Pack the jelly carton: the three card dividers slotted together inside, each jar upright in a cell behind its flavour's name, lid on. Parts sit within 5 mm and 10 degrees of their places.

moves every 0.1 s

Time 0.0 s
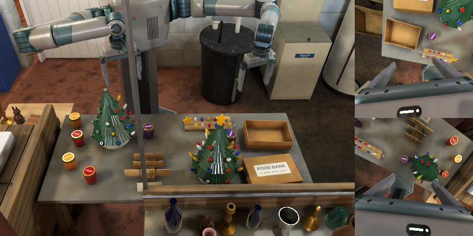C543 R443708528500600500406500465128e360655525 L588724538500600500406500465128e608667620

R499499501 L499499501
R499497501 L499497501
R499491501e501493499 L499491501e499492497
R500482501e501484499 L499482501e499483497
R500473501e502475499 L499472501e499475497
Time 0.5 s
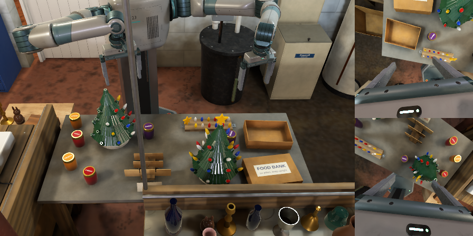C543 R443706527500600500406500465128e360653525 L588721538500600500406500465128e608665620

R499466502e502471500 L499465501e498471497
R499467501e502472500 L500466501e498472497
R499471501e501475499 L500471501e499475497
R499473500e501475499 L499473501e499475497
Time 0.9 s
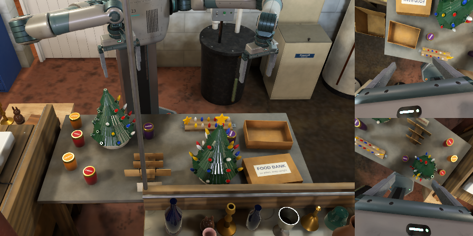C543 R443695528500600500406500465128e360643525 L588711538500600500406500465128e608655620

R499473501e501475499 L499473501e499474497
R499473501e501475499 L499472501e499474497
R499474501e501475499 L499473501e499474497
R499478501e501477498 L499477501e499476497
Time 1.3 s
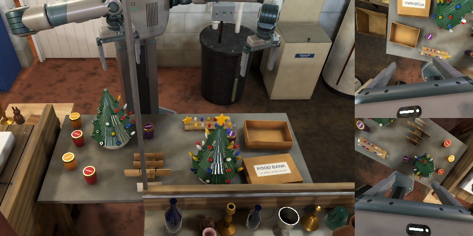C543 R443688528500600500406500465128e360635525 L588703538500600500406500465128e608646620

R499485501e501483498 L499485501e499482499
Le499490497
hold
R500499501
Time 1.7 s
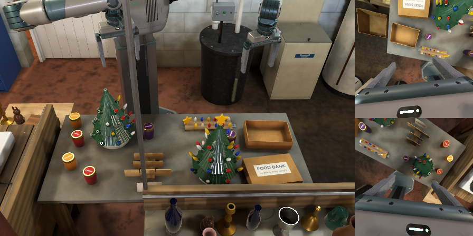C543 R443683528500600500406500465128e360630525 L588699538500600500406500465128e608642620

hold
hold
hold
B501501500
B503507502
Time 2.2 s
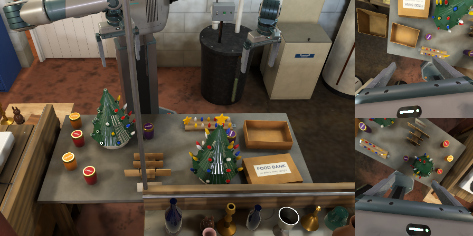C543 R444683528500600500406500465128e360630525 L588698538500600500406500465128e608642620

B507516505
B512527508
B517537511
B520546514
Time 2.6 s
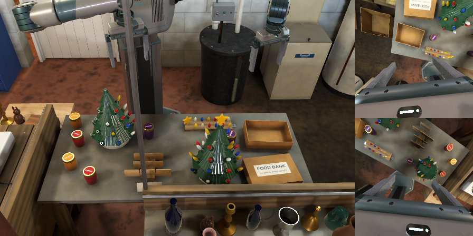C543 R453683527501600500407501463128e374630522 L597698540501600500407501463128e620642623

B523554516
B525559518
B527562519
B527564520
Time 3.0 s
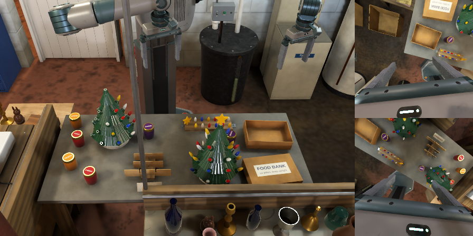C543 R489683526500600500409500458128e406630518 L632699547500600500409500458128e647642630

B527564520
B527563519
B526559518
B523554516
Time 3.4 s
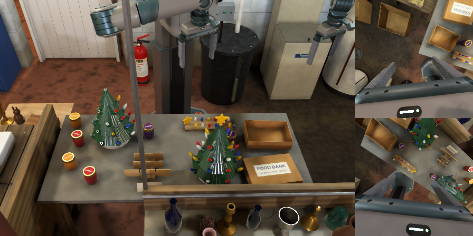C543 R525683528500600500412500453128e442630515 L667699556500600500412500453128e676642640

B520546514
B517538512
B513528509
B508518506
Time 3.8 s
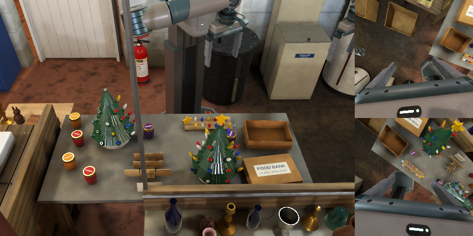C543 R548683530499600500413500450128e465630514 L688699563499600500413500450128e695641647

hold
hold
hold
hold
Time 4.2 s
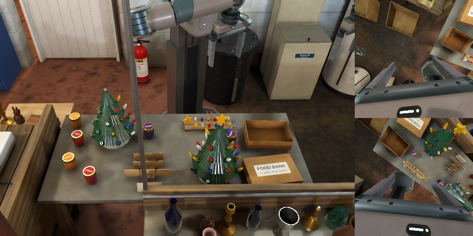C543 R550683530500600500413500450128e467630513 L690698564500600500413500450128e697641648

hold
hold
hold
hold
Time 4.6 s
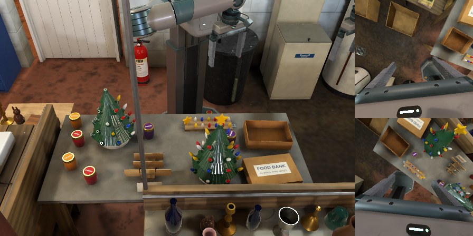C543 R550683530500600500413500450128e468630513 L690699564500600500413500450128e697642648

hold
hold
hold
hold
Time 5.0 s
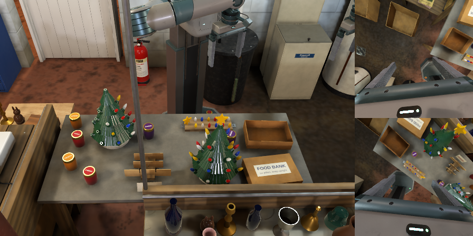C543 R550683530500600500413500450128e468630513 L690698564500600500413500450128e697642648

hold
R494504497500504500460
R488510492500508500460
R478519484500514500460
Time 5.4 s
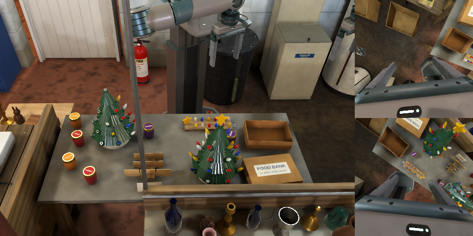C543 R549684529500600500412500453092e466631514 L690699564500600500413500450128e697642648

R471526478500519500460
R467531474500522500460
R465533473500524500474
R465534472499524500500e463520509
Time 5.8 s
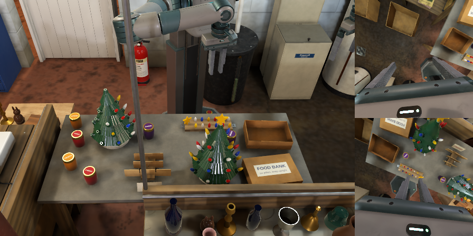C543 R540692522500600500404500471030e455638515 L690698564500600500413500450128e697642648

R465534472499525500500
R465533472499525500500
R465533472500525500500
R465533471500525500500
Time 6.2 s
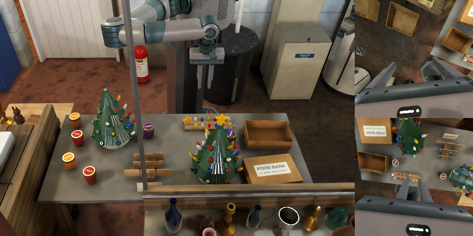C543 R527705511500600500400500503028e443645519 L690698564500600500413500450128e697642648

R466534471499524500500
R466534470499524500500
R466534471499524500500
R466533471499525500500
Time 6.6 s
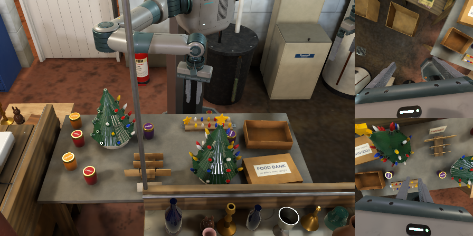C543 R516717501500600500405500531028e433652524 L690698564500600500413500450128e697642648

R466533471499525500500
R466533470499525500500e486511509
R466534470500525500500e488510508
R466533471500525500500e490508507
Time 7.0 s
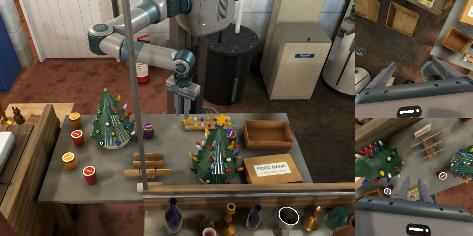C543 R506727493500600500416500554028e427656528 L690698564500600500413500450128e697641648

R466534471499525500500
R467533471499524500500
R466533471499524501500
R467533471499524501500
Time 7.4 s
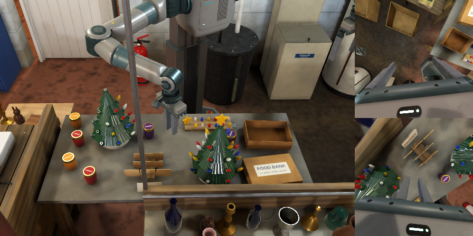C543 R493740482500600501437500578028e424659530 L690698564500600500413500450128e697642648

R467533471499525500500
R467534471499525500500
R466534471499525500500
R467535472499525500500
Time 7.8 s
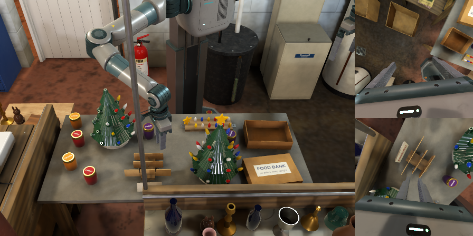C543 R482752472500600501462499592028e424663530 L690698564500600500413500450128e697642648

R468535473499524500500
R471533475499523500500
R474531478499520501500
R481525484499516501500
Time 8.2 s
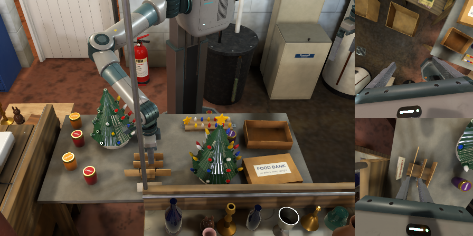C543 R472763463500600501488499599028e426667529 L690698564500600500413500450128e697642648

R487520489499512500500e511506492
R493511495499507500500
hold
hold
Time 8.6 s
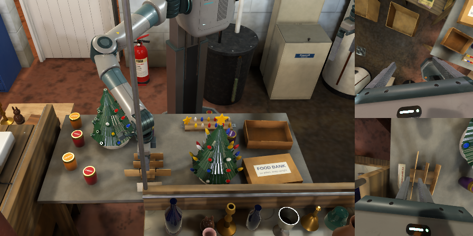C543 R468769460500600500499500600028e428668528 L690698564500600500413500450128e697642648

R500499501
R500499501500500500500
hold
hold
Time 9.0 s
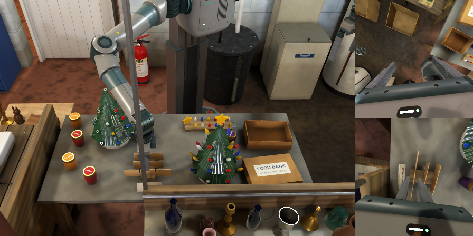C543 R468769460500600500499500600028e428668528 L690698564500600500413500450128e697642648

R501506502
R502514502
R502523502
R501527502
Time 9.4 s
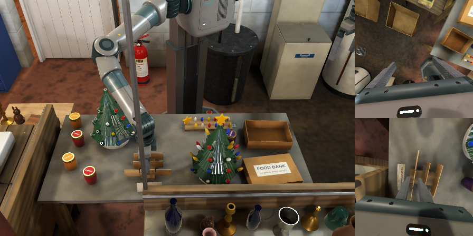C543 R469774460500600500499500600028e429670527 L690698564500600500413500450128e697642648

R500525502
R500519501
R500511501
hold
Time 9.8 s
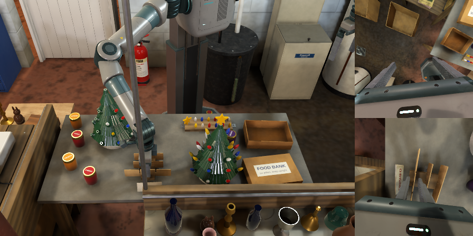C543 R469781460500600500499500600028e431673526 L690698564500600500413500450128e697642648

hold
R500499501500500500472
hold
hold
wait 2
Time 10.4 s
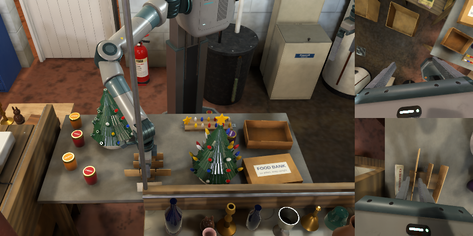C543 R469781460500600500499500600027e431673526 L690698564500600500413500450128e697642648

hold
hold
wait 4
R500498501
R500497502
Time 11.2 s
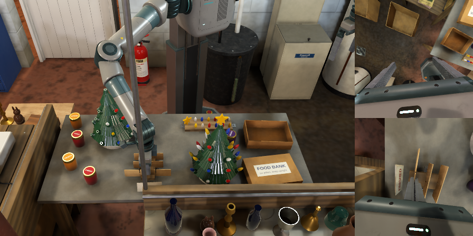C543 R469781460500600500499500600001e431673526 L690698564500600500413500450128e697642648

hold
hold
hold
hold
R500489502
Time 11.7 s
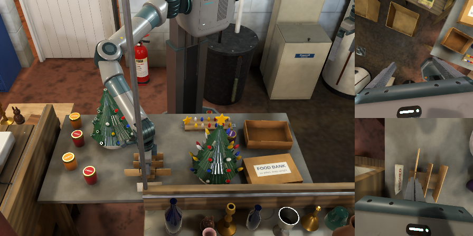C543 R469781460500600500499500600001e431673526 L690698564500600500413500450128e697642648

R500478503
R503464507
R507455515500501500500
R515452529
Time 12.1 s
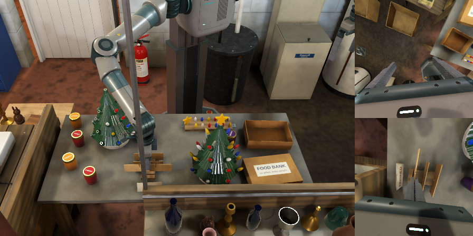C543 R469774461500600500499500600001e427669528 L690698564500600500413500450128e697642648

R521454541
R528458550
R533462552
R538465552e493490505
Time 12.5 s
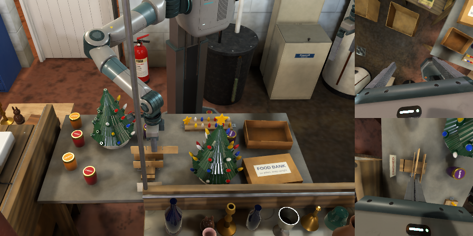C543 R478757476500600500500500600001e420664534 L690698564500600500413500450128e697642648

R542468551501501500500e499490500
R547471549e509491492
R551474545501501500500
R557478540
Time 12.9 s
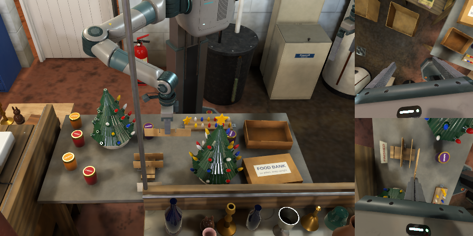C543 R490748490500600499500501600001e420661533 L690698564500600500413500450128e697642648

R562483534
R566488528
R568491523501501500500e553498466
R570495519e560499466
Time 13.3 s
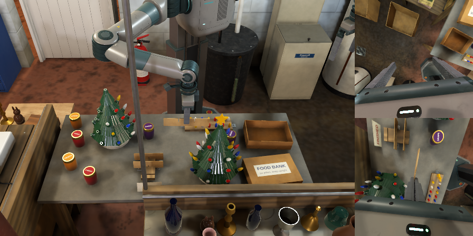C543 R514743501499600500501500600001e433661523 L690698564500600500413500450128e697642648

R570499515e564499468
R571503512500501499500e567501471
R571505510
R570508510
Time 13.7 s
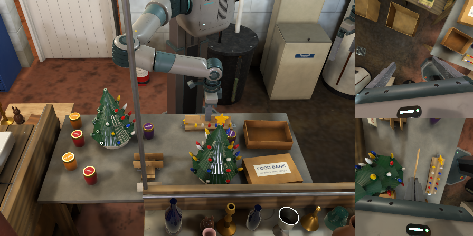C543 R538743505499600500502500600001e454661513 L690699564500600500413500450128e697642648

R570510510
R569512510
R570513510
R569515511499501499500
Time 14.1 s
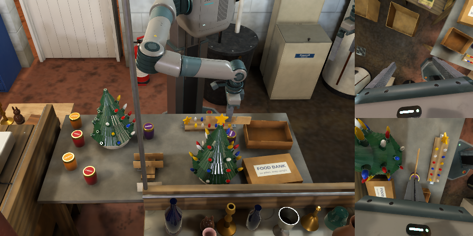C543 R561747507499600501502499600001e477664508 L690698564500600500413500450128e697642648

R568517513
R567518514e570512503
R567519515
R566521515
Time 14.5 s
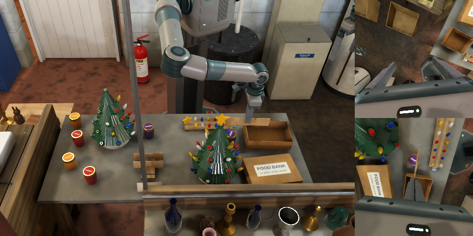C543 R581753510499600500503500600001e501668508 L690698564500600500413500450128e697642648

R564523516500501500500
R559523515
R551523514
R538520511
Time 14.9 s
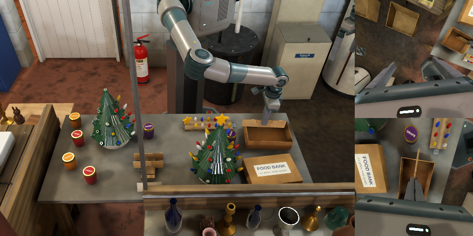C543 R605761516499600501504499600001e522674513 L690699564500600500413500450128e697642648

R525517508
R512510504
hold
R500501500
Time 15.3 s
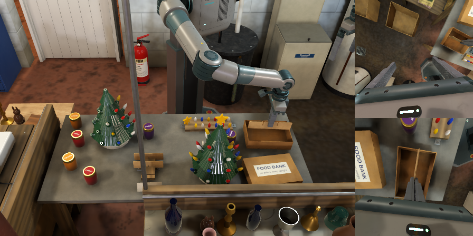C543 R611766517499600501504499600001e529677516 L690699564500600500413500450128e697642648

hold
hold
hold
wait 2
R497499500
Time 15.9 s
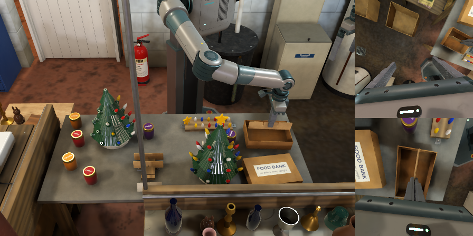C543 R612766517499600500504500600001e529678516 L690699564500600500413500450128e697642648

hold
R497499500
hold
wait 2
R498502500
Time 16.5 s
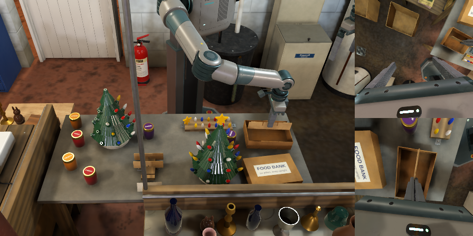C543 R611766517499600500504500600001e529678516 L690699564500600500413500450128e697642648

R498507500500500499500
R498514500
R498519500
R499523500
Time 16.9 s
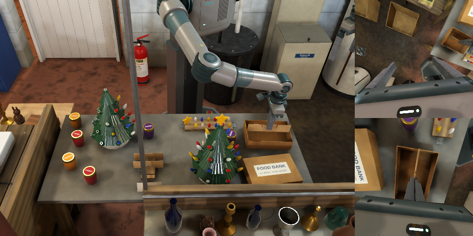C543 R611771517500600500504500600001e528680516 L690699564500600500413500450128e697642648

R499524501
R499523501
R499519501
R498515501
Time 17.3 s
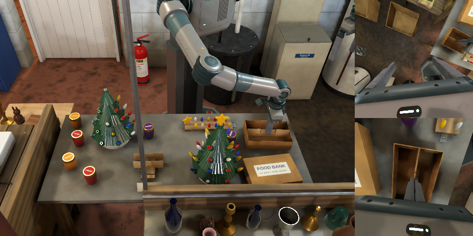C543 R611779517500600501504499600001e529685517 L690699564500600500413500450128e697642648

R498511501
R499506500
hold
hold
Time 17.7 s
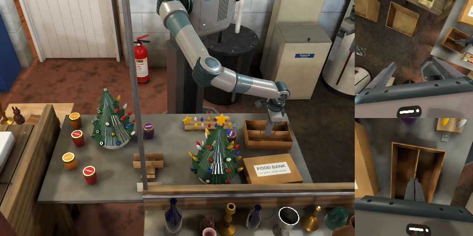C543 R611781517500600500504500600001e530687518 L690699564500600500413500450128e697642648

hold
R498499501500500500521
hold
hold
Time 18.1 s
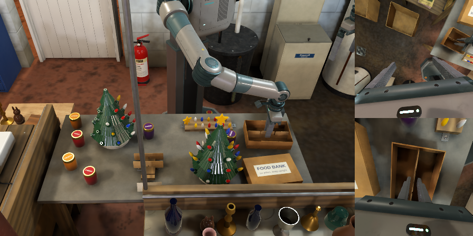C543 R611781517500600500504500600022e530687518 L690699564500600500413500450128e697642648

hold
R499497500
R499488500
R496476500
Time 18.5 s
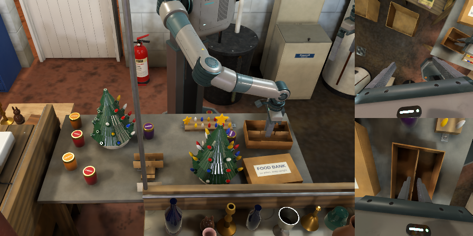C543 R611780517500600500504500600022e530686518 L690699564500600500413500450128e697642648

R483465500
R466460499
R449462498
R438466496500499500500
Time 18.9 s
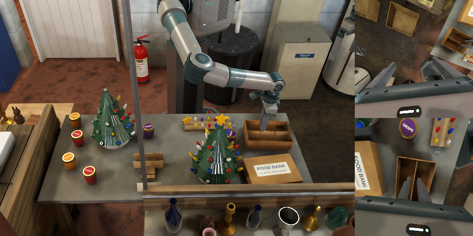C543 R600767517500600500504500600022e520679513 L690699564500600500413500450128e697642648

R432472496e438479483
R430476495500499500506e434479486
R428480494
R427484493
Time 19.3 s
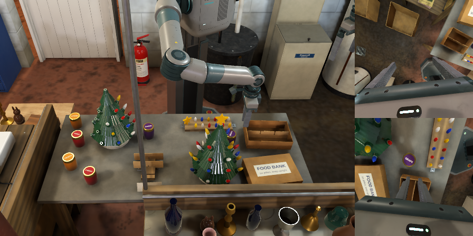C543 R578760515501600499503501600028e498672508 L690699564500600500413500450128e697642648

R426488492
R426491490501499501500
R426495488
R427498487
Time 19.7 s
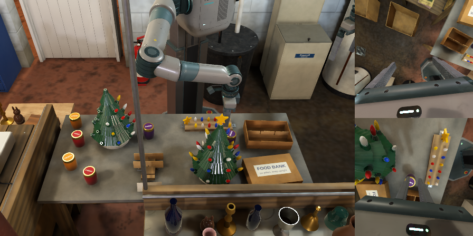C543 R553757512501600500502500600028e473669509 L690698564500600500413500450128e697642648

R427500485e433494515
R428502484e437495518
R429504482500499501500e438495521
R429505481e440497524
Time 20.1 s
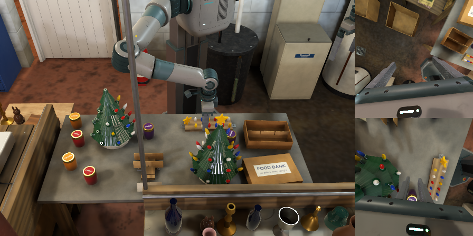C543 R533758507501600500502500600028e450667515 L690698564500600500413500450128e697642648

R429506480e444497526
R430506479500499500500e447497528
R431506478e453498528
R431506476e455496529
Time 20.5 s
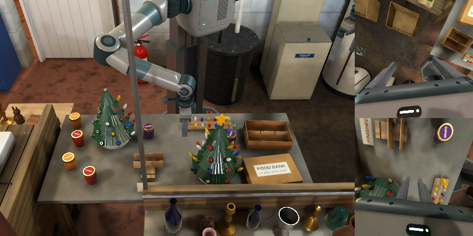C543 R506760499501600500501500600028e432666525 L690698564500600500413500450128e697642648

R431506475
R431507474
R432508474500499501500
R434508474
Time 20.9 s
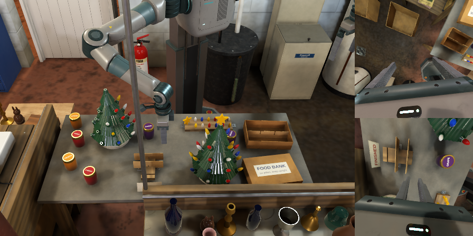C543 R484763491500600501500499600028e418665535 L690698564500600500413500450128e697642648

R438509475
R444510478
R456511483
R469511488
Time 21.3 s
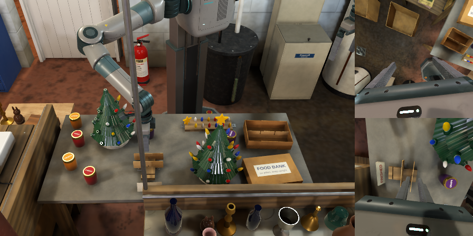C543 R466767484500600501500499600028e412665541 L690698564500600500413500450128e697642648

R483508494
hold
R498500500
hold
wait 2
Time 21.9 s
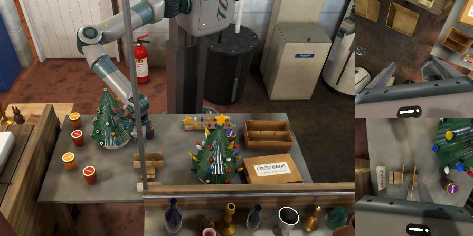C543 R463769482500600500500500600028e412666541 L690698564500600500413500450128e697642648

hold
R502498502
hold
hold
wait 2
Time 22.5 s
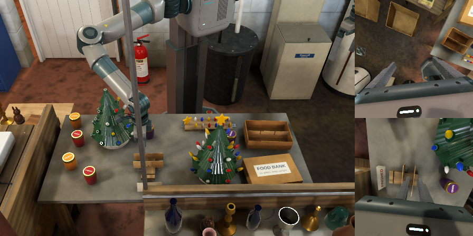C543 R463768483500600500500500600028e412666541 L690698564500600500413500450128e697642648

R502507502
R502515502
R502524502500499500500
R501528501
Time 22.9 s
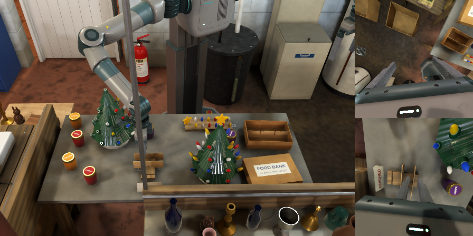C543 R464774483500600501499499600028e413667540 L690698564500600500413500450128e697642648

R500525501e510506491
R500520502e508505493
R500510501e506501494
hold
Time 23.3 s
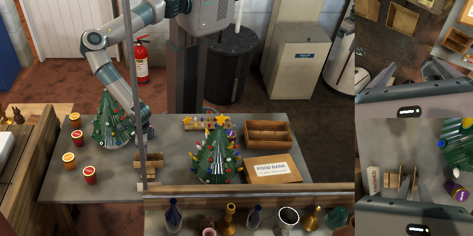C543 R464780483500600500499500600028e415668538 L690698564500600500413500450128e697642648

hold
R500499501499500500472
hold
hold
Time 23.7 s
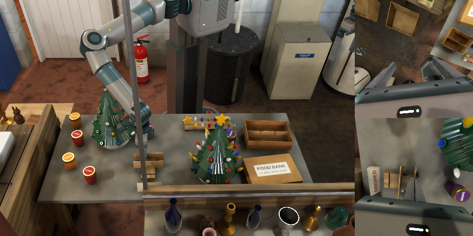C543 R464780483500600500499500600001e415668538 L690698564500600500413500450128e697642648

hold
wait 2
R500490501
R501480502
R506465504500498500500
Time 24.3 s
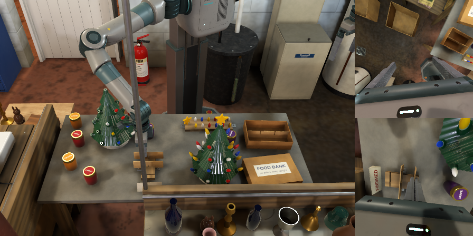C543 R464777483500600500499500600001e415668538 L690698564500600500413500450128e697642648

R513457509500494500500
R528455517500489500500
R540459524501486500500
R551464528501483500500
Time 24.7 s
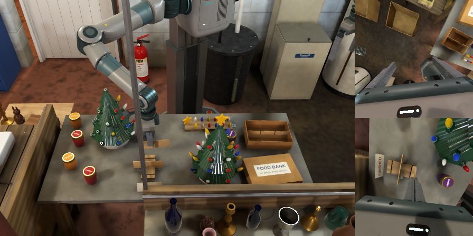C543 R471765487500600500489500599001e412665541 L690698564500600500413500450128e697642648

R556468529501482500500
R559472529500482500500e522494479
R560475529500482500500
R562478527500482500500
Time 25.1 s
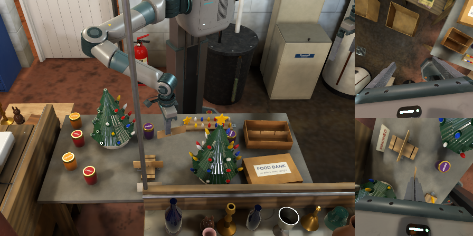C543 R493754497500600499466500594001e418663535 L690698564500600500413500450128e697642648

R563481526501482500500
R565484523501482499500
R567486520501482499500e552497466
R567490518500482500500e557497466
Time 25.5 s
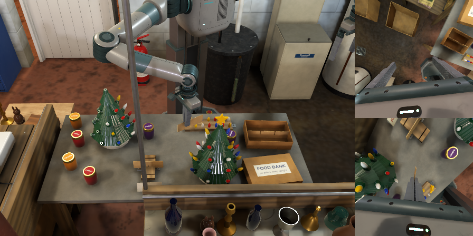C543 R514749504500600500448500585001e431663525 L690698564500600500413500450128e697642648

R568492517500482500500e562496467
R569495516500482500500
R570496514500482499500
R570499512500482499500
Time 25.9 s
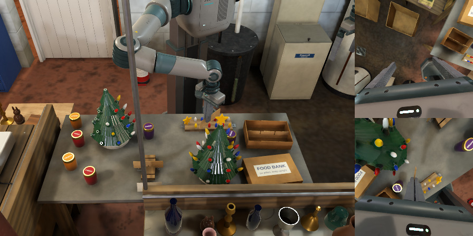C543 R537748508500600500431500572001e452662514 L690698564500600500413500450128e697642648

R569501510500482499500
R569504509500482499500
R569505508500482499500
R569507507500482499500e572507493
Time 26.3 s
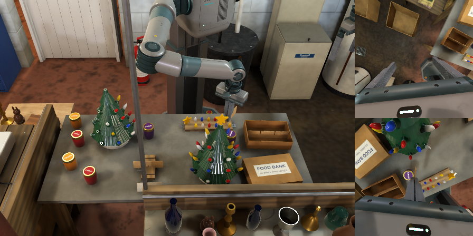C543 R561749510500600500418500557001e474663508 L690698564500600500413500450128e697642648

R569508506500482500500e573507497
R568511505500482500500e573507501
R568513505499482499500
R568514504499482499500
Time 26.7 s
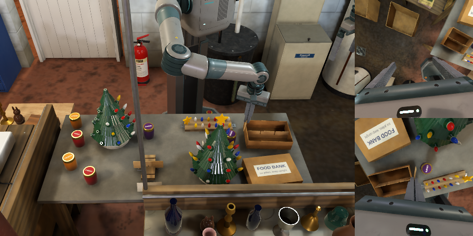C543 R584753511499600501408499538001e498666507 L690699564500600500413500450128e697642648

R568515503499482499500
R567517503500482499500
R565519502500482499500
R559520501499484499500
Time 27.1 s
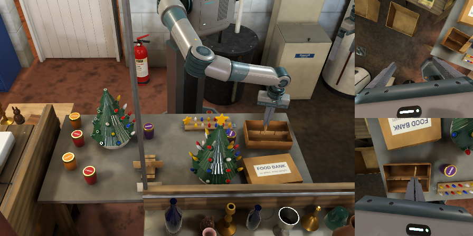C543 R604758512499600501402499521001e521670512 L690699564500600500413500450128e697642648

R551520501499485499500
R537518500499489499500
R524516500499492499500
R511510499499495499500
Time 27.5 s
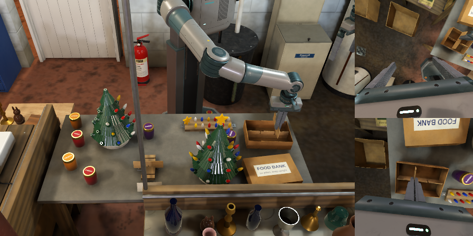C543 R619765512499600501400499506001e536676519 L690699564500600500413500450128e697641648

R504505499
hold
hold
hold
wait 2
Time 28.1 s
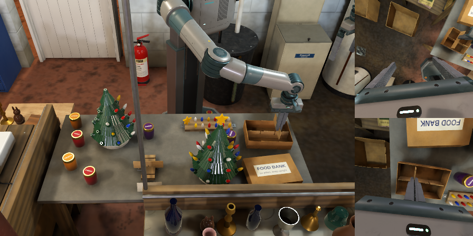C543 R620766512500600500400500504001e538677520 L690699564500600500413500450128e697641648

R497499500
hold
R497499500
hold
hold
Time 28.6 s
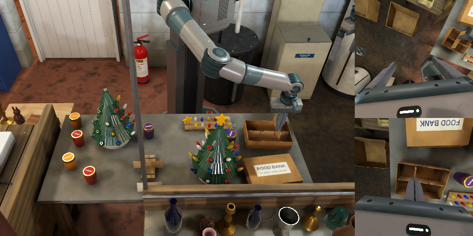C543 R620766512500600500400500504001e537677519 L690699564500600500413500450128e697641648

R498501500
R498503501
R498508501
R498513501
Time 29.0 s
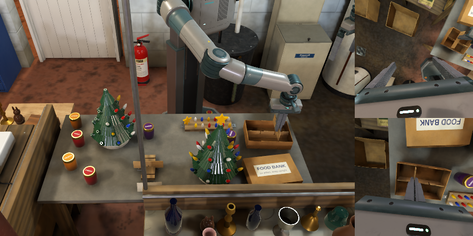C543 R619768512500600500400500504001e537677519 L690699564500600500413500450128e697641648

R498517501
R498518500
R499516500
R499515500
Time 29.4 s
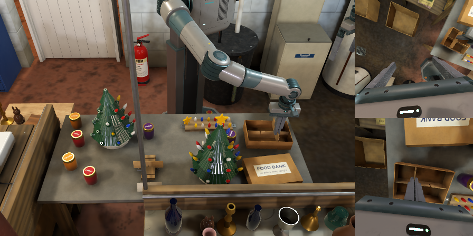C543 R619774511500600500400500504001e538681520 L690698564500600500413500450128e697641648

R498512501
R497508501
R498505500
R499504499
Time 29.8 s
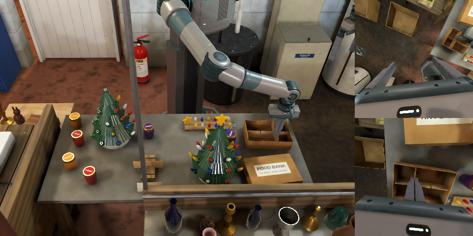C543 R619776512500600500400500504001e538682521 L690698564500600500413500450128e697641648

R500505500
R500506501
R500507502
R498505502
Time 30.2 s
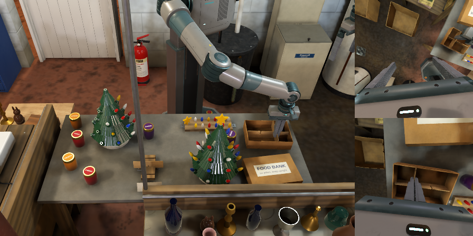C543 R620778511499600500400499504001e539683522 L690699564500600500413500450128e697642648

R498506502
R498508501
R498510500
R498510500
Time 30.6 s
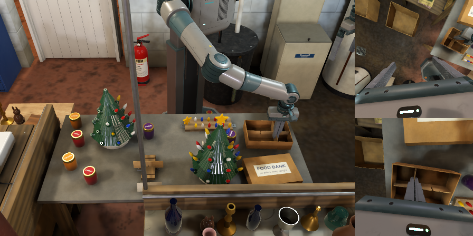C543 R619780512500600500400500504001e539685522 L690698564500600500413500450128e697641648

hold
hold
hold
R499499500
hold
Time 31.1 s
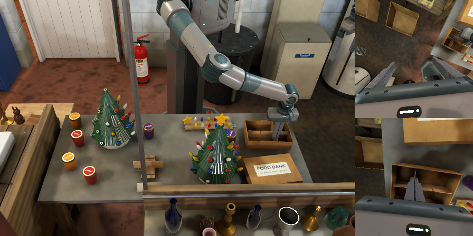C543 R619781512500600500400500504001e539686522 L690698564500600500413500450128e697642648

hold
hold
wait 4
R498499501500500500521
hold
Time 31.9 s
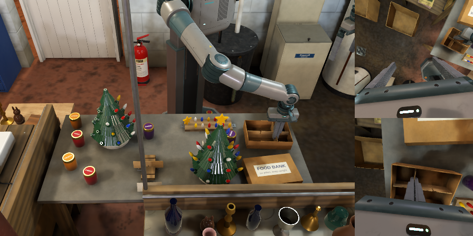C543 R620781512500600500400500504001e539685522 L690698564500600500413500450128e697641648

hold
hold
R499497500
R499489500
R496479500500502499500
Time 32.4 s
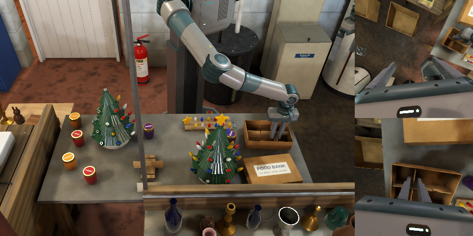C543 R619780512499600500400499504022e539685522 L690698564500600500413500450128e697641648

R484468502500506499500
R469462504500510499500
R453462505500514500500
R443465506500516500500
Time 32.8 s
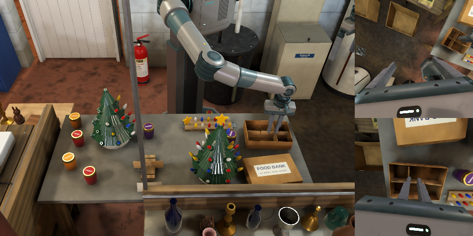C543 R612769512500600499401501513022e529678516 L690699564500600500413500450128e697641648

R436470505501517500500
R434474505501517500506
R432478504501518501500
R431482504501518501500
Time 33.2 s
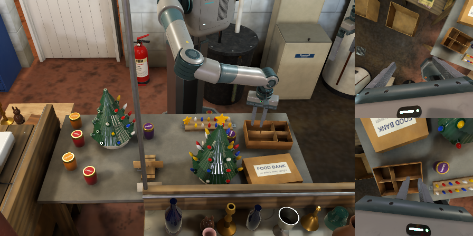C543 R591760514501600499405501532028e508671509 L690698564500600500413500450128e697642648

R430486503501518501500
R429490501501518501500
R428495498501518501500
R429499496501517501500e435496503
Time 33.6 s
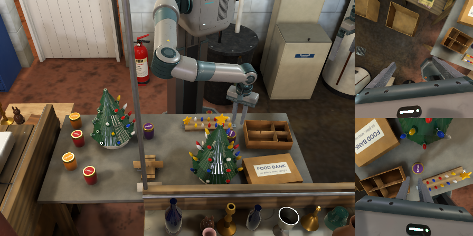C543 R571757515501600500413501549028e486669507 L690698564500600500413500450128e697642648

R429502494501517500500e434497507
R430504491500517500500e436496510
R431506488500518500500
R432507484500518501500
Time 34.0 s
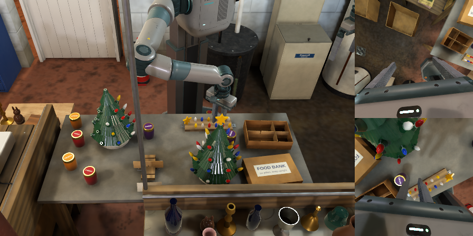C543 R545758512501600500426501567028e463668511 L690699564500600500413500450128e697642648

R434508481500518501500
R434508479500517501500
R435508476500517500500
R436507474500517500500e452498524
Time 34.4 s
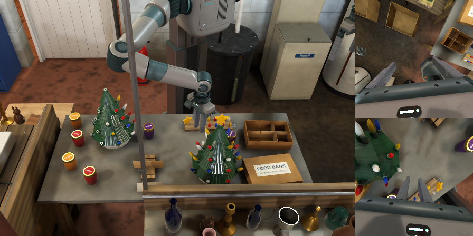C543 R523761505500600500441500581028e443668518 L690698564500600500413500450128e697642648

R437506471500518500500e456495524
R438505469500518500500
R439505468500518500500
R439504467500517501500
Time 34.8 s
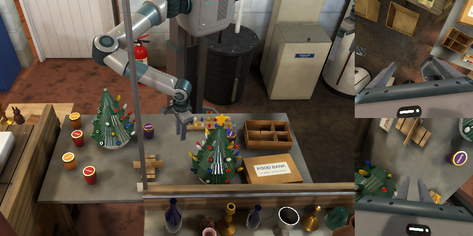C543 R503763495501600500459500591028e428667527 L690698564500600500413500450128e697642648

R440504466500517501500
R441503465499517501500
R442504464499518500500
R443504464499517500500
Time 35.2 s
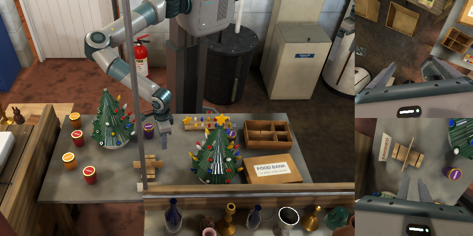C543 R483764484500600500478500597028e420666533 L690698564500600500413500450128e697642648

R446505466499516500500e493499506
R453506470499514500500e498498501
R464507477499512501500e502500498
R475508484499508501500
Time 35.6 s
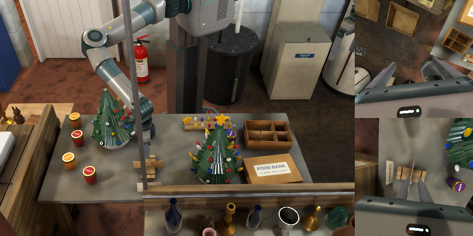C543 R468767474501600500493500600028e418666536 L690698564500600500413500450128e697642648

R487505492500505501500
hold
hold
R500498501499500500500
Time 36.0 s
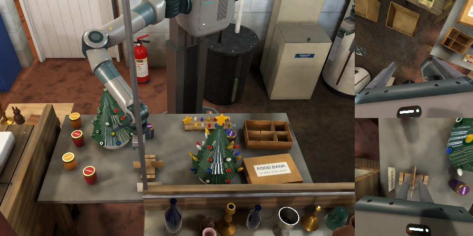C543 R463769471500600501499499600028e418667535 L690698564500600500413500450128e697642648

hold
hold
R500499501
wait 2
R502499501
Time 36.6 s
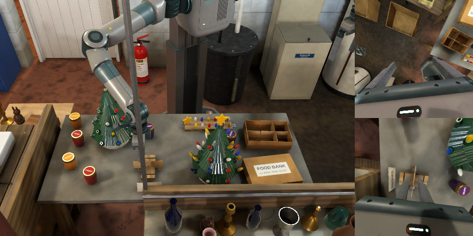C543 R463769471500600500499500600028e418667535 L690698564500600500413500450128e697642648

hold
hold
hold
R501500502
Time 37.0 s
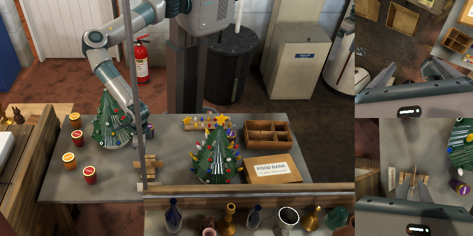C543 R463769471500600500499500600028e418667535 L690698564500600500413500450128e697642648

R501506502
R502514503
R501523502
R501527502
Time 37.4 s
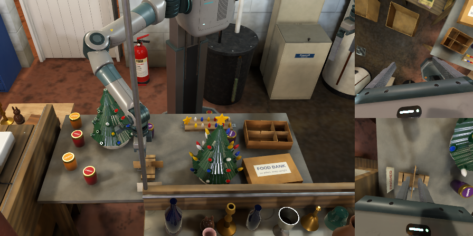C543 R464774471500600500499500600028e419668534 L690698564500600500413500450128e697642648

R500525502
R500519502
R500511501
hold
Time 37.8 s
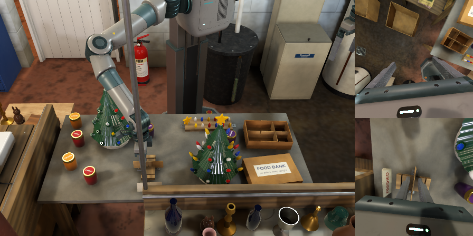C543 R464781471500600500499500600028e421671533 L690698564500600500413500450128e697642648

hold
R500498501500500500472
hold
hold
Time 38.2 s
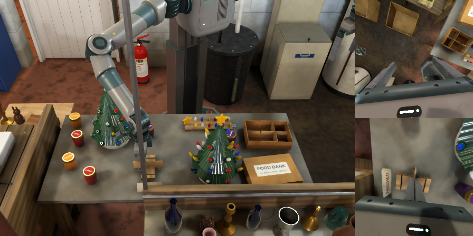C543 R464781471500600500499500600001e421671533 L690698564500600500413500450128e697642648

hold
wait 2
R501490501
R501480502
R506466504500497500500
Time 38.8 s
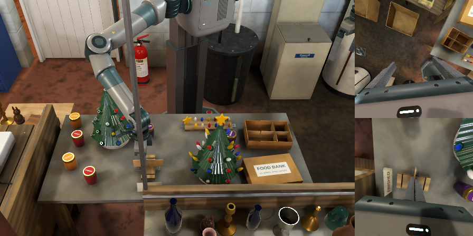C543 R464778471500600500499500600001e421670533 L690698564500600500413500450128e697642648

R512457508500494500500
R527455514500489500500
R540458521500485500500
R551464527500482500500e508490492
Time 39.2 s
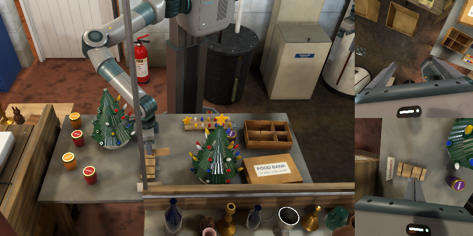C543 R471765475500600500489500599001e418666535 L690698564500600500413500450128e697642648

R556468530500481500500
R557473532501480500500
R558476532501480500500
R558478533501480500500
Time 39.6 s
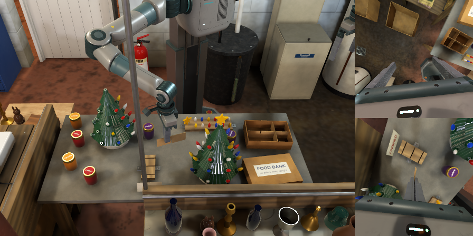C543 R492755485500600500464500593001e422664531 L690698564500600500413500450128e697642648

R560480533500481500500
R560483534500481500500e535496476
R561486534500481500500e539497475
R561489534501481500500e543496474
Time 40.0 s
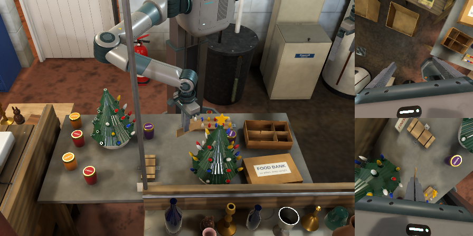C543 R510750495500600499447500585001e432663524 L690698564500600500413500450128e697642648

R561491533501481499500
R562495532501481499500
R563497531500480500500
R564500529500480500500
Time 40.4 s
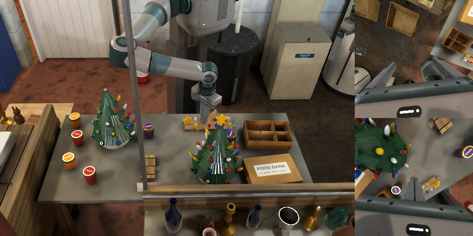C543 R533748506500600500427500569001e448663516 L690698564500600500413500450128e697642648

R565503526500481500500e565503479
R566506522500481499500e567505483
R567508519500481499500e569505487 Le499499497
R567510515500481499500
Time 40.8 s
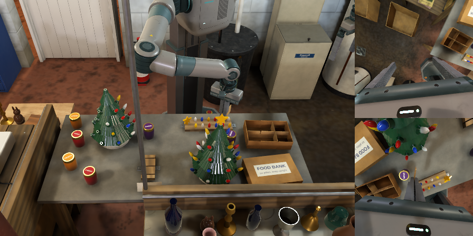C543 R556750512500600500414500551001e469664509 L690698564500600500413500450128e697641648

R566513512500481500500
R567514507500481500500
R566517504500481499500
R566519501500480499500
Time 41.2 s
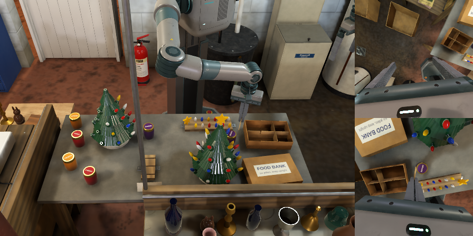C543 R578755514499600501405499531001e493668507 L690699564500600500413500450128e697641648

R564520499500481499500
R560521497499482499500
R552522496499484499500
R539520496499487499500
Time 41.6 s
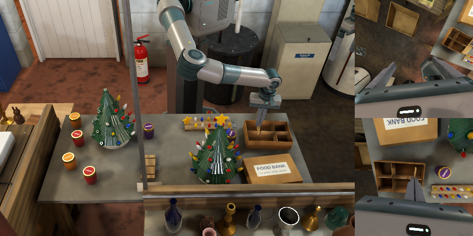C543 R598762513499600501401499511001e513673510 L690699564500600500413500450128e697641648

R525517497499491499500
R512511497499495499500
hold
hold
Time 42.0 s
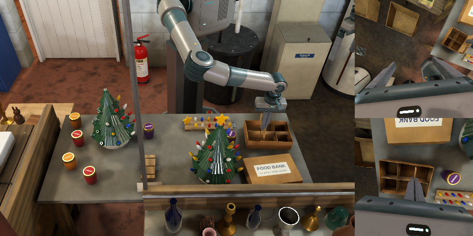C543 R603766512500600500400500505001e520676513 L690698564500600500413500450128e697641648

hold
hold
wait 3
R497499500
hold
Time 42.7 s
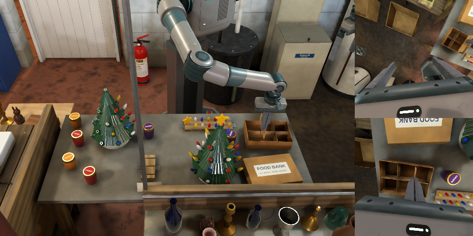C543 R603766512500600500400500505001e520676513 L690699564500600500413500450128e697641649

hold
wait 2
R499501501
R499503500
R498508500
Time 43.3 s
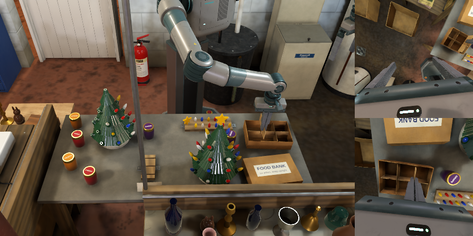C543 R602767512500600500400500505001e520676513 L690699564500600500413500450128e697641649

R498513500
R498517501
R499519501
R499517501
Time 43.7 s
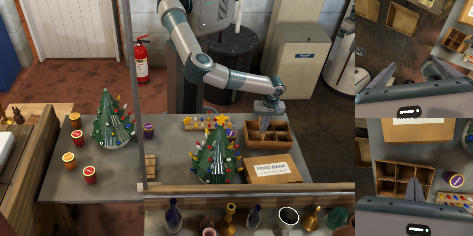C543 R602772512500600500400500505001e521679513 L690698564500600500413500450128e697641648

R499515500
R497512500
R497508500
R498505499
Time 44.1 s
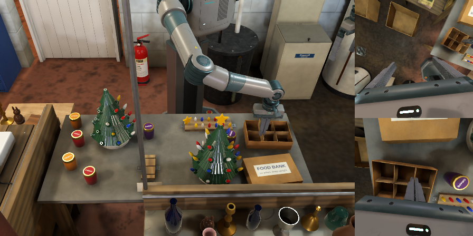C543 R602776512500600500400500505001e521682514 L690699564500600500413500450128e697641648

R499504499
R500503499
R500503501
R500504502
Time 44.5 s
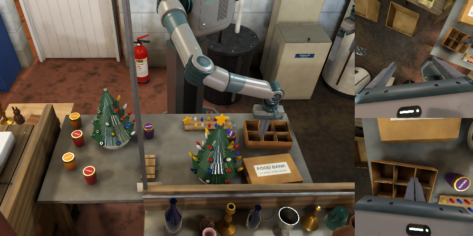C543 R602777512500600500400500505001e521683514 L690698564500600500413500450128e697641648

R499505503
R498507502
R498508500
R498509499
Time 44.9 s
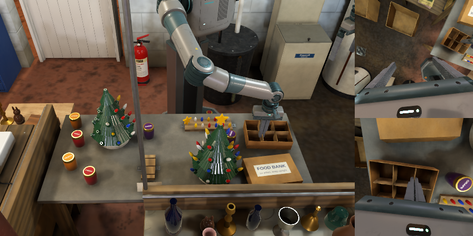C543 R602779512500600500400500505001e522684515 L690699564500600500413500450128e697641648

R498509500
R498507500
hold
hold
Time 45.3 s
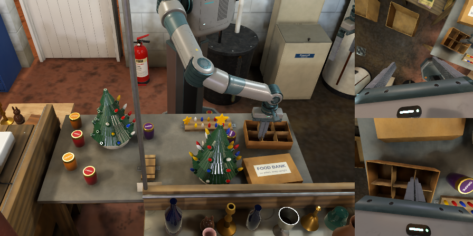C543 R602781512500600500400500505001e522685515 L690698564500600500413500450128e697641648

R499501500500499500521
hold
hold
hold
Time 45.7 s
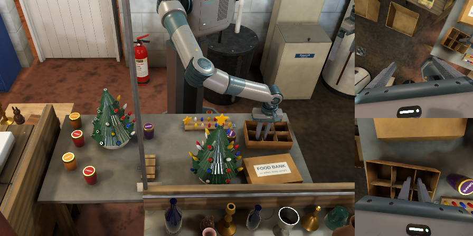C543 R602782512500600500400500504022e522685515 L690699564500600500413500450128e697641648

hold
hold
hold
hold
R499489501
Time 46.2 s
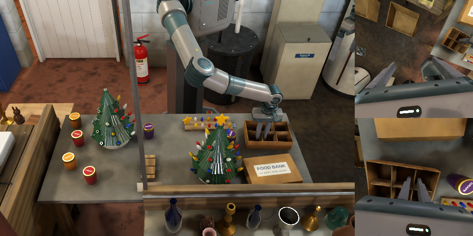C543 R602782512500600500400500504022e522685515 L690698564500600500413500450128e697641649

R496478501500501499500
R484465499500502499500e483477489
R468460497500504500500
R452460496500505500500
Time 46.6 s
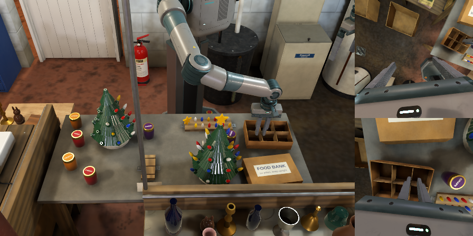C543 R600775512500600500400500505022e517679512 L690699564500600500413500450128e697641648

R442463495501506500500
R437466494501506500500
R436467494501506500540
R436468494500506501540
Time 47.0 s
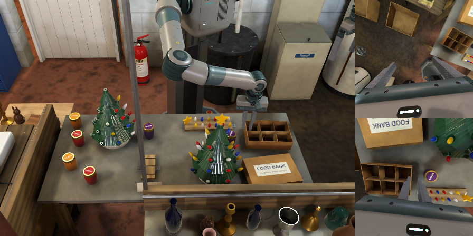C543 R582762510501600500401501512022e496671508 L690698564500600500413500450128e697641648

R435468493500506501540
R435469492501506501514
R435470491501506501500
R435470491501506501500e438481509 Le499500496
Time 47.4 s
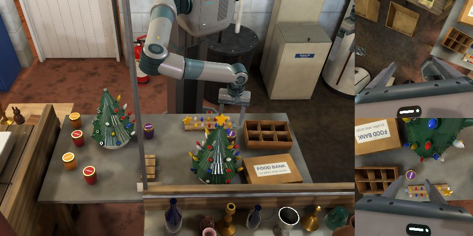C543 R561752508501600500402501519076e474665508 L690698564500600500413500450128e697641648

R435471491500506501500e439481512
R435471490500506500500e438483515
R435471490500506500500e439486520
R435471488500506500500e440488523
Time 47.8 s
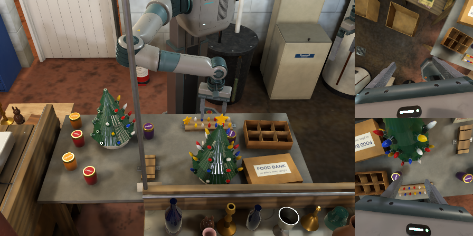C543 R539743505501600500403501525076e453659514 L690698564500600500413500450128e697641648

R435472488501507501500
R435473487501507501500
R435473487500506501500
R435474487500506501500
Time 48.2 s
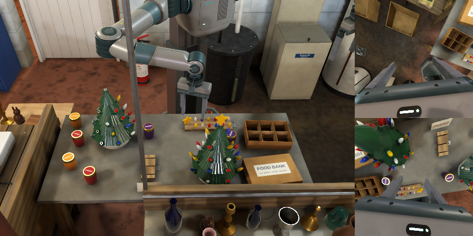C543 R515732500501600500406501533076e433656523 L690698564500600500413500450128e697641648

R435474487500506501500
R434476487500506501500
R434477487500506500500
R433479487500506500500
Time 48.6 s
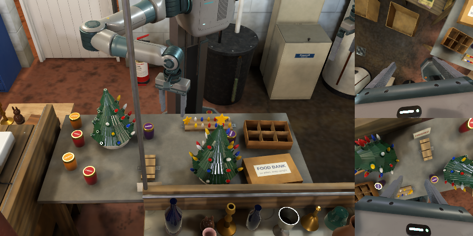C543 R493724496501600500408501540076e417656536 L690698564500600500413500450128e697641648

R433481489500506500500
R432482490500507501500
R431485491500507501500
R431487492500506501500
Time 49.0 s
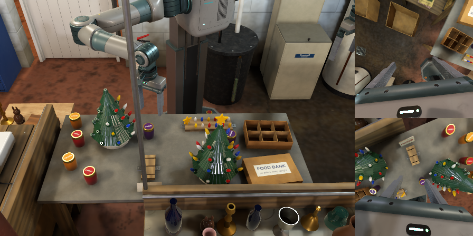C543 R471718492501600500411501546076e406657548 L690698564500600500413500450128e697641648

R430491495500506501500
R430494498500506501500
R429498501500506501500e479508534
R430502504499506501500e480511533 Le500502497
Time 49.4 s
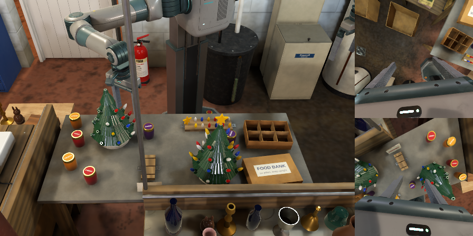C543 R451716491501600501414500552076e398659560 L690698564500600500413500450128e697641648

R430506507499506501500
R432510510499506501500
R433516513500506501500
R435520516500507501500
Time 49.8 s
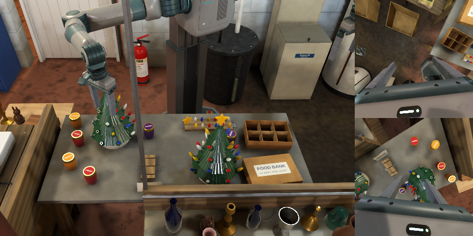C543 R427719493501600500418501557076e392663572 L690698564500600500413500450128e697641648

R436524518500507500500
R439529519500506500500e489509531
R442534520500506501500e490508531
R447539520500506501500e493509525
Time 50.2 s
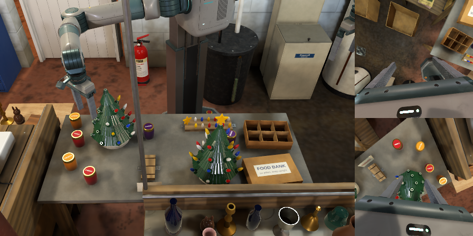C543 R404729499501600500423501564076e388666583 L690698564500600500413500450128e697642648

R451544520500506501500e494508523
R457549519499506500500e495508520
R462555518499506501500e497509513
R471556515499506501500
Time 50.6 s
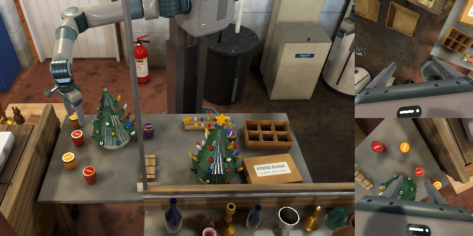C543 R389746506501600500428500569076e386669590 L690699564500600500413500450128e697642648

R480553510500505501500
R489545507500504500500
R494533504500503500500
R498519502499502500500e501504498
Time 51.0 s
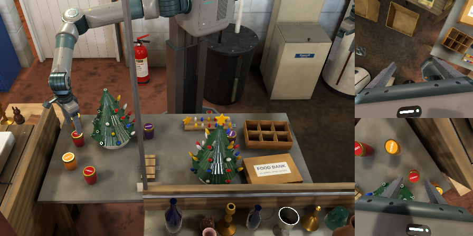C543 R384761508501600501431500573076e386670589 L690698564500600500413500450128e697642648

Re501505499
hold
hold
hold
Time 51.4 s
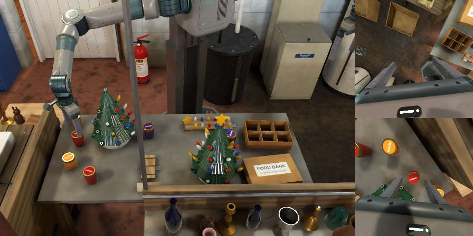C543 R383764508501600500432500573076e386671590 L690698564500600500413500450128e697641648

hold
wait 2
R502498502
R503498502
hold
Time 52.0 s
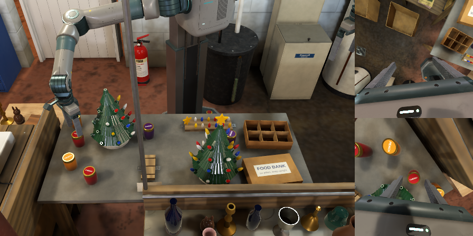C543 R383764508501600500432500573076e386671590 L690698564500600500413500450128e697642648

hold
hold
R501505502
R501513502
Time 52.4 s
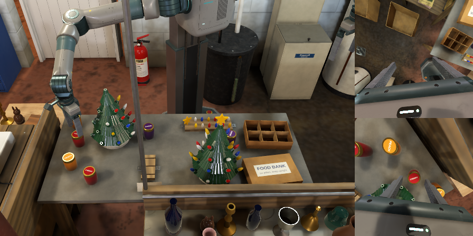C543 R384765509501600500432500573076e386671590 L690698564500600500413500450128e697641648

R501520502
R500522502
R500520501
R500516501
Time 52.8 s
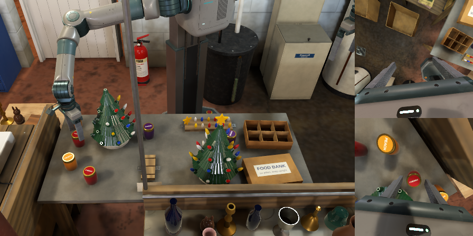C543 R384772509501600500432500573076e387671587 L690698564500600500413500450128e697641648

hold
hold
R500500502
R500499502500500501462
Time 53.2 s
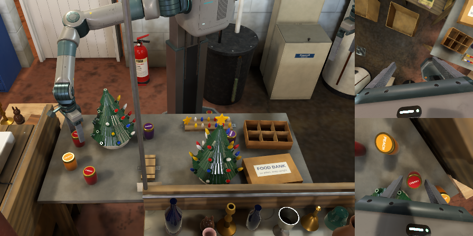C543 R384774509501600500432500573076e387671586 L690698564500600500413500450128e697641648

hold
hold
hold
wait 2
R500489501e499502504
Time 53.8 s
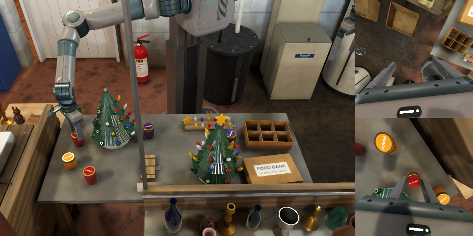C543 R384774509500600500432500573051e387671586 L690698564500600500413500450128e697641648

R500478501e498502507
R501461501e496497514
R501446501e496495513
R502435501e496492513
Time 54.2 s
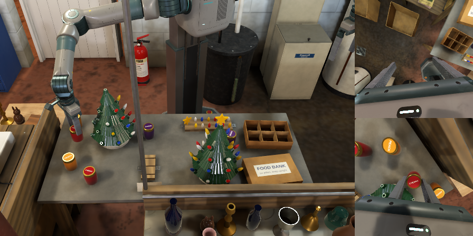C543 R384762509500600500432500573051e386671590 L690698564500600500413500450128e697642648

R503429500e497492510
R506427498e498490506
R509427497e499490500
R515428493e501491493
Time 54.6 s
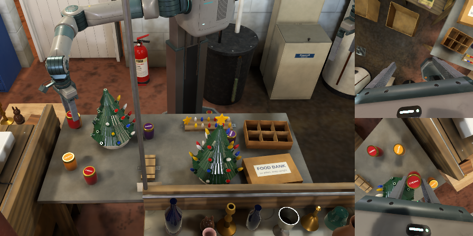C543 R385741508500600500432500573051e385668593 L690698564500600500413500450128e697642648

R521430491e503491484
R530434487e505491478
R538439485e507491472
R547448483
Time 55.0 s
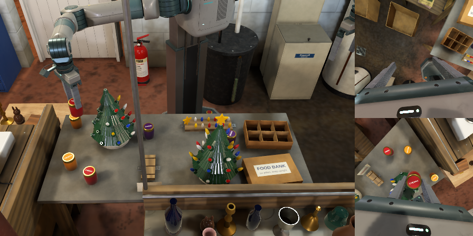C543 R396717503500600500432500573051e386665588 L690698564500600500413500450128e697642648

R555457481
R562469481
R566478481
R569487483
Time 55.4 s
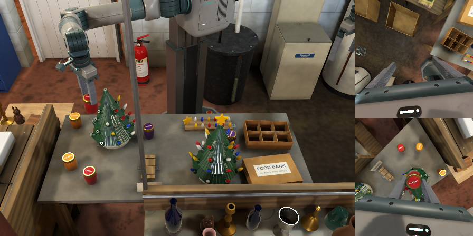C543 R416707496499600500432499573051e390662576 L690698564500600500413500450128e697642648

R571494486
R572500490
R573504493
R573507496
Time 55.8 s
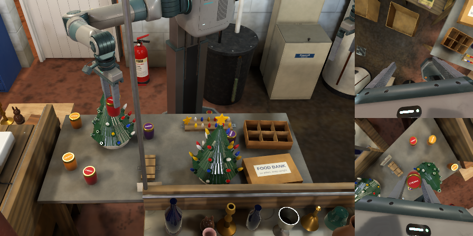C543 R439708491499600500432499573051e396659564 L690698564500600500413500450128e697642648

R573509499
R572511503
R572512506
R571514508e528496465
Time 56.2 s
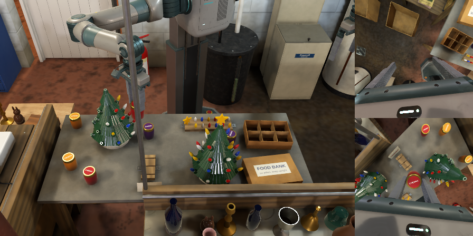C543 R460711491499600500432499573051e403658552 L690698564500600500413500450128e697642648

R571515510e530495464
R570516511e533494464
R570516512
R570516513
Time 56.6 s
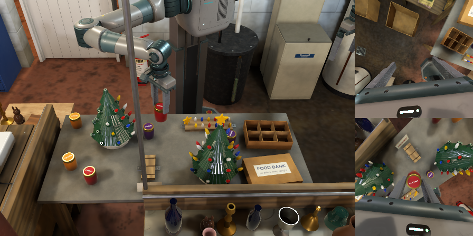C543 R487718494499600500432499573051e413656540 L690698564500600500413500450128e697642648

R570517515
R569518516
R568519516e549501464
R569519516e552501465
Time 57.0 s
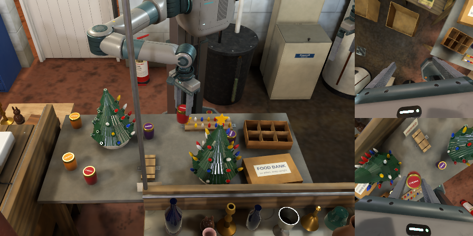C543 R510725498499600500432499573051e427657527 L690698564500600500413500450128e697642648

R568519516500500499500
R569519515
R568520515
R569519514
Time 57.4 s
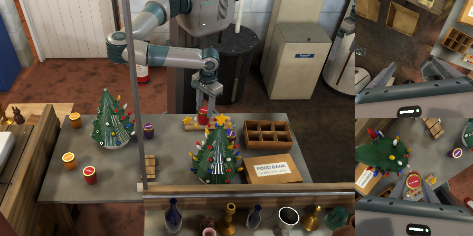C543 R533732503499600500432499573051e446658516 L690698564500600500413500450128e697642648

R569519514
R569519513e568510481
R568520512e569511485
R568520511e570512489
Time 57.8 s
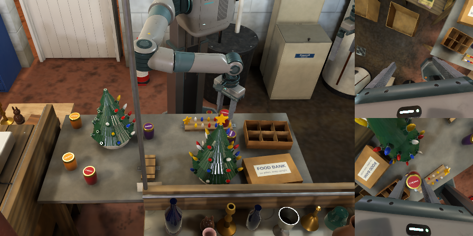C543 R556739506499600501432499573051e468662509 L690698564500600500413500450128e697642648

R569520510e571514493
R569521509e572515497
R568521508e571514501
R563521506
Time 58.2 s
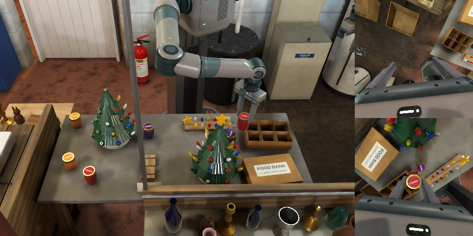C543 R579746508499600501432499574051e492666507 L690699564500600500413500450128e697642648

R556520505
R542518503
R528516502
R514510501
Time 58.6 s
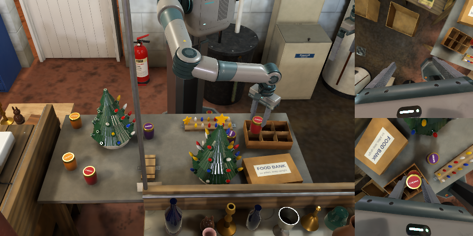C543 R593753509499600500432499573051e508670509 L690699564500600500413500450128e697641648

hold
hold
hold
hold
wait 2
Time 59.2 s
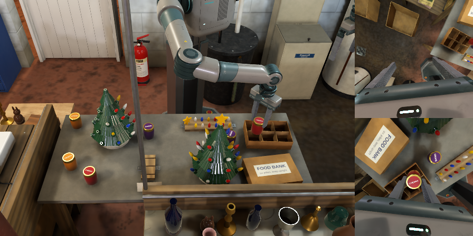C543 R594753509500600500432500573051e510671509 L690699564500600500413500450128e697641649

R497499500
R496499500
hold
hold
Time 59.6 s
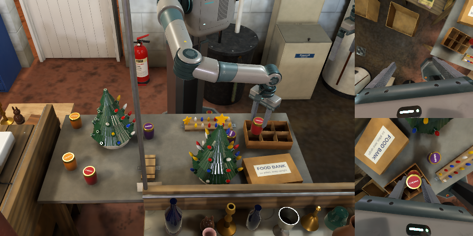C543 R594754509500600500432500573051e509671509 L690699564500600500413500450128e697641649

hold
hold
R499508500
R499518501
R499530501
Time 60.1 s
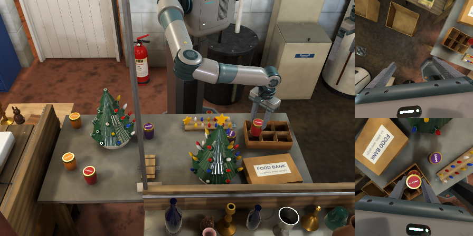C543 R594757509500600500432500574051e510673510 L690698564500600500413500450128e697641648

R499537501
R499537501
R498535501
R499526501
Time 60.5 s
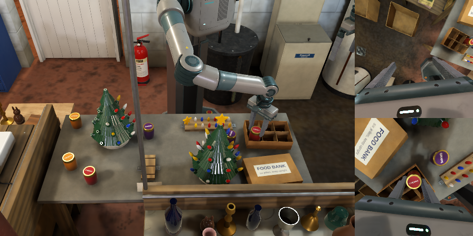C543 R594770509500600500432500573051e511680511 L690699564500600500413500450128e697641648

R498518500
R499509500
hold
hold
hold
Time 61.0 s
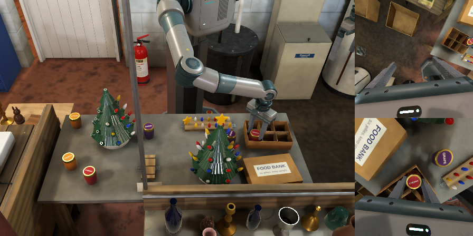C543 R594773509500600500432500573051e511683512 L690698564500600500413500450128e697641648

R499500501500500500514
hold
hold
hold
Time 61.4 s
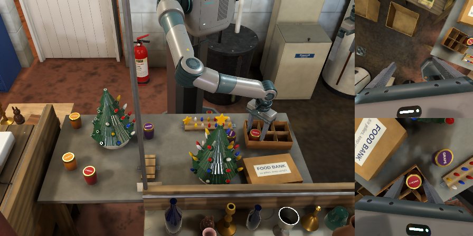C543 R594774509500600500432500573065e511683512 L690699564500600500413500450128e697641648

R498493500
R498482500
R492469499500501500500
R481457499500502500500
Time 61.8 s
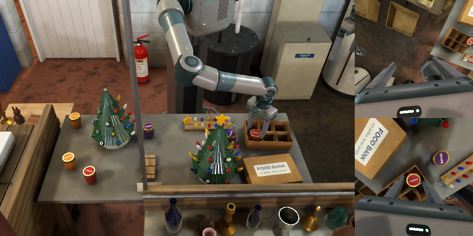C543 R593768509500600500433500574065e510681511 L690699564500600500413500450128e697641648

R467451497500503500500
R455449495500504500500
R448451494500505500500
R444453493500505500500
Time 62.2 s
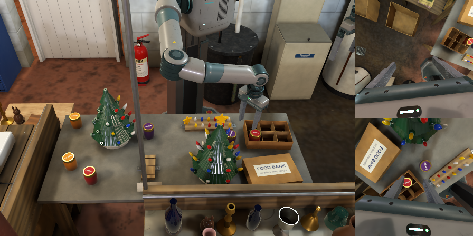C543 R579751507500600499436501577065e497671508 L690698564500600500413500450128e697641648

R442456493500505500511e444471497
R441458492501504500500e443474501
R439460492501504501500
R438462491501504501500
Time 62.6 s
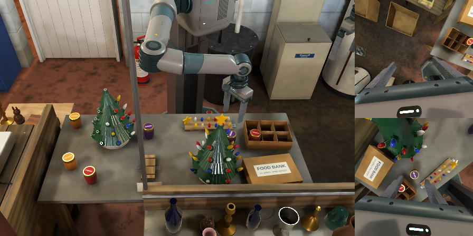C543 R560737505501600500440501580076e477662508 L690698564500600500413500450128e697641648

R436465490500505501500
R435468489500505501500
R434471488500505501500
R434474487501504500500
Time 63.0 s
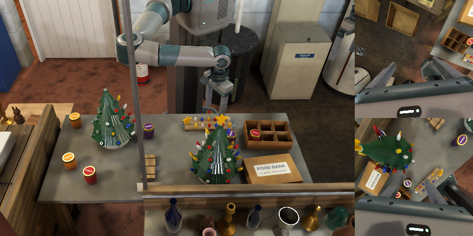C543 R538727501500600499444501583076e456657513 L690698564500600500413500450128e697641648

R432479487501504500500
R432482486500505500500
R431486485500505501500
R430490484500505501500
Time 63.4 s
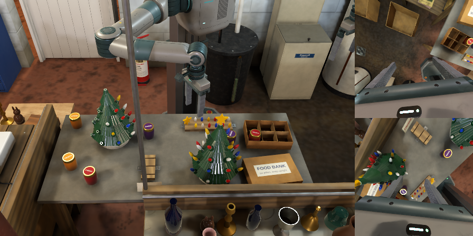C543 R518722497501600500448501586076e436656522 L690698564500600500413500450128e697641648

R430494484500504501500
R430498484500504501500
R430501484500504501500
R430504484500505501500
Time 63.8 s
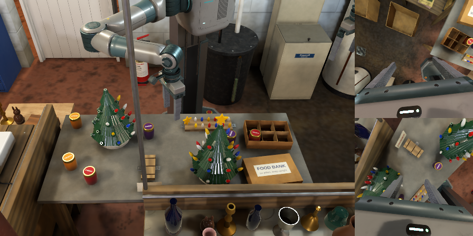C543 R492721491500600500453500588076e420656533 L690698564500600500413500450128e697641648

R430507484500505500500
R431509484500505500500
R431512485500505500500
R432514486499505501500
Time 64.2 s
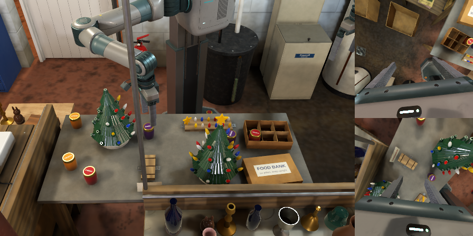C543 R469725486501600501458500591076e409658544 L690698564500600500413500450128e697641648

R432517486499504501500e479507525
R432518487499504501500
R433520488500504501500
R433521489500505500500
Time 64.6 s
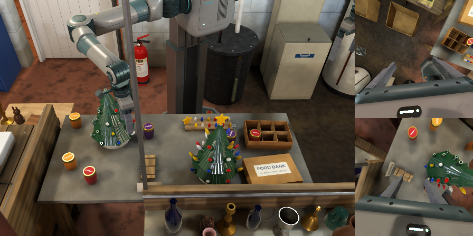C543 R447731481500600501463500593076e402659553 L690698564500600500413500450128e697642648

R433523490500505501500
R434525490499505501500
R434526491499504501500
R435527492499504501500e496504506
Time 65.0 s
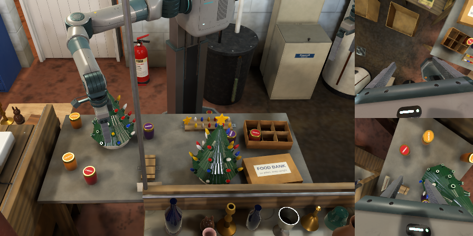C543 R427739478500600501467500594076e399659558 L690698564500600500413500450128e697642648

R435527492499505500500e499505503
R436528493499505500500
R436530493499505501500
R437531494499504501500
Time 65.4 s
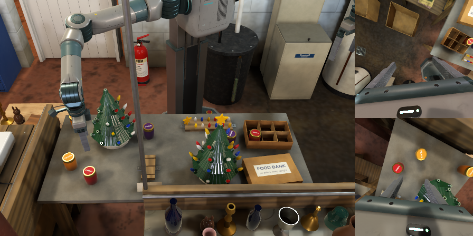C543 R403750476501600500473500596076e399661559 L690698564500600500413500450128e697642648

R440532495499504501500
R445531495499504501500e514508479
R455528496499504501500e515509477
R466523497e515508479
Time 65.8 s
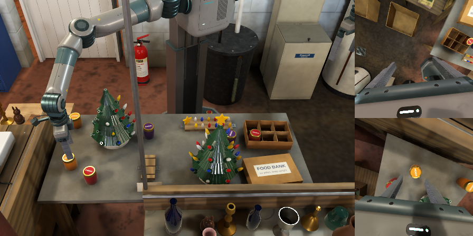C543 R385761474501600500477500597076e402663553 L690698564500600500413500450128e697642648

R479516499e511508484
R490508500e507505490
Re503503495
hold
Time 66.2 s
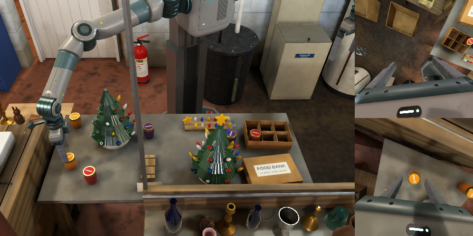C543 R381764474500600500478500598076e405665550 L690698564500600500413500450128e697642648

hold
hold
R502505503
R503512504
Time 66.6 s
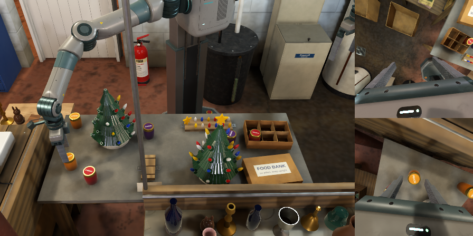C543 R381765474500600500478500598076e405665550 L690698564500600500413500450128e697642648

R503520504
R502523502
R501521501
R500516501
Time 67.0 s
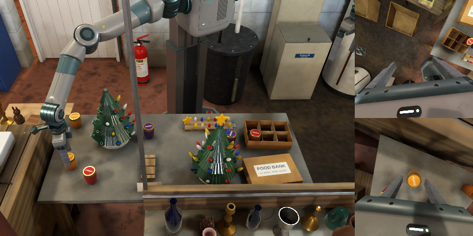C543 R382773474500600500478500598076e407667547 L690698564500600500413500450128e697642648

R500509502
R500504502500501500500
R500500502
R500499501500500500462
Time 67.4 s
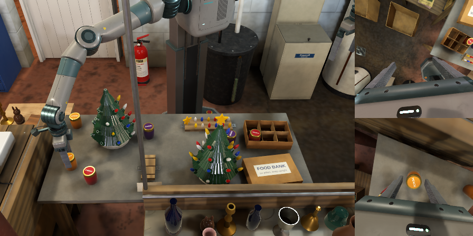C543 R382775474500600500478500598076e408669546 L690698564500600500413500450128e697642648

R501498501
hold
hold
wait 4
R502497502
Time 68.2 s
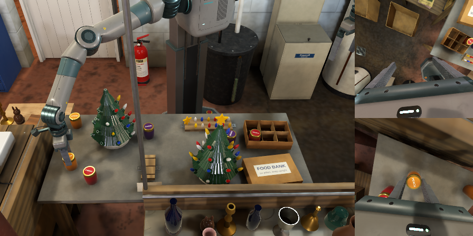C543 R382775474500600500478500598051e408669546 L690698564500600500413500450128e697642648

hold
R502497502
hold
hold
R501488502
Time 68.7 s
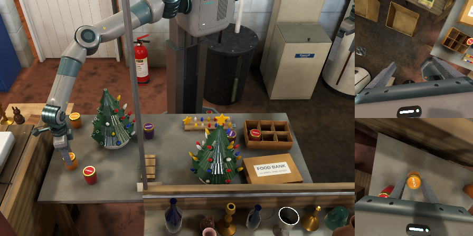C543 R382775474500600500478500598051e408669547 L690698564500600500413500450128e697642648

R502478502
R507464502
R516454503500499500500
R532452505500498500500
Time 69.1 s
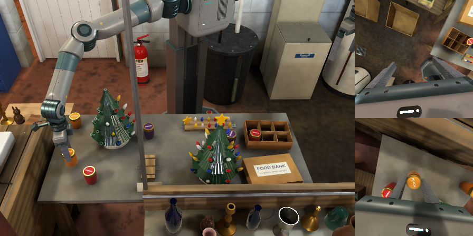C543 R383768474500600500478500598051e404665551 L690698564500600500413500450128e697642648

R547454506500497500500
R558460508500496500500
R563463508500495499500
R565466509500495499500
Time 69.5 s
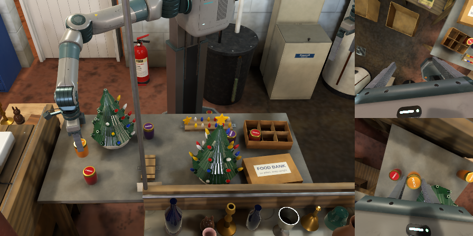C543 R401752476499600500474500596051e399661558 L690698564500600500413500450128e697642648

R565468510500496499500
R566471511500496499500
R567472513501496499500
R568474514501495499500
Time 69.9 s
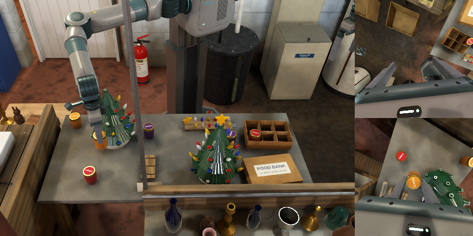C543 R420744478499600500470500595051e398660560 L690698564500600500413500450128e697642648

R568475514501495500500
R568477515500495500500
R568478516500496499500
R568480518500496499500
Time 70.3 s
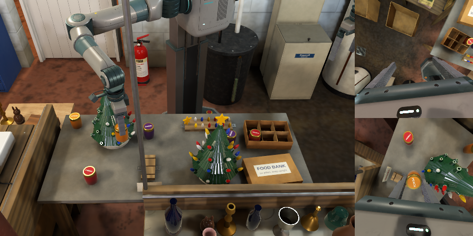C543 R442736482499600500464500593051e400660555 L690698564500600500413500450128e697642648

R568482519500496499500
R568484520500495500500e521497473 Le499501498
R569486520500495500500
R570487521501495500500
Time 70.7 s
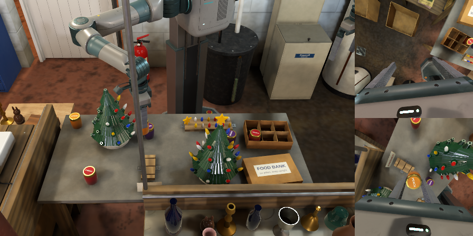C543 R467730488499600500460500591051e406659548 L690698564500600500413500450128e697642648

R572489522501495499500
R570492521500496499500
R570494520500496499500e539495463 Le500502498
R570496520500496500500e544494462
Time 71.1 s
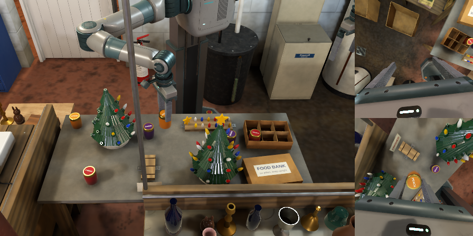C543 R491728494500600500455500589051e416658536 L690698564500600500413500450128e697642648

R570498519500496500500e549495461
R570500518500496500500e553497462
R570501517500495499500e557497464
R570503516500495499500
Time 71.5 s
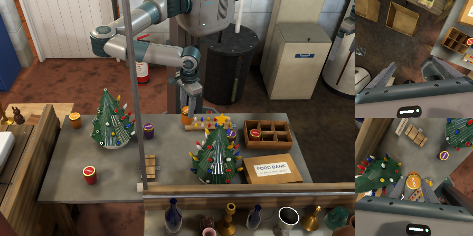C543 R514728500499600500451500587051e433657524 L690698564500600500413500450128e697642648

R570504515500495499500
R570505514500496499500
R570507512500496499500
R570508511500496499500
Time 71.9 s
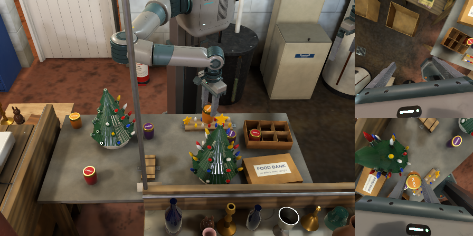C543 R538730504500600500446499584051e453657514 L690698564500600500413500450128e697642648

R570509510500496500500e571505481
R570510510500496500500e572505485
R570511509499496500500e572504489
R569513508499495499500
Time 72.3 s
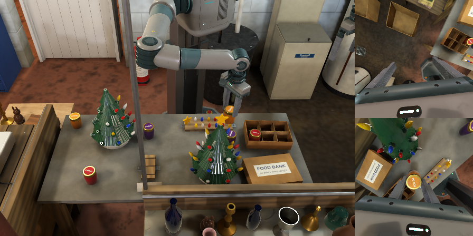C543 R561734506499600501442499582051e477659508 L690699564500600500413500450128e697642648

R569514507499495499500
R568515506500495499500
R568517506500496499500
R567519505500496499500
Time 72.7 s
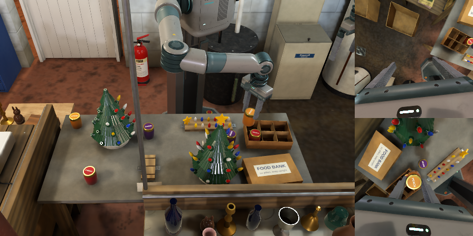C543 R584739508499600501438499578051e500662507 L690698564500600500413500450128e697642648

R566521504499496499500
R561524504499496499500
R553525503499496499500
R537525502
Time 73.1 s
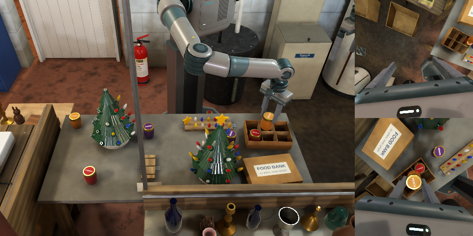C543 R606747509499600501434499575051e521668512 L690699564500600500413500450128e697642648

R522522500499498499500
R509514499
hold
hold
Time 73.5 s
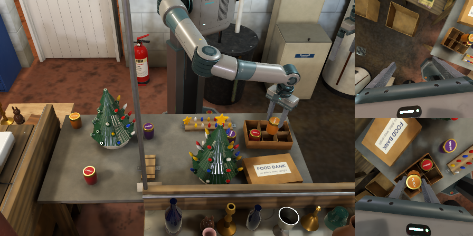C543 R612753509500600500433500574051e528672514 L690699564500600500413500450128e697642648

hold
hold
hold
hold
R497499500
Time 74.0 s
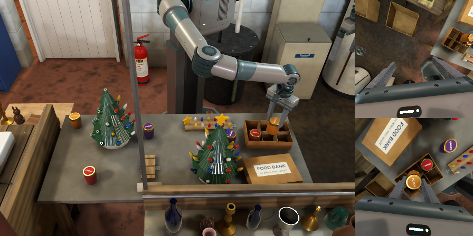C543 R612754509500600500433500574051e528672514 L690699564500600500413500450128e697642648

R496499500
hold
hold
hold
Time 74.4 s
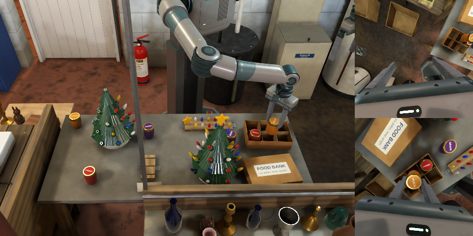C543 R611754509500600500433500574051e527672514 L690699564500600500413500450128e697642648

R498500501
R498507500500499500500
R497517500
R497529500
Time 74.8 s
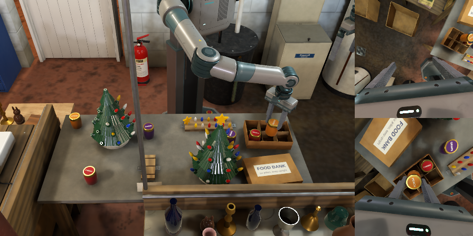C543 R611757508500600500432500574051e527673514 L690699564500600500413500450128e697642648

R497537500
R498539501
R498535501
R499527501
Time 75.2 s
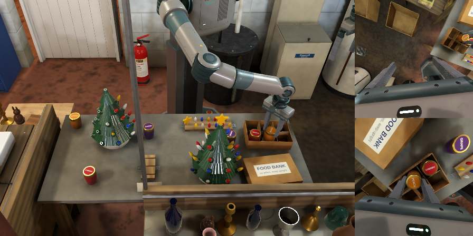C543 R611769508500600500432500574051e528680516 L690699564500600500413500450128e697642648

R498518501
R499509500
hold
hold
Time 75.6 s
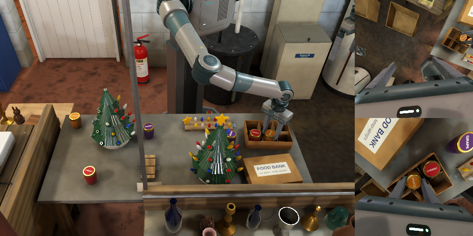C543 R611774508500600500432500574051e529683517 L690698564500600500413500450128e697642648

hold
hold
R499500501500499500514
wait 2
R498500501500500500500
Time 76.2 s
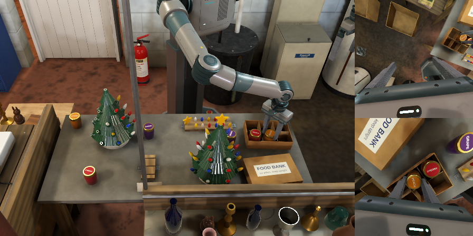C543 R611774508500600500432500573051e529683517 L690698564500600500413500450128e697642648

hold
hold
R499497500
R499488500
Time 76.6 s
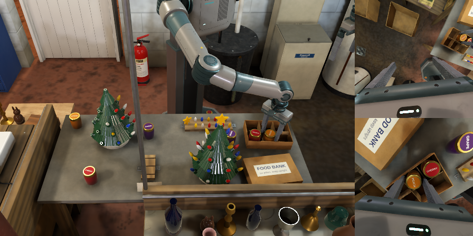C543 R611774508500600500432500573065e529683517 L690699564500600500413500450128e697642648

R497478500
R485467500500502500500
R470462500500504500500
R453464500500506500500
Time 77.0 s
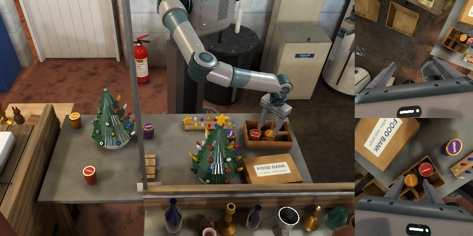C543 R606764508500600500434500575065e524678514 L690699564500600500413500450128e697642648

R441470501500506500500e443478481
R434477502501507500500
R431482503501507500511
R430487504501507501500
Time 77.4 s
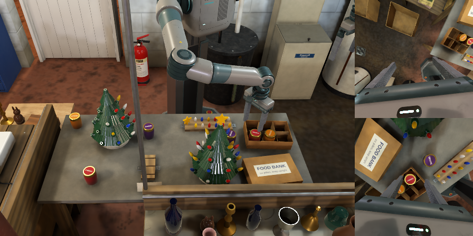C543 R585756509501600499440501580076e504672508 L690698564500600500413500450128e697642648

R430490505501507501500
R429494505501507501500
R429497506501507500500
R429500506501507500500
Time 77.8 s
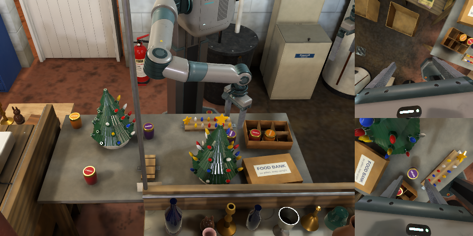C543 R565754511500600500446500584076e481670508 L690699564500600500413500450128e697642648

R429502507500507501500
R430504508500507501500e436498513
R430505508500507501500e438495516
R430505508501507501500e436496520
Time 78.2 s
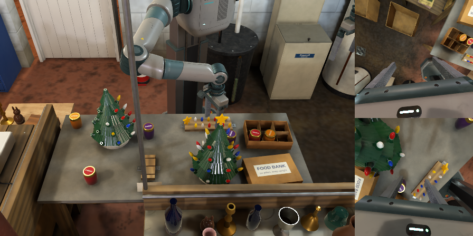C543 R539756513500600500453500588076e458669512 L690698564500600500413500450128e697642648

R431505508501507500500e437496524
R431505507501507500500e438497528
R430505507500507500500e439496532
R430504507500507501500e438496536
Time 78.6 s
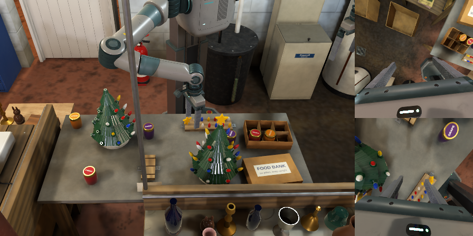C543 R519757516500600500460500592076e436667522 L690698564500600500413500450128e697642648

R430504507500507501500
R431504508500507501500
R431505507500507500500
R431506507500507500500
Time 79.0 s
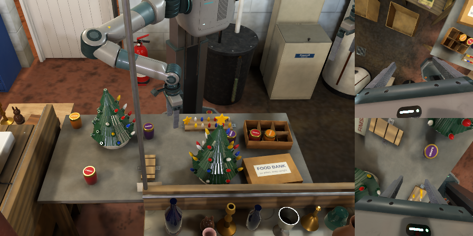C543 R496759518500600500467500594076e417666537 L690698564500600500413500450128e697642648

R432506507500507500500
R436507507500507501500
R443508506500506501500
R456509504500505501500
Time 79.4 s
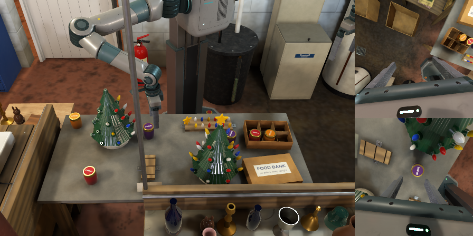C543 R474762520500600500475500597076e402663553 L690698564500600500413500450128e697642648

R468509503
R482506502500502500500
R492503501
hold
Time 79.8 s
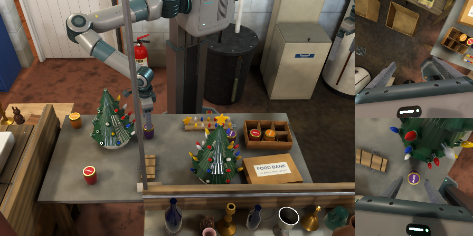C543 R466764521500600500478500597076e398662559 L690698564500600500413500450128e697642648

hold
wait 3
R502499502
hold
hold
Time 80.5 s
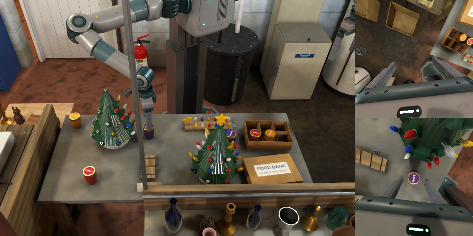C543 R466764521500600500478500598076e398662559 L690698564500600500413500450128e697642648

hold
hold
R500506502
R501513502
R501520502
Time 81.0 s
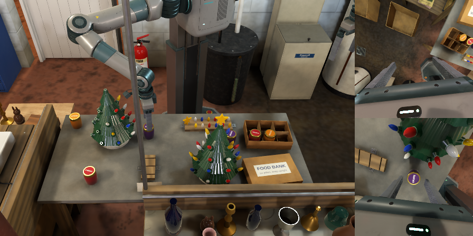C543 R467767521500600500478500597076e399662558 L690698564500600500413500450128e697642648

R501523501
R500521501
R500517501
R500509501
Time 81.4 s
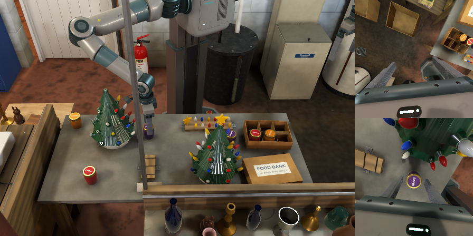C543 R467774521500600500478500598076e401664555 L690698564500600500413500450128e697642648

hold
hold
R500499501500500500462
hold
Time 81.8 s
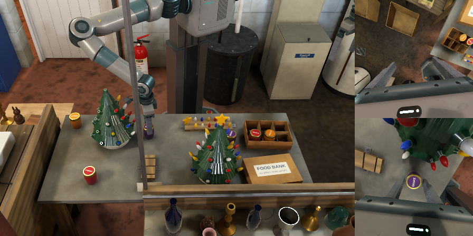C543 R467775521500600500478500598051e401664555 L690698564500600500413500450128e697642648

hold
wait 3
R500490501
R501480501
R507465500500499500500
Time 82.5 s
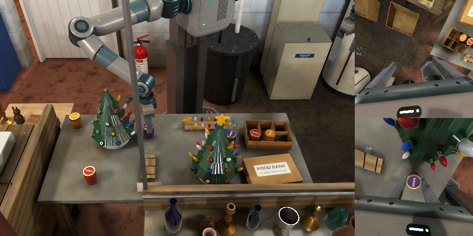C543 R467773521500600500478500598051e401663555 L690698564500600500413500450128e697642648

R515455500500498500500
R531452499500496500500
R545454498500495500500
R557460497500494500500
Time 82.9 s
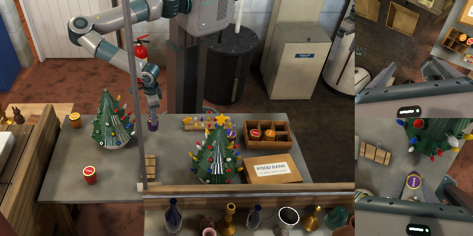C543 R475758520500600500474500597051e402663554 L690698564500600500413500450128e697642648

R562464497500494500500e538502453
R564468497500494500500e545499450
R565470497499494500500
R566474497499494500500
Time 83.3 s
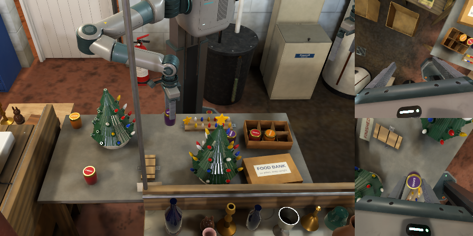C543 R493748519500600501469499595051e415663538 L690699564500600500413500450128e697642648

R568478497499494500500
R569482498500494500500
R570485497500493499500
R571488497500494499500e570496462
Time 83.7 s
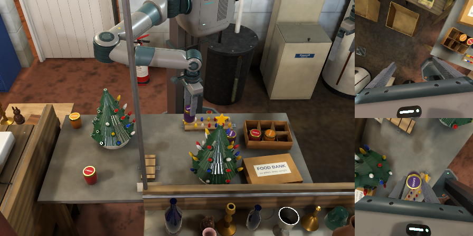C543 R518741517499600500461499592051e435662523 L690698564500600500413500450128e697642648

R571491497500494499500 Le499497498
R571493498500494499500
R571495497500494499500
R571498498499494499500
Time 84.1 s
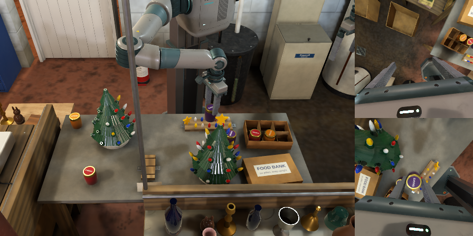C543 R542739515500600501455499589051e458661512 L690698564500600500413500450128e697641648

R571500497499494500500
R571501497499493500500
R570502497500493499500
R570503497500493499500
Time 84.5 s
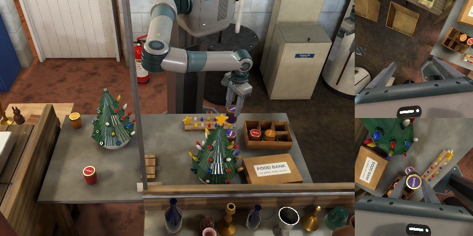C543 R563740514499600500449499586051e482662507 L690699564500600500413500450128e697641648

R569503496499494499500
R569504496499494499500
R569505495499494499500
R569507495499494499500
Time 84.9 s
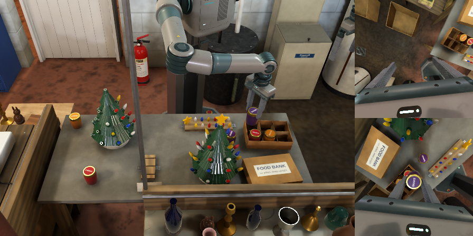C543 R589741512499600501442499582051e505664508 L690698564500600500413500450128e697641648

R569508494499494499500
R569510494499494499500
R567513494499494499500
R561517495499494499500
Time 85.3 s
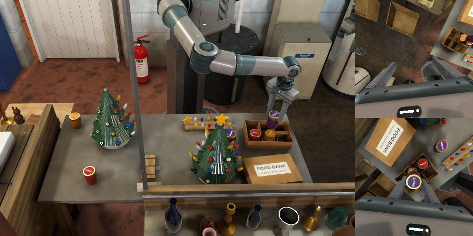C543 R610744510499600501438499578051e528667514 L690699564500600500413500450128e697641649

R552519496499495499500
R536520496499496499500
R521519497499497499500
R508513497
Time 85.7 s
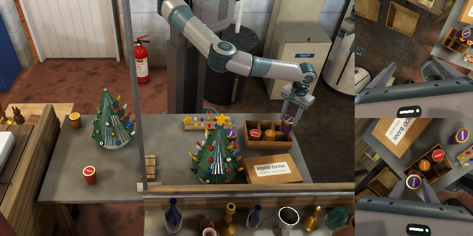C543 R628752508499600500433499574051e544672522 L691699564500600500413500450128e697641648

hold
hold
hold
hold
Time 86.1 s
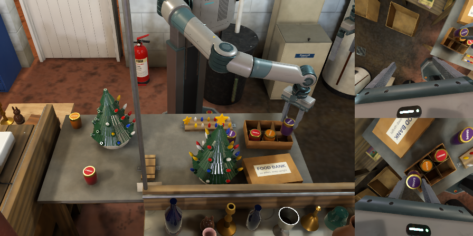C543 R629754508500600500432500574051e545673523 L690698564500600500413500450128e697641648

hold
hold
R497498501
R496498500
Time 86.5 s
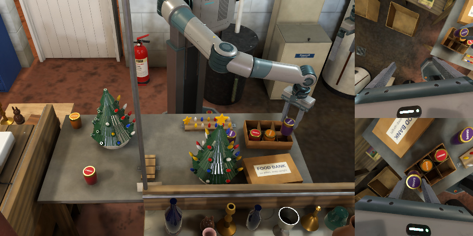C543 R628754508500600500432500574051e545673523 L690699564500600500413500450128e697641648

hold
hold
hold
R499507501
R499518501
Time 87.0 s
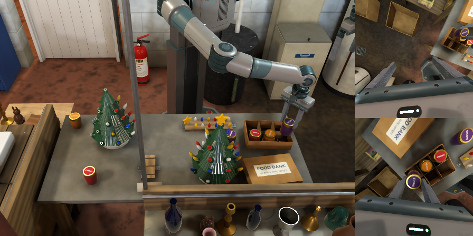C543 R628754508500600500432500574051e545673523 L690699564500600500413500450128e697641648

R498530501
R498537501
R498537501
R498534501
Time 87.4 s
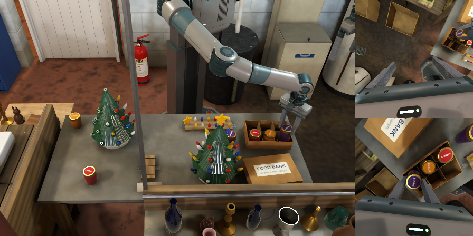C543 R628764508500600500432500574051e546680525 L690699564500600500413500450128e697641648

R498525500
R498518501
R498509501
hold
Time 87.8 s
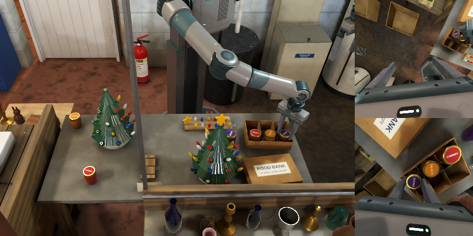C543 R628773508500600500432500574051e547684527 L690699564500600500413500450128e697641648

hold
hold
hold
R499500500500500500514
hold
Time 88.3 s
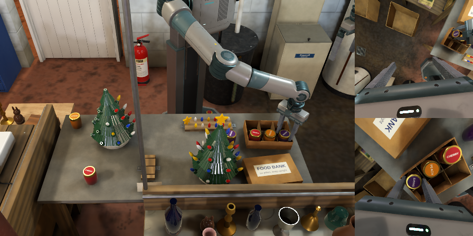C543 R628774508500600500432500574065e547684527 L690699564500600500413500450128e697641648

hold
hold
R498493501
R498482501
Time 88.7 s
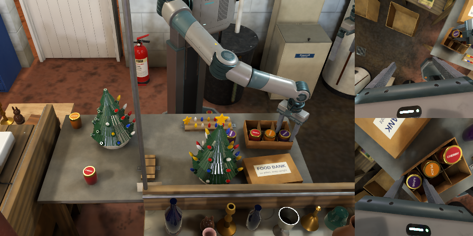C543 R628773508500600500432500574065e547684527 L690699564500600500413500450128e697641648

R490471501
R475464503500501500500
R457463504
R443466505500502500500
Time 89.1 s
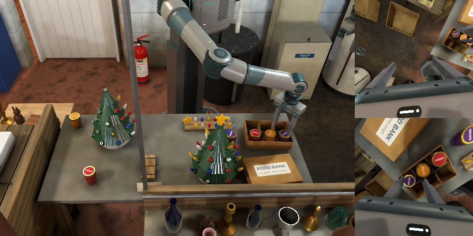C543 R620762509500600499433500574065e539678520 L690699564500600500413500450128e697641648

R435471505501502500500
R431476505501503500500
R429479505501503500511e435485478
R429481504e433484482
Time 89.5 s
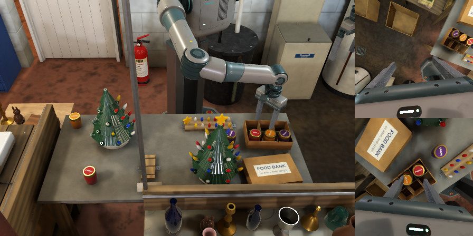C543 R601755510501600499435501576067e516672511 L690698564500600500413500450128e697641648

R428482503501502501500
R428483502501502501500
R427485501501502501500
R427486500501503501500
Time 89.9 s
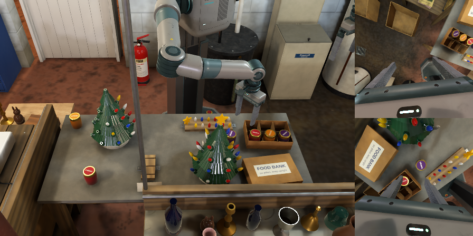C543 R575749511501600499437501578076e493667507 L690699564500600500413500450128e697641649

R426487498
R427488497501503501500
R427490495
R428492494501502501500
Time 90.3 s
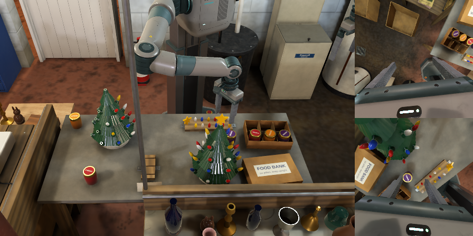C543 R554746510500600500439500579076e469665509 L690698564500600500413500450128e697641648

R428493491500502501500e434492517
R428495489500503500500e433492522
R429496487
R429498485500502500500
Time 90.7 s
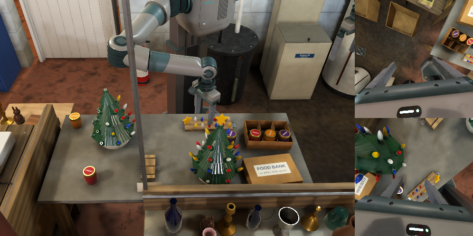C543 R530744507501600500441501581076e446662516 L690698564500600500413500450128e697641648

R430500482500502501500
R431502480500503501500
R432503478
R433505476500502501500
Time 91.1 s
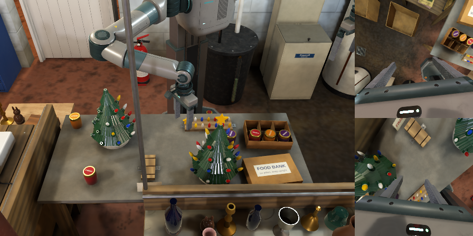C543 R505745500500600500443500582076e427662527 L690698564500600500413500450128e697641648

R433506475500502501500
R434507473500503500500
R434508473
R435508472500502500500
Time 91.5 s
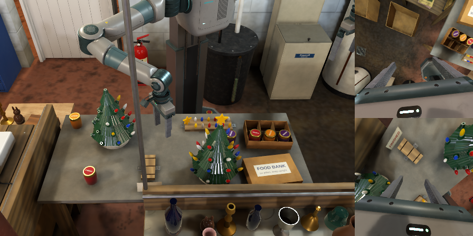C543 R482747491501600501445500584076e415662538 L690698564500600500413500450128e697641648

R435508471499502501500
R436509471499503501500
R436510471
R436510471500503501500
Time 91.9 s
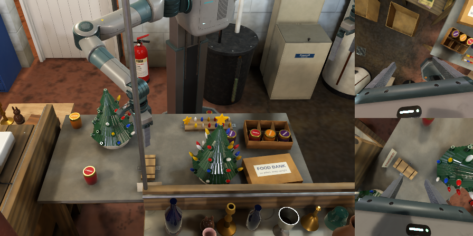C543 R464750482500600500447500585076e409662545 L690698564500600500413500450128e697641648

R436510470
R437510470499502500500
R437510470499502500500
R437511470499503500500
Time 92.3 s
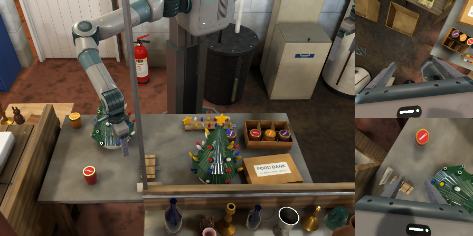C543 R440755471501600501450500587076e407662546 L690698564500600500413500450128e697641648

R437511470
R438513470499502501500
R440513471499502501500e518507479
R444514473499502501500
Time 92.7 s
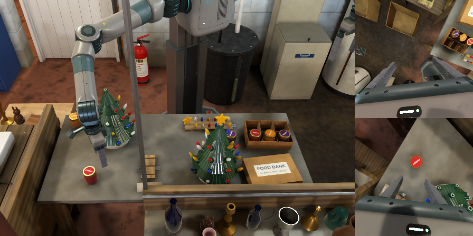C543 R419760461501600501452499588076e411665543 L690698564500600500413500450128e697641648

R453512476499502501500
R465511482
R478510489
R489506496
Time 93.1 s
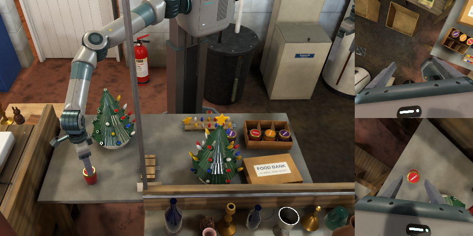C543 R407764455501600501453500588076e418668536 L690698564500600500413500450128e697642648

hold
hold
hold
hold
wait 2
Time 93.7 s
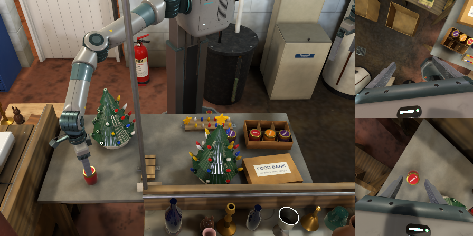C543 R406764455500600500453500588076e418669535 L690698564500600500413500450128e697642648

R502498501
R503498502
R503498502
hold
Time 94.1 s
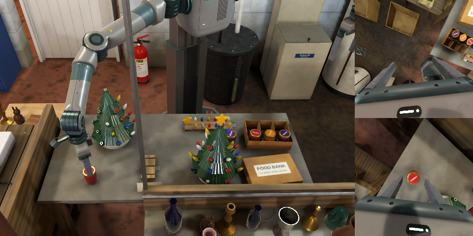C543 R407764455500600500453500588076e418669535 L690698564500600500413500450128e697642648

hold
R501499501
R502505502
R503511502
R503518502
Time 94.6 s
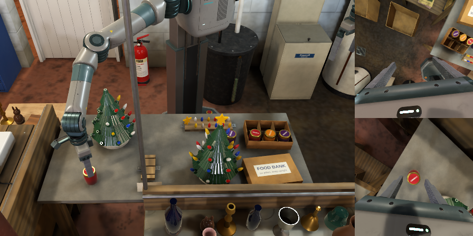C543 R408766455500600500453500588076e419669535 L690698564500600500413500450128e697642648

R502522502
R501521502
R500517502
hold
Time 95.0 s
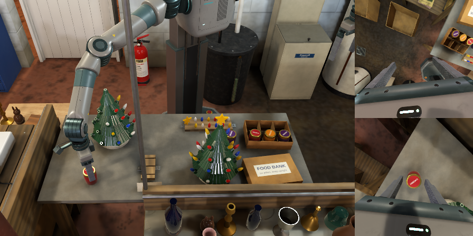C543 R408773456500600500453500588076e421673533 L690698564500600500413500450128e697642648

R501503501
hold
R500499501499500500462
hold
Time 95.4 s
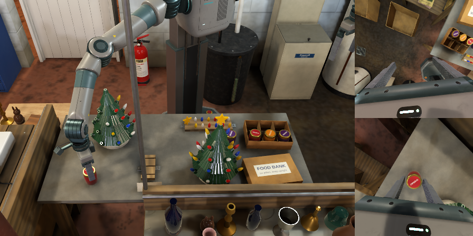C543 R408775455500600500453500588050e422674533 L690698564500600500413500450128e697642648

hold
hold
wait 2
R501489502
R501479502
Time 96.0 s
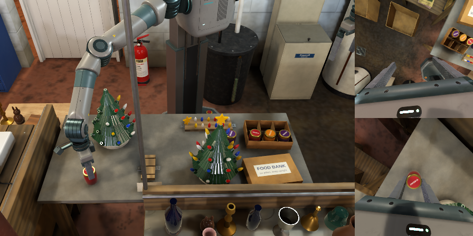C543 R408774455500600500453500588050e421674533 L690698564500600500413500450128e697642648

R506463504
R514453507500500500500
R529451513500499500500
R543455519500498500500
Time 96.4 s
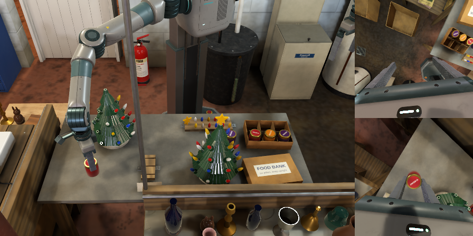C543 R413760458500600500453500588050e415667538 L690698564500600500413500450128e697642648

R554463524500497500500
R559468526
R562472527501497499500
R563475528
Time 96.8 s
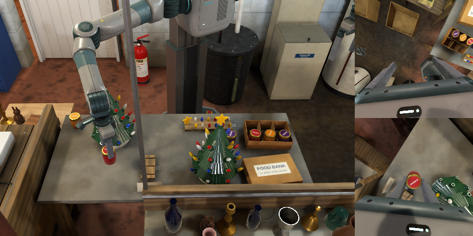C543 R433750465499600499450500587050e408663545 L690698564500600500413500450128e697642648

R564477529501497499500
R564479529
R565481529500497499500e505496493
R565483529e509496489
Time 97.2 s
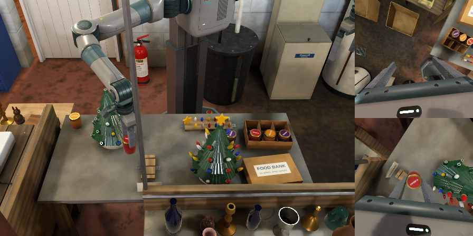C543 R451744473499600499448500586050e408661546 L690698564500600500413500450128e697641648

R566486530501497499500e513496485
R566488530501497500500e516498482
R566489530501497500500e520499479
R566490530500497500500e523498476
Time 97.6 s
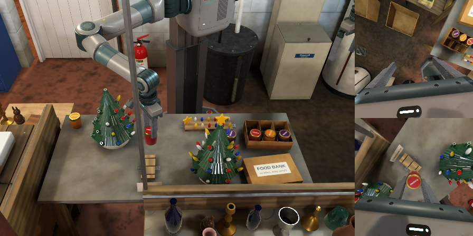C543 R476740483499600500445500584050e412660541 L690698564500600500413500450128e697641648

R565492530e527498475
R565494531500497499500e530498473
R565496531501497499500e535500471
R566497530501497499500e539499469
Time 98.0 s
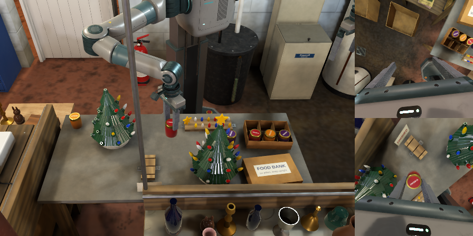C543 R497738492500600500443500582050e421660533 L690698564500600500413500450128e697641648

R566499530
R566500529500498500500
R566502529500497500500
R566503529
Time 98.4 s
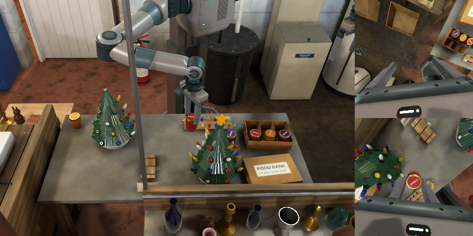C543 R519739501499600500440500580050e435660522 L690698564500600500413500450128e697641648

R565504528500497499500e559502472
R565505528500497499500
R565506526500497499500
R566507526500497499500
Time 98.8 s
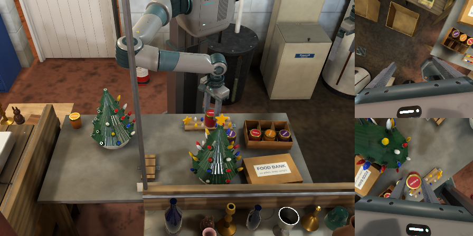C543 R541741510500600500438500578050e455661513 L690698564500600500413500450128e697642648

R566508525
R566508525500498500500e572508487
R566509525500497500500e573508491
R566510524e573509495
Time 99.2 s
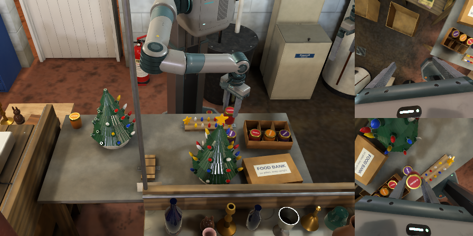C543 R561744516499600500436499577050e478664508 L690698564500600500413500450128e697641648

R566512523500497499500e571509499
R564513522
R560514520500497499500
R553514518
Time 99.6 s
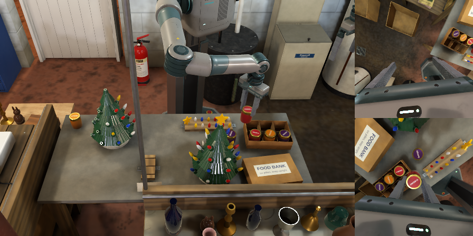C543 R585749524499600501434499575050e501667508 L690699564500600500413500450128e697641648

R540514514499498499500
R527512510
R513508505
hold
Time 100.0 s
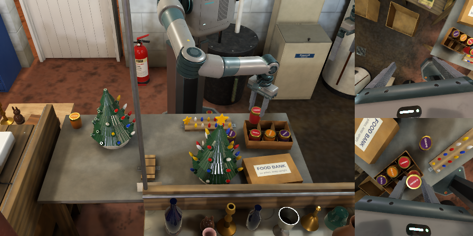C543 R595754527500600500433500574050e512670510 L690699564500600500413500450128e697641648

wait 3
R499498501
hold
hold
R497498500
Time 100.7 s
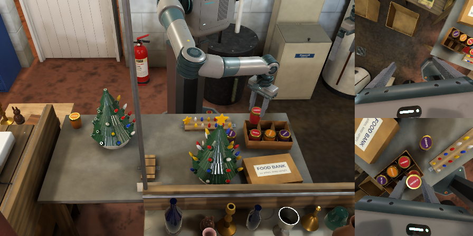C543 R595754527500600500433500574050e513671510 L690699564500600500413500450128e697641648

hold
hold
hold
hold
R498508500
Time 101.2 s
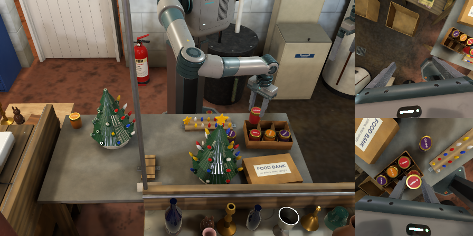C543 R594754526500600500433500574050e512671510 L690699564500600500413500450128e697641648

R498518500
R498531500
R499537500
R499539501
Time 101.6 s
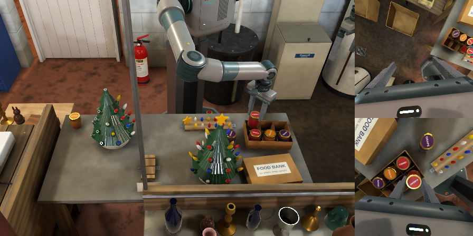C543 R594762526500600500433500574050e513676511 L690699564500600500413500450128e697641648

R499535501
R499526501
R499518500
hold
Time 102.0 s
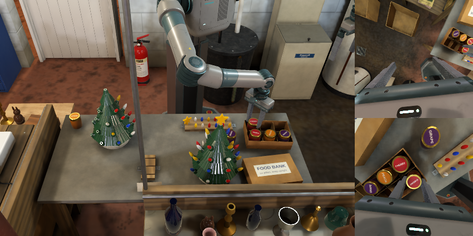C543 R594773526500600500433500574050e514682512 L690699564500600500413500450128e697641648

hold
R498500501
hold
hold
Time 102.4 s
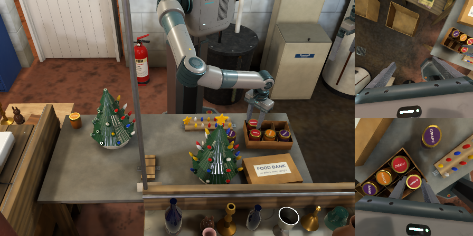C543 R594774526500600500433500574050e514683512 L690698564500600500413500450128e697641648

R498500500500500500515
hold
hold
hold
R499497501
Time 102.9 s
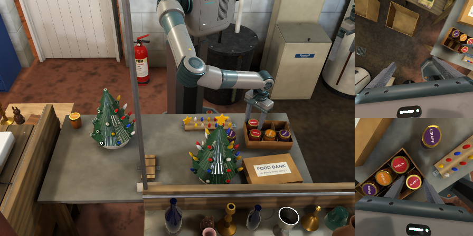C543 R594774526500600500433500574065e513683512 L690699564500600500413500450128e697641648

R499488501
R499480501
R499480500
hold
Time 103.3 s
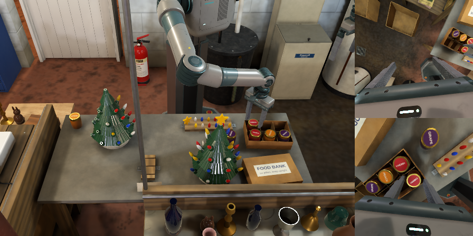C543 R594769526500600499433500574065e513680511 L690699564500600500413500450128e697641648

hold
hold
hold
hold
R484485499
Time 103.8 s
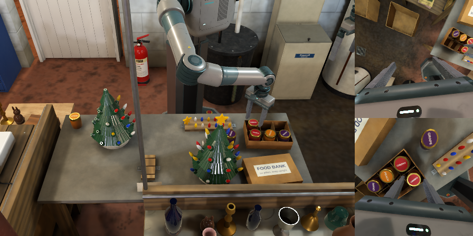C543 R594768526500600500433500574065e513680511 L690699564500600500413500450128e697641648

R468472497
R450464493500501500500
R440466491501502500500e442475489
R435470490
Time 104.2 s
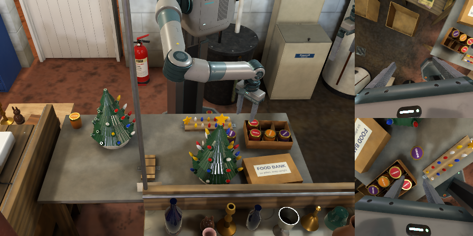C543 R579758524500600500434501575065e500673508 L690698564500600500413500450128e697641648

R434473490501502500511
R433474489500502501500
R433475488500502501500
R433475487500502501500
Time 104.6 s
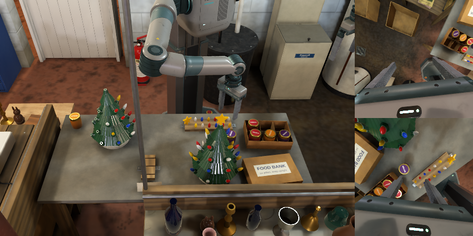C543 R557749521500600500435501576076e477667508 L690698564500600500413500450128e697642648

R433475487501502501500
R433475486501502501500e432482516
R433475485500502500500
R434475484500502500500
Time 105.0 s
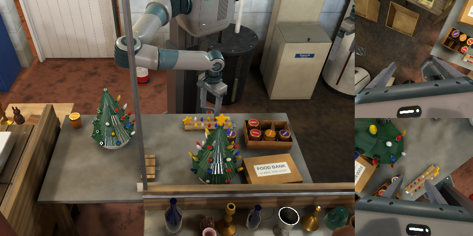C543 R535741516501600500437501578076e453661514 L690698564500600500413500450128e697641648

R434476484500502501500
R435475483500502501500
R436475481500502501500
R436475481500502500500
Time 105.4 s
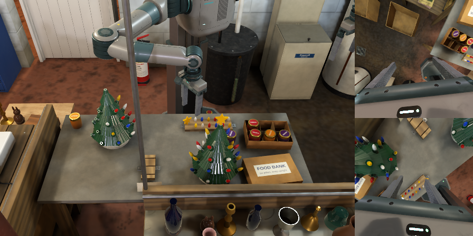C543 R513733510500600500439500579076e432658524 L690698564500600500413500450128e697642648

R436475480500502501500
R436475480500502501500
R436475479500502501500
R435476480500503501500
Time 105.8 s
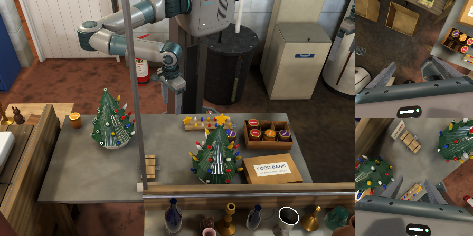C543 R492725503500600500440500580076e416658537 L690698564500600500413500450128e697642648

R435476479
R435477481500502501500
R435478482500502501500
R434480484
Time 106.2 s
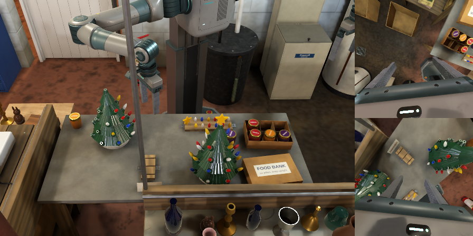C543 R470718497500600500442500582076e405658549 L690698564500600500413500450128e697642648

R433482485499502500500
R431485488499502500500
R430487491500502501500
R430491496500502501500e484507527 Le500500498
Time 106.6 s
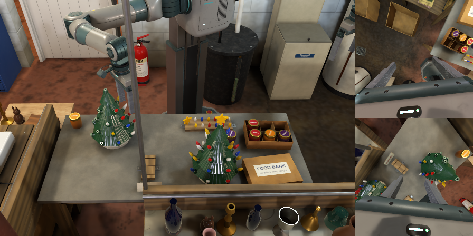C543 R447713493501600500444500583076e398659560 L690698564500600500413500450128e697642648

R430495501500502501500
R430501508499502501500
R430507514500502501500
R433513521500502501500
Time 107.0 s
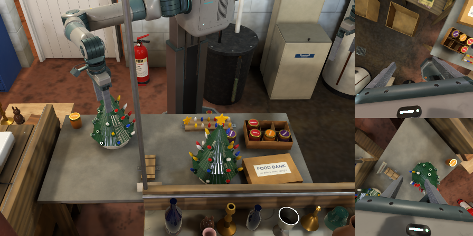C543 R427713494500600500446500584076e392662571 L690698564500600500413500450128e697641648

R437517527500502501500
R441522533500503501500e484510546
R444525536e486511546
R448529539499502500500e488514547
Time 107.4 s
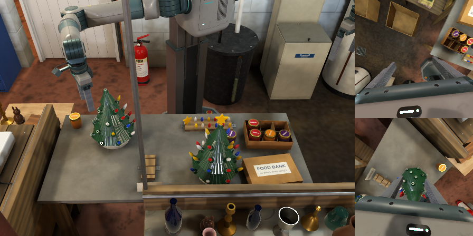C543 R405722506500600500448500586076e387665586 L690698564500600500413500450128e697642648

R451531540499502500500
R454534542
R457537543500502501500e494509546
R460540544500502501500e496510543
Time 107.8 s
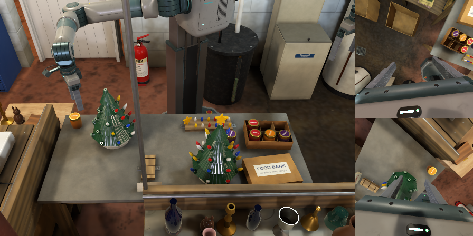C543 R389733519500600500450500587076e384669603 L690698564500600500413500450128e697642648

R463542543500502501500e498513541
R466546542500502500500e500515539
R469548540500502500500e501514533
R474550535500502500500e502514526
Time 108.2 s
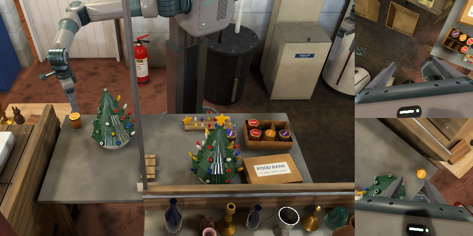C543 R378749533500600500452500588076e384673616 L690698564500600500413500450128e697642648

R480549529500502500500e503516521
R487542520
R493532512
R497519505
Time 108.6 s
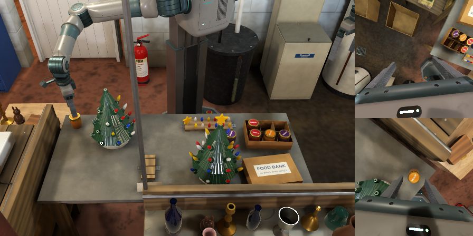C543 R374763539501600500453500588076e385678621 L690698564500600500413500450128e697642648

hold
hold
hold
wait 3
R502498502
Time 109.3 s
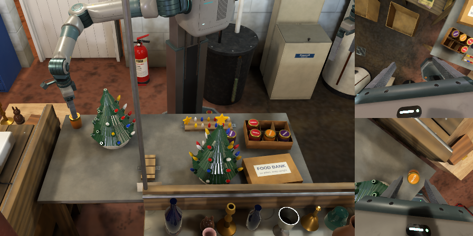C543 R374764539500600500453500588076e385678621 L690698564500600500413500450128e697642648

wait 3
R500499501
hold
hold
R501506501
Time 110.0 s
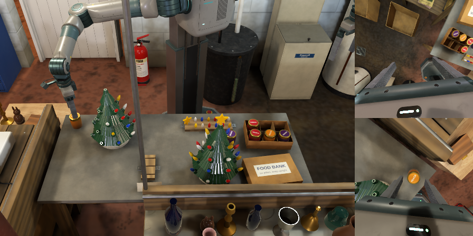C543 R374764539500600500453500588076e385678622 L690698564500600500413500450128e697642648

R501513501
R501520501e502510497
R501522501e502512496
R501521501
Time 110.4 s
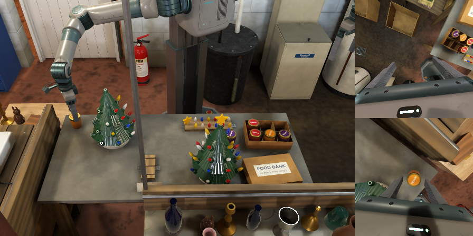C543 R374771539500600500453500588076e385681621 L690698564500600500413500450128e697642648

R500517501
hold
R500504501
hold
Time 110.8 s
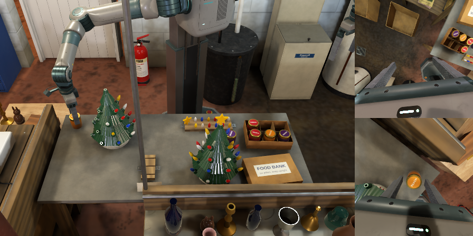C543 R374775539500600500453500588076e386682620 L690698564500600500413500450128e697642648

R500499502500501501462
hold
hold
hold
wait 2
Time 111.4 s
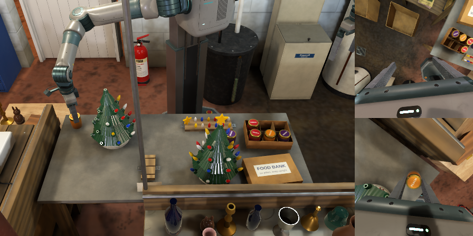C543 R374775539500600500454499589051e386682620 L690698564500600500413500450128e697642648

R500490501
R501479501
R501462501499499500500e498488506
R502448501e498485509
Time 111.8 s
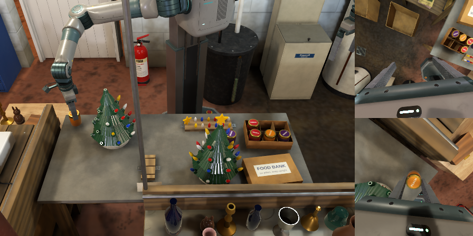C543 R374770539499600500454499589051e385680621 L690698564500600500413500450128e697642648

R504437501e497480507
R507436501500499500500e497479505
R507452501
hold
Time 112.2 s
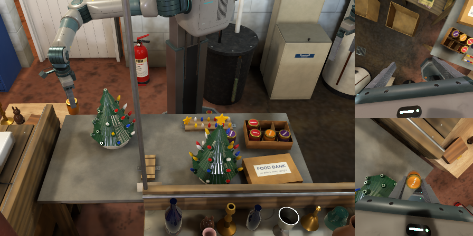C543 R376749539499600500453500588051e384674624 L690698564500600500413500450128e697642648

hold
R500497501
hold
hold
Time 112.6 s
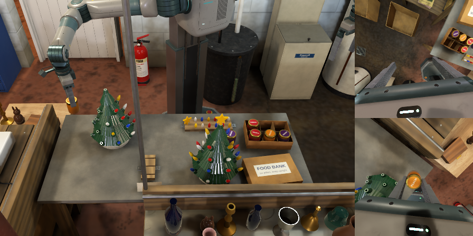C543 R376748539500600500453500588051e384673624 L690698564500600500413500450128e697642648

R508476502500499500500
R516455502500498500500e499488503
R526438502e498482501
R532436503500498499500e498484499
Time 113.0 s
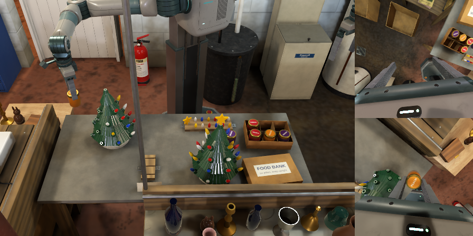C543 R381735539499600500451500587051e384670625 L690698564500600500413500450128e697641648

R538439503e498481496
R543442502500498499500e498471494
R549447502500498500500e498466491 Le500499499
R554452502500498500500e499460490
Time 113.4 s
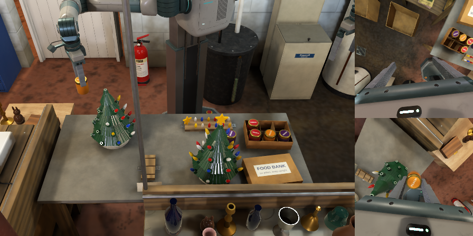C543 R396716539499600500450500586051e383661623 L690698564500600500413500450128e697642648

R559457502500498500500e500464485
R561460502500498499500e502460481
R564466502501498499500e501469477
R566470501500498499500
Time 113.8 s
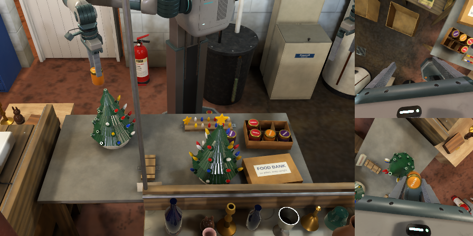C543 R416703539499600500448500585051e384649618 L690698564500600500413500450128e697642648

R568475500500498499500
R569478499500498499500
R571482499
R571485499501498499500e509504435
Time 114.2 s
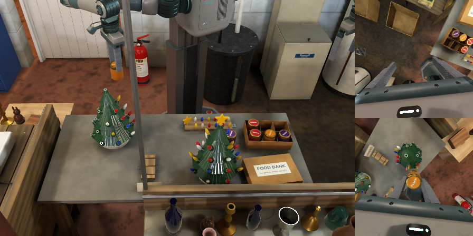C543 R438697538499600500446500584051e384645604 L690698564500600500413500450128e697642648

R572489498500498499500
R572492497500498499500
R573495496500498499500
R572498496
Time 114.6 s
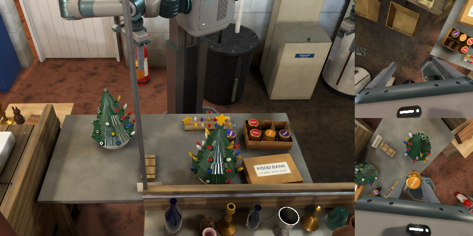C543 R462694536499600500444500583051e389648580 L690698564500600500413500450128e697642648

R573502495500498499500
R572505495500498499500
R571507494500498499500e559527415 Le500501499
R570508494500498499500e566524422
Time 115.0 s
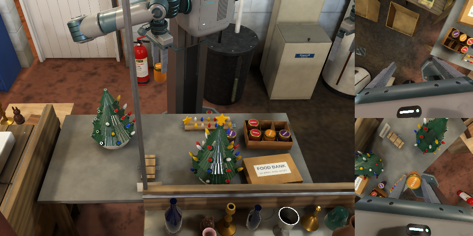C543 R482696534499600500443500582051e405657550 L690698564500600500413500450128e697642648

R570511494500498499500e568520431
R570513494500498499500e568512440
R569516493500498499500e565502450
R568517493e564497457
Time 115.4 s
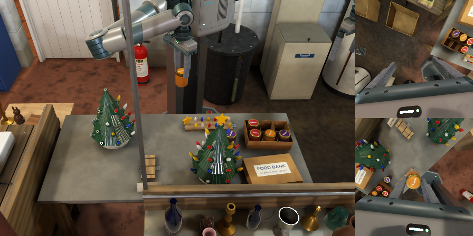C543 R509701531499600501441499580051e426662528 L690698564500600500413500450128e697642648

R567519493499498500500e563494462
R567520492499498499500e564496467
R567522492499498499500e562501471
R566524493500498499500e563508476 Le499498497
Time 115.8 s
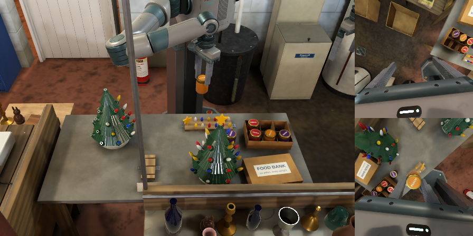C543 R528708528499600500439499579051e447661516 L690699564500600500413500450128e697642648

R565525493500498499500
R565526494500498499500
R564528495
R563529495499498499500
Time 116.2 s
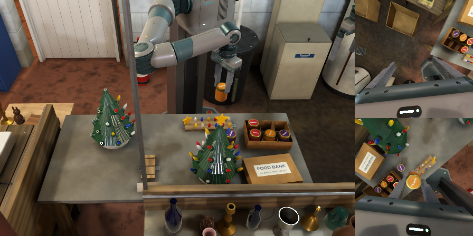C543 R553718525499600501437499578051e469665509 L690698564500600500413500450128e697641648

R563530496499498499500
R563530497499498499500
R563531499500498499500
R562531499500498499500
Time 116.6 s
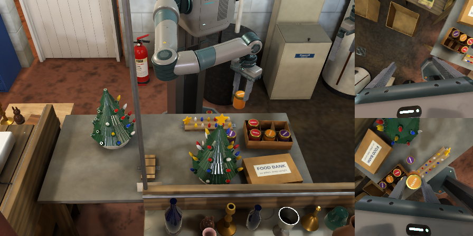C543 R574728524499600500436499577051e489671508 L690698564500600500413500450128e697641648

R562533501500498499500
R561534501499498499500
R560535503499498499500
R558536504500498499500
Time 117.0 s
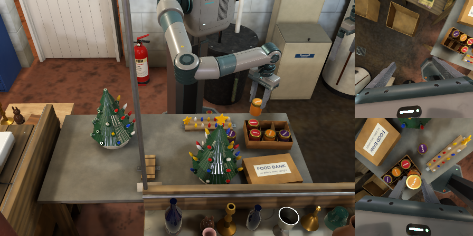C543 R595740524499600500434499575051e509678510 L690699564500600500413500450128e697641648

R553536505500498499500
R546534504
R533530503
R521523502499499499500
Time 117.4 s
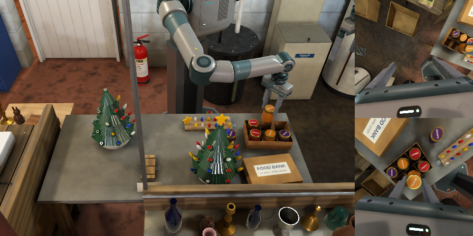C543 R609750526499600500433499574051e525683516 L690699564500600500413500450128e697641648

R509514500
R503506500
hold
hold
hold
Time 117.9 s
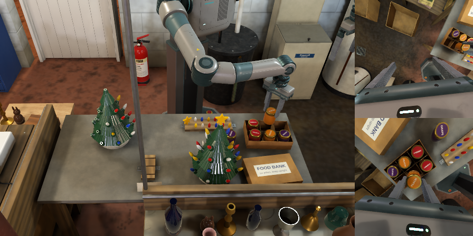C543 R612754526500600500432500574051e527685517 L690698564500600500413500450128e697641648

hold
hold
R497499500
R496499499
hold
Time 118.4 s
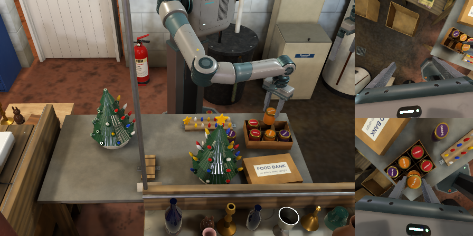C543 R612754525500600500432500574051e527685517 L690699564500600500413500450128e697641648

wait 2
R499498501
hold
R499499501
R499506501
R499516501
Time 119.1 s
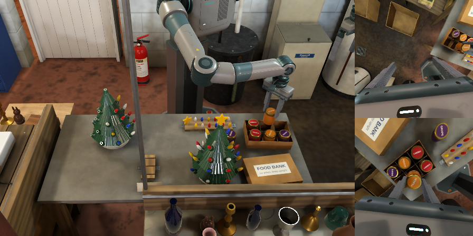C543 R612754525500600500432500574051e527686517 L690699564500600500413500450128e697641648

R498528501
R498536500
R498539500
R499535500
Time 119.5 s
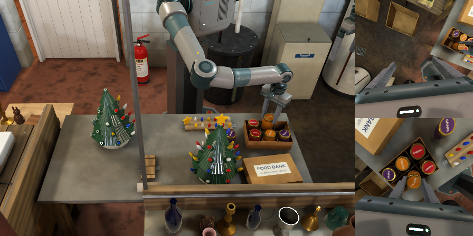C543 R611765525500600500432500574051e527691518 L690699564500600500413500450128e697641648

R499527501
R499519501
R498510501
hold
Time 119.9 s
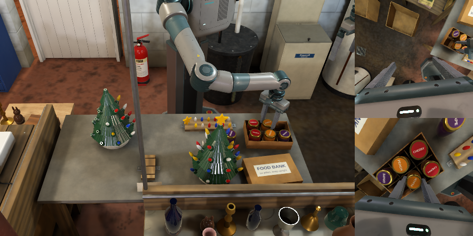C543 R612773525500600500432500574051e527696520 L690699564500600500413500450128e697641648

hold
R499500501500500500514
hold
hold
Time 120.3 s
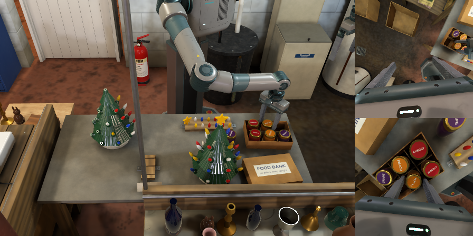C543 R611774526500600500432500574065e527696520 L690699564500600500413500450128e697641648

hold
R499497500
R499490500
R497480500
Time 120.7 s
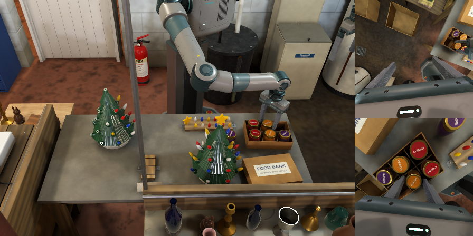C543 R612773526500600500432500574065e527695520 L690699564500600500413500450128e697641648

R488469497
R475463493
R459465487
R446473483
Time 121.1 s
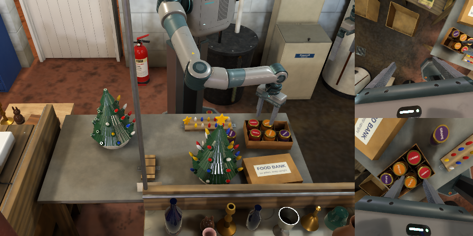C543 R603762523500600499432500574065e521690516 L690699564500600500413500450128e697641648

R438482480501500500500
R436487478501500500511
R435493477
R436499476
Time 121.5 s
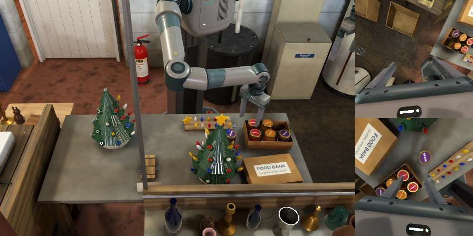C543 R582758516500600500432500574076e500687511 L690698564500600500413500450128e697641648

R441506477
R448511480
R462515485
R474517490
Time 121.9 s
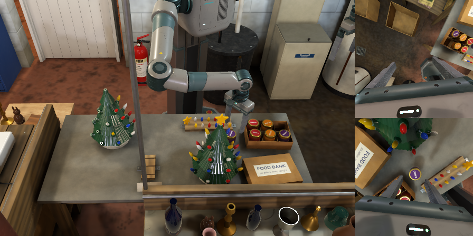C543 R566761509500600500432500574076e482687511 L690698564500600500413500450128e697641648

R487513495
hold
hold
hold
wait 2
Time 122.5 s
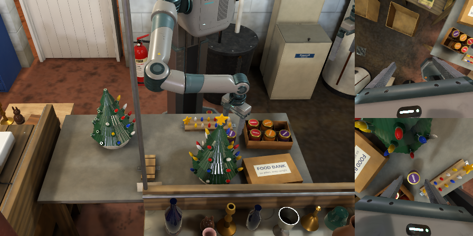C543 R564764509500600500432500574076e479688511 L690698564500600500413500450128e697641648

hold
R500499501
hold
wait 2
R500506501
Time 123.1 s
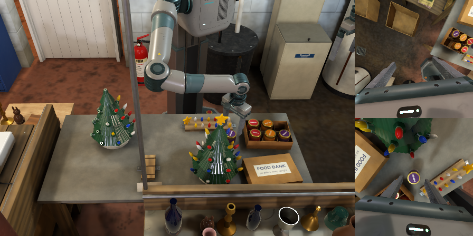C543 R564764509500600500432500574076e480688511 L690698564500600500413500450128e697641648

R500514502
R500521502
R499523501
R499521500
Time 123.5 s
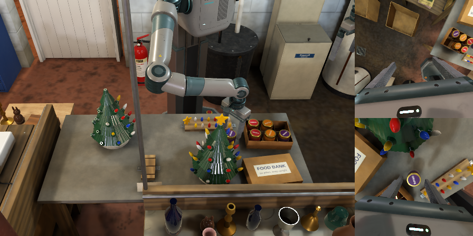C543 R565771509500600500432500574076e480691512 L690698564500600500413500450128e697641648

R499517501
R500510501
hold
hold
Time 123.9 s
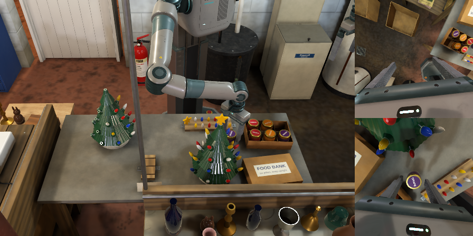C543 R565774509500600500432500574076e481693513 L690698564500600500413500450128e697641648

R499500501500500500462
hold
hold
R499499500
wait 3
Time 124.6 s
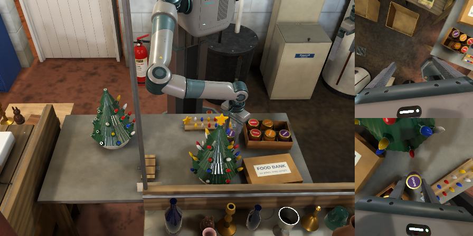C543 R565775509500600500432500574051e481693513 L690698564500600500413500450128e697641648

R499490500
R500479501
R504463503
R511452506
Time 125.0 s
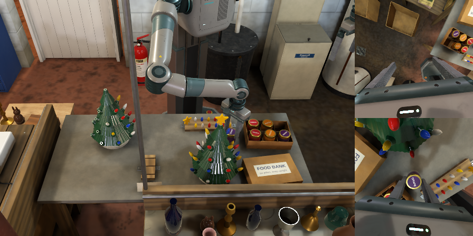C543 R565771509500600500432500574051e480691512 L690699564500600500413500450128e697641648

R523448512
R536449517
R548455521e550479495
R555461522
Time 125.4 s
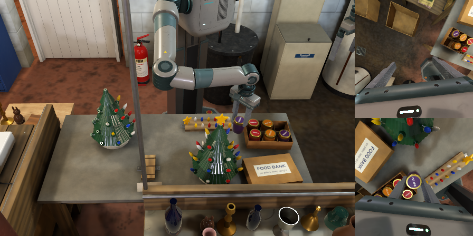C543 R575753513500600500432500574051e490684510 L690698564500600500413500450128e697641648

R560469521
R563477520
R566485518
R568493516
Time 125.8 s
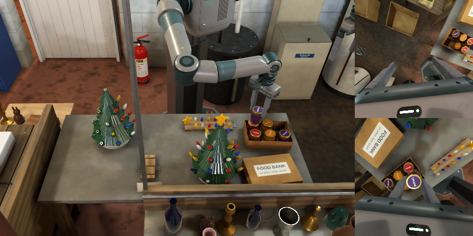C543 R596745519499600501432499574051e512679511 L690699564500600500413500450128e697641648

R568501515
R567507513
R561513511
R551517509
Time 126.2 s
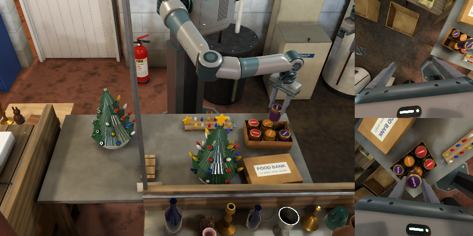C543 R619747524499600501432499574051e534679518 L690699564500600500413500450128e697641648

R536520506
R521519503
R509513501
hold
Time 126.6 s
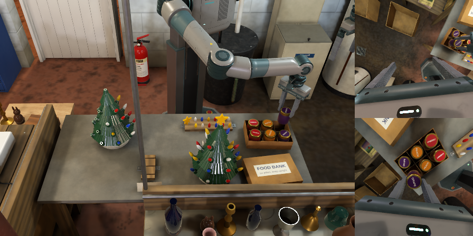C543 R629753525499600500432499574051e544682524 L690699564500600500413500450128e697641648

R499501500
hold
hold
R498508501
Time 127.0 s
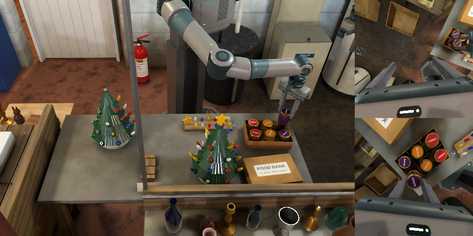C543 R629754525500600500432500574051e544682524 L690699564500600500413500450128e697641648

R498518501
R498530501
R498536500
R498538501
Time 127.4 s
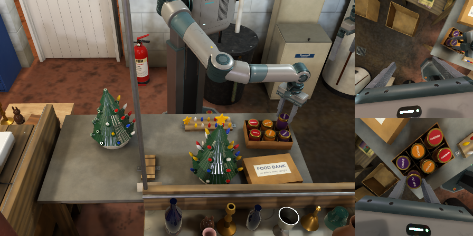C543 R629764525500600500432499574051e544687525 L690699564500600500413500450128e697641648

R498535501
R499526501
R499517500
R498509500
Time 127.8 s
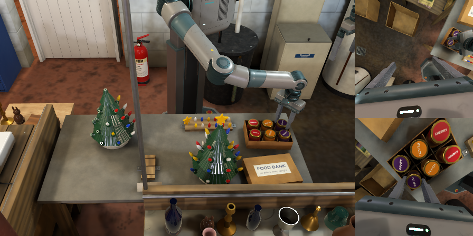C543 R629773525500600500432500574051e545692528 L690699564500600500413500450128e697641648

hold
hold
R498500500500500500514
hold
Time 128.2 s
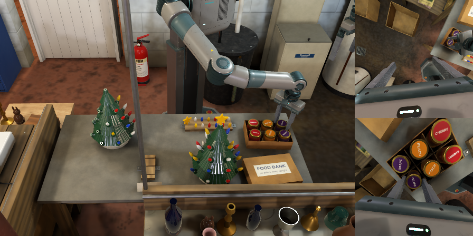C543 R629774525500600500432500574065e545693528 L690699564500600500413500450128e697641648

hold
R499499501
R499497501
R499489501
R500479502
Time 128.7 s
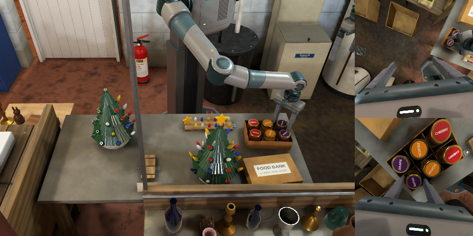C543 R629774525500600500432500574065e545693528 L690699564500600500413500450128e697641648

R503469511
R508464523
R515467539
R521475550
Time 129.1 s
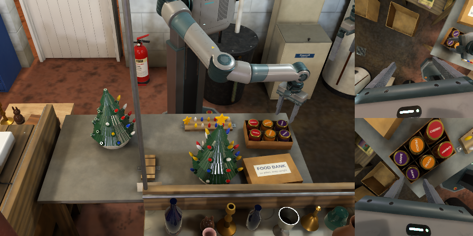C543 R632763531500600500432500574065e546687527 L690698564500600500413500450128e697641648

R523485556
R523491554
R518495544
R513497533
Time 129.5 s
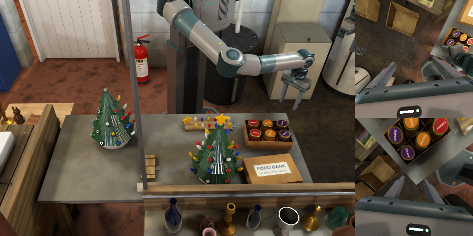C543 R640759548500600500432500574065e556686534 L690699564500600500413500450128e697641648

R507499519
R502499509
hold
hold
hold
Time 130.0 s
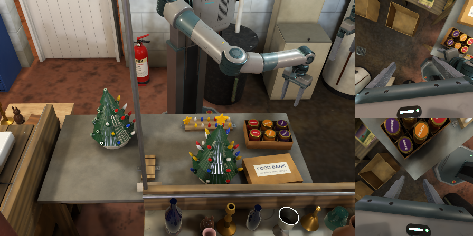C543 R642759553500600500432500574065e558687536 L690699564500600500413500450128e697641648

R499499501
hold
B502503494
B504508484
B508513471
B512518459
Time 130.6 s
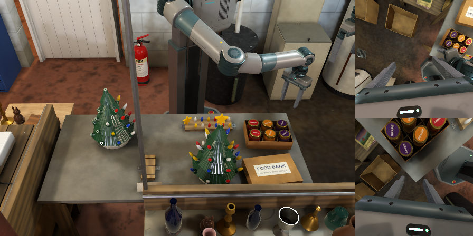C543 R640759549500600500436500576065e557687535 L689698558500600500411500454128e699641641

B515523448
B518528439
B520531432
B522533426
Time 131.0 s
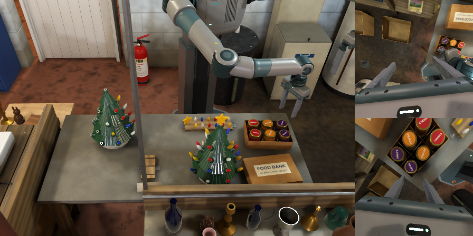C543 R633759531500600500449500586065e548687532 L683699532500600500405500469128e707641613

B523535421
B525536418
B525536417
B524535419
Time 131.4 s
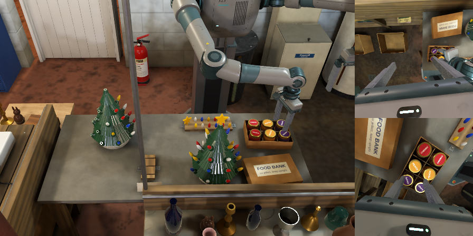C543 R619759509500600500470500596065e536687530 L667699499500600500400500492128e709641572

B523534423
B522532428
B519529435
B516525443
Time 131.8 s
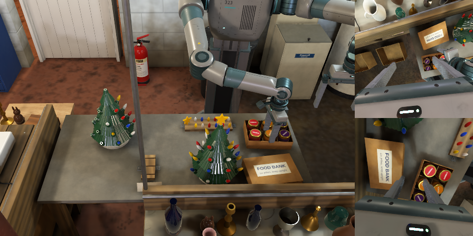C543 R602759493500600500491500600065e525687530 L647699472500600501401500513128e703641536

B513521453
B510516464
B507510477
B503505489
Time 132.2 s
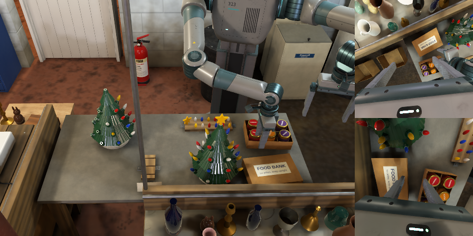C543 R591759486500600500502500600065e519687532 L634699461500600501403500524128e696641517

hold
hold
hold
hold
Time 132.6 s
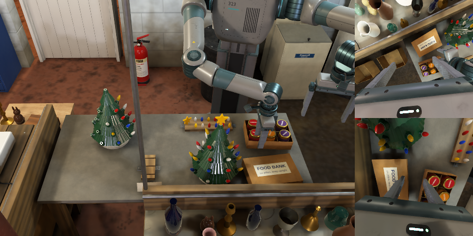C543 R591759486500600500502500600065e519687532 L633698461500600500403500524128e696641517

hold
L496499498500504500460
L492498496500508500460
L486498492499514500460
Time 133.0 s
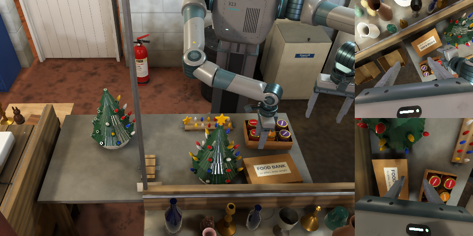C543 R591759486500600500503500600065e519687532 L632698460500600500404500527088e695641516

L482498488499518500482
L479499485500522500500
L478500483500523500500
L478503483500524500500
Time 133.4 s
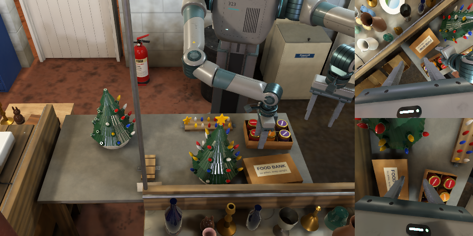C543 R591759486500600500503500600065e519687532 L627698456500600501411500545070e688642512

L478506483499524500500
L479508483499524500500
L480511483499524500500e473504488
L481513484499524500500
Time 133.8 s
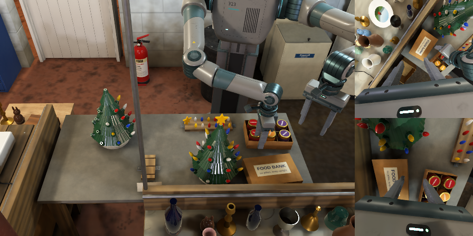C543 R591759486500600500502500600065e519687532 L619701449500600501429499571070e680643508

R499499501500501500505 L482514484499524500500
R500500501500504500500 L483515486499524500500
R502501501500508500500 L485518487499524500500
R504503502500514500500 L488521490499524500500
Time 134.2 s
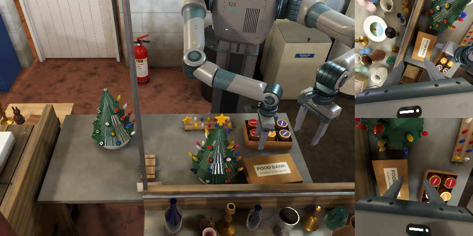C543 R591760486500600500506500600070e519687532 L614707443500600500452500587070e673645505

R505504502499519500500 L489524492500524500500
R506506502499523500500 L491525494500524500500
R507506502500524500500 L492526495500524500500
R507506502500525500500 L493526496499525500500
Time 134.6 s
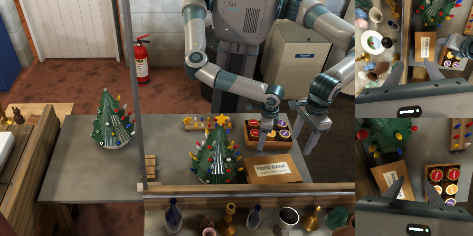C543 R593761486500600500526500597070e521689532 L611714441500600501474499597070e668651503

R507506502500525500500 L494527497499524500500
R507506501499526500500 L495527497499524500500e491514497
R507506501499525500500 L496527498499524500500e490512496
R507505500500525500500 L496527498499524500500
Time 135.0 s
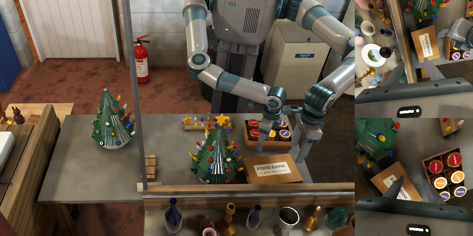C543 R596764486500600500556500583070e524691533 L609725439500600500506500600070e667655503

R507506500500525500500 L496527499500524500500
R507505499500525500500 L497527499500524500500
R507506499499525500500 L497527499500524500500
R506506499499525500500 L497527499499524500500
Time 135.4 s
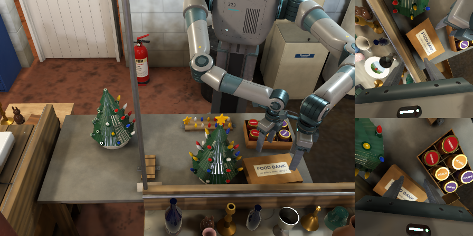C543 R598766485500600500577500563070e528693533 L608734438500600501533500594070e665660502

R506506499499525500500 L497527500499524500500
R505507499500525499500 L498527501499524500500
R504508500500525499500 L498528500500524500500
R503508500500524500500 L498528501500524500500
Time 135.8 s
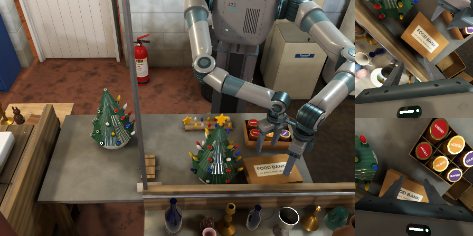C543 R600769485500600500592500538070e531696534 L608744438500600500558500581070e663666502

R501508500500522500500 L498528501500524500500
R500506501500518500500 L498527501499525500500e489515498
R500504502499513500500 L499527500499525500500e491513500
R500502502499508500500 L499527501499524500500
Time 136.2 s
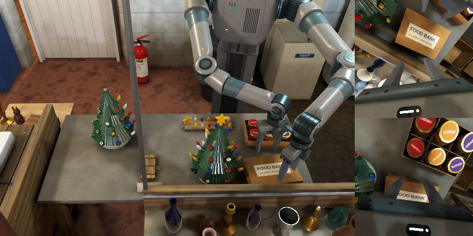C543 R601771484500600500599500517070e532697535 L607753437500600500579500562070e661670502

L499528501500524500500
L499528501500524500500
L499528501500524500500
L498535503501523499500
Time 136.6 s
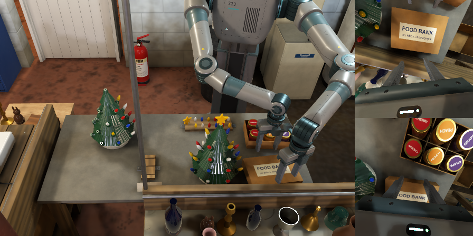C543 R601771485500600499599500513070e533698535 L608758436498600498592502539068e661674502

L498542505502521498500
L497547507504519497500
L496550508506516496500
L498503497501499500500 B500500500
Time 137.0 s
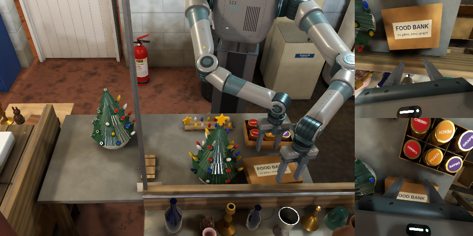C543 R602771486500600499599500514070e533698536 L609759435494600492598507520067e663675503

hold
R498502496
hold
hold
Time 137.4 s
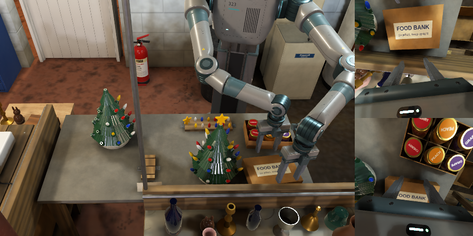C543 R601772485500600500599500513070e533698536 L608759435494600494597507523068e665675503

hold
L497502506503503495500
L496502511505507493500
L495507514505508492500
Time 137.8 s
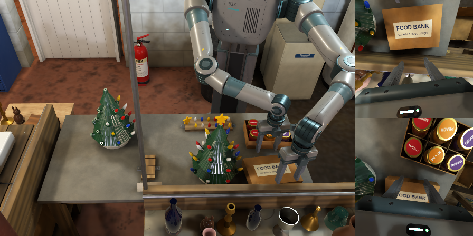C543 R601772484500600500599500514070e533698535 L608758434497600496598504520069e662674503

L495513515505506494500
L496521514e484510499
L496529513504503498500e483515499
L497536513
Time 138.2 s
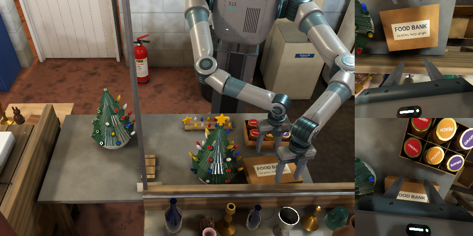C543 R601772485500600500599500514070e533698535 L608758435499600495598501517069e661673502

L497542514
L498548514
L498553514
L499503497500500500500 B500500500
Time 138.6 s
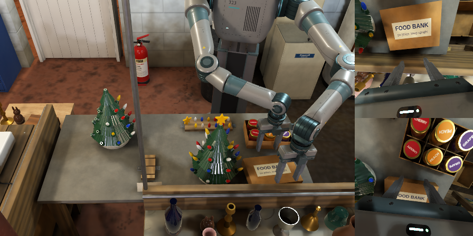C543 R602771486500600499599500514070e534698536 L607759435496600491598505517068e663675503

hold
hold
L499501498503500496500
hold
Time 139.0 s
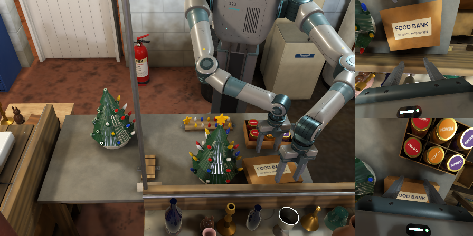C543 R601772485500600500599500514070e533698536 L608759435494599491598507516068e666675504

hold
L498502499
L499501500
hold
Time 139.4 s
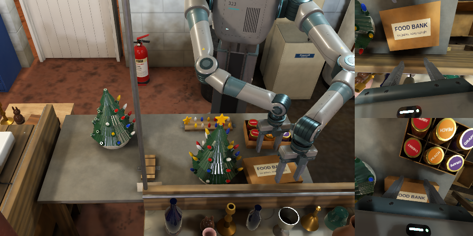C543 R602772485500600500599500514070e533698535 L608759435496600493599505516069e664675503

R499500501 L499500501
hold
L500499502
hold
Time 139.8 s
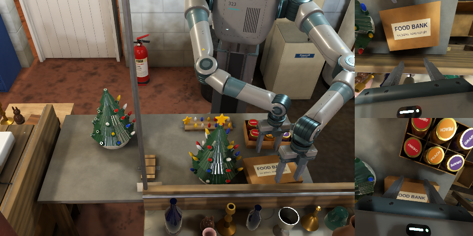C543 R601772485500600500599500514070e533698535 L608759435496600492599505516070e665674503

L500498503
L500494504
L500489505501500499500
L499486509503501498500
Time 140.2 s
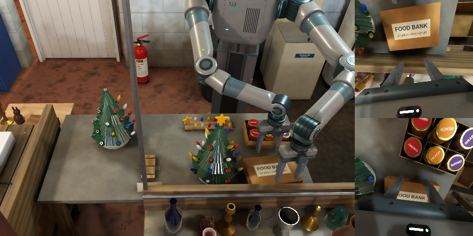C543 R601772484500600500599500514070e533698535 L608758435497600492598505517070e666674503

L497487514507503497500e485492495
L496492515507503497500
L497495511505502497500
hold
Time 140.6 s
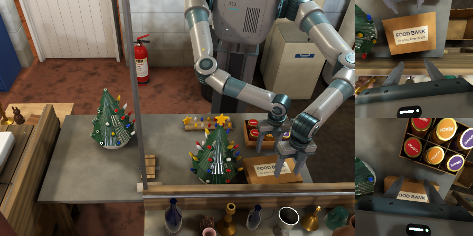C543 R601772485500600500599500514070e533697535 L607755439500600499599500514070e663671503

hold
hold
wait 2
L499499502
L499498503
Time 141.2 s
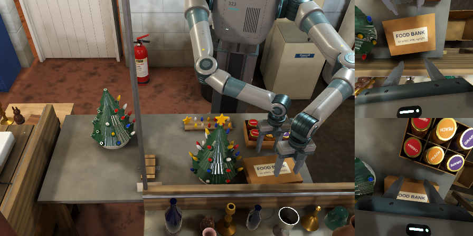C543 R602772485500600500599500514070e533697535 L607755439501600500599499514070e663671502

hold
hold
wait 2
L499500501
L499503500
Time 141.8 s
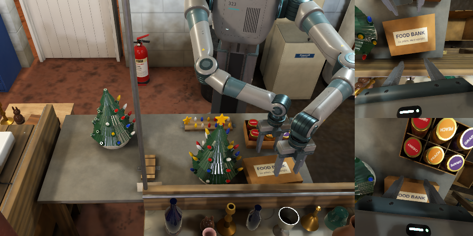C543 R602772485500600500599500514070e533698535 L607754440501600500599499514070e663671503

L499505500
L499506500500501501500
L499506500
L499506500
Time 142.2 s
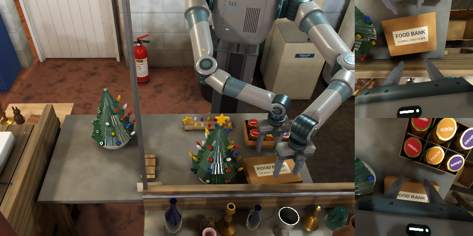C543 R602772485500600500599500514070e533698535 L607757439500600500599500513070e663672503

L499506500
L499506500
L499506501
L499506501
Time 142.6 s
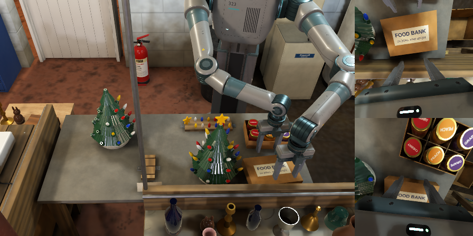C543 R602772485500600500599500514070e533698535 L607759439500600500599500513070e662674503

L499506502
L499506501
L499505502
hold
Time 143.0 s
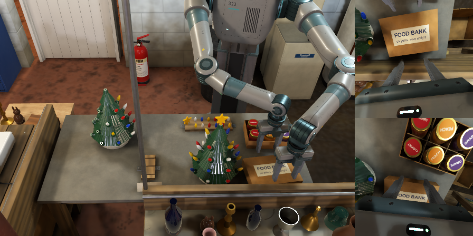C543 R602772485500600500599500514070e533698535 L607762439500600500599500513070e661675503

hold
L500499501
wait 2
R499502501 L499504501
R499505500 L499510501
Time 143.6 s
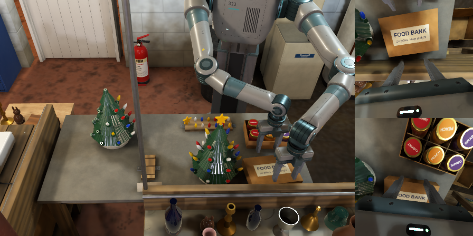C543 R601772484500600500599500514070e533698536 L607763439500600500599500513070e661676503

R499510500 L499518502
R499513500 L500523501
R499515500 L500527502
R499516501 L500528501
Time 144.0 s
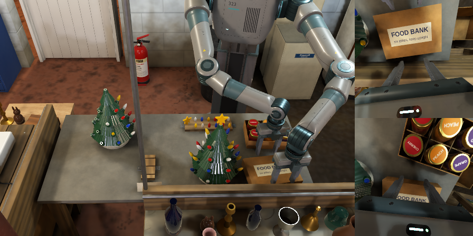C543 R601777484500600500599500514070e534699536 L607771439500600500599500513070e659680503

R499516501 L500528501
R500515501 L499528502e484516500
R500514501 L499526502
R500512502 L499523502
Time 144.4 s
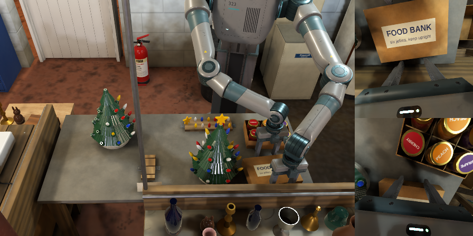C543 R602783484500600500599500514070e536702537 L607780439500600500599500513070e656685504

R499510502 L500518502
R499507501 L500513502
R500503499 L499507504
R500501497 L499503506
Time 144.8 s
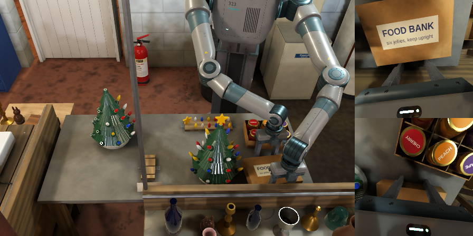C543 R602785484500600500599500514070e537703538 L607785439500600500599500513070e655688504

R500499495 L499499507
R500499495 L499499508
R500498496
L497499506501500500500
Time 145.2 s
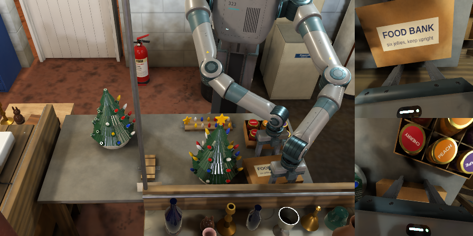C543 R602785483500600500599500514070e539702538 L607785440500600499599500514070e656688505

hold
hold
hold
R501490499 L500492508
R503483500 L502485509
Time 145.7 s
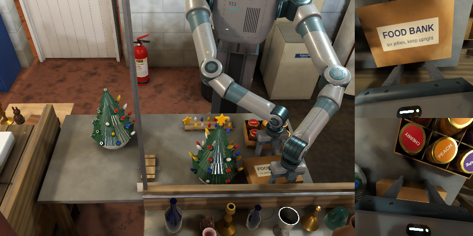C543 R602785483500600500599500514070e539702538 L607785440500600499599500513070e656688505

R503483500 L502484509
R502488499
hold
R499497497
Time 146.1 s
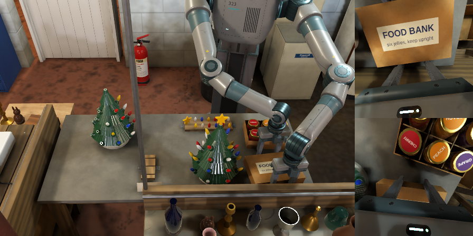C543 R603781483500600500599500514070e538701537 L609781440500600499599500513070e659686505

hold
hold
L498499507
R502489499 L501491508
R507474501 L505475511
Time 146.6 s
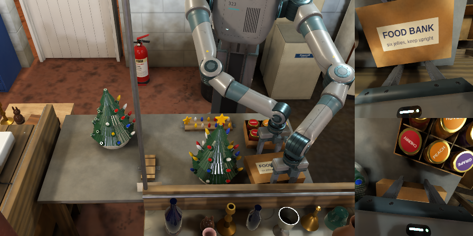C543 R603781483500600500599500514070e538701537 L609781440500600499599500513070e660685505

R510460503499497500500 L512461514501497500500
R509453504499493500500 L518454516501493500500e531474502
R505455505499487500500 L522457519501487500500e533475504
R499462504500481500500 L523465521502481500500e531479506
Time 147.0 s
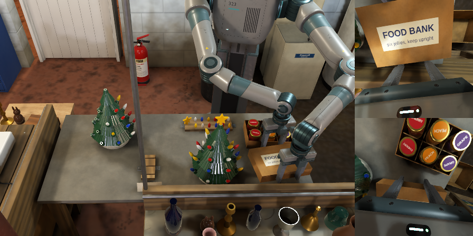C543 R606768486499600500598501520070e537695535 L614767443500600498598500520070e670677505

R494471504500478499500 L522474523502478501500
R490478502500476499500 L519481525502476501500
R489484502500476499500 L516486527501476501500
R488487502500476499500 L514489529501476501500
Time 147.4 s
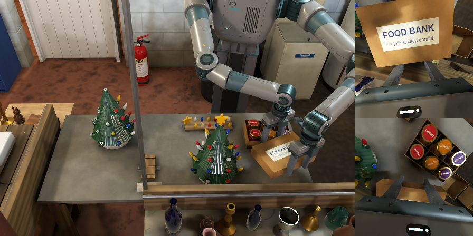C543 R604761487499600500591500541070e532690533 L622761448500600499591500541070e681673508

R489489502499476499500 L513491531501476501500
R489490502499476499500 L511493532502476501500
R490492502500476499500 L509494533501476501500
R491493502500476499500 L508495534501476501500
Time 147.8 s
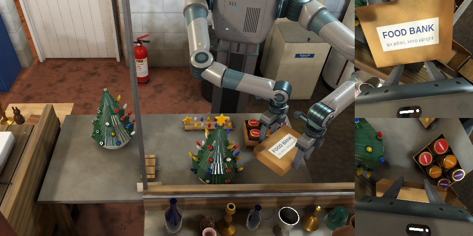C543 R599758489499600500573501568070e526688532 L628758457501600499573500568070e690672513

R492494501500476499500 L506495535501477501500e520497511
R493494501500476499500 L505496536501477501500
R494495501500476499500 L504496537501477501500
R495495501500476499500 L502497537501476501500
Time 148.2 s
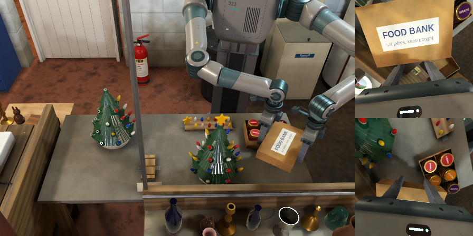C543 R596757489499600500555501584070e522687532 L632757465501600499555500584070e698670517

R497495500500476498500 L501496537501476501500
R498495500500476498500 L500496537501477501500
R500495500500476499500 L499496538500477501500
R501496500500476499500 L497497538500477501500
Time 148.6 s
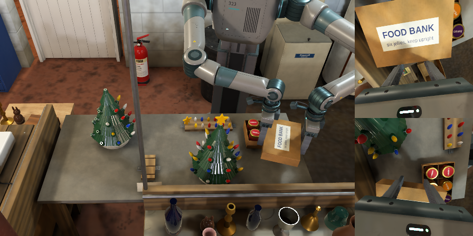C543 R593757489499600500526500596070e519685531 L635756477501600500526500596070e705671522

R502496500500476499500e505499499 L496497537500477501500
R503496501500477499500 L494496537500477501500
R504496501500477499500 L493496537500477501500e508500507
R505497501500476499500 L492497537500477501500e507500506
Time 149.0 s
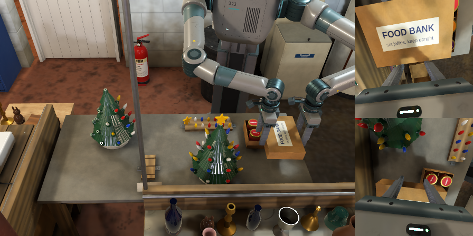C543 R592756489499600500499500600070e518684531 L636756489501600499499501600070e710671525

R507497501500476499500 L491497536500477502500
R508498502501476499500 L490498536501477502500
R510497503501476499500 L489498535501477501500
R510498503500476499500 L487498534501476501500
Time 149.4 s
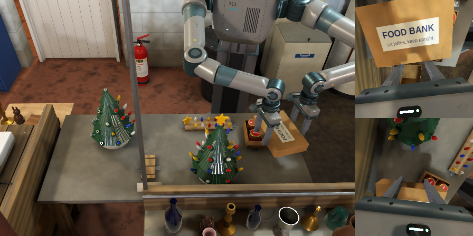C543 R593756488499600500475500597070e519683531 L635756499500600500475501597070e713672528

R511498504500476499500 L486498533500476501500
R511498505500476499500 L484498532500477501500
R512499506501476499500 L484498531500477501500
R513499506501476499500 L483499530500477501500
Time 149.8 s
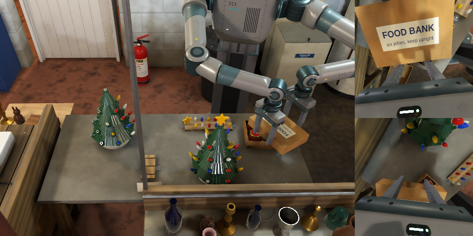C543 R595756488499600500446500584070e521682530 L631756511501600500446500584070e713674528

R514500507501476499500 L482499529500476501500
R515501509500476499500 L481500528500476500500
R515501510500476499500 L480500527500476500500e486508489
R516501511501476499500 L480501525499477500500
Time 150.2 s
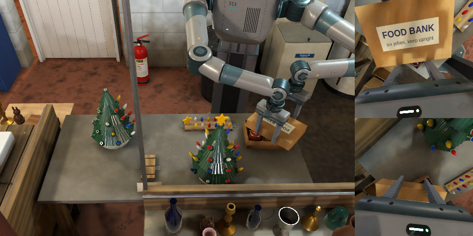C543 R598756489499600499425500566070e524681530 L627756521501600500425500566070e710677527

R516502512501476499500 L479501524499477501500
R517503513501476499500 L479502522499476501500
R517504513501476499500 L478503521500476501500
R517505514501476499500 L478504519500476500500
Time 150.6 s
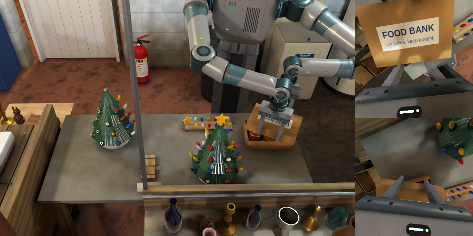C543 R602757491500600500410500543070e527681530 L621757530500600500410500543070e705681523

R517507514501476500500 L478506517500476500500
R517508515501477500500 L479507514499477500500
R516509514501478500500 L480508511499479500500
R515509513501481499500 L482508508499481500500
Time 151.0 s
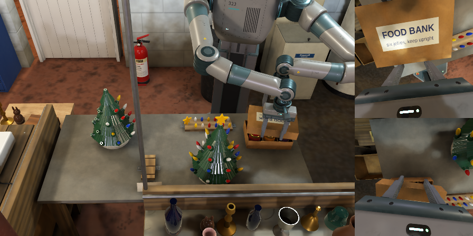C543 R607760493499600500402500518070e531681531 L615760536500600500402500518070e697688520

R512510512501485499500 L486509505499485500500
R508512511501490500500 L490512502499490500500e492510498
R505511510 L494511501
R503507508500498500500
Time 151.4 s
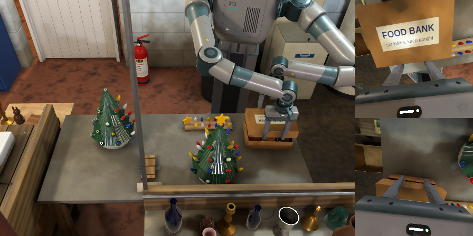C543 R610764495500600500400500503070e534683531 L612764538500600501400500504070e693692519

hold
hold
hold
R501503506501501500500 L499503496
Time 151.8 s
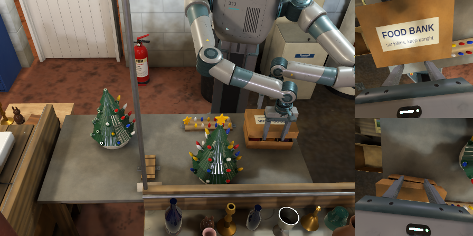C543 R610765495500600499400500503070e534684531 L612765539500600501400500503070e693693519

R501507506 L499507496499501500500
R501512507 L500511496
R501515507 L499514497499501500500
R501516507 L499516497
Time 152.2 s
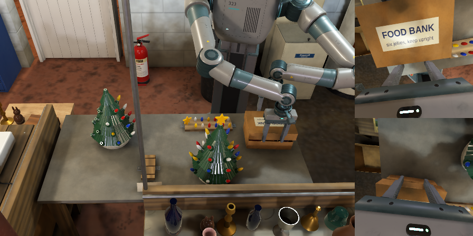C543 R610769495500600499400500504070e534686532 L612769539500600501400500504070e694694520

R501517507 L499516497
R501517506 L499516496
R501517506 L499516496
R502515506 L499514496
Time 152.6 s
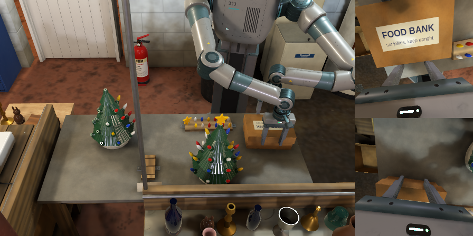C543 R610774495500600499400500504070e535689533 L612774539500600501400500504070e694698522

R502512506 L499512496
R502508506 L499507496
hold
hold
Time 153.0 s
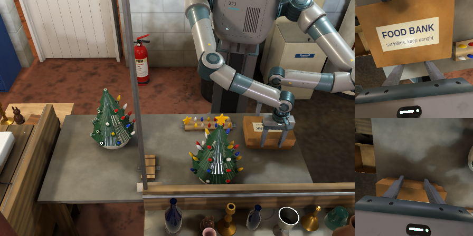C543 R610777495499600499400499504070e536691533 L612777539500600501400500504070e694699523

hold
R501499503 L499498500
R501496499 L499496504
R501491496 L499491506
R500485494 L499485508
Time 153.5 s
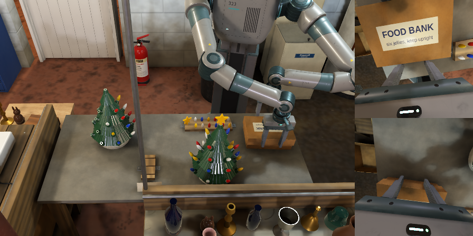C543 R610776495500600500400500503070e537690533 L612776539500600500400500504070e694699523

R499473494 L500473508e499486493
R499461495500501500540 L500462508500500500540e499479490
R499449495 L499451507
R498445495 L499457506
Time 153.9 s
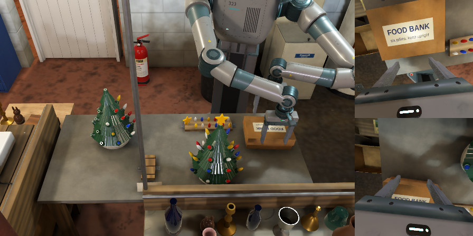C543 R610768493500600500400500504093e536684531 L612768541500600500400500504102e693694520

R499458496 L499472503
R499476499 L500489502501500499500
hold
hold
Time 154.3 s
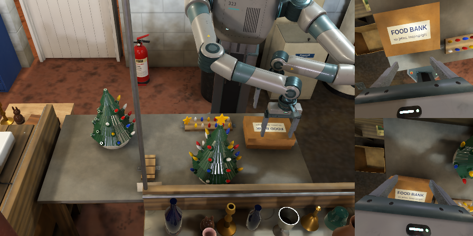C543 R610755491500600500400500504110e535678530 L612759542500600500400500504110e692691518

L499499501
R499499501
hold
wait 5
R498499502
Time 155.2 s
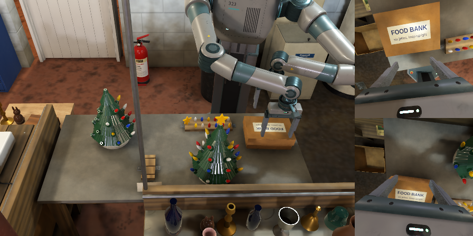C543 R610755491499600500400499504110e535678530 L612759542500600501400500504110e692691518

hold
hold
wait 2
R500496501 L499497502
R500490501e501496501 L499491502e501491501
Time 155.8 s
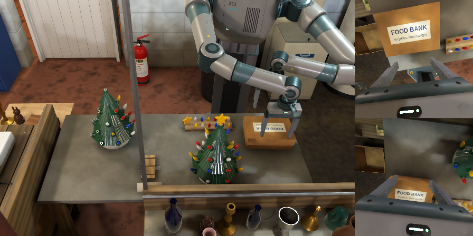C543 R610755491499600500400499504110e535678530 L612759542500600501400500504110e692691518

R499481501e501487501 L499481501e501481500
R499472501e500479501 L499472501e501473500
R499468502e501473500 L499468501e501470500
R499467502e501472500 L499468502e501470500
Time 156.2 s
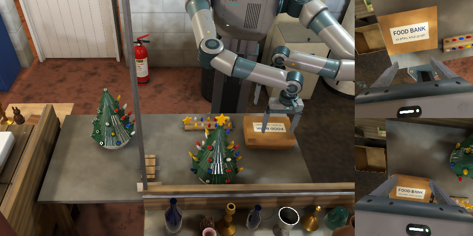C543 R610748491500600500400500504110e534672530 L612751542500600500400500504110e692683518

R499469501e501472500 L500470501e502471500
R499475501e502476500 L500474501e502475501
R499481501e502480501 L500480501e502479502
R500488502e503487502 Le502485503
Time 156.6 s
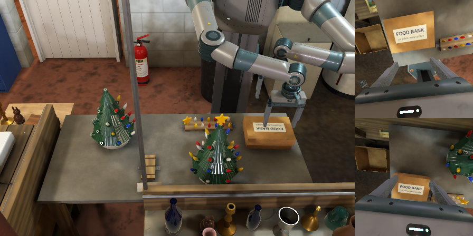C543 R610739491500600500400500504110e534663530 L612742542500600500400500504110e692675518

hold
hold
R499499501
hold
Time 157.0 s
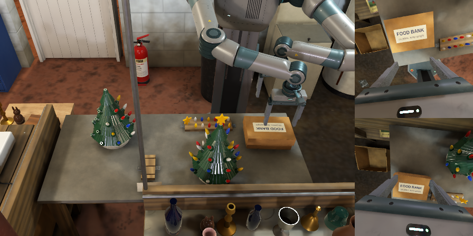C543 R610738491500600500400500504110e535661530 L612741542500600501400500504110e692673518

hold
hold
hold
hold
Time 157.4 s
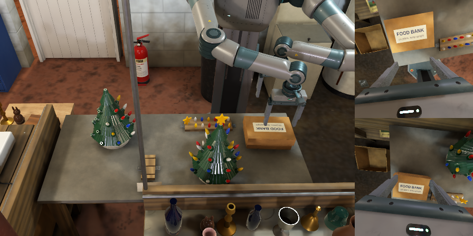C543 R610738491500600500400499504110e535661530 L612741542500600501400500504110e692673518

hold
hold
hold
hold
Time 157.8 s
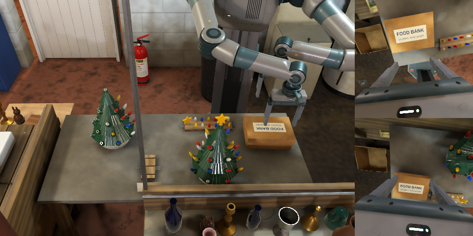C543 R610738491499600500400499504110e535661530 L612741542500600501400500504110e692673518

done
